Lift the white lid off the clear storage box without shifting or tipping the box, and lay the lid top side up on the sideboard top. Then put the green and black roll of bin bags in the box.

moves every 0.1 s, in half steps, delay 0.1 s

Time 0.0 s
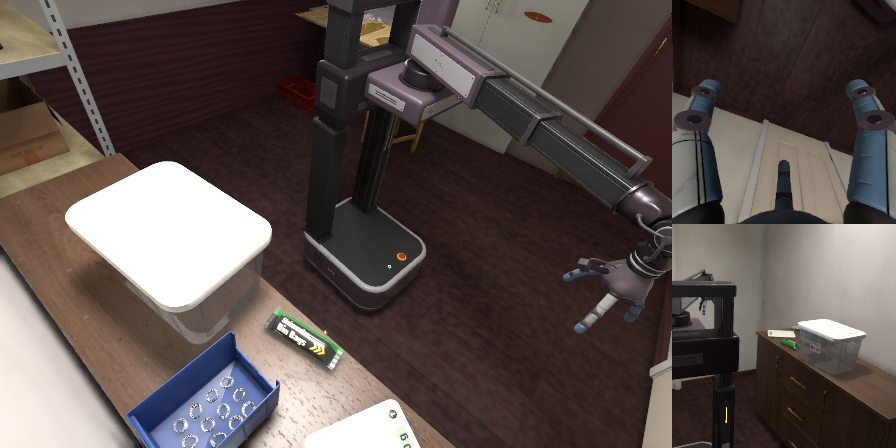C547 R665662355500600500572500570142t500418647i571541647m429541647e656601378

hold
R487500494496502502500t500506500i495497500m505497500
R465500483492506503500t500512500i490494500m510494500
R434498470486512507500i490494500m510494500
R405496458481516510500t500509499i491495499m509495499
R386494449475520513500t500506500i491495500m509495500
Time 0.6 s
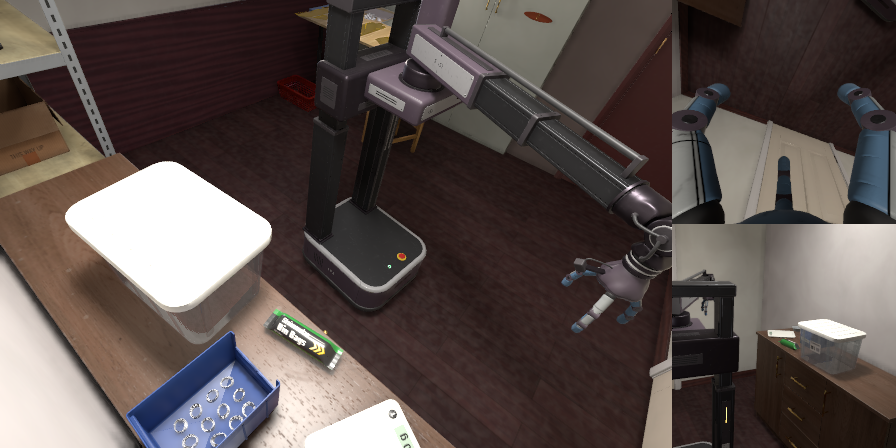C547 R660662353498600496574504567127t500429647i562536647m438536647e652601378

R376492448474520515500t500505500i490495500m510495500
R371488450473520516500t500506500i490494500m510494500
R370486454473518516500t500507500i491495500m509495500
R369484456473518516500t500508500i496498500m504498500
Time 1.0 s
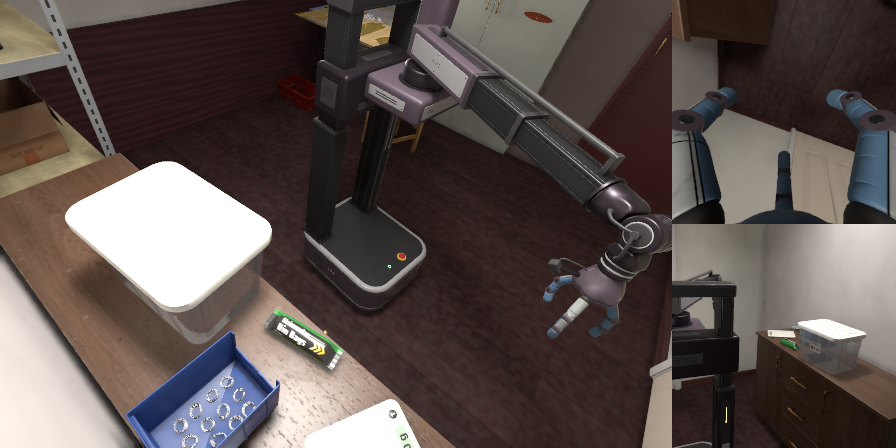C547 R641661344490598483580518557106t500436647i551530647m449530647e639601378

R368480460474518515500t500508500i497498500m503498500
R368478463473518516500t500502500i499499500m501499500
R367476467473516516500t500506500i485491498m515491498
R369474472473514516500t500499500i499499500m501499500
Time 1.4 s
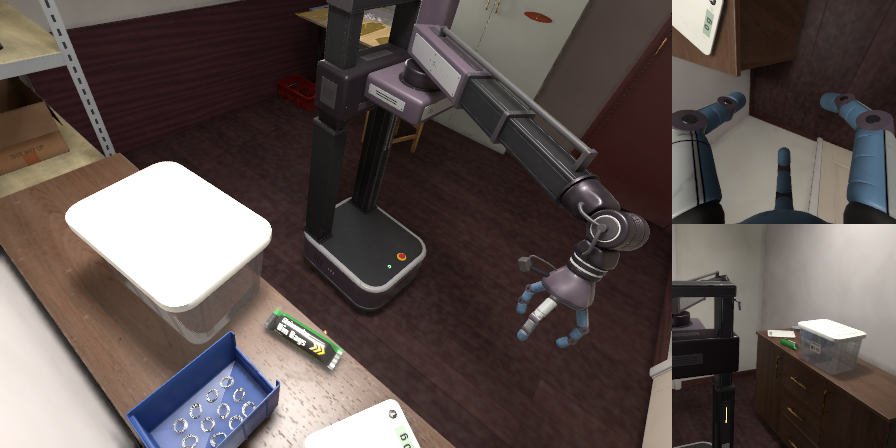C547 R618658337479593471583533545092t500444647i546527647m454527647e626601379

R368470476473514516500t500504500
R368468479473514516500
R367464483474514518500
R367462486474514518500t500501500
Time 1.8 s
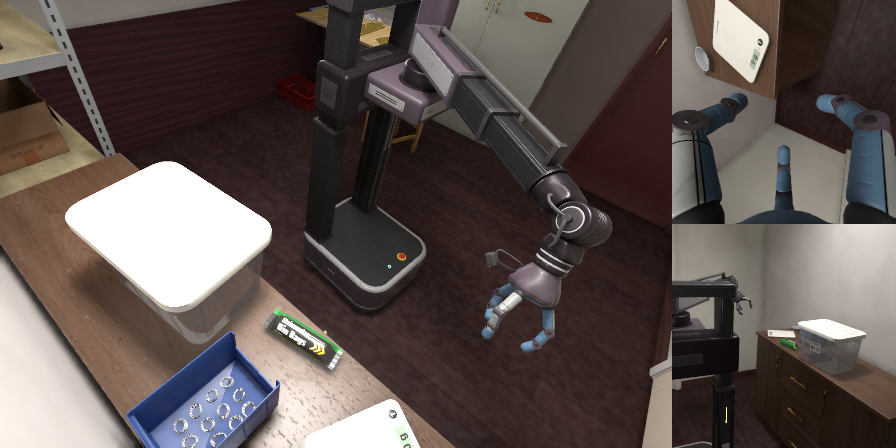C547 R596653332468585459583546532087t500447647i544525647m456525647e612601382

R369460490474512518500
R368458494475510520500
R369456499475510520500
R371452503475510520500
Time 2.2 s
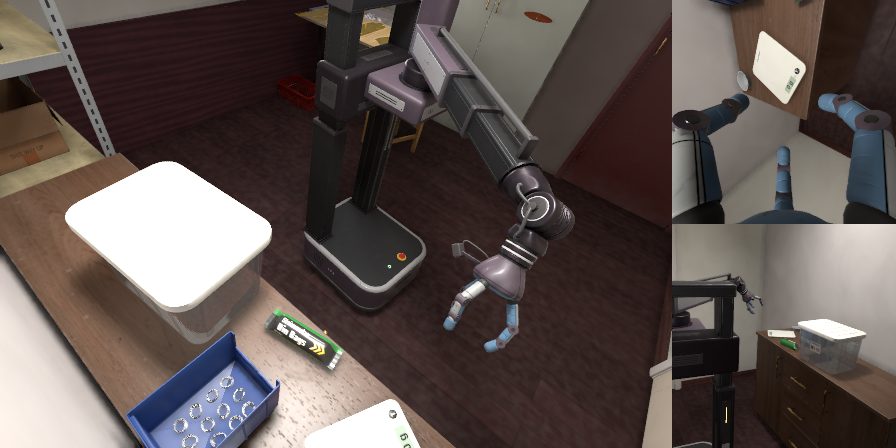C547 R574647330457575450579558519088t500448647i545526647m455526647e598601386

R370450507475510520500
R372448511476508522500
R374448515476506522500
R372446520476506522500
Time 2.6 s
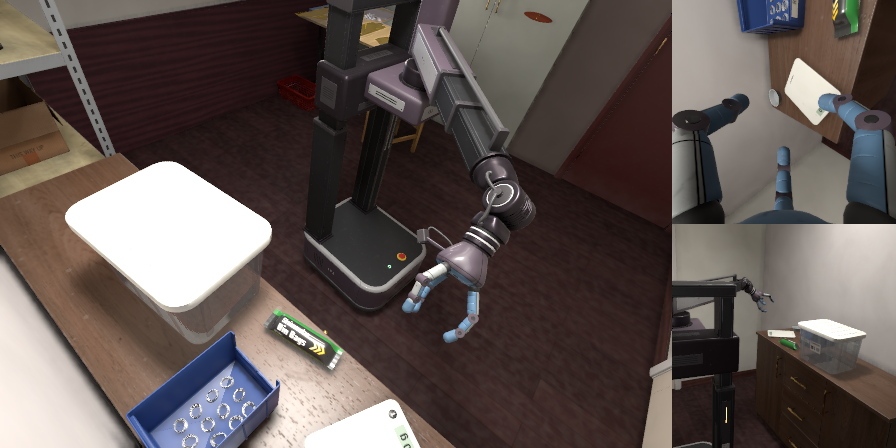C547 R552639330446562443573569506088t500448647i545526647m455526647e585601391

R376444525478504523500
R377442529478504523500
R379440533479502524500
R381438537479500524500
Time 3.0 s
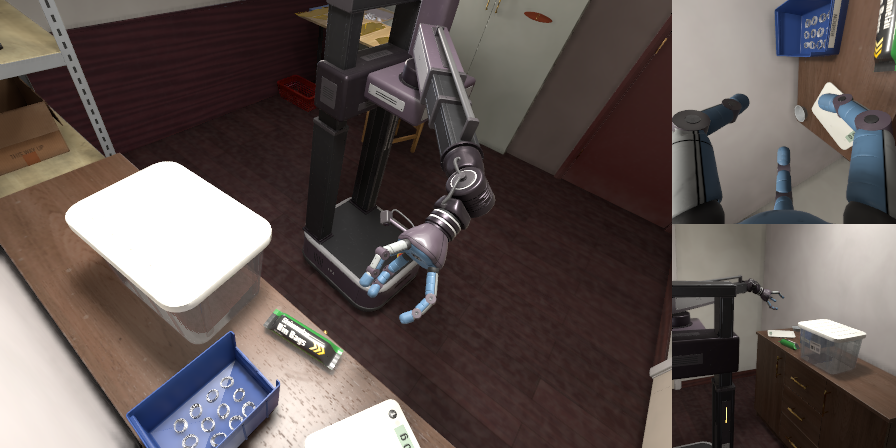C547 R531630334438547437563577494088t500448647i545526647m455526647e572601397

R383438541481500526500
R385436548482498527500
R388436554484498528500
R390436561485494529500
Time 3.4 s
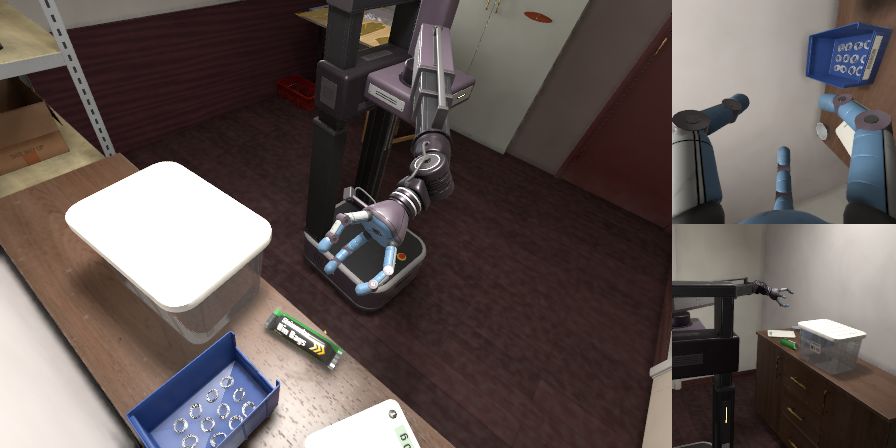C547 R511619340432530433552584485088t500448647i545526647m455526647e558601406

R393438566485494529500
R396442574490492531500
R400444580492490530500
R405450589497488531500
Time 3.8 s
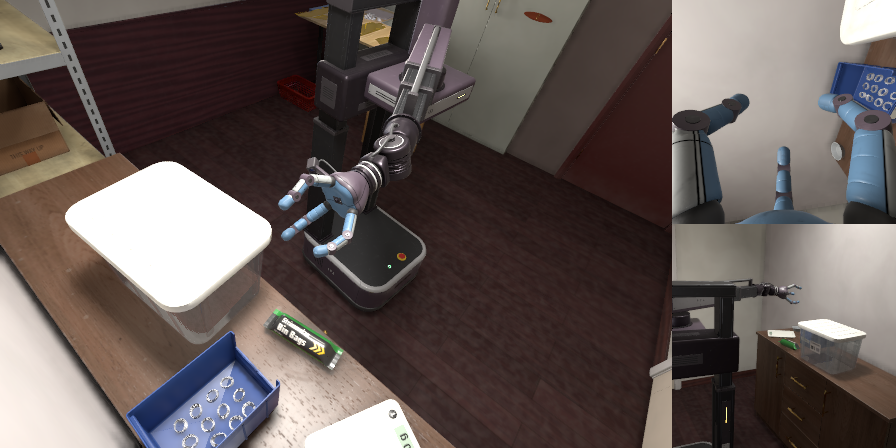C547 R493609351431513429538590480088t500448647i545526647m455526647e543601418

R408458598501486533500
R416470604506484529500
R426482608511484528500
R439492598513486522500
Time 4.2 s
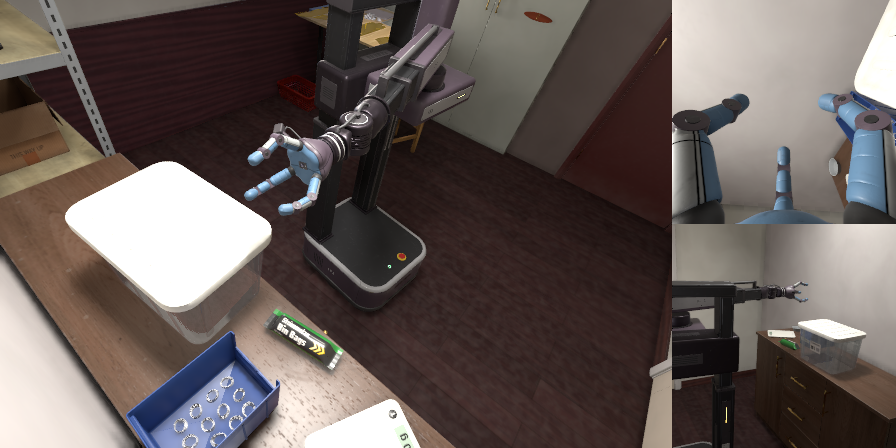C547 R477601366436501423523596482088t500448647i545526647m455526647e528601435

R458500577513490516500
R473502553509492511500
R482506540508496507500
R484508534509496505500
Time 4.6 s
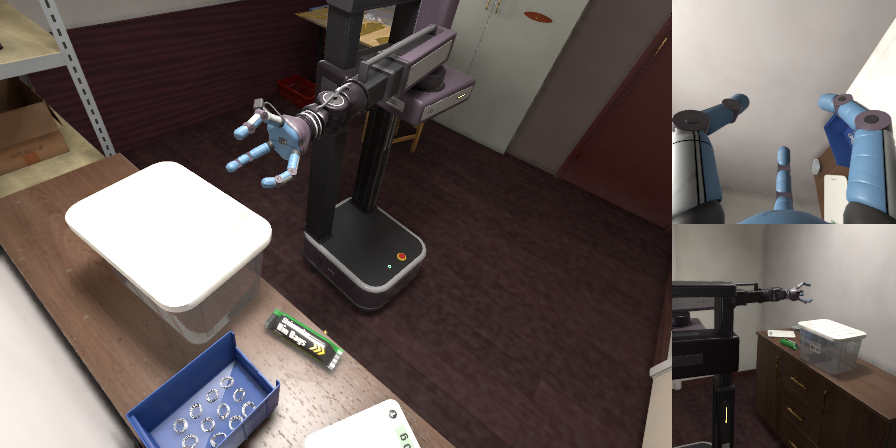C547 R469601380442500419513599490088t500448647i545526647m455526647e519601450

R484508534507496504500
R485508532509496505500
R486508535507496504500
R480516554515496505500
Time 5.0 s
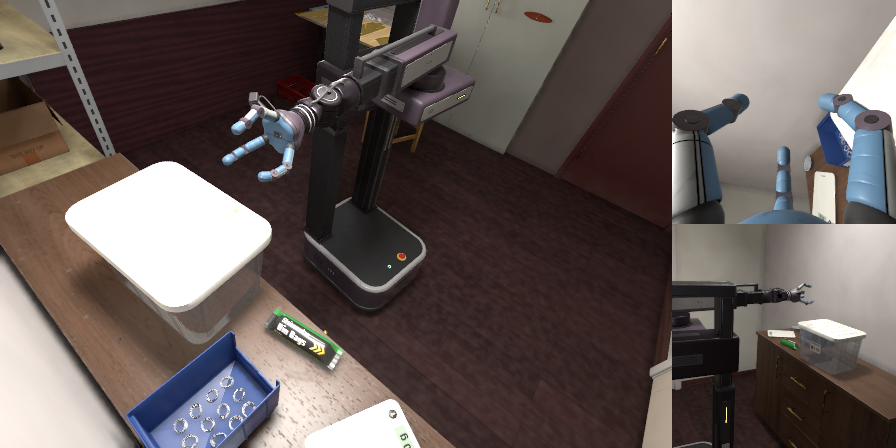C547 R467602385444501417511599494088t500448647i545526647m455526647e517601456

R471530583522494505500
R466544608530492505500
R465554620534494503500
R471554610534496500500
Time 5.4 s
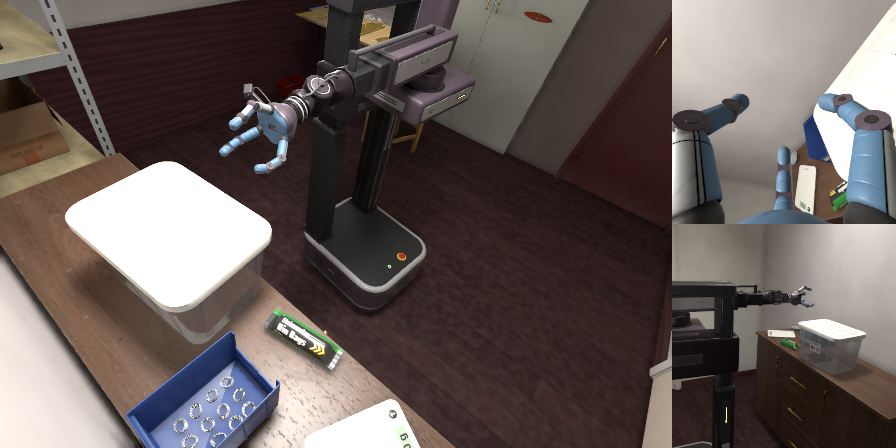C547 R463606397446508416507600505088t500448647i545526647m455526647e513601467

R479548592528498498500
R486534562520498499500
hold
hold
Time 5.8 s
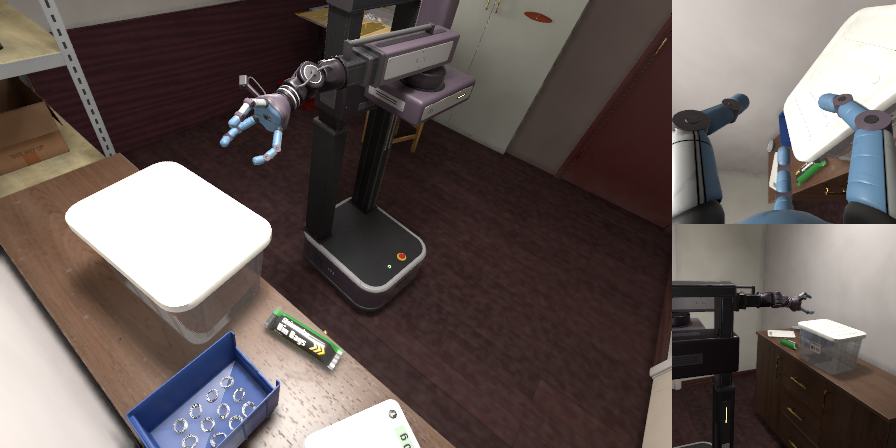C547 R459614413448522417507597522088t500448647i545526647m455526647e510601481

hold
hold
hold
R500502500
R500508500e502510501
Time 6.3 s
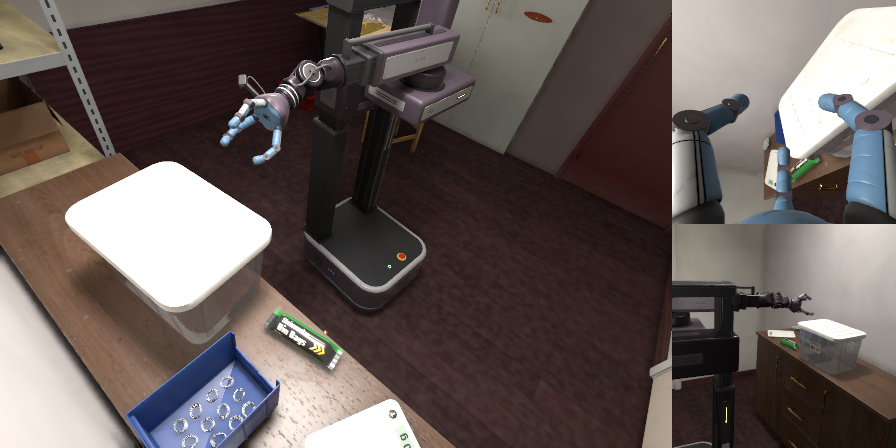C547 R459615415448524418507597524088t500448647i545526647m455526647e509601482

R502522501e502522501
R502538501e502538501
R500554500e501550498
R500568500e500556497
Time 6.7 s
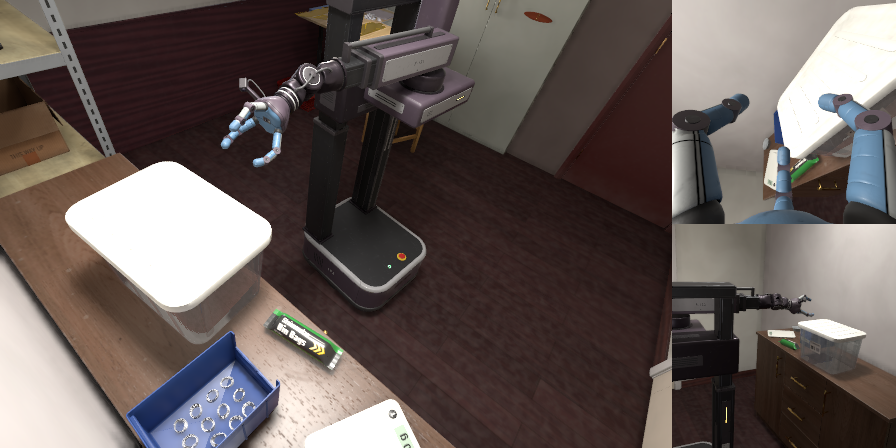C547 R459618415448524418507597523088t500448647i545526647m455526647e509604482

R500572500e500558497
R500572500e500558497
R500566500e500558497
R500566500e501558498
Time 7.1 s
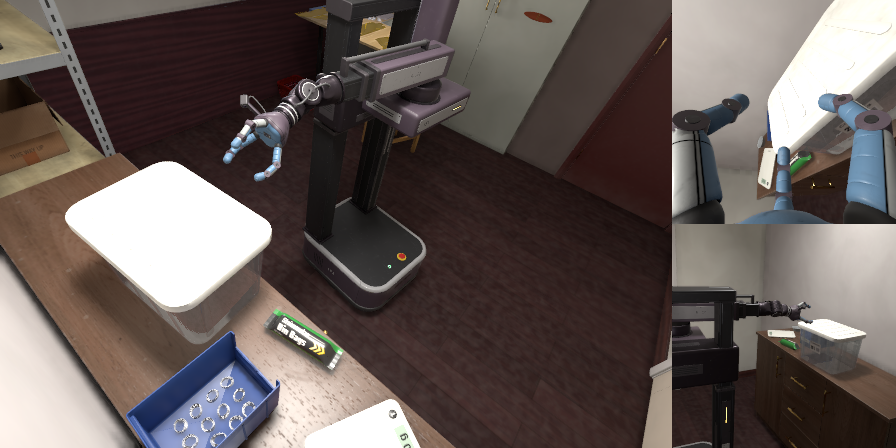C547 R459629415449525418508597525088t500448647i545526647m455526647e509613482

R500564500e501558498
R500564500e500558500
R500562500e500558500
R500564500e500558500
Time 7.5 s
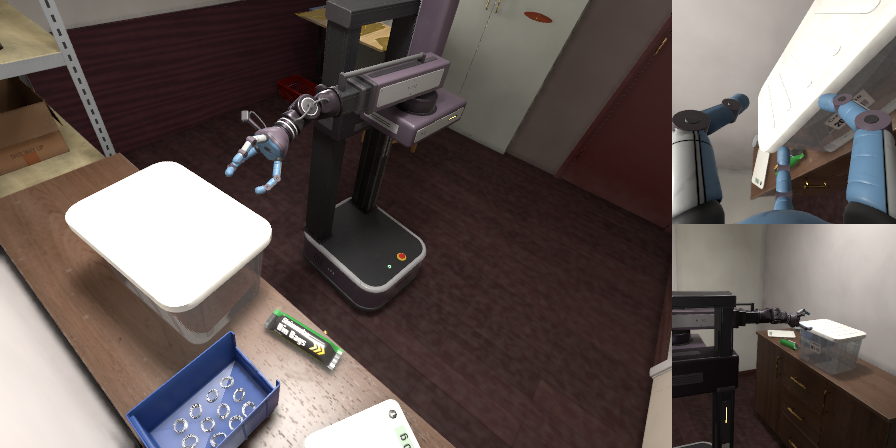C547 R459639415449525418508597525088t500448647i545526647m455526647e509623481

R500562500e500558500
R500556500e502558501
R500544500e502550501
hold
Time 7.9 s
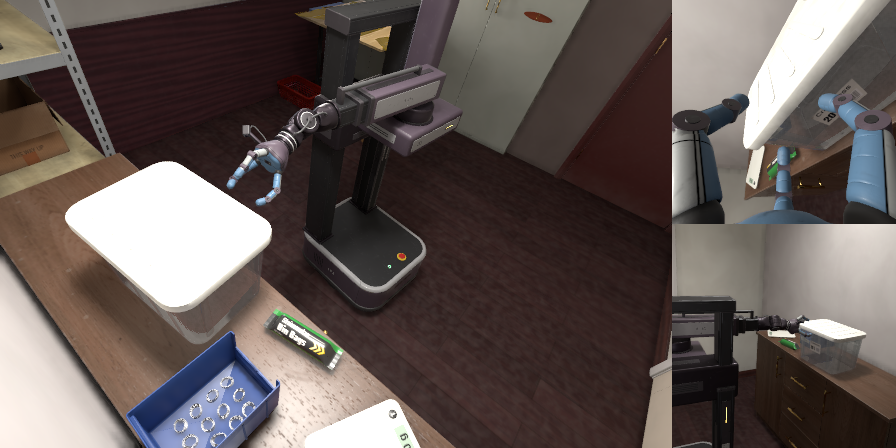C547 R459648415449525418508597525088t500448647i545526647m455526647e509633482

hold
hold
hold
R490500494
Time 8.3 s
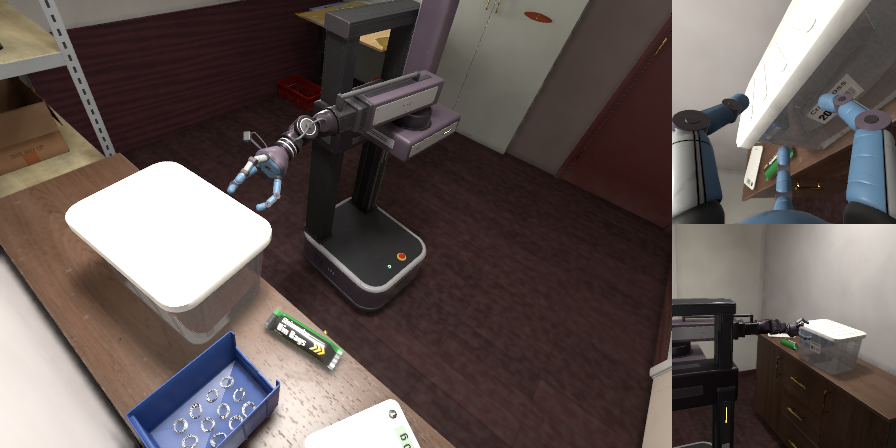C547 R459652415448523418507597523088t500448647i545526647m455526647e509637482

R476502488
R467502483
R466500481500502500500
R472500481
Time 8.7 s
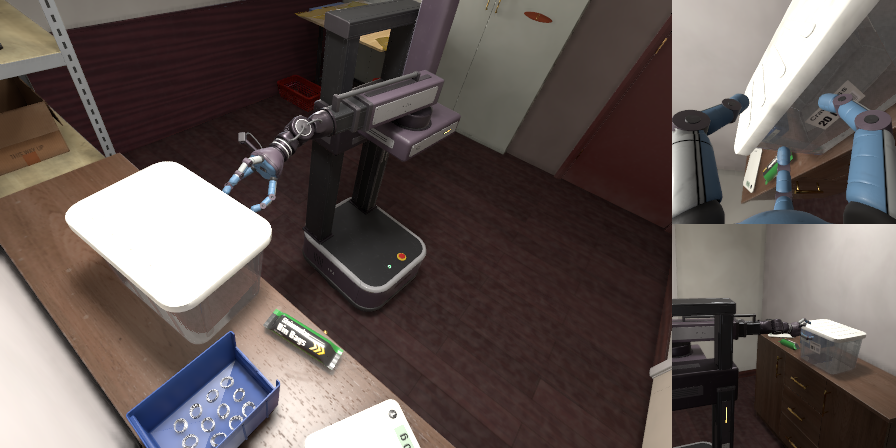C547 R455652413448524418507597523088t500448647i545526647m455526647e506637480

R477500480
R486498483
R490496487497500500500
R497490495495500503500
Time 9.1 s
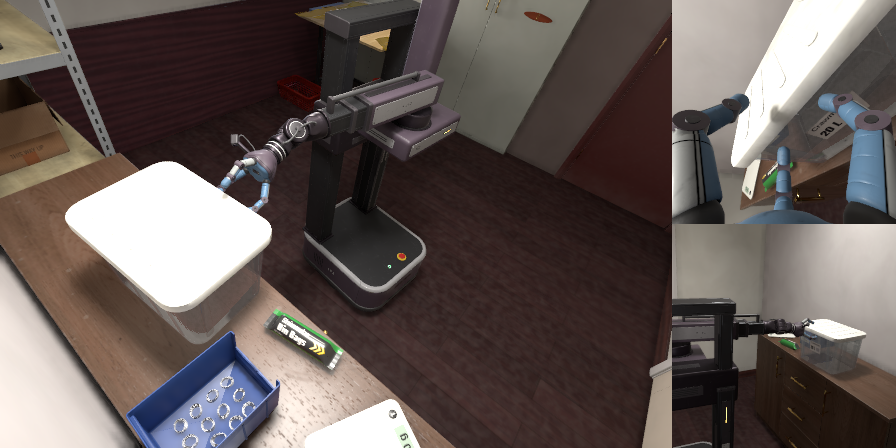C547 R451652410448524418507597523088t500448647i545526647m455526647e503637477

R498482499493500505500
R500472503488498508500
R502464504484498510500
R502456501482500511500
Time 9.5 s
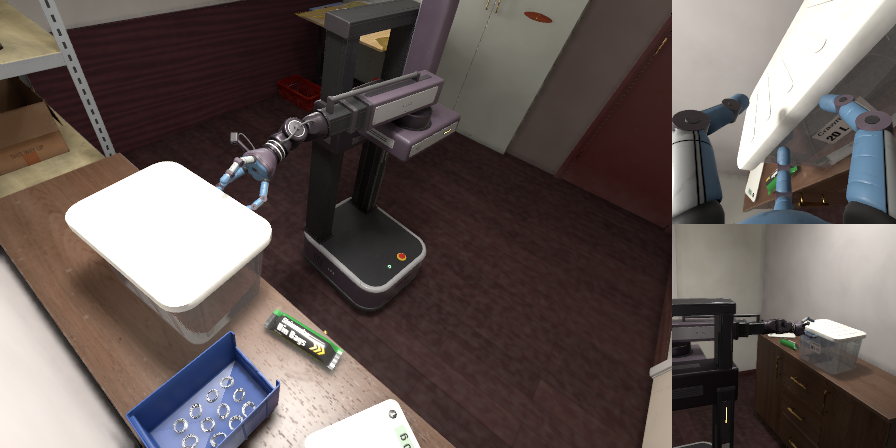C547 R451649410448518417505598519089t500448647i545529647m455526647e502637477

R501454498483504514500
R499456492486512517500i499494500
R496460486490520521500
R496468480494532519500i499493500
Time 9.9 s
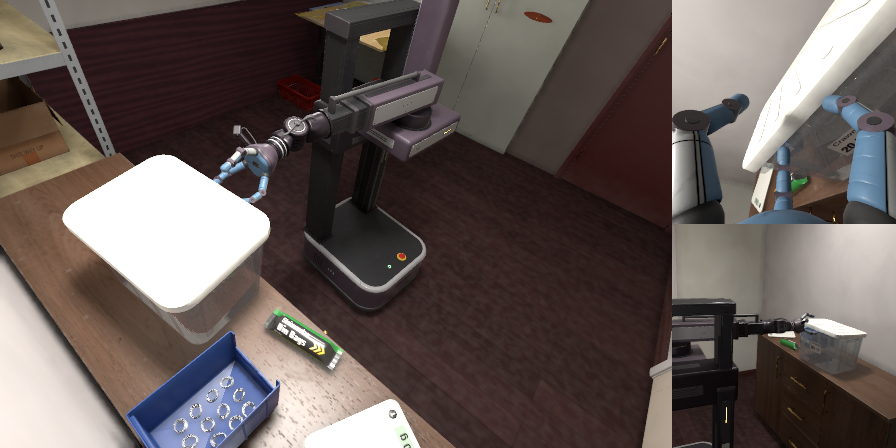C547 R451641409444506418498600510090t500448647i546530647m455526647e504637477

R495474478497538516500i499492500
R497484482495538506500i499492500
R498490487490530497500i499492500
R497496495483518486500
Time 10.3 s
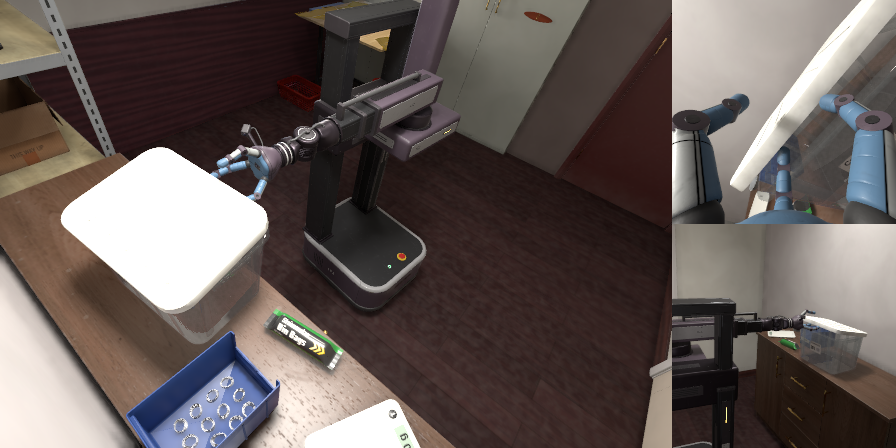C547 R450637406428500430492599508088t500448647i545527647m455526647e510637469

R497496500477508480500
R496498505474502478500
R496498505476500479500
R497500503482498484500i499497499
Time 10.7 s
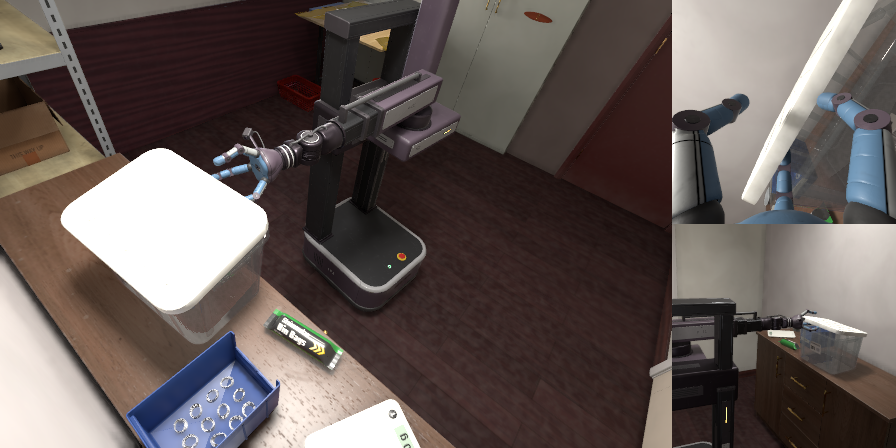C547 R449637406424499435503600495088t500448647i545523647m455528647e512637465

Ri500502500
Ri500504500m500497500
Ri501505500m500496500
hold
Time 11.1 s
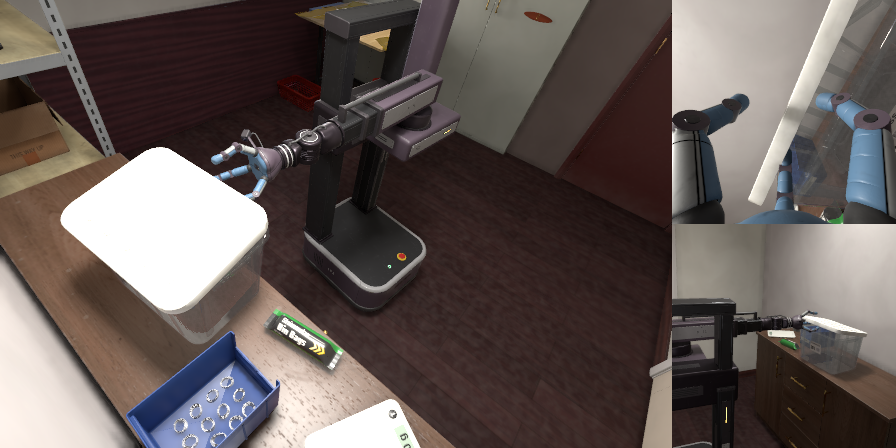C547 R448637407425499434508599490088t500448647i544524647m455529647e512637466

Rm500495500
R498500499498494499500
R493504496498482496500m500494500
R487502494498468496500
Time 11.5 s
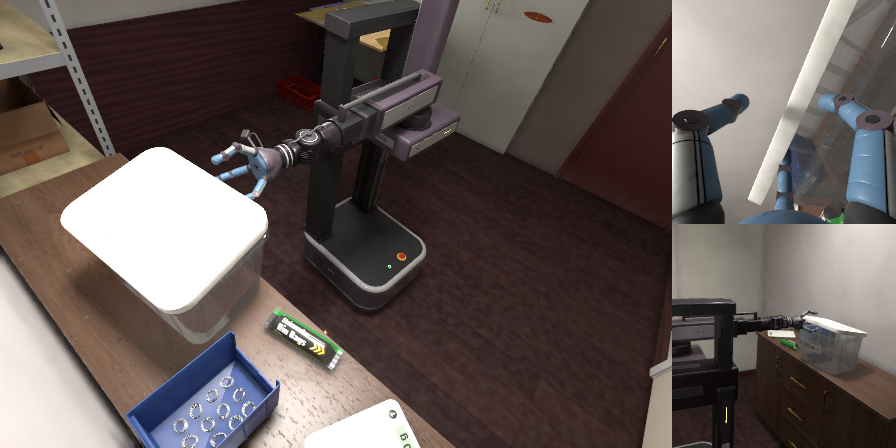C547 R448637406425499434508599490088t500448647i545526646m455528647e511637466

R487500491497458497500m499495499
R486494488497452500500
R486492485497448503500
R489490485499450507500
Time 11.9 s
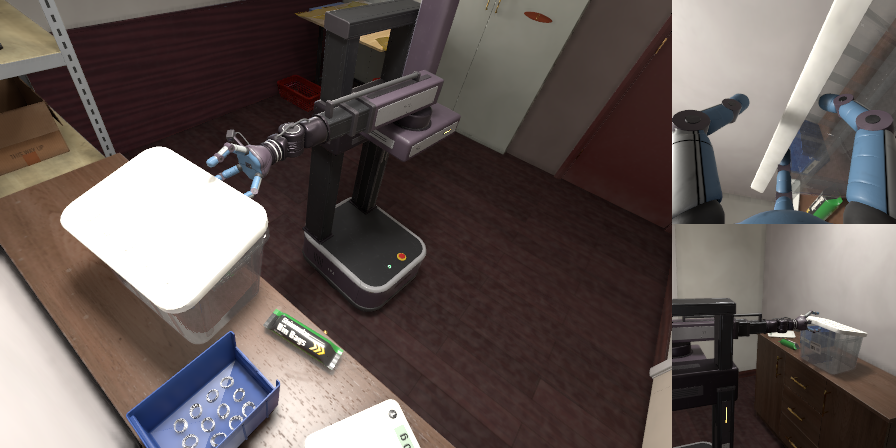C547 R446637404443499418512599491087t500448647i545526646m456526646e502638471

R492490488501456511500
R498492490506466524500
R505492491513478540500m498497501
R508496494515488544500t500501500i498499501m502498501
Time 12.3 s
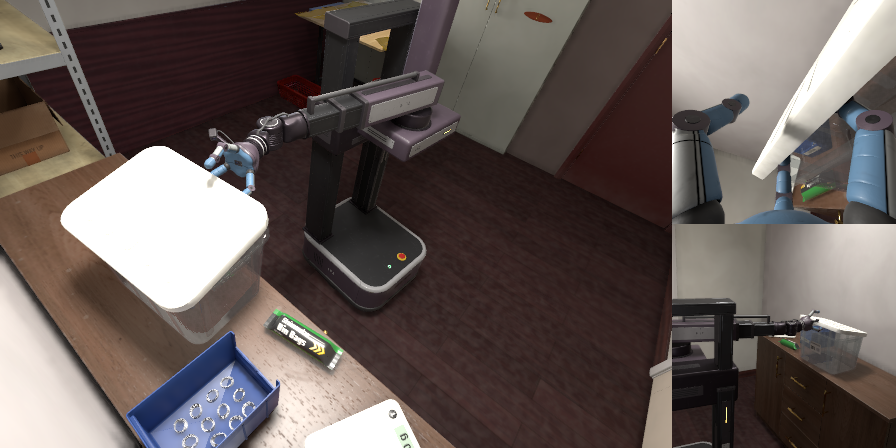C547 R446636402464497407504600495087t500448647i545526646m456526646e489638474

R505498494511496530500t500505500i493496500m507495500
R500500497505504515500t500508499i489493499m512494499
R495502496503510505500t500510499i488491498m513494498
R493502496503514503500t500509499i490492499m510495499
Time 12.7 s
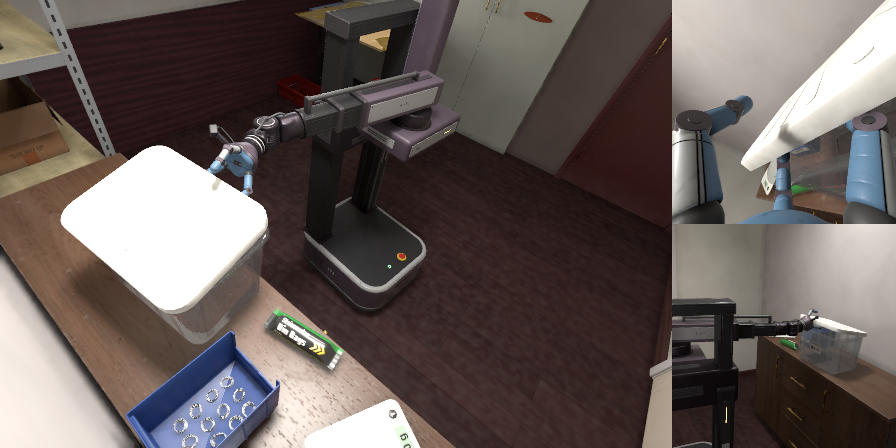C547 R446635401467496406487599501073t500454646i538524646m463521646e487638474

R493502496503516500500t500501501i502499501m497502501
R491502495503520500500t500500501i501499501m497502501
R491502495503522500500t500500501i504500501m496503501
R491502495504522501500t500501500i500498500m501499500
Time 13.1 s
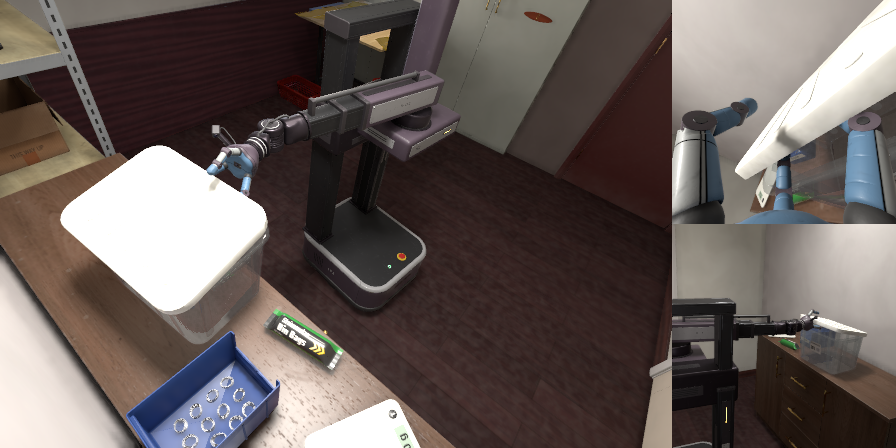C547 R445636400458497409487599503067t500458647i535522646m465520646e489638472

R490504497504522501500t500505499i495495499m506496499
R489504498503520500500t500508498i490492498m511494498
R490504499502518501500t500509498i489491497m512493497
R493504499502514501500t500507499i492493498m509495498
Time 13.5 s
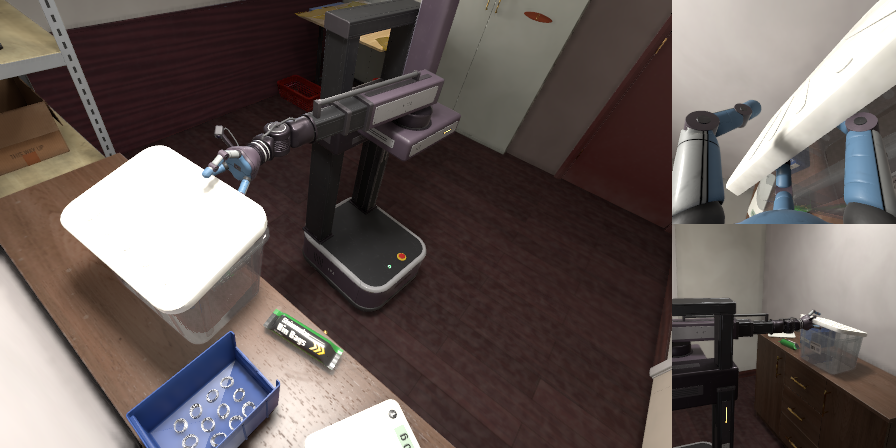C547 R442636399448499415488599506053t500464646i529520645m472516645e493637468

R494504500502512501500t500507499i492493498m508496498
R495502503i495494499m504498500
R495502503503504500500t500506499i494493498m505497499
Rt500504500i496494499m503498500
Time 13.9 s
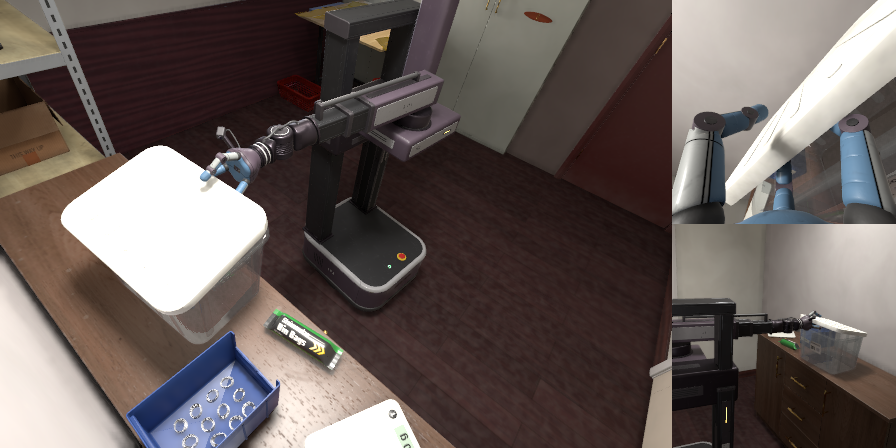C547 R441637400442499418488599507036t500472644i522516644m480512643e495638467

R495502503504500501500t500504500i495494499m505497499
R497502503m503498500
R496502505t500504499i495494498m504497499
R496502505t500503500i497495499m502499500
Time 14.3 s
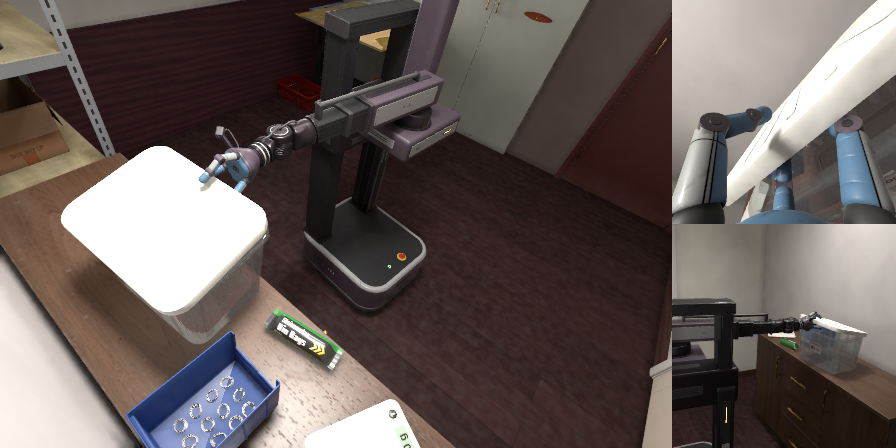C547 R440637400442500418488599508027t500476644i518513644m484509643e495638467

R495500506498500496500t500504499i496494498m504498499
R493498505495500493500t500501500i498496499m502499500
R493498505492500488500t500503500i496495499m504498499
R492496506489500485500t500501501i499496500m501499500
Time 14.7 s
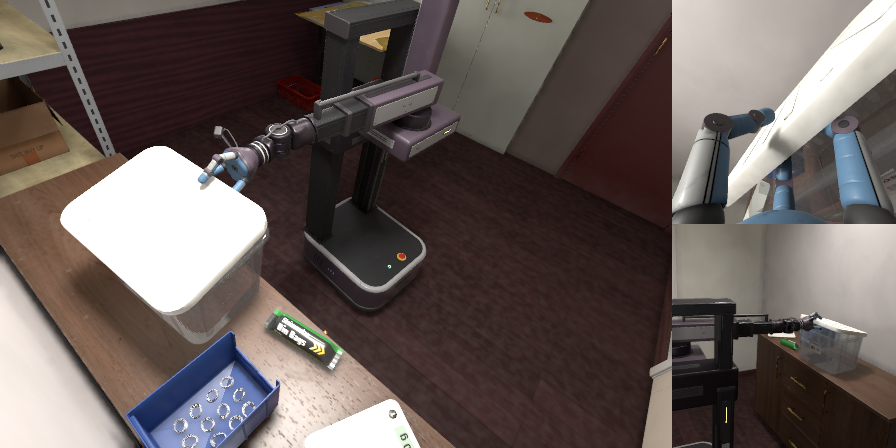C547 R439638401442500418490599507021t500479644i514512643m487508643e494638467

R493496508487500484500t500502500i497495499m503498499
R495496506489500485500m502497499
Rt500504499i496495498m505496498
hold
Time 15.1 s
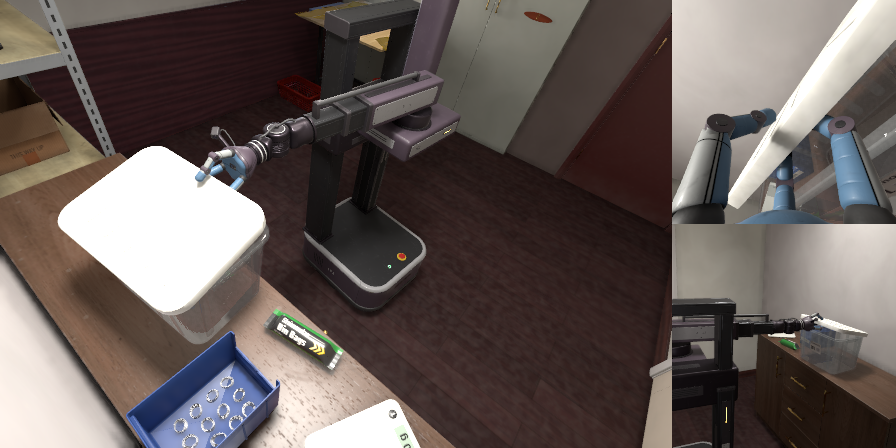C547 R438637402442499418499600500017t500481644i512509643m488509643e493638468

Ri497496499
Rt500502500i497497499m504496499
Rt500502500i497497499
Rt500502500i497497499m503496499
Rt500506498i493494496m507494496
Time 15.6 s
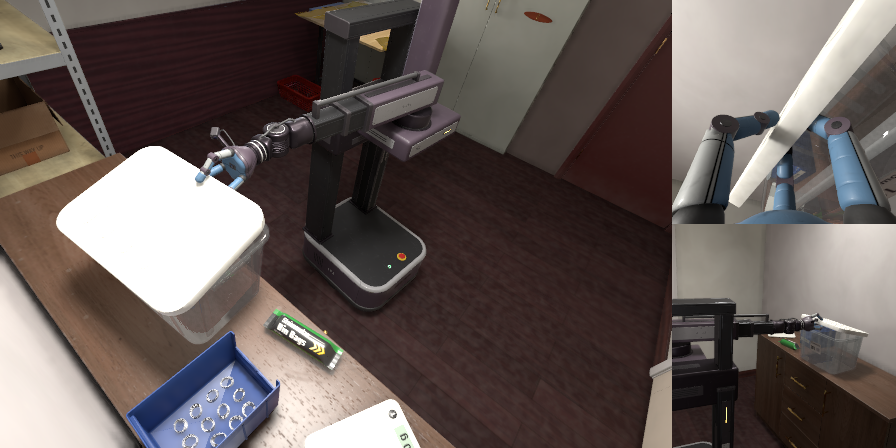C547 R438637402442499418500600500008t500486644i509507643m492507643e493638468

Rt500515492i482488487m518487486
R500498500t500525483i472482474m528481473
R498490499496500502500m527482473
R498478496492500506500t500526482i473482474m528481473
R497466495487500510500t500525483
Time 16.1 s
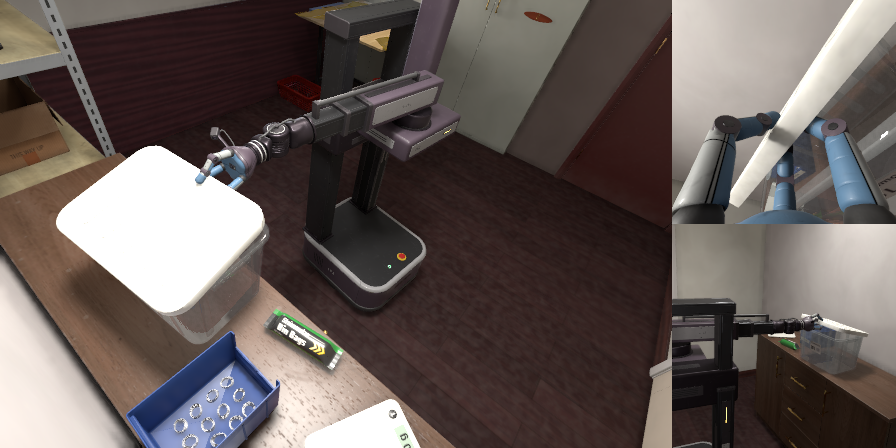C547 R438637402442499418500600500002t500488643i505506641m495506641e493638468

R495456493484500513500
R495450493481500513500t500526482
R495446493480500514500
R497450497481500513500
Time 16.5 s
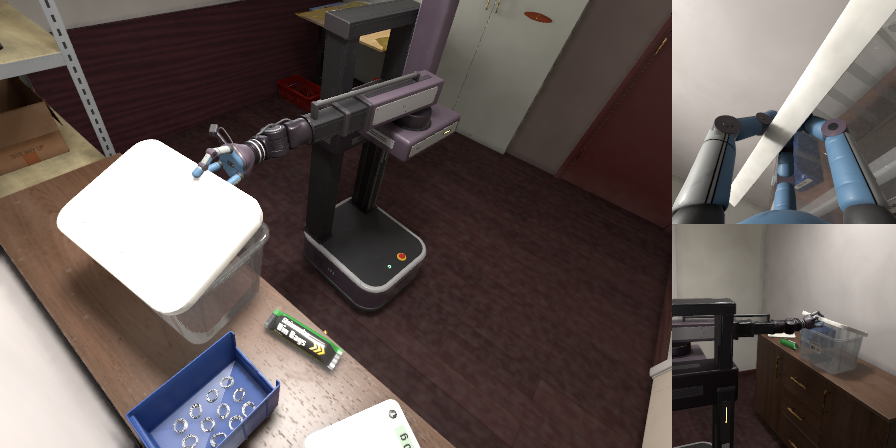C547 R437632400443491419494600492004t500486644i505506641m495506641e492638467

R498456499482500511500
R499468502
Ri474482475
hold
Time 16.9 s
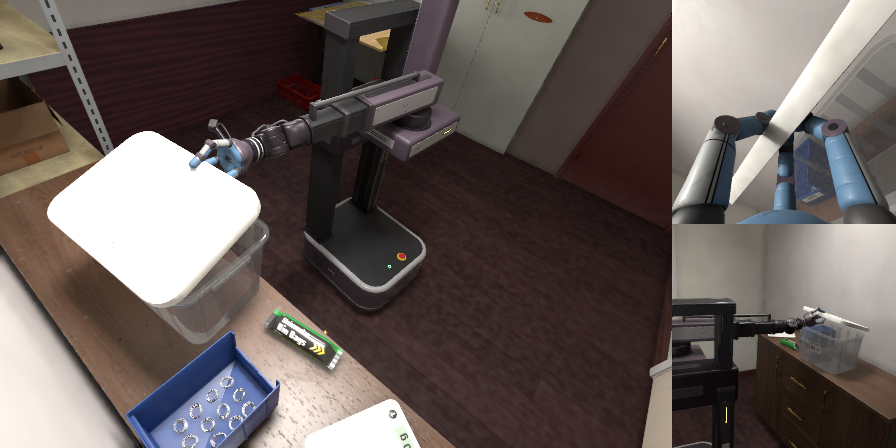C547 R437626400443481420489598484004t500485645i505506641m495506641e491638466

R502488501496500505500
R502490501
hold
R500492500495500503500
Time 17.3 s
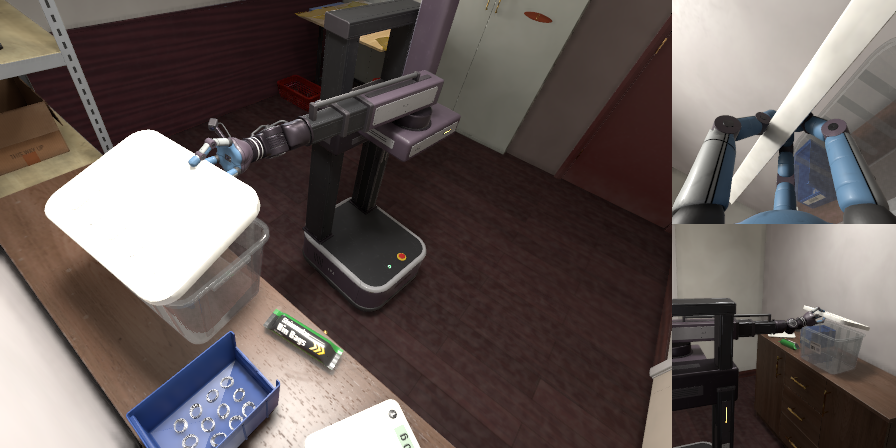C547 R437625400443480420488598483004t500485645i505506641m495506641e491638465

hold
hold
hold
hold
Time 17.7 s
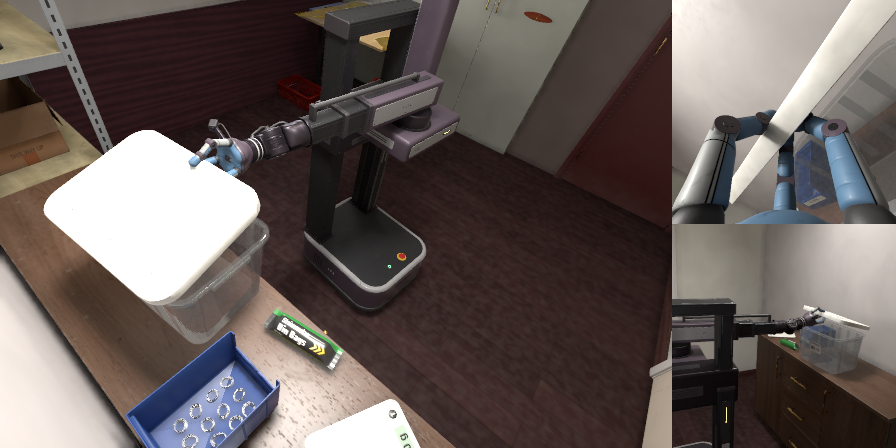C547 R437625400443479420488598483004t500485645i505506641m495506641e491638465

hold
R500490503e499492502
R500480503e499484502
R500464503e499470502
R500446500e498458499
R500430500e497448497
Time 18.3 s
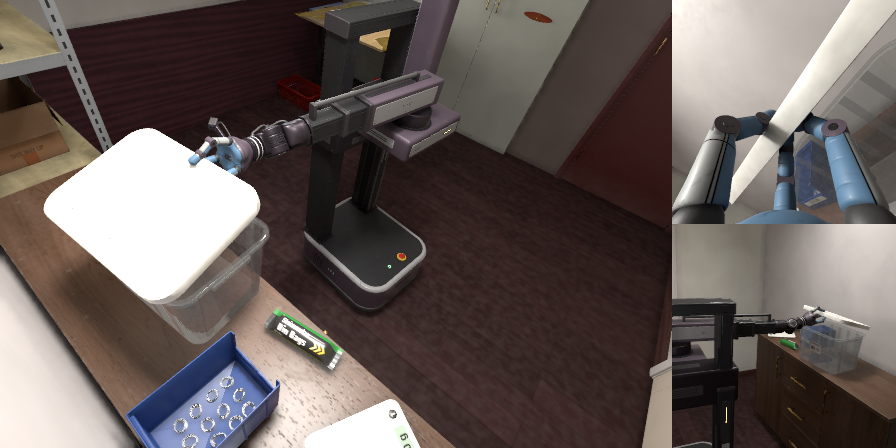C547 R437624400443479420488598483004t500485645i505506641m495506641e491637465

R500426500e497442497
R500430500e498442499
R502442501e499442502
R502460501e499460502
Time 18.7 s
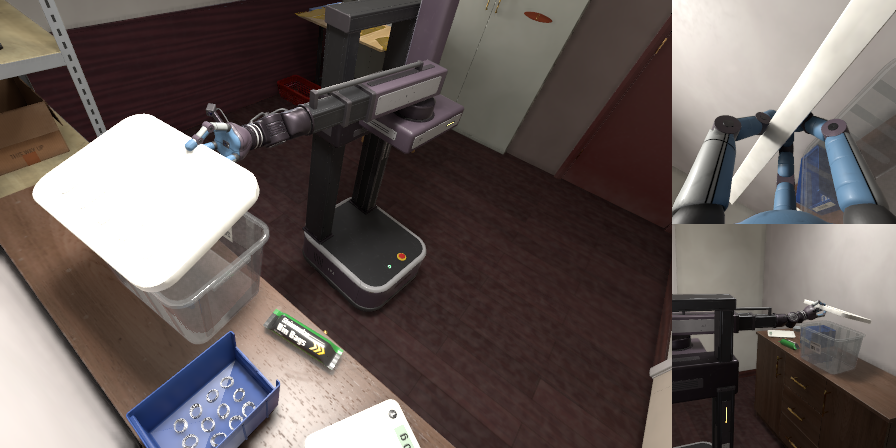C547 R437614400443478420487598482004t500485645i505506641m495506641e491627465

Re499480502
hold
R499492502
hold
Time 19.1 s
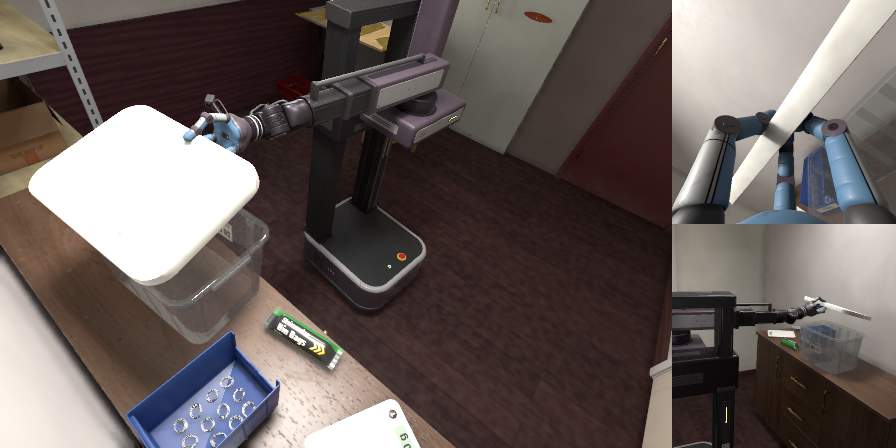C547 R437610400443479420488598483004t500485645i505506641m495506641e491623465

hold
R484492515497502503500
R468494531497506503500
R443496551497512503500
R425498562497516500500e456494536
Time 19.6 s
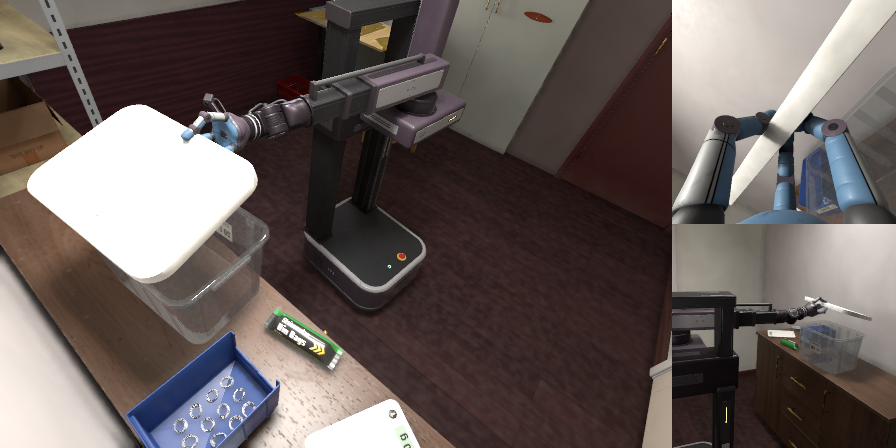C547 R435610402443479421488598483004t500485645i505506641m495506641e490623467

R413500570498518499500e449492538
R407502571501518498500e445490537
R406504569501520498500e442492534
R403508567503520497500e440494530
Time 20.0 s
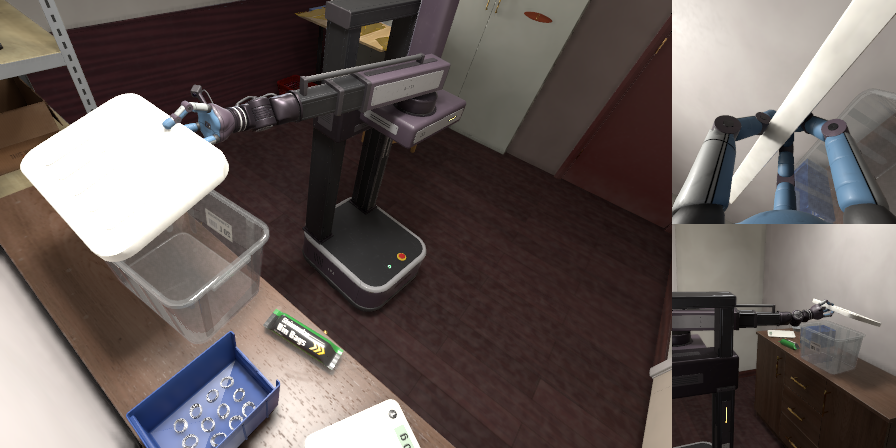C547 R422612413435481426488598486004t500486645i505506641m495506641e482623473

R403510564501520496500e440494527
R401512563502522494500e437494525
R401514560502522494500e435494521
R399514559504522495500e433494516
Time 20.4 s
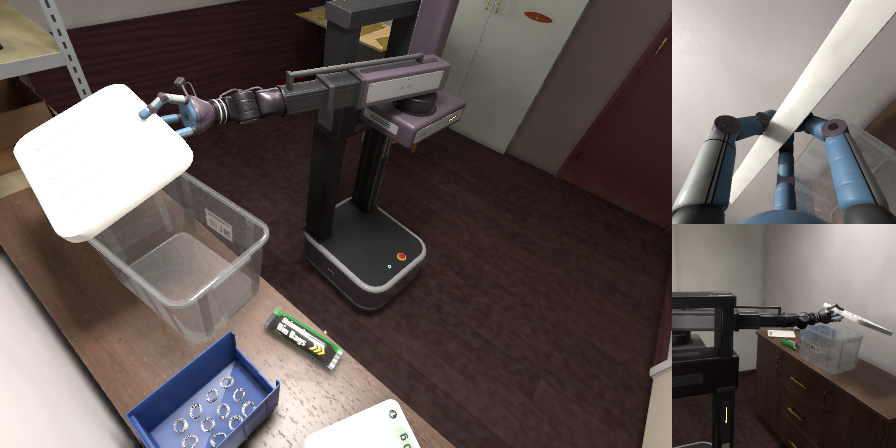C547 R405614423426486434490599490004t500485645i505506641m495506641e472623477

R399516556505522494500e430494514
R396518553505522494500e428492510
R396518550505524491500e425492504
R394520546505524491500e422494499
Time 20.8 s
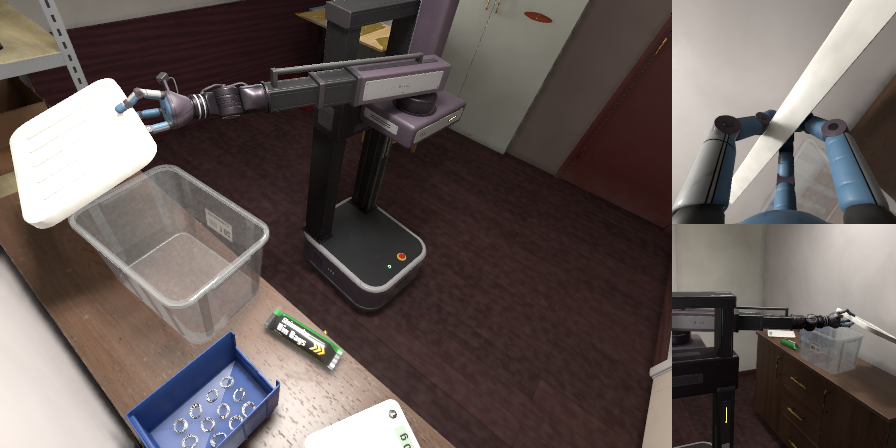C547 R388618433418492443494600495004t500485645i505506641m495506641e461623479

R391522544505526491500e420496495
R391522541507526492500e417498489
R388522541507528492500
R388520541505530494500
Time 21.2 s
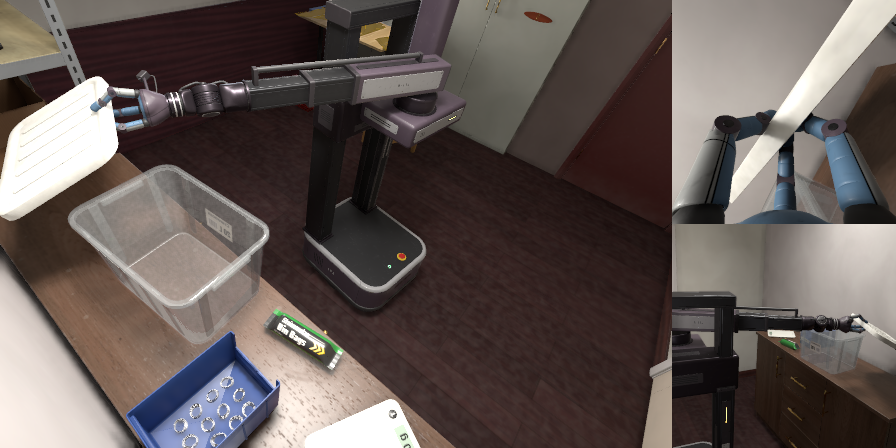C547 R371623439411501455501600500004t500486645i505506641m495506641e448623478

R401514539504528495500
R420508529504522498500
R453500515503514500500
hold
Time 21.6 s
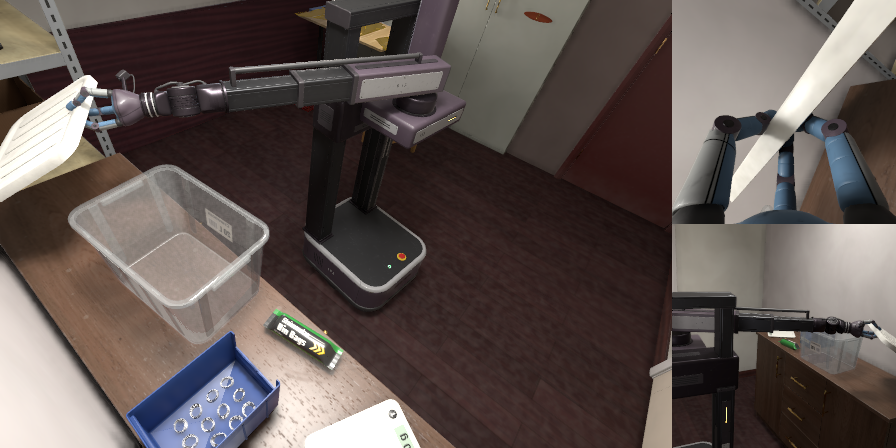C547 R354628445405507470506600503004t500486645i505506641m495506641e435623475

R495494503
hold
hold
R502492501
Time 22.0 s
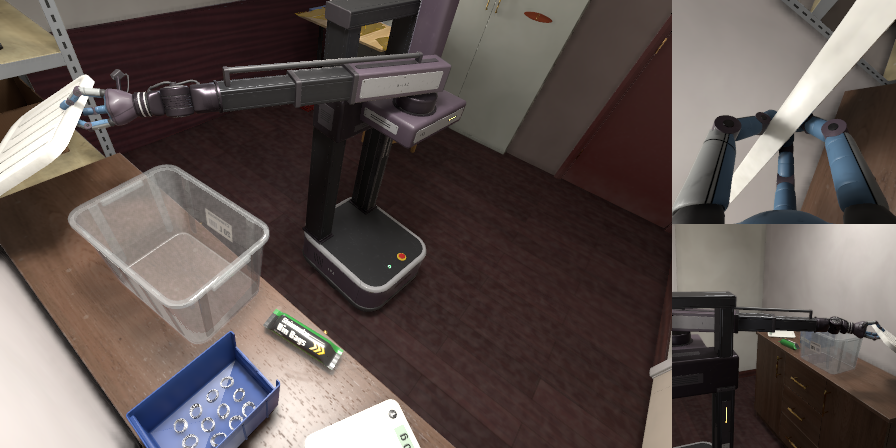C547 R351628446404508473507600504004t500486645i505506641m495506641e432623474

R502492501500500506500
hold
R502498501
R502510501
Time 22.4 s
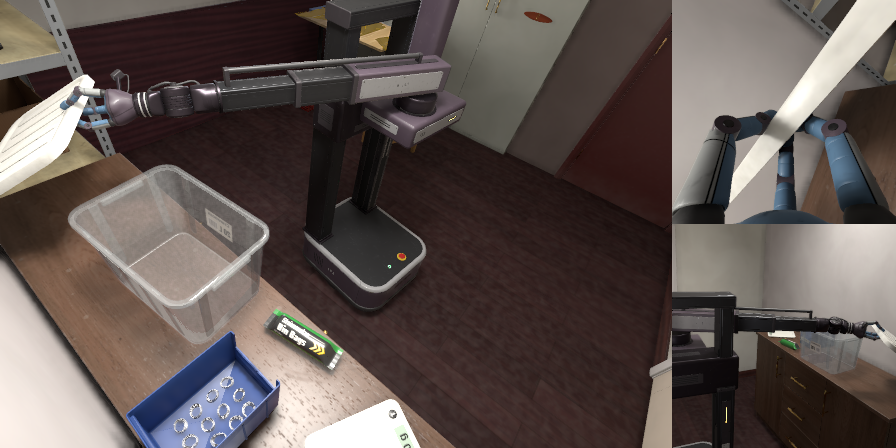C547 R351628446404508473507600504004t500486645i505506641m495506641e432623474

R502524501e500526500
R502542501e499542502
R500556503e499552502
R500568503e499558502
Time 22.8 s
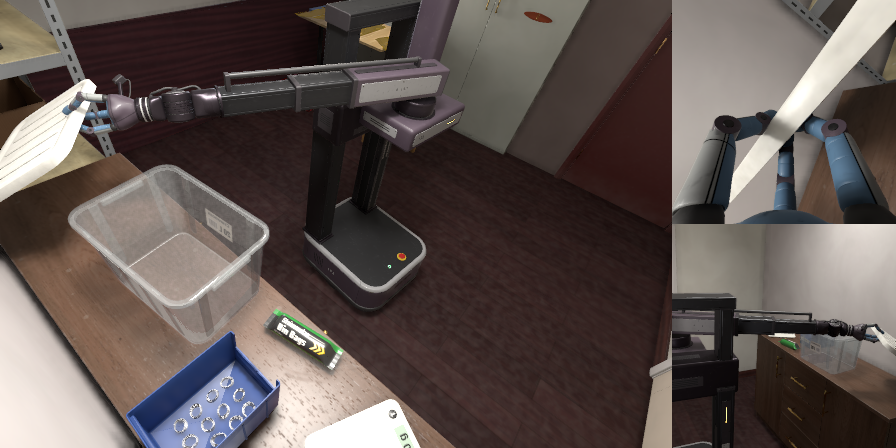C547 R351632446404508473507600504004t500486645i505506641m495506641e433627473

R500568503499500504500e499558502
R502566501e499558502
R502560501e499558502
R502558501e499558502
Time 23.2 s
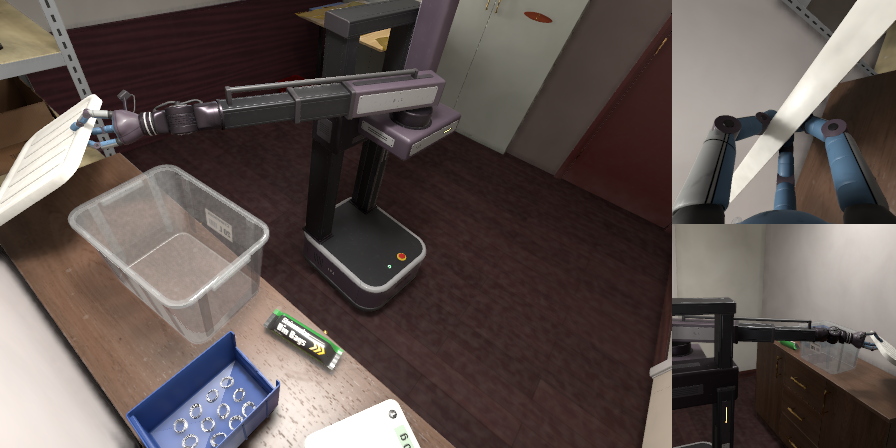C547 R351644446404510473509599505004t500486645i505506641m495506641e432637474

R499556502e499558502
R499556502e499558502
R500558503e499558502
R502556501e500558503
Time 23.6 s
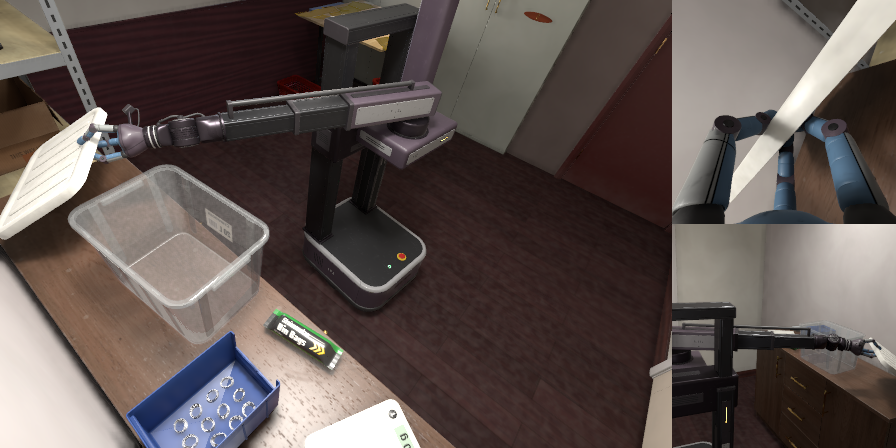C547 R351654446404510473509599505004t500486645i505506641m495506641e432647473

R502556501e502558501
R502552501e502558501
R502542501e502556501
R500528503
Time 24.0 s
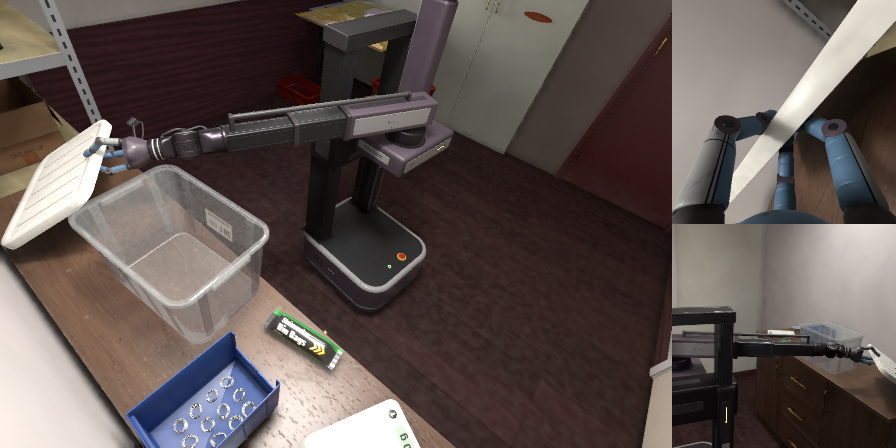C547 R351664446404510473509599505004t500486645i505506641m495506641e432657473

hold
hold
hold
hold
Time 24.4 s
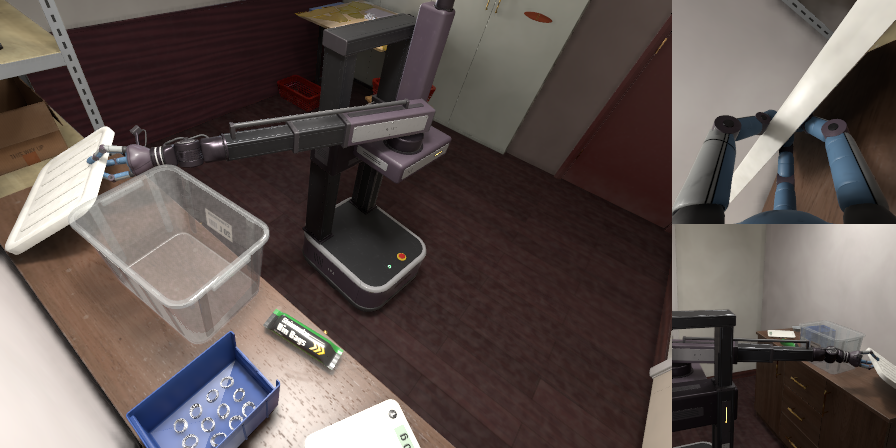C547 R351668446404508473507600504004t500486645i505506641m495506641e432663474

R503494503503498503500
R505498504504496501500
R500508503505496497500
R493518502505496491500
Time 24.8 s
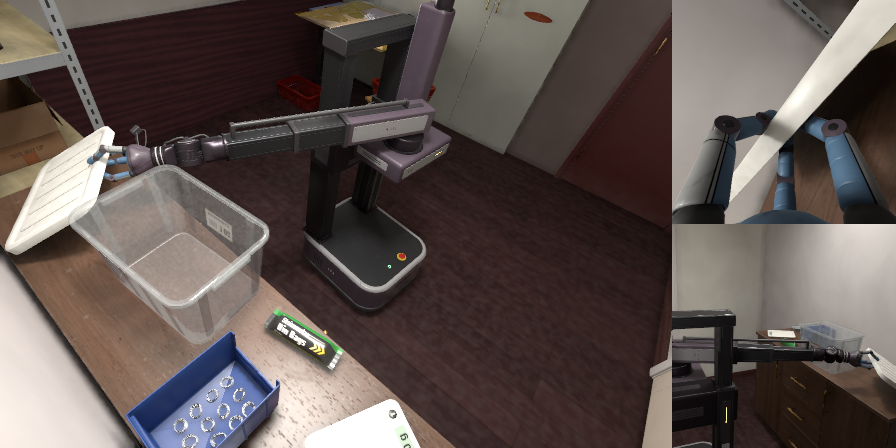C547 R351669446404508472507600506004t500486645i505506641m495506641e433663474

R500528503505498485500
R515538507505500478500i474482476m527481474
R529540512504500477500t500521487i481486485m520485483
R535540514502502476500t500505497i498496499m502496498
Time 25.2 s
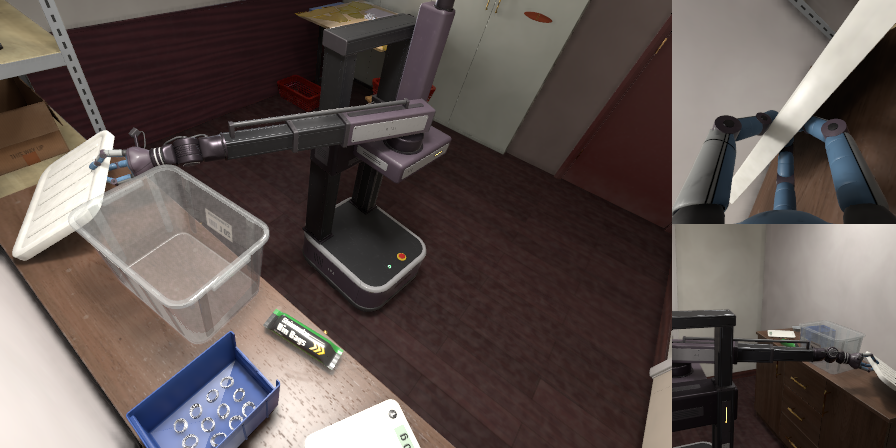C547 R351674446406517471515598509003t500487644i505506641m495506641e432663475

R529538515500504479500t500492502i513504505m488504504
R521536513499506480500t500491503i513504505m487504504
R512534510499506480500t500486504i518507505m484507505
R508532509497506482500t500494502
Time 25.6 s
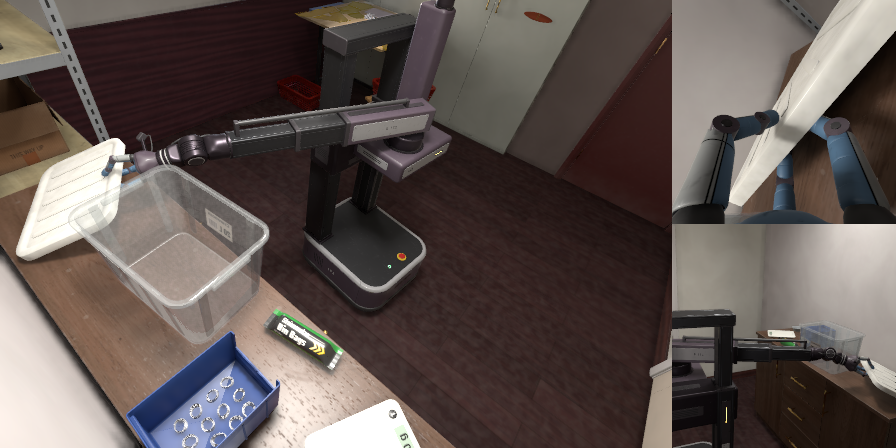C547 R356681449408530473528595509015t500483645i512509645m488509644e435662476

R505530510499506483500t500493501i514505502m486505502
R503528508500508484500t500499500i509503501m491502501
R502528507503508484500t500495500i505503500m489502500
R503528505503506484500t500498499i498500499m494499499
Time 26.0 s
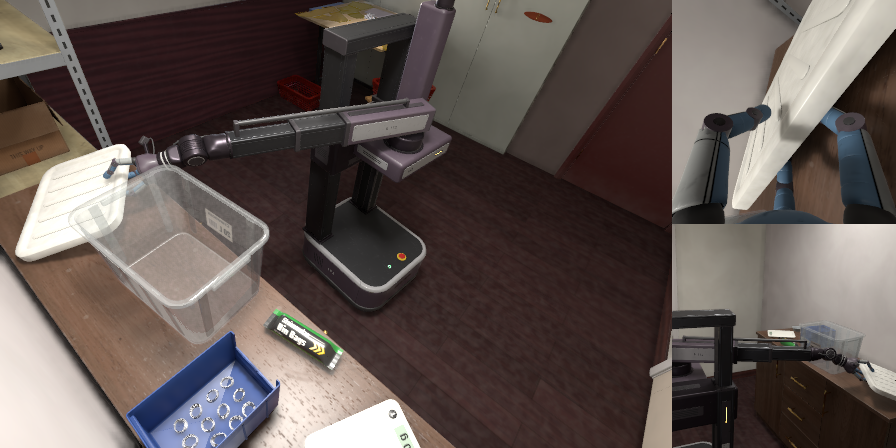C547 R357686450411538476538592507043t500474647i527515648m474517648e435663476

R502526507502506486500t500493499i500501499m493501498
R503524508502506486500t500496499i499500499m497499498
R503524508502506486500t500493500i503502500m495500499
R505522507502506486500i503502500
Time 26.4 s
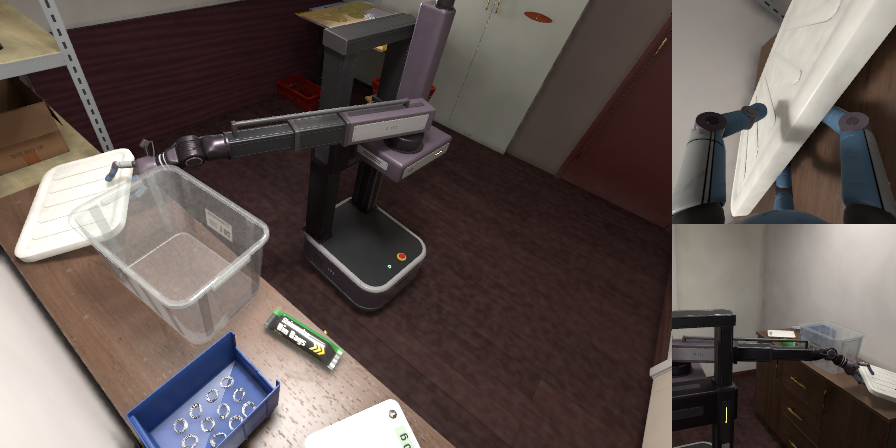C547 R357691451413546480545589507052t500468646i528516647m467519646e433663475

R503522508500504487500t500494500i505503500m495500499
R503520508502504489500i504503500m497499500
R503520508503502490500t500495500i505503500m496500500
R503518508503500490500t500496500
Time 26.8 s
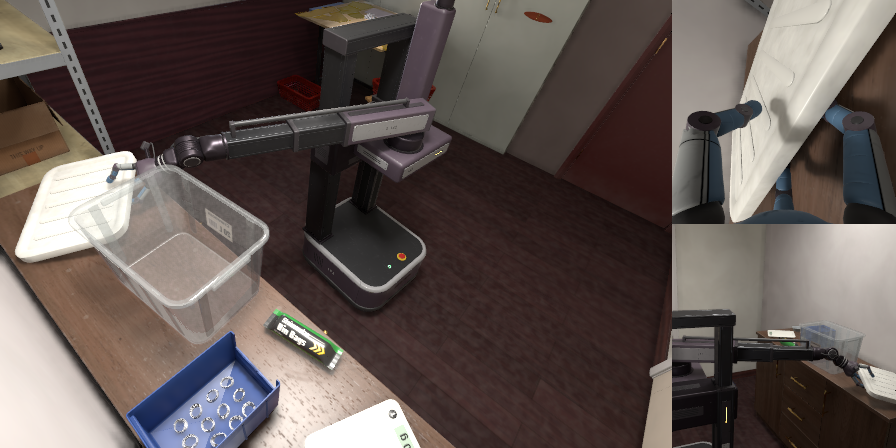C547 R358694453416552483551586507062t500462646i532518647m462521646e432662474

R505516507503498490500t500495500i505503500m496501500
R506516508503498490500m497500500
R508514509502498491500t500495500i505503500m495501500
R508512509502500491500m497500500
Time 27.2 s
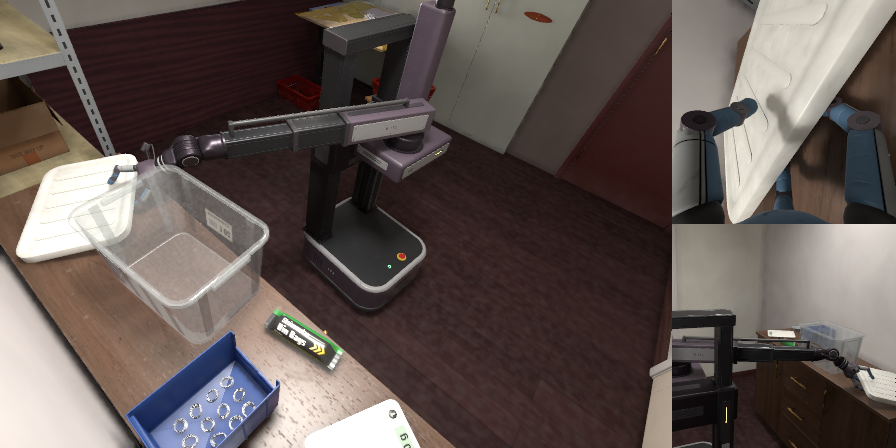C547 R359697454419556484556583509072t500457646i537521647m459524646e431663475

R511510509504500493500t500494500i505503500m495501500
R512508508t500496500m497500500
R516506509501498496500t500494500i505503500m495501500
R518504510t500497500m497499500
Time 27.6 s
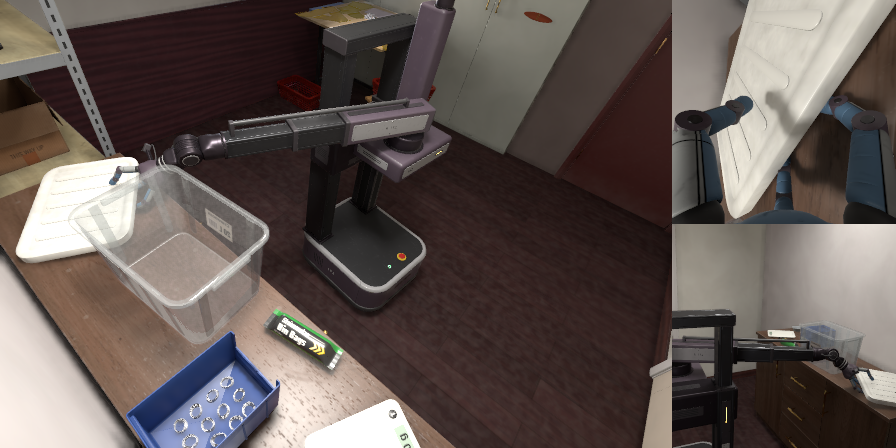C547 R360699455421560485559580511084t500452646i541524647m454527646e432663475

R522502511t500494500i506503500m495500500
R525498511500500500500t500497500m497499500
R529498512t500495500i505503500m495500500
R532496512m497500500
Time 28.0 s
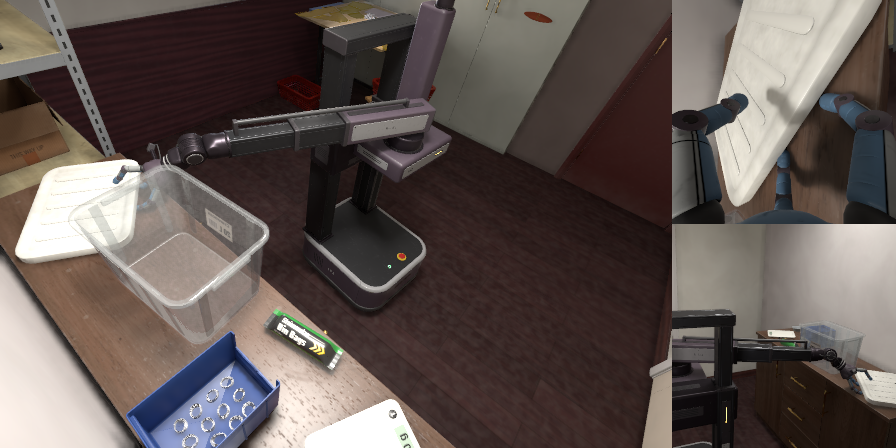C547 R364700457422560485559580512094t500446646i547527647m450528646e434663477

R525498508
Rm502500500
Rm503500500
hold
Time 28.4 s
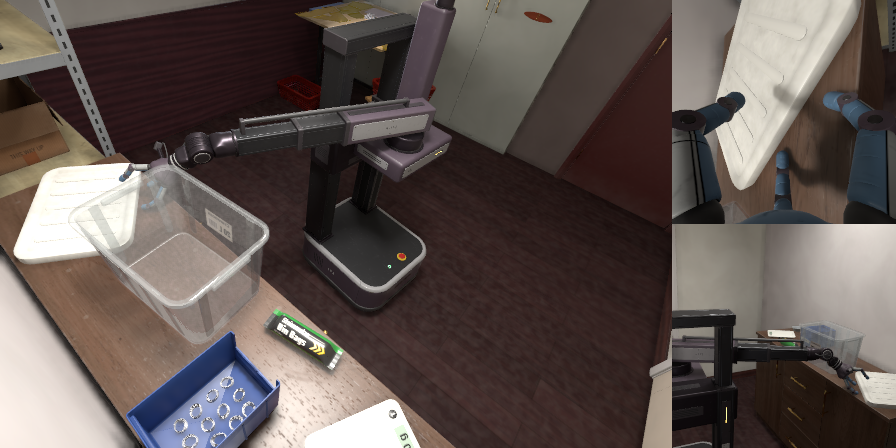C547 R368699459422560485559580512100t500443646i549529647m447528646e439662479

hold
R500496500
R500488500m501500500e502490501
R500474500e502476501
R500458500e502460501
R500442500e504448501
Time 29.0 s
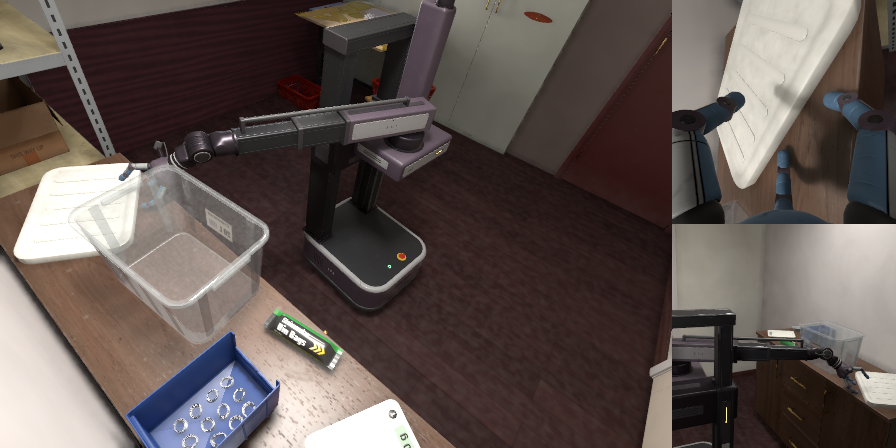C547 R368698459422560485559580512098t500443646i549529647m450528646e439661479

R500428500e506442502
R500426500e506442502
R500428500e506442502
R500434500e503442500
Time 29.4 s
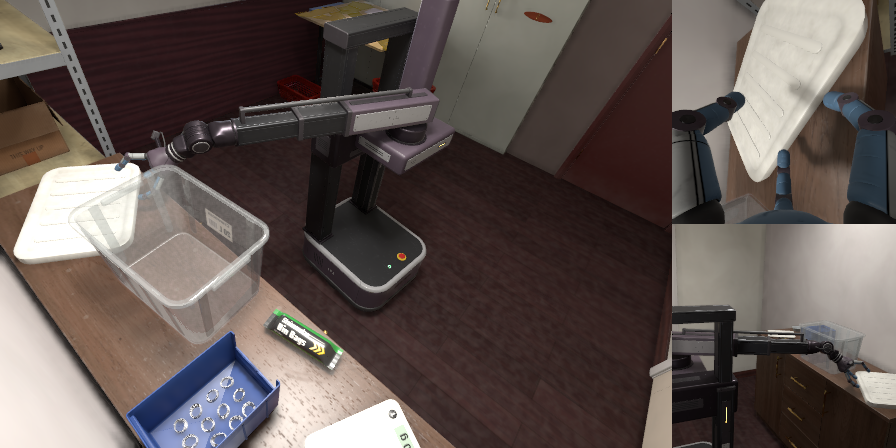C547 R368688459421559484558581511098t500443646i549529647m450528646e439652479

R500434500e502442501
R500434500e502442501
R500434500e502442501
R500432500e502442501
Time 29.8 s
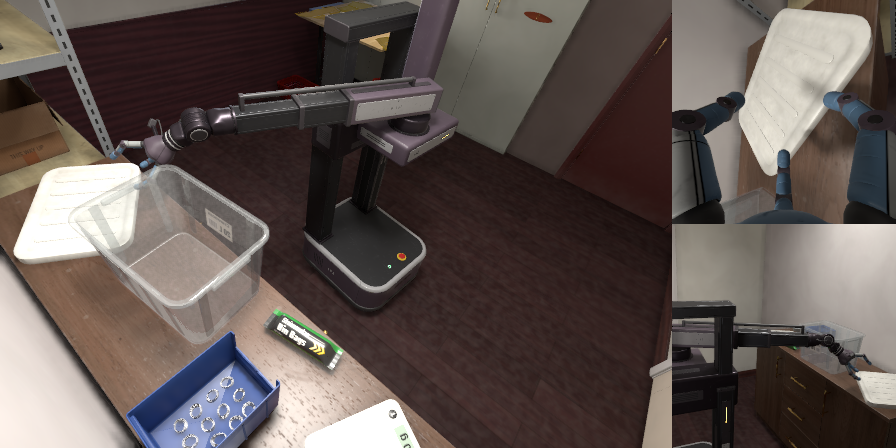C547 R368678459421559484558581511098t500443646i549529647m450528646e439642479

R500434500e502442501
R500436500e502442501
R500442500501500496500e498442499
R500454500e496448499
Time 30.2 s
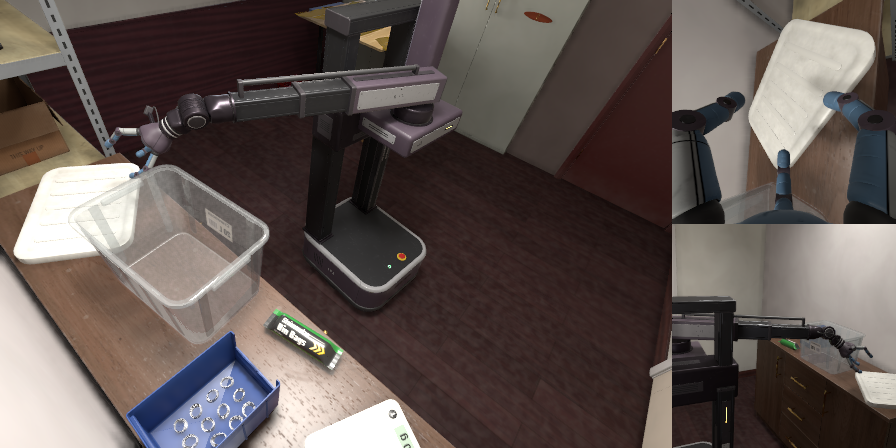C547 R368668459421559484558581511098t500443646i549529647m450528646e439632479

hold
R502488501
hold
hold
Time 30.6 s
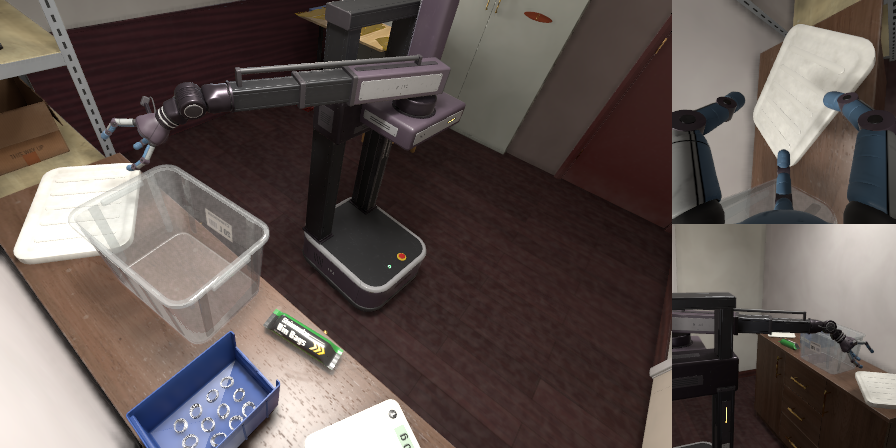C547 R368662459422560485559580512098t500443646i549529647m450528646e439625479

hold
R516514506498504490500t500501500i500499500m501500500
R536532513497510479500t500503500i497498500m505498500
R567552520494518464500t500506500i492495500m509495500
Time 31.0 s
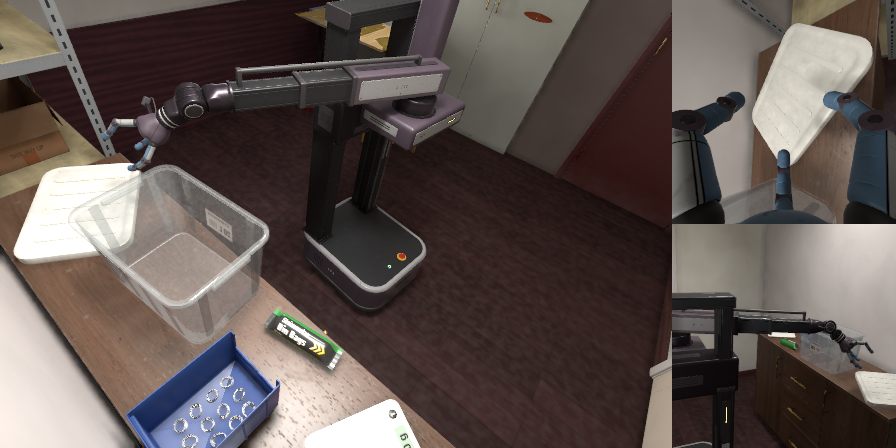C547 R369663459423562485561579511098t500444646i549529647m451528646e439625479

R590564522492524454500t500500501i499500500m500500501
R608566519489528448500t500498500m497501500
R619564512489528446500
R625556505489530446500
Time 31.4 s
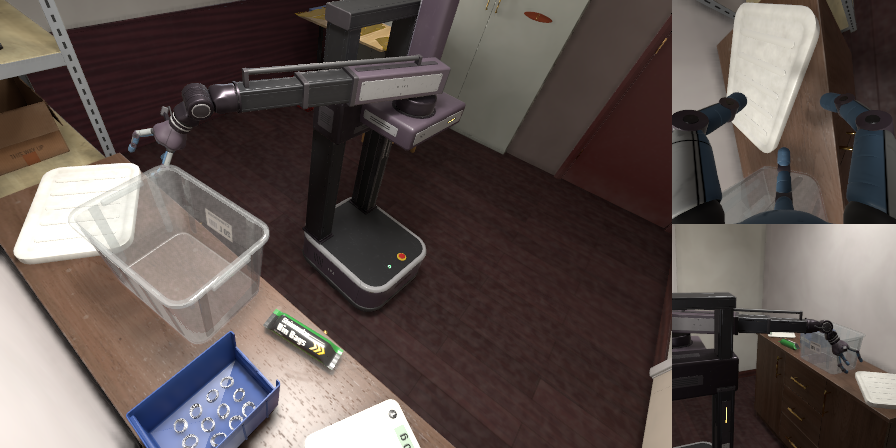C547 R384673463439579491579561498094t500445647i547527647m453527647e443625479

R628550499489532448500
R630542493489534451500
R631534489492536454500
R633526483492540457500
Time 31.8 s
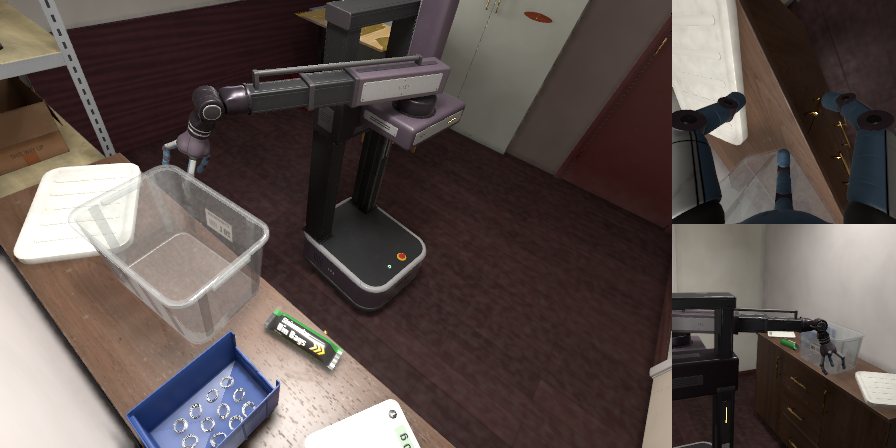C547 R406682463462592494591536479096t500444646i548528647m451528646e450625478

R635520479493544459500
R635516471493548465500
R633510464494550471500
R631508455495550475500
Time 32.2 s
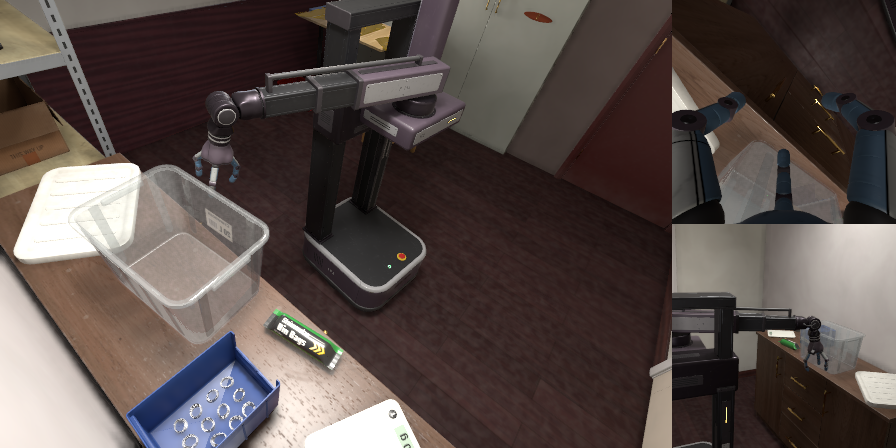C547 R429685459482598497588514454096t500444646i548528647m451528646e460625474

R628504449497550479500
R626504445497550482500
R627502441499550486500
R627502438500550487500
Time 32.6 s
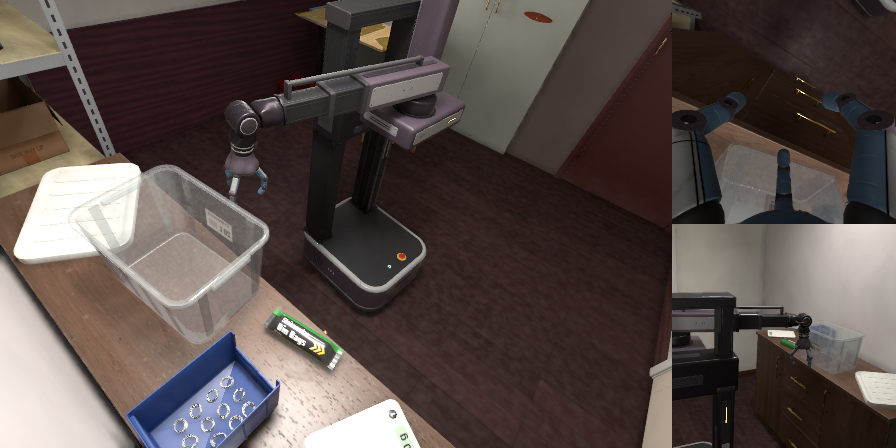C547 R450686450493600498572504431096t500444646i548528647m451528646e473625467

R624500435502552489500
R621500430501552490500
R615500422500552494500
R607500410500550497500
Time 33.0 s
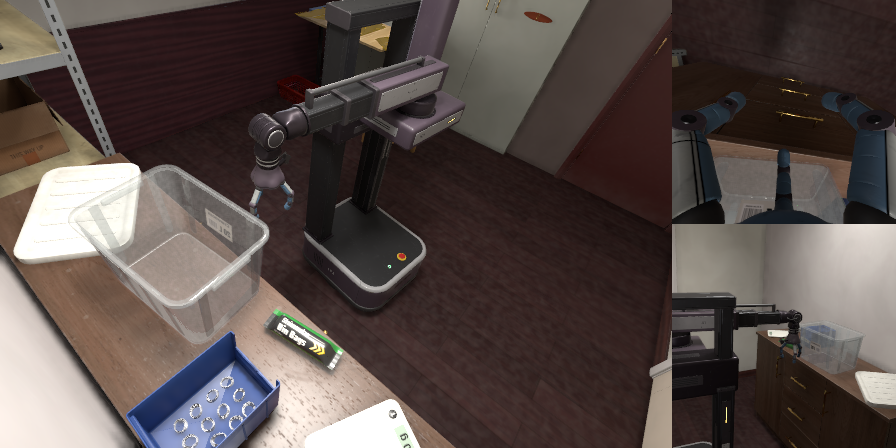C547 R471687439499600500549501413096t500444646i548528647m451528646e488625458

R599500400500546497500
R593500392500542497500
R588500388498538499500
R583500384498534499500
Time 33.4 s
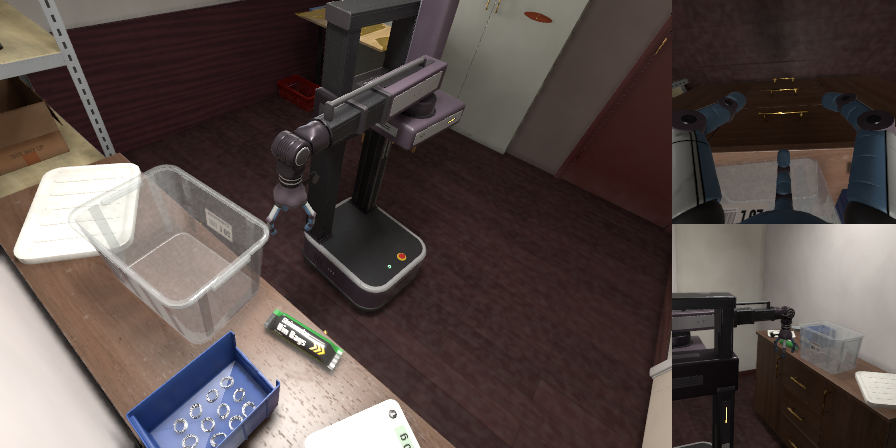C547 R487687423500600501525501403096t500444646i548528647m451528646e502625444

R581500385498532499500
R576500381500532500500
R572500380500534500500
R560500375500540500500
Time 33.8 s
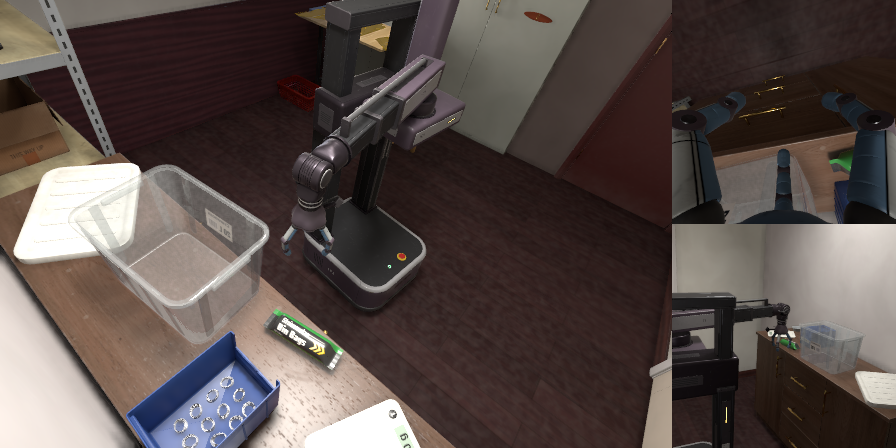C547 R501687404500600501506501400096t500444646i548528647m451528646e512625427

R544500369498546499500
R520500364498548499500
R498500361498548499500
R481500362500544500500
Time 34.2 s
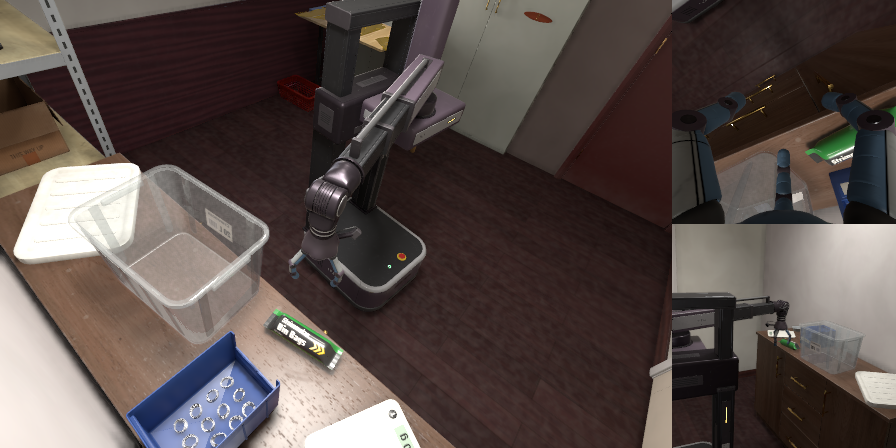C547 R507687382500600501481501402096t500444646i548528647m451528646e518625407

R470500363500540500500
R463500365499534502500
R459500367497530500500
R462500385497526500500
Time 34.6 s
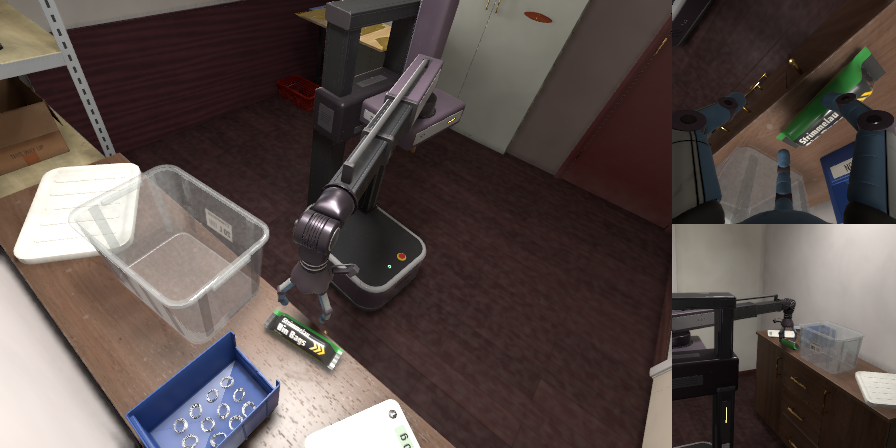C547 R503687359500600501459501409096t500444646i548528647m451528646e514625385

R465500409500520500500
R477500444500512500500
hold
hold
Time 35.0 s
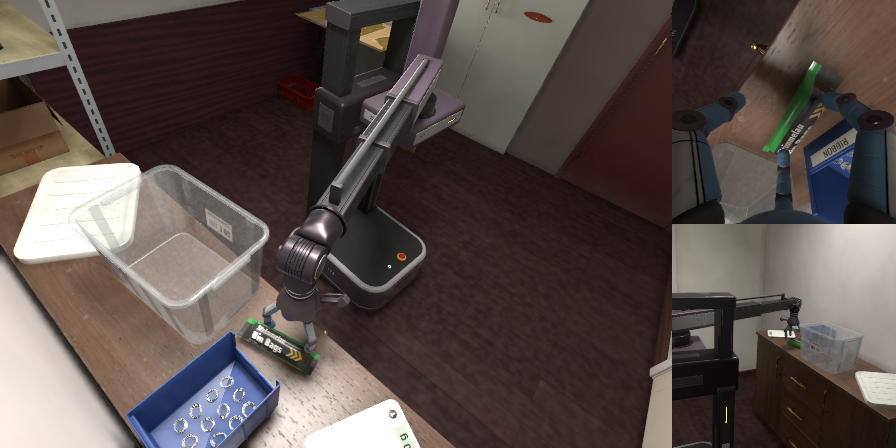C547 R497687345500600500450500414096t500444646i548528647m451528646e507625368

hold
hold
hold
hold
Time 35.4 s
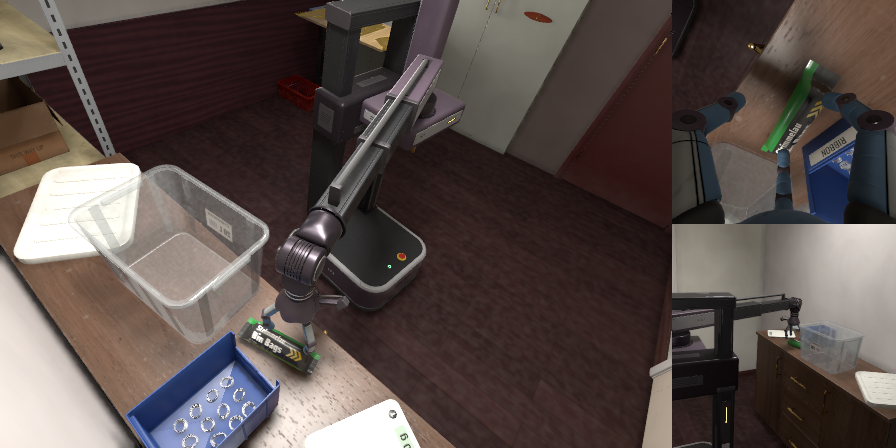C547 R497687345500600500449500414096t500444646i548528647m451528646e507625367

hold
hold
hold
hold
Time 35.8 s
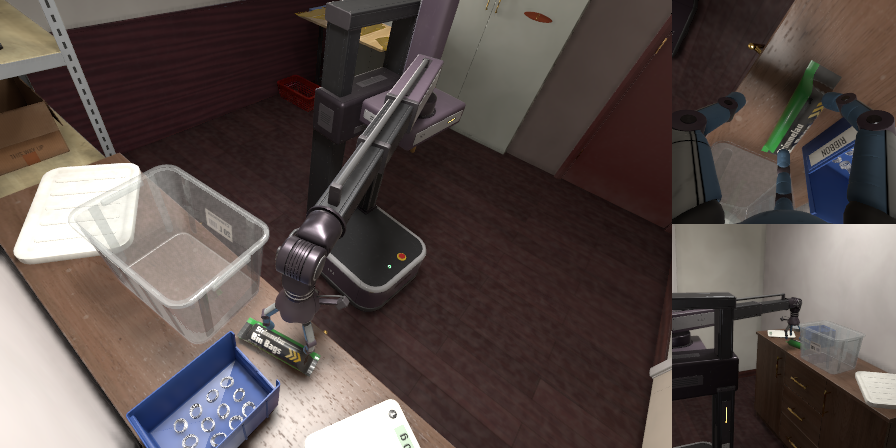C547 R497687345500600500449500414096t500444646i548528647m451528646e507625367

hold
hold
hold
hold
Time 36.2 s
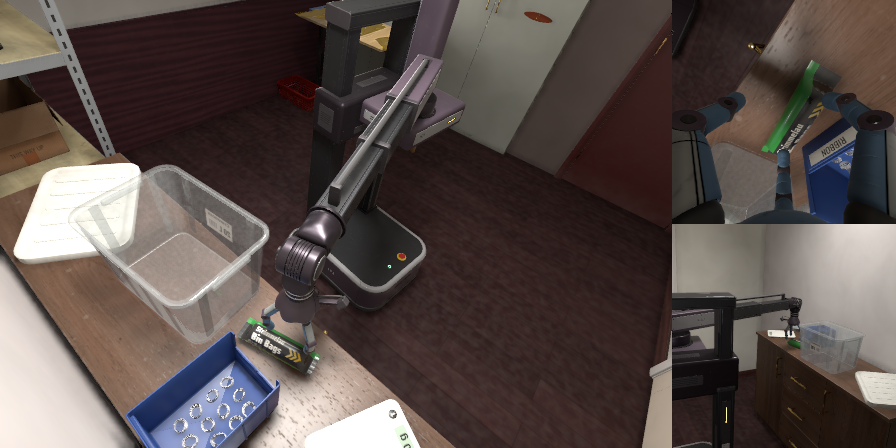C547 R497687345500600500449500414096t500444646i548528647m451528646e507625367

hold
R482500487500496500500
R461500475500492500500
R445500463500488500500
R443500462500486500500
R460500473
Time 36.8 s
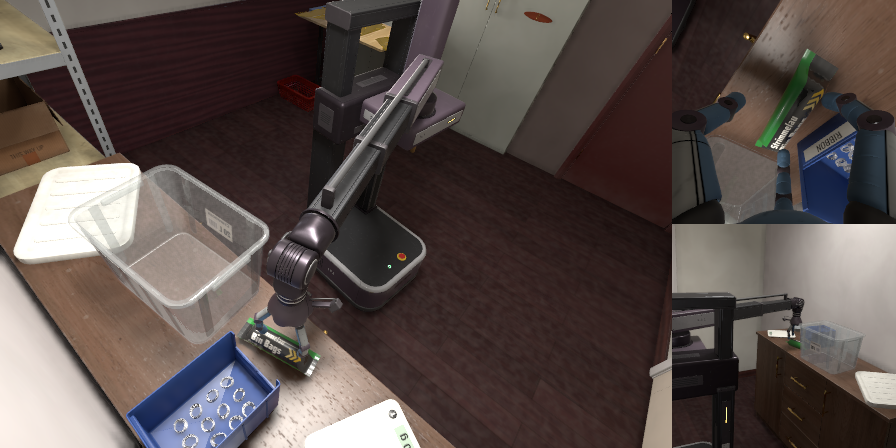C547 R493687342500600500452500413096t500444646i548528647m451528646e503625364

R478498486
hold
hold
R500500500
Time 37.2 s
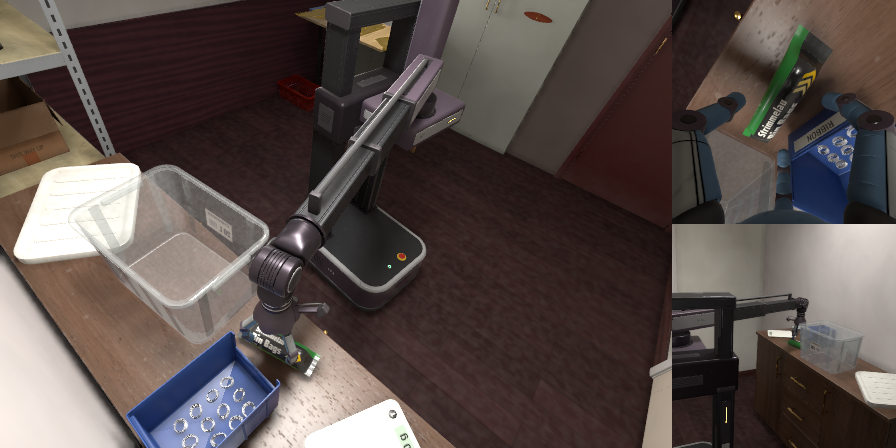C547 R487686338500600500456500410096t500444646i548528647m451528646e498625361

hold
R500506500
R500518500e500518500
R500538500e500536500
R500554500e500550500
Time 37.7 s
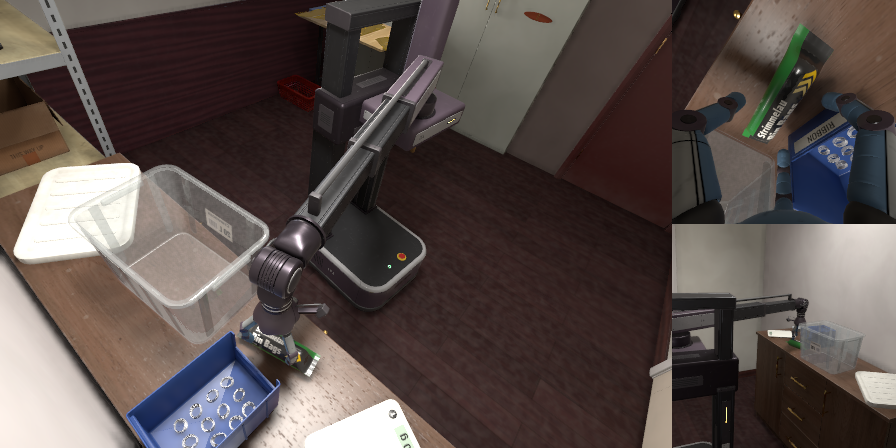C547 R487688338500600500456500410096t500444646i548528647m451528646e498626361

R500564500e500558500
R500564500e500560500
R500556500e500556500
R500538500e500540500
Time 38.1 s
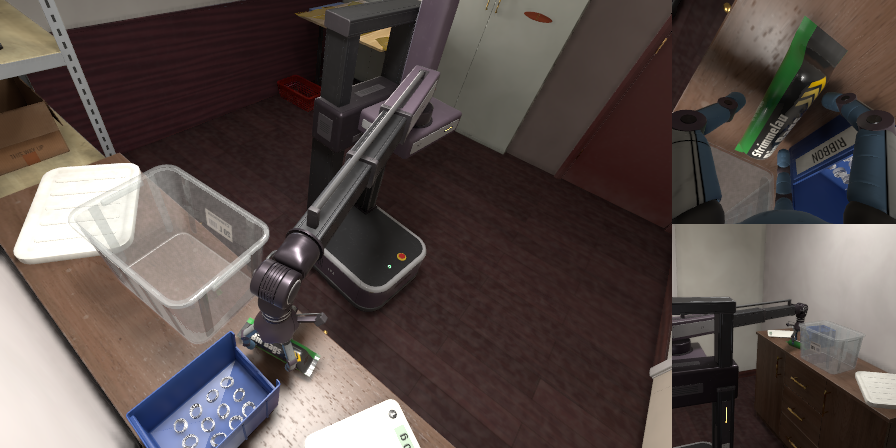C547 R487697338500600500456500410096t500444646i548528647m451528646e498635361

hold
hold
hold
Rt500502500i499499500m502500500
Rt500507500i495497500m506497500
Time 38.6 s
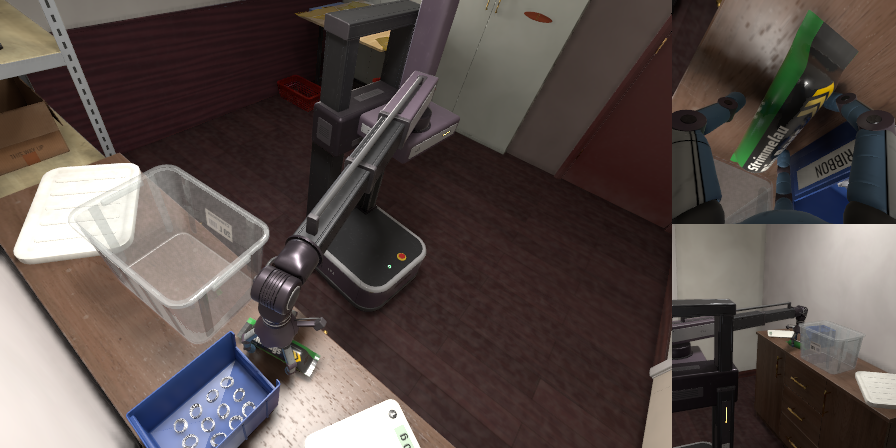C547 R487701338500600500456500410096t500444646i548528647m451528646e498639361

Rt500512500i490494500m511494500
Rt500511500i490494500m511494500
Rt500511500i490494500m511494500
Rt500511500i490494500m510494500
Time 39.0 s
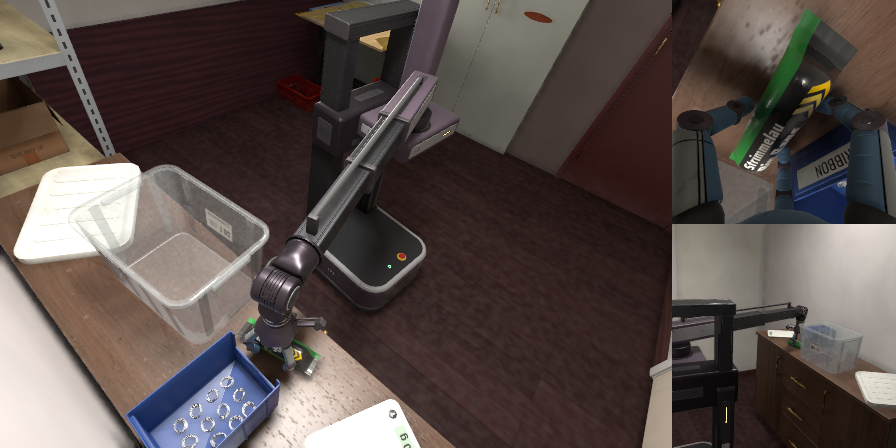C547 R487701338500600500456500410074t500455646i539523647m461523646e498639361

Rt500502500i496498499m503498500
Rt500507498i492494497m507494498
Rt500512497i487490496m513490496
Rt500514497i488490496m513490496
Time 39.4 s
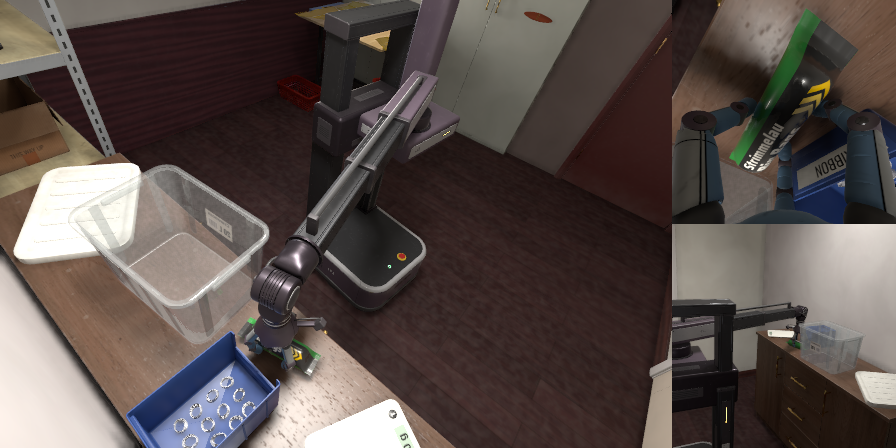C547 R487701338500600500456500410065t500457647i533521646m467521646e498639361

Rt500518496i488489497m513489496
Ri491489497m508489497
Rt500517496i493489497
Ri495488497m506488497
Rm505487497
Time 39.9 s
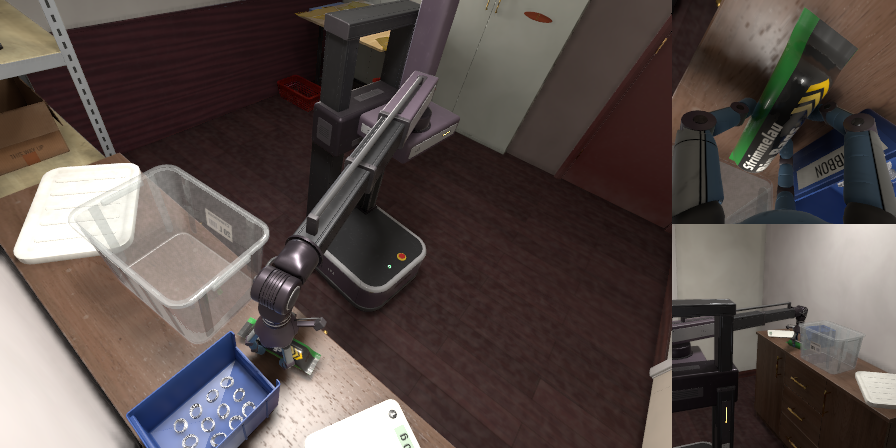C547 R487701338500600500456500410058t500457646i528519645m472519645e498639361

hold
R500494500i496487497m504487497
R500484500e500486500
R500472500e500472500
R502460501i497487498m503487497e500460500
R502448501e500452500
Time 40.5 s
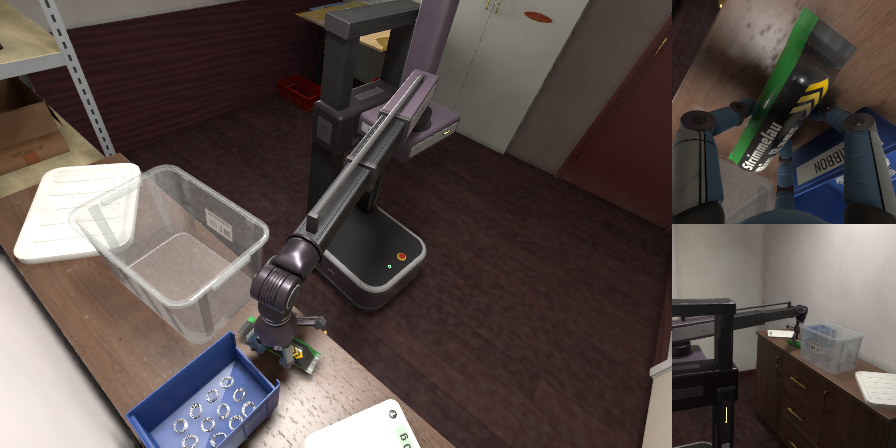C547 R487699338500600500456500410058t500457647i528519645m472519645e498637361

R500438500e500446500
R500428500i498487498m502487498e500442500
R500424500e500442500
R500426500e500442500
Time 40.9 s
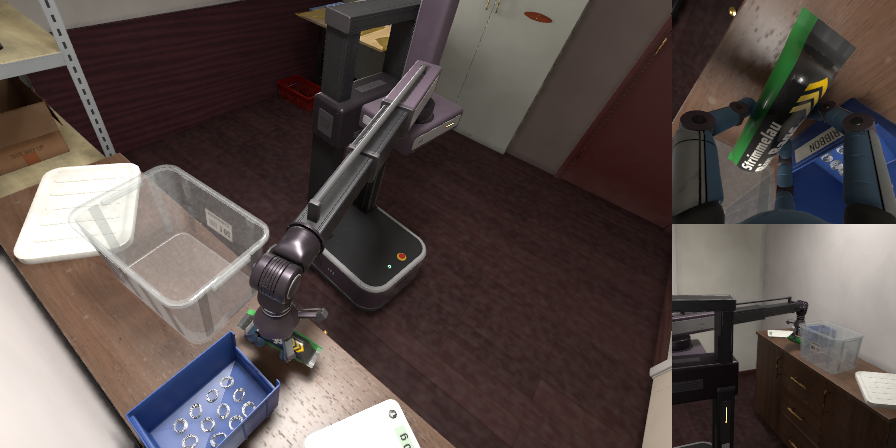C547 R487690338500600500456500410058t500456647i528518646m472518645e498629361

R500426500e500442500
R500426500e500442500
R500426500e500442500
R500426500e500442500
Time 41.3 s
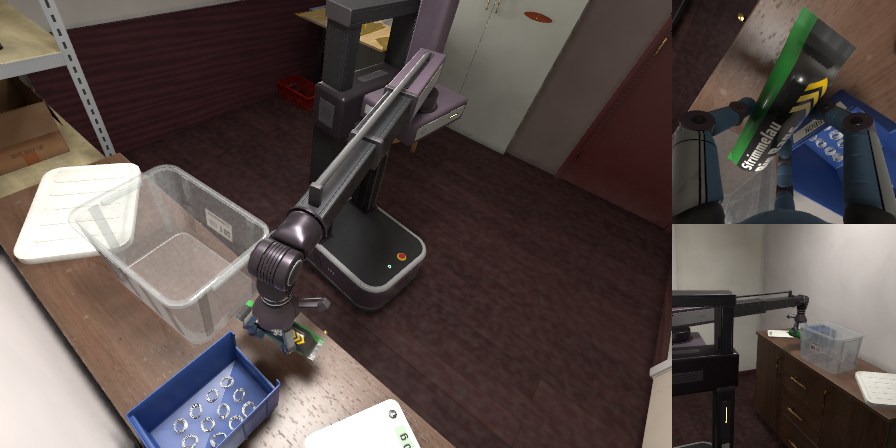C547 R487680338500600500456500410058t500456647i528518646m472518645e498619361

R502428501e500442500
R502428501e500442500
R502428501e500442500
R500424500e500442500
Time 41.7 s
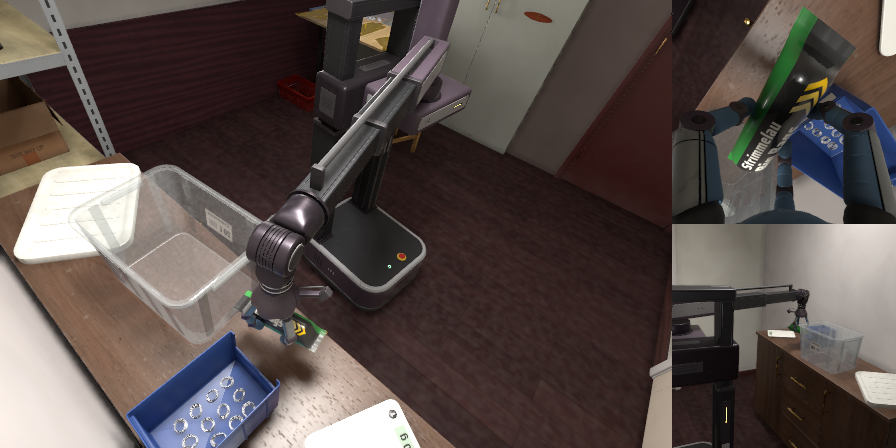C547 R487670338500600500456500410058t500456647i528518646m472518645e498609361

R500426500e498442499
R500426500e498442499
R500426500e500442500
R500426500e500442500
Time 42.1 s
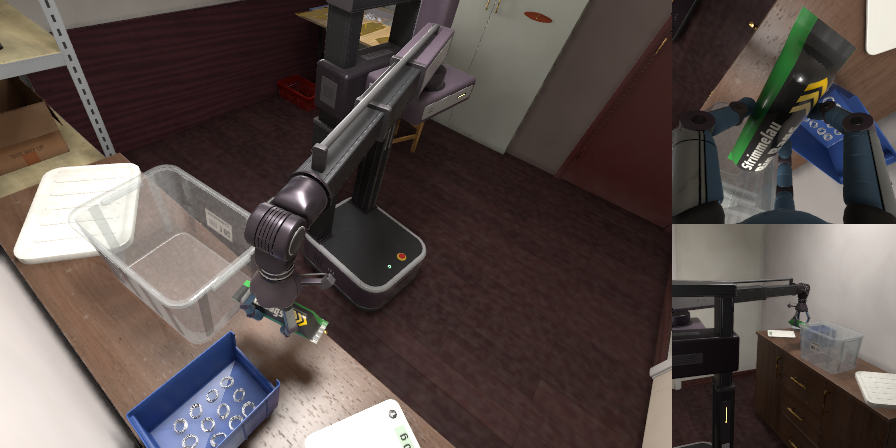C547 R487660338500600500456500410058t500456647i528518646m472518645e498599361

R500426500e500442500
R500426500e500442500
R500426500e500442500
R500426500e500442500
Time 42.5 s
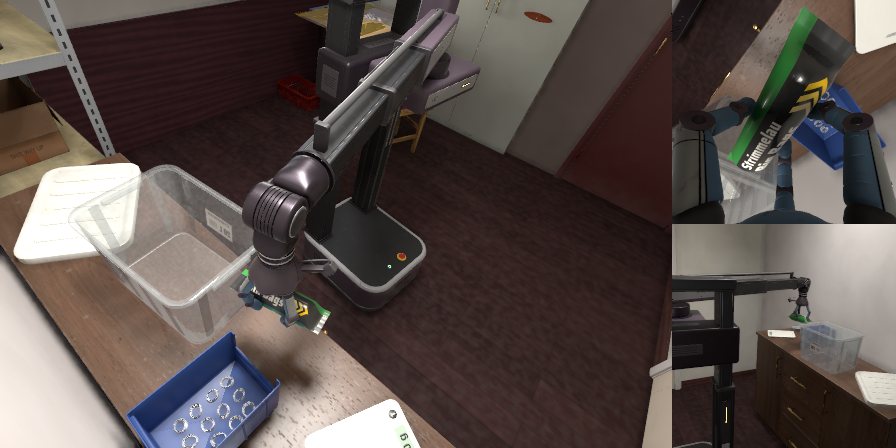C547 R487650338500600500456500410058t500456647i528518646m472518645e498589361

R500430500e500442500
R502438501e500442500
R502450501e500450500
R502464501e500466500
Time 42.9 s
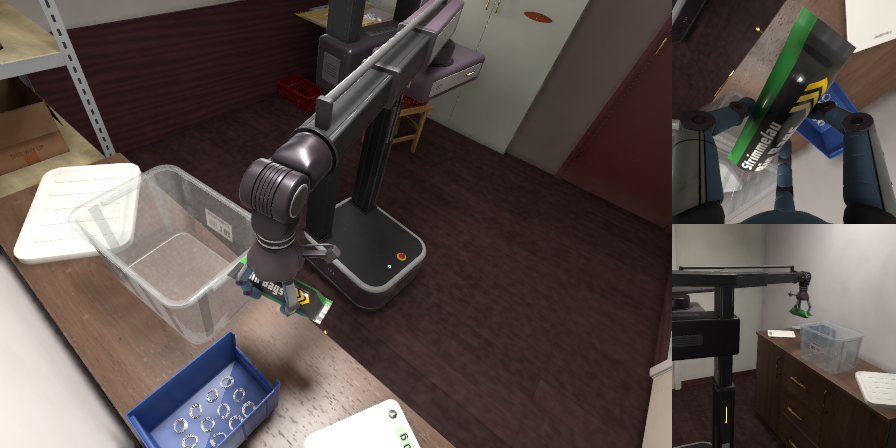C547 R487640338500600500456500410058t500456647i528518646m472518645e498579361

hold
hold
hold
R500500500
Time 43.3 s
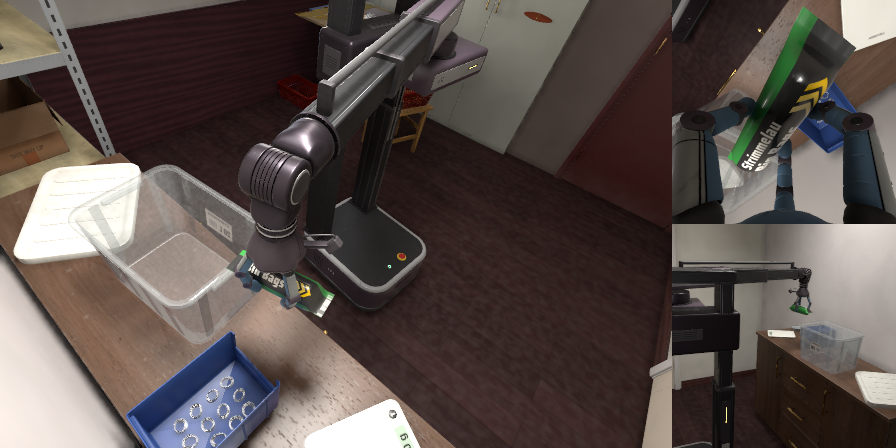C547 R487636338500600500456500410058t500456647i528518646m472518645e498574361

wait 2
R479500509
R455500522500502500500
R423500537500506500500
R403500551500508500500
R392500558500508500500
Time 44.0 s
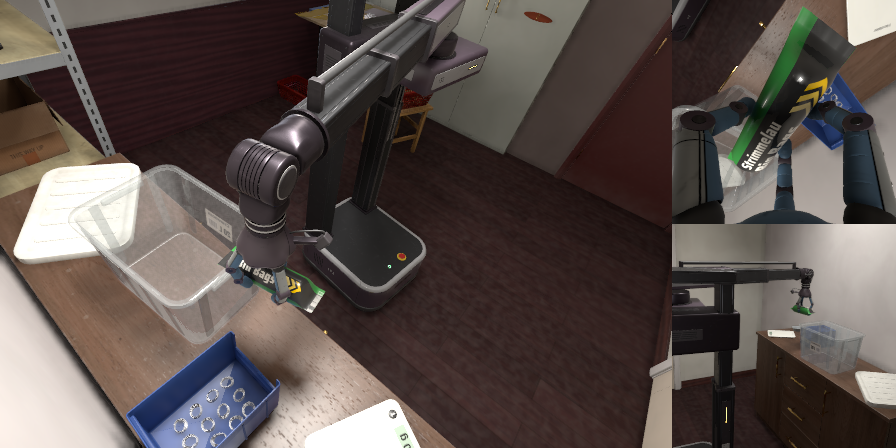C547 R481636341500600500455500411058t500456647i528518646m472518645e492574363

R387500564500508500500
R387500567500508500500
R388500569500508500500
R391500572502508501500
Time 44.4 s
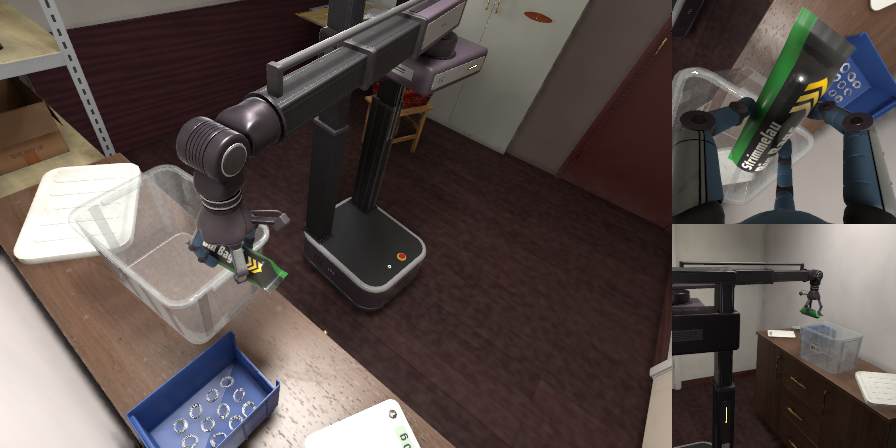C547 R463636351500600500451500413058t500456647i528518646m472518645e476574372

R392500573502508501500
R394500578502508501500
R395500579500508500500
R398500581500508500500i499488498
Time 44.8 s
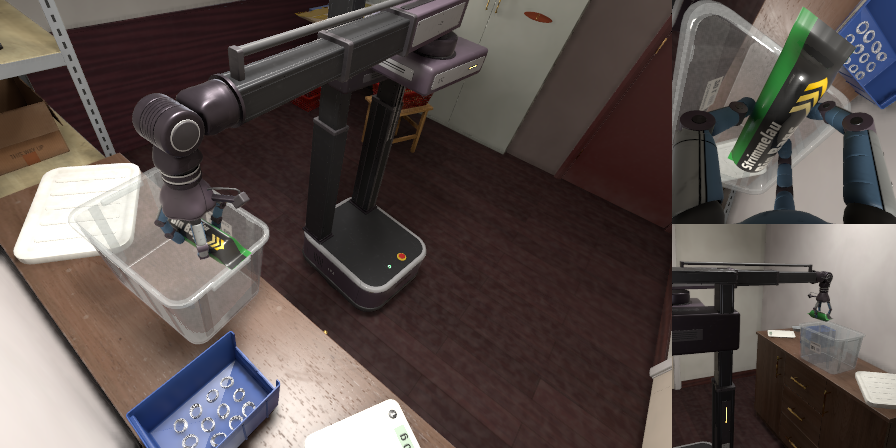C547 R445636363500600500447500415058t500456647i528518646m472518645e460574383

R403500583500508500500
R416500573500506500500
R434500559500506500500
R459500539
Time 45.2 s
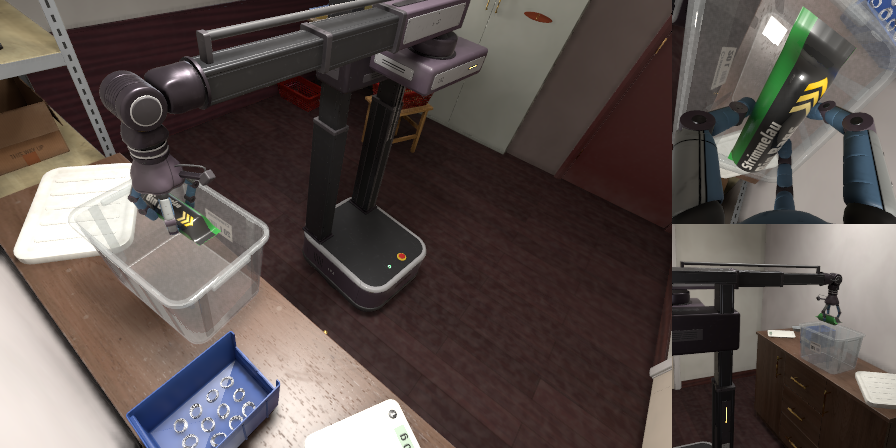C547 R429636376500600500443500418058t500456647i528518646m472518645e445574395

hold
hold
hold
hold
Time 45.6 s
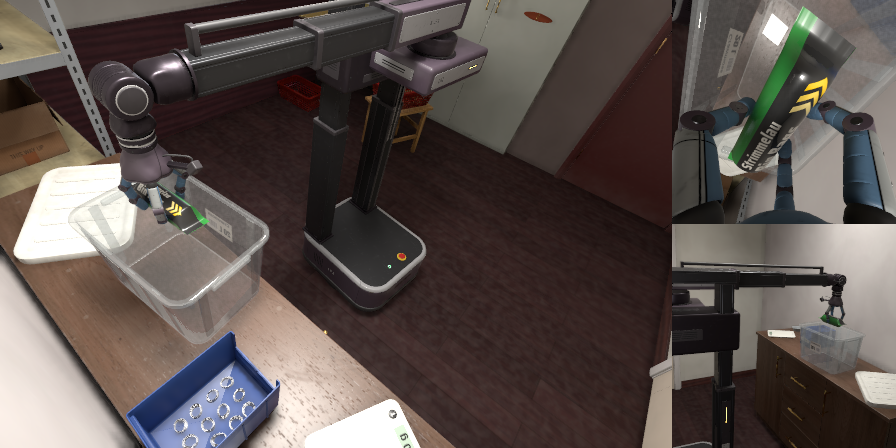C547 R423636381500600500442500419058t500456647i528518646m472518645e441574399

R500502500
R500508500e501510498
R500518500e501520498
R500530500e501532498
R501542498e501542498
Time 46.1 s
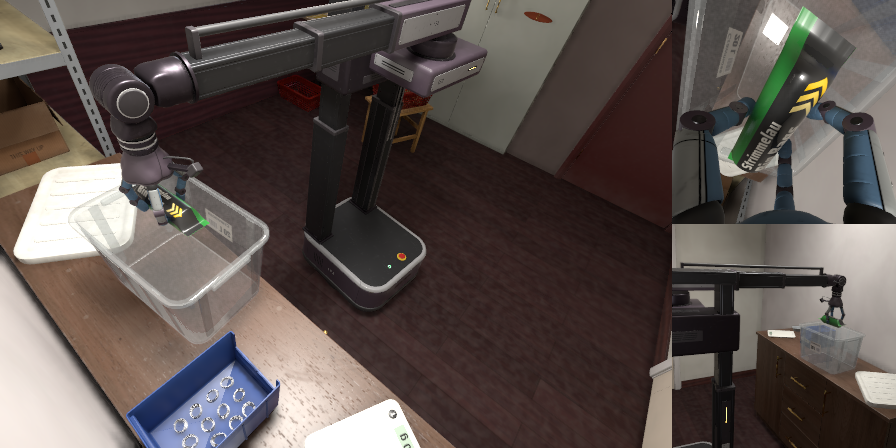C547 R423638381500600500442500419058t500456647i528518646m472518645e441576399

R501554498e501550498
R501564498e500556500
R502570501e500558500
R502570501e500558500
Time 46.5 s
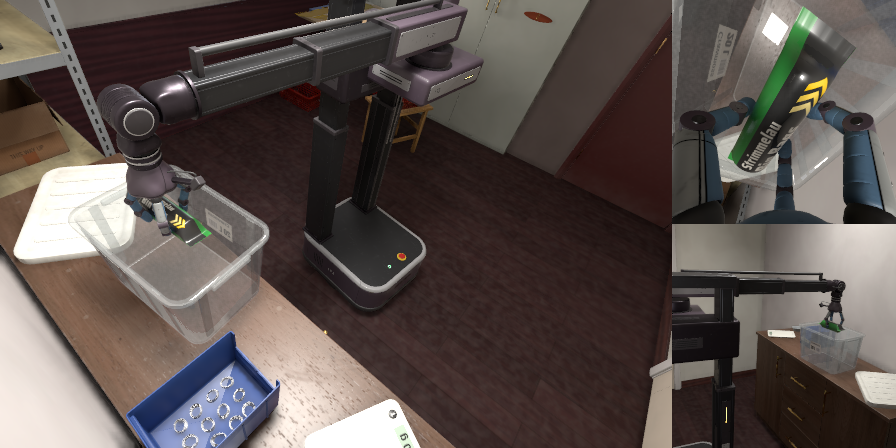C547 R423646381500600500442500419058t500456647i528518646m472518645e441583399

R502568501e500558500
R500570500e500558500
R500570500e500558500
R500570500e500558500
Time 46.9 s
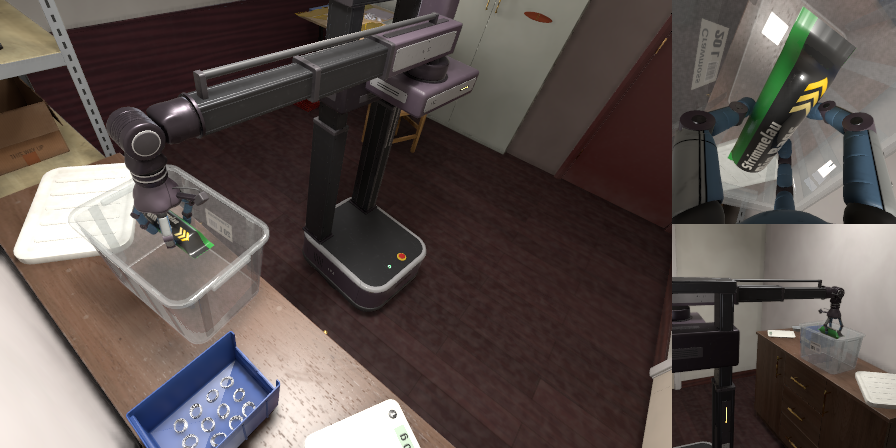C547 R423656381500600500442500419058t500456647i528518646m472518645e441593399

R500568500e500558500
R500568500e500558500
R500572500e500558500
R500572500e500558500
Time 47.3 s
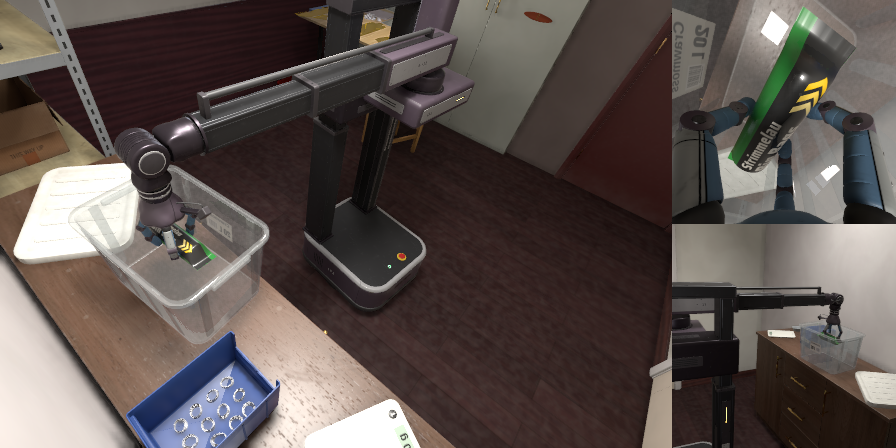C547 R423666381500600500442500419058t500456647i528518646m472518645e441603399

R500570500e500558500
R500570500e500558500
R502572501e500558500
R502568501e500558500
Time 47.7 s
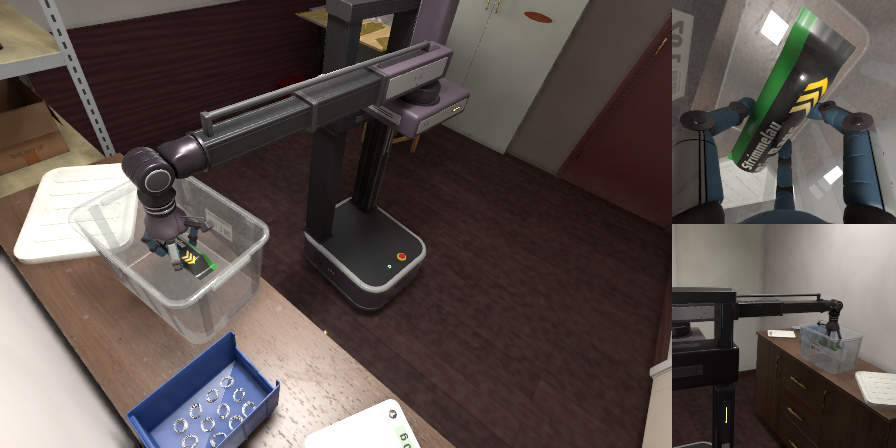C547 R423676381500600500442500419058t500456647i528518646m472518645e441613399

R502572501e500558500
R500570500e500558500
R500570500e500558500
R500570500e500558500
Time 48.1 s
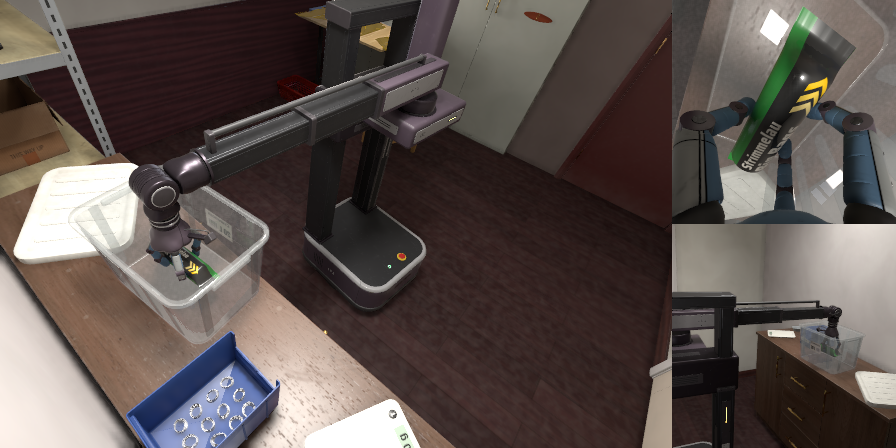C547 R423686381500600500442500419058t500456647i528518646m472518645e441623399

R500568500e500558500
R500562500e500558500
R500552500e500554500
R500538500e500540500
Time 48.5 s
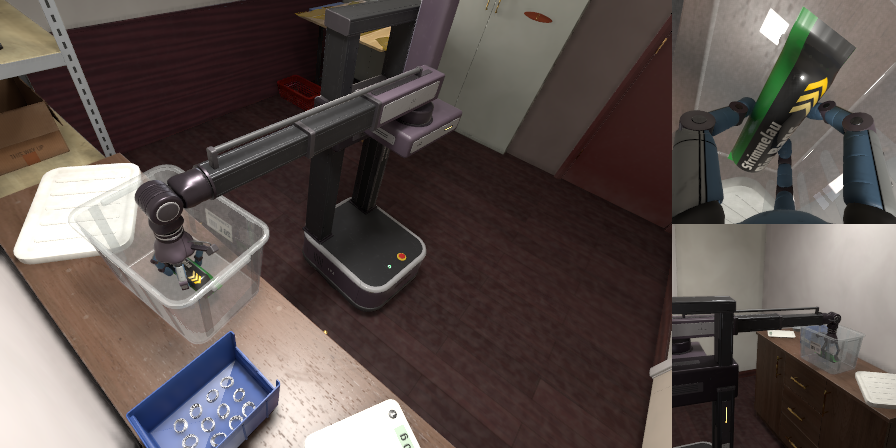C547 R423696381500600500442500419058t500456647i528518646m472518645e441633399

R500520500e500522500
Re500510500
hold
hold
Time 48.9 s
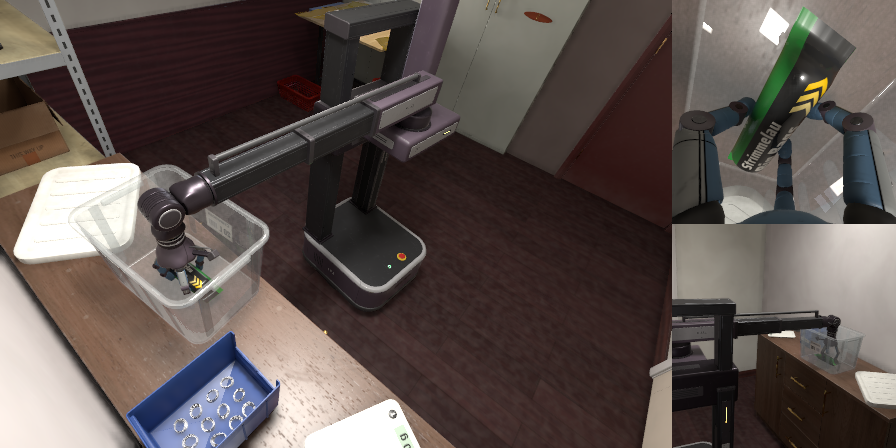C547 R423700381500600500442500419058t500456647i528518646m472518645e441638399

R502500501t500513498i499492499m502492499
Rt500504500i500498500m500497500
Rt500499500i501500500m499500500
Rt500499500i501501500m499501500
Rt500499500i502501500m498501500
Rt500499500i503501500m497501500
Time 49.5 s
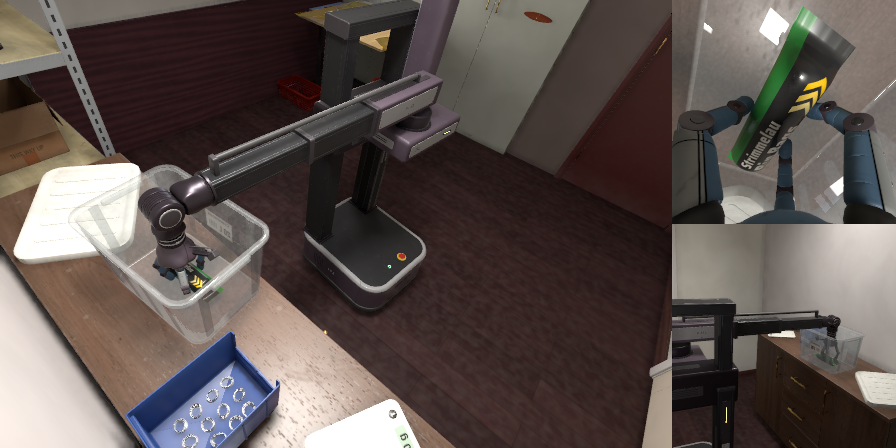C547 R423700381500600500442500419062t500453647i529519646m471519646e441638399

Rt500494499i509504500m491504500
Rt500489499i517507500m483508500
Rt500492500i513506501m486506501
Rt500498500m492503500
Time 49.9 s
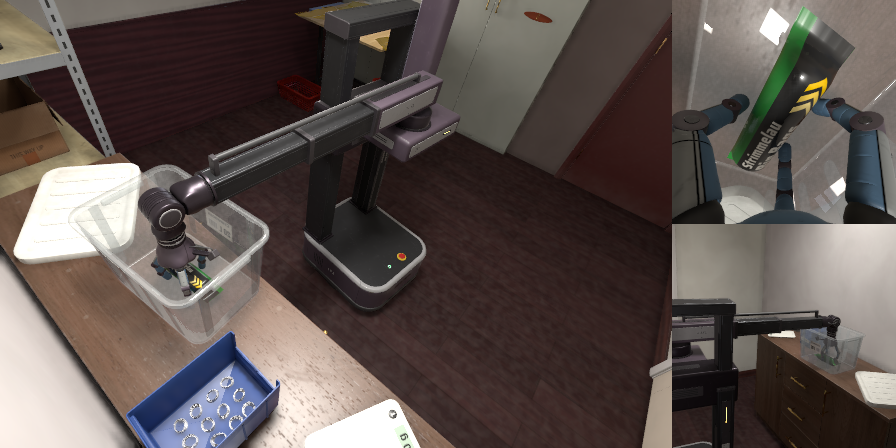C547 R423700381500600500442500419082t500446646i540524646m460524646e441638399

Rt500503500
Rt500504500i501500500
hold
hold
hold
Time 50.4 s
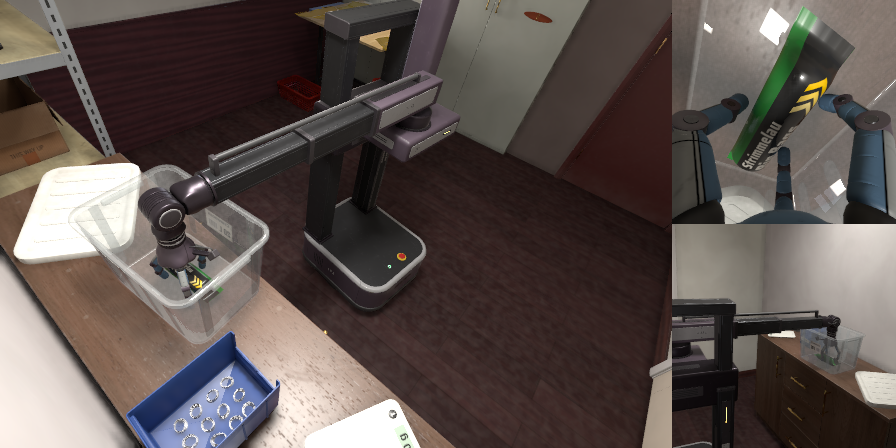C547 R423700381500600500442500419088t500448647i545526647m455526646e441638399

R500498500
R500492500e500492500
R500480500e500480500
R500466500e500466500
R500454500e500454500
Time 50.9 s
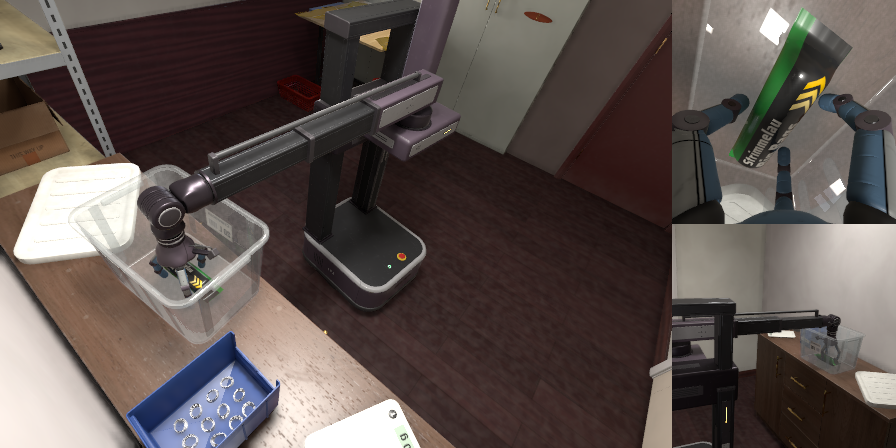C547 R423699381500600500442500419088t500448647i545526647m455526646e441637399

R500442500e500448500
R500432500e500444500
R500428500e500442500
R500426500e500442500
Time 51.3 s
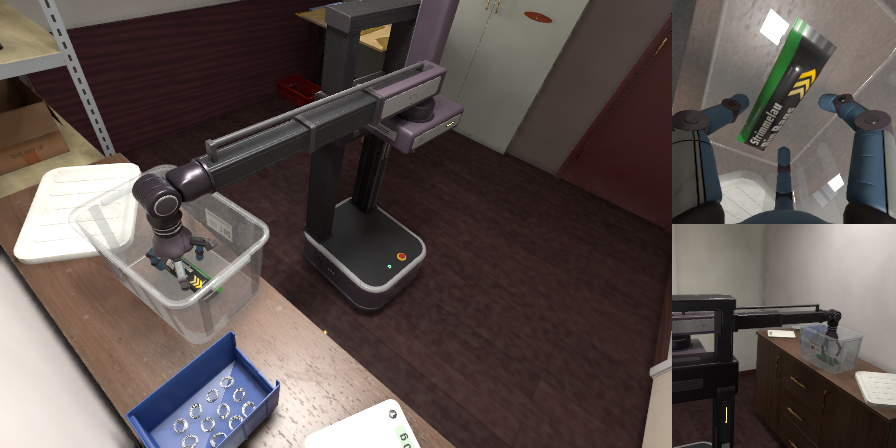C547 R423689381500600500442500419088t500448647i545526647m455526646e441629399

R500428500e500442500
R500426500e500442500
R500428500e501442498
R500428500e501442498
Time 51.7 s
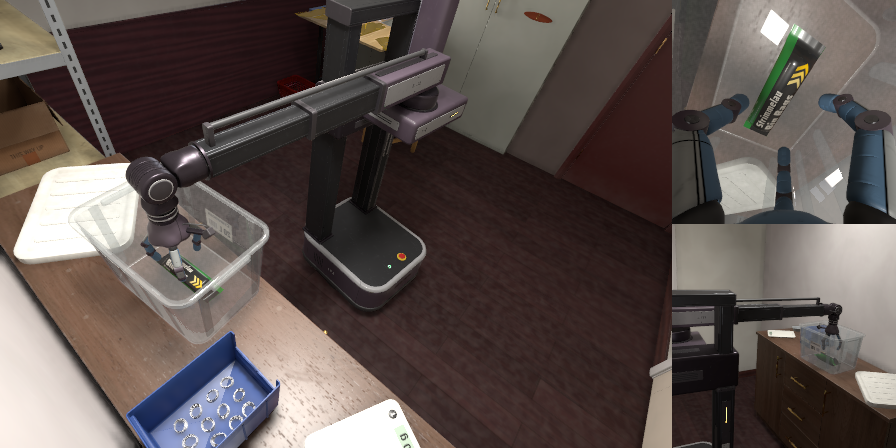C547 R423679381500600500442500419088t500448647i545526647m455526646e441619399

R500428500e501442498
R501428498e501442498
R501428498e500442500
R500426500e500442500
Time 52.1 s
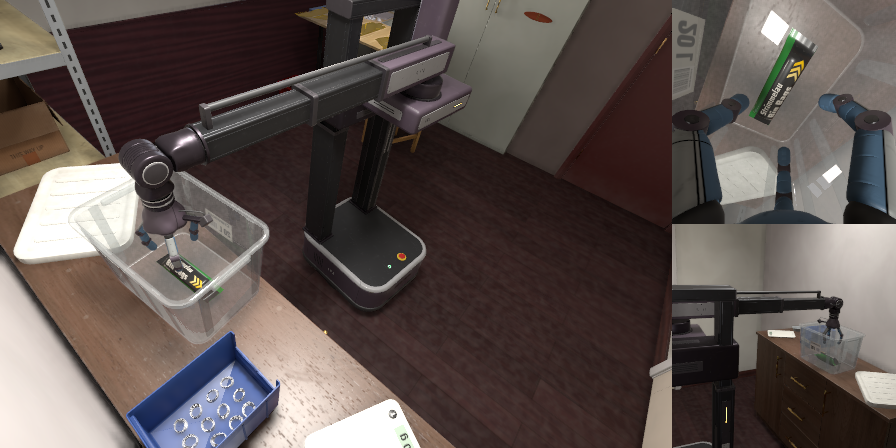C547 R423669381500600500442500419088t500448647i545526647m455526646e441609399

R500428500e500442500
R500426500e500442500
R500426500e500442500
R500428500e500442500
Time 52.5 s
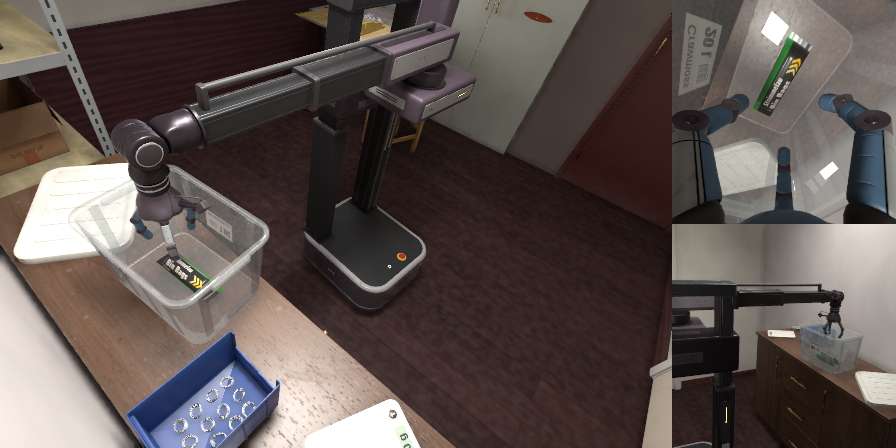C547 R423659381500600500442500419088t500448647i545526647m455526646e441599399

R500428500e500442500
R500428500e500442500
R500428500e500442500
R500432500e500442500
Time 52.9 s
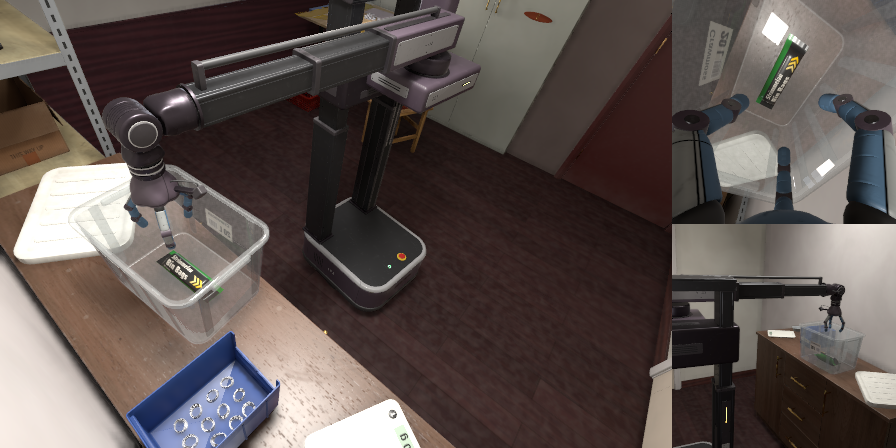C547 R423649381500600500442500419088t500448647i545526647m455526646e441589399

R500442500e502442501
R502454501e502454501
R502470501e502472501
hold
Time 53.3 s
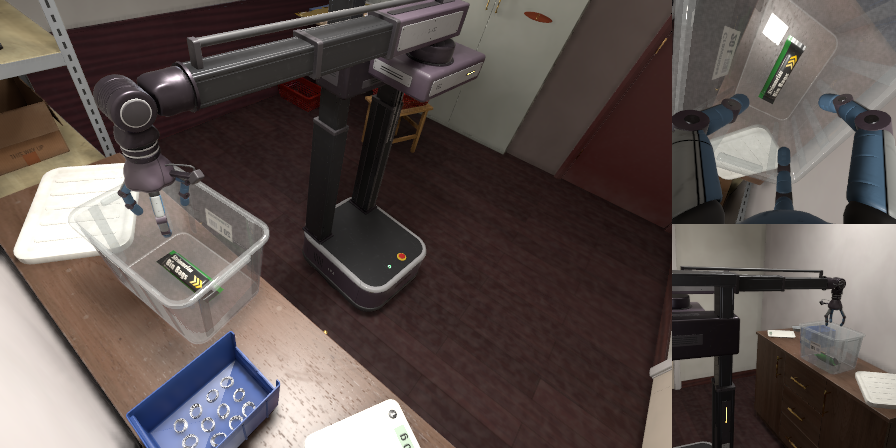C547 R423640381500600500442500419088t500448647i545526647m455526646e441580399

R500496500
hold
hold
hold
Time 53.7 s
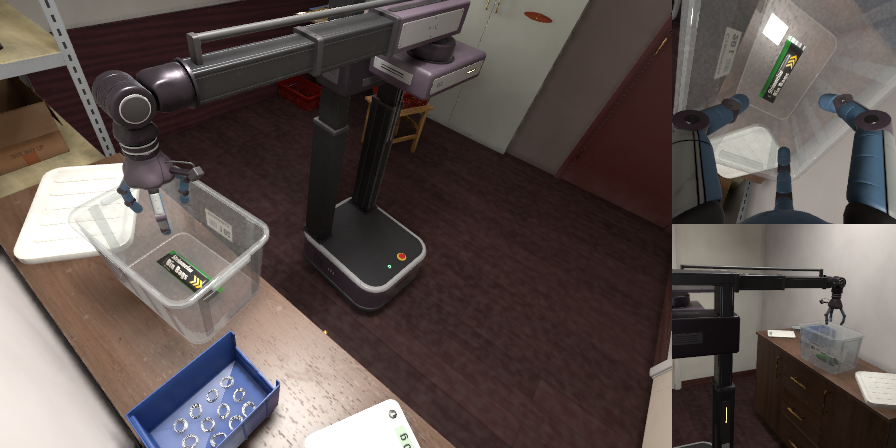C547 R423640381500600500442500419088t500448647i545526647m455526646e441578399

hold
hold
hold
hold
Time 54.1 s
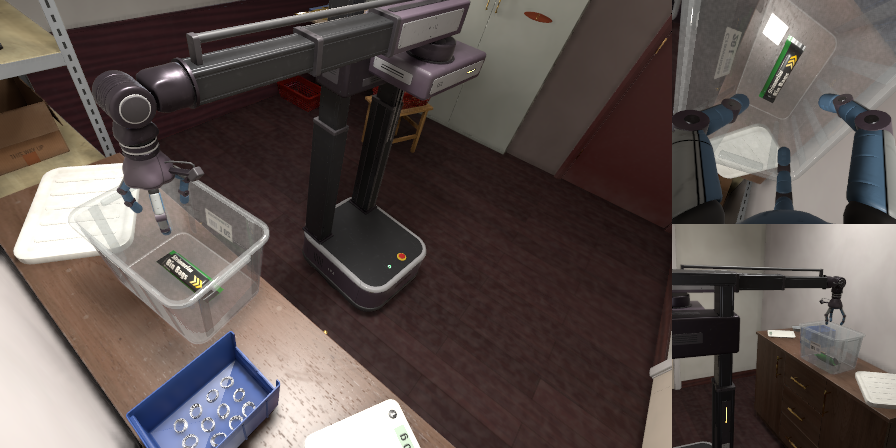C547 R423640381500600500442500419088t500448647i545526647m455526646e441578399

hold
hold
hold
hold
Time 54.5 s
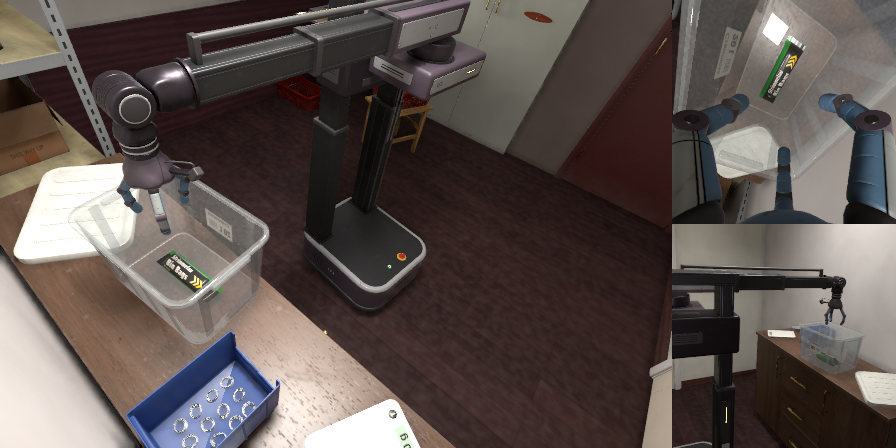C547 R423640381500600500442500419088t500448647i545526647m455526646e441578399

done
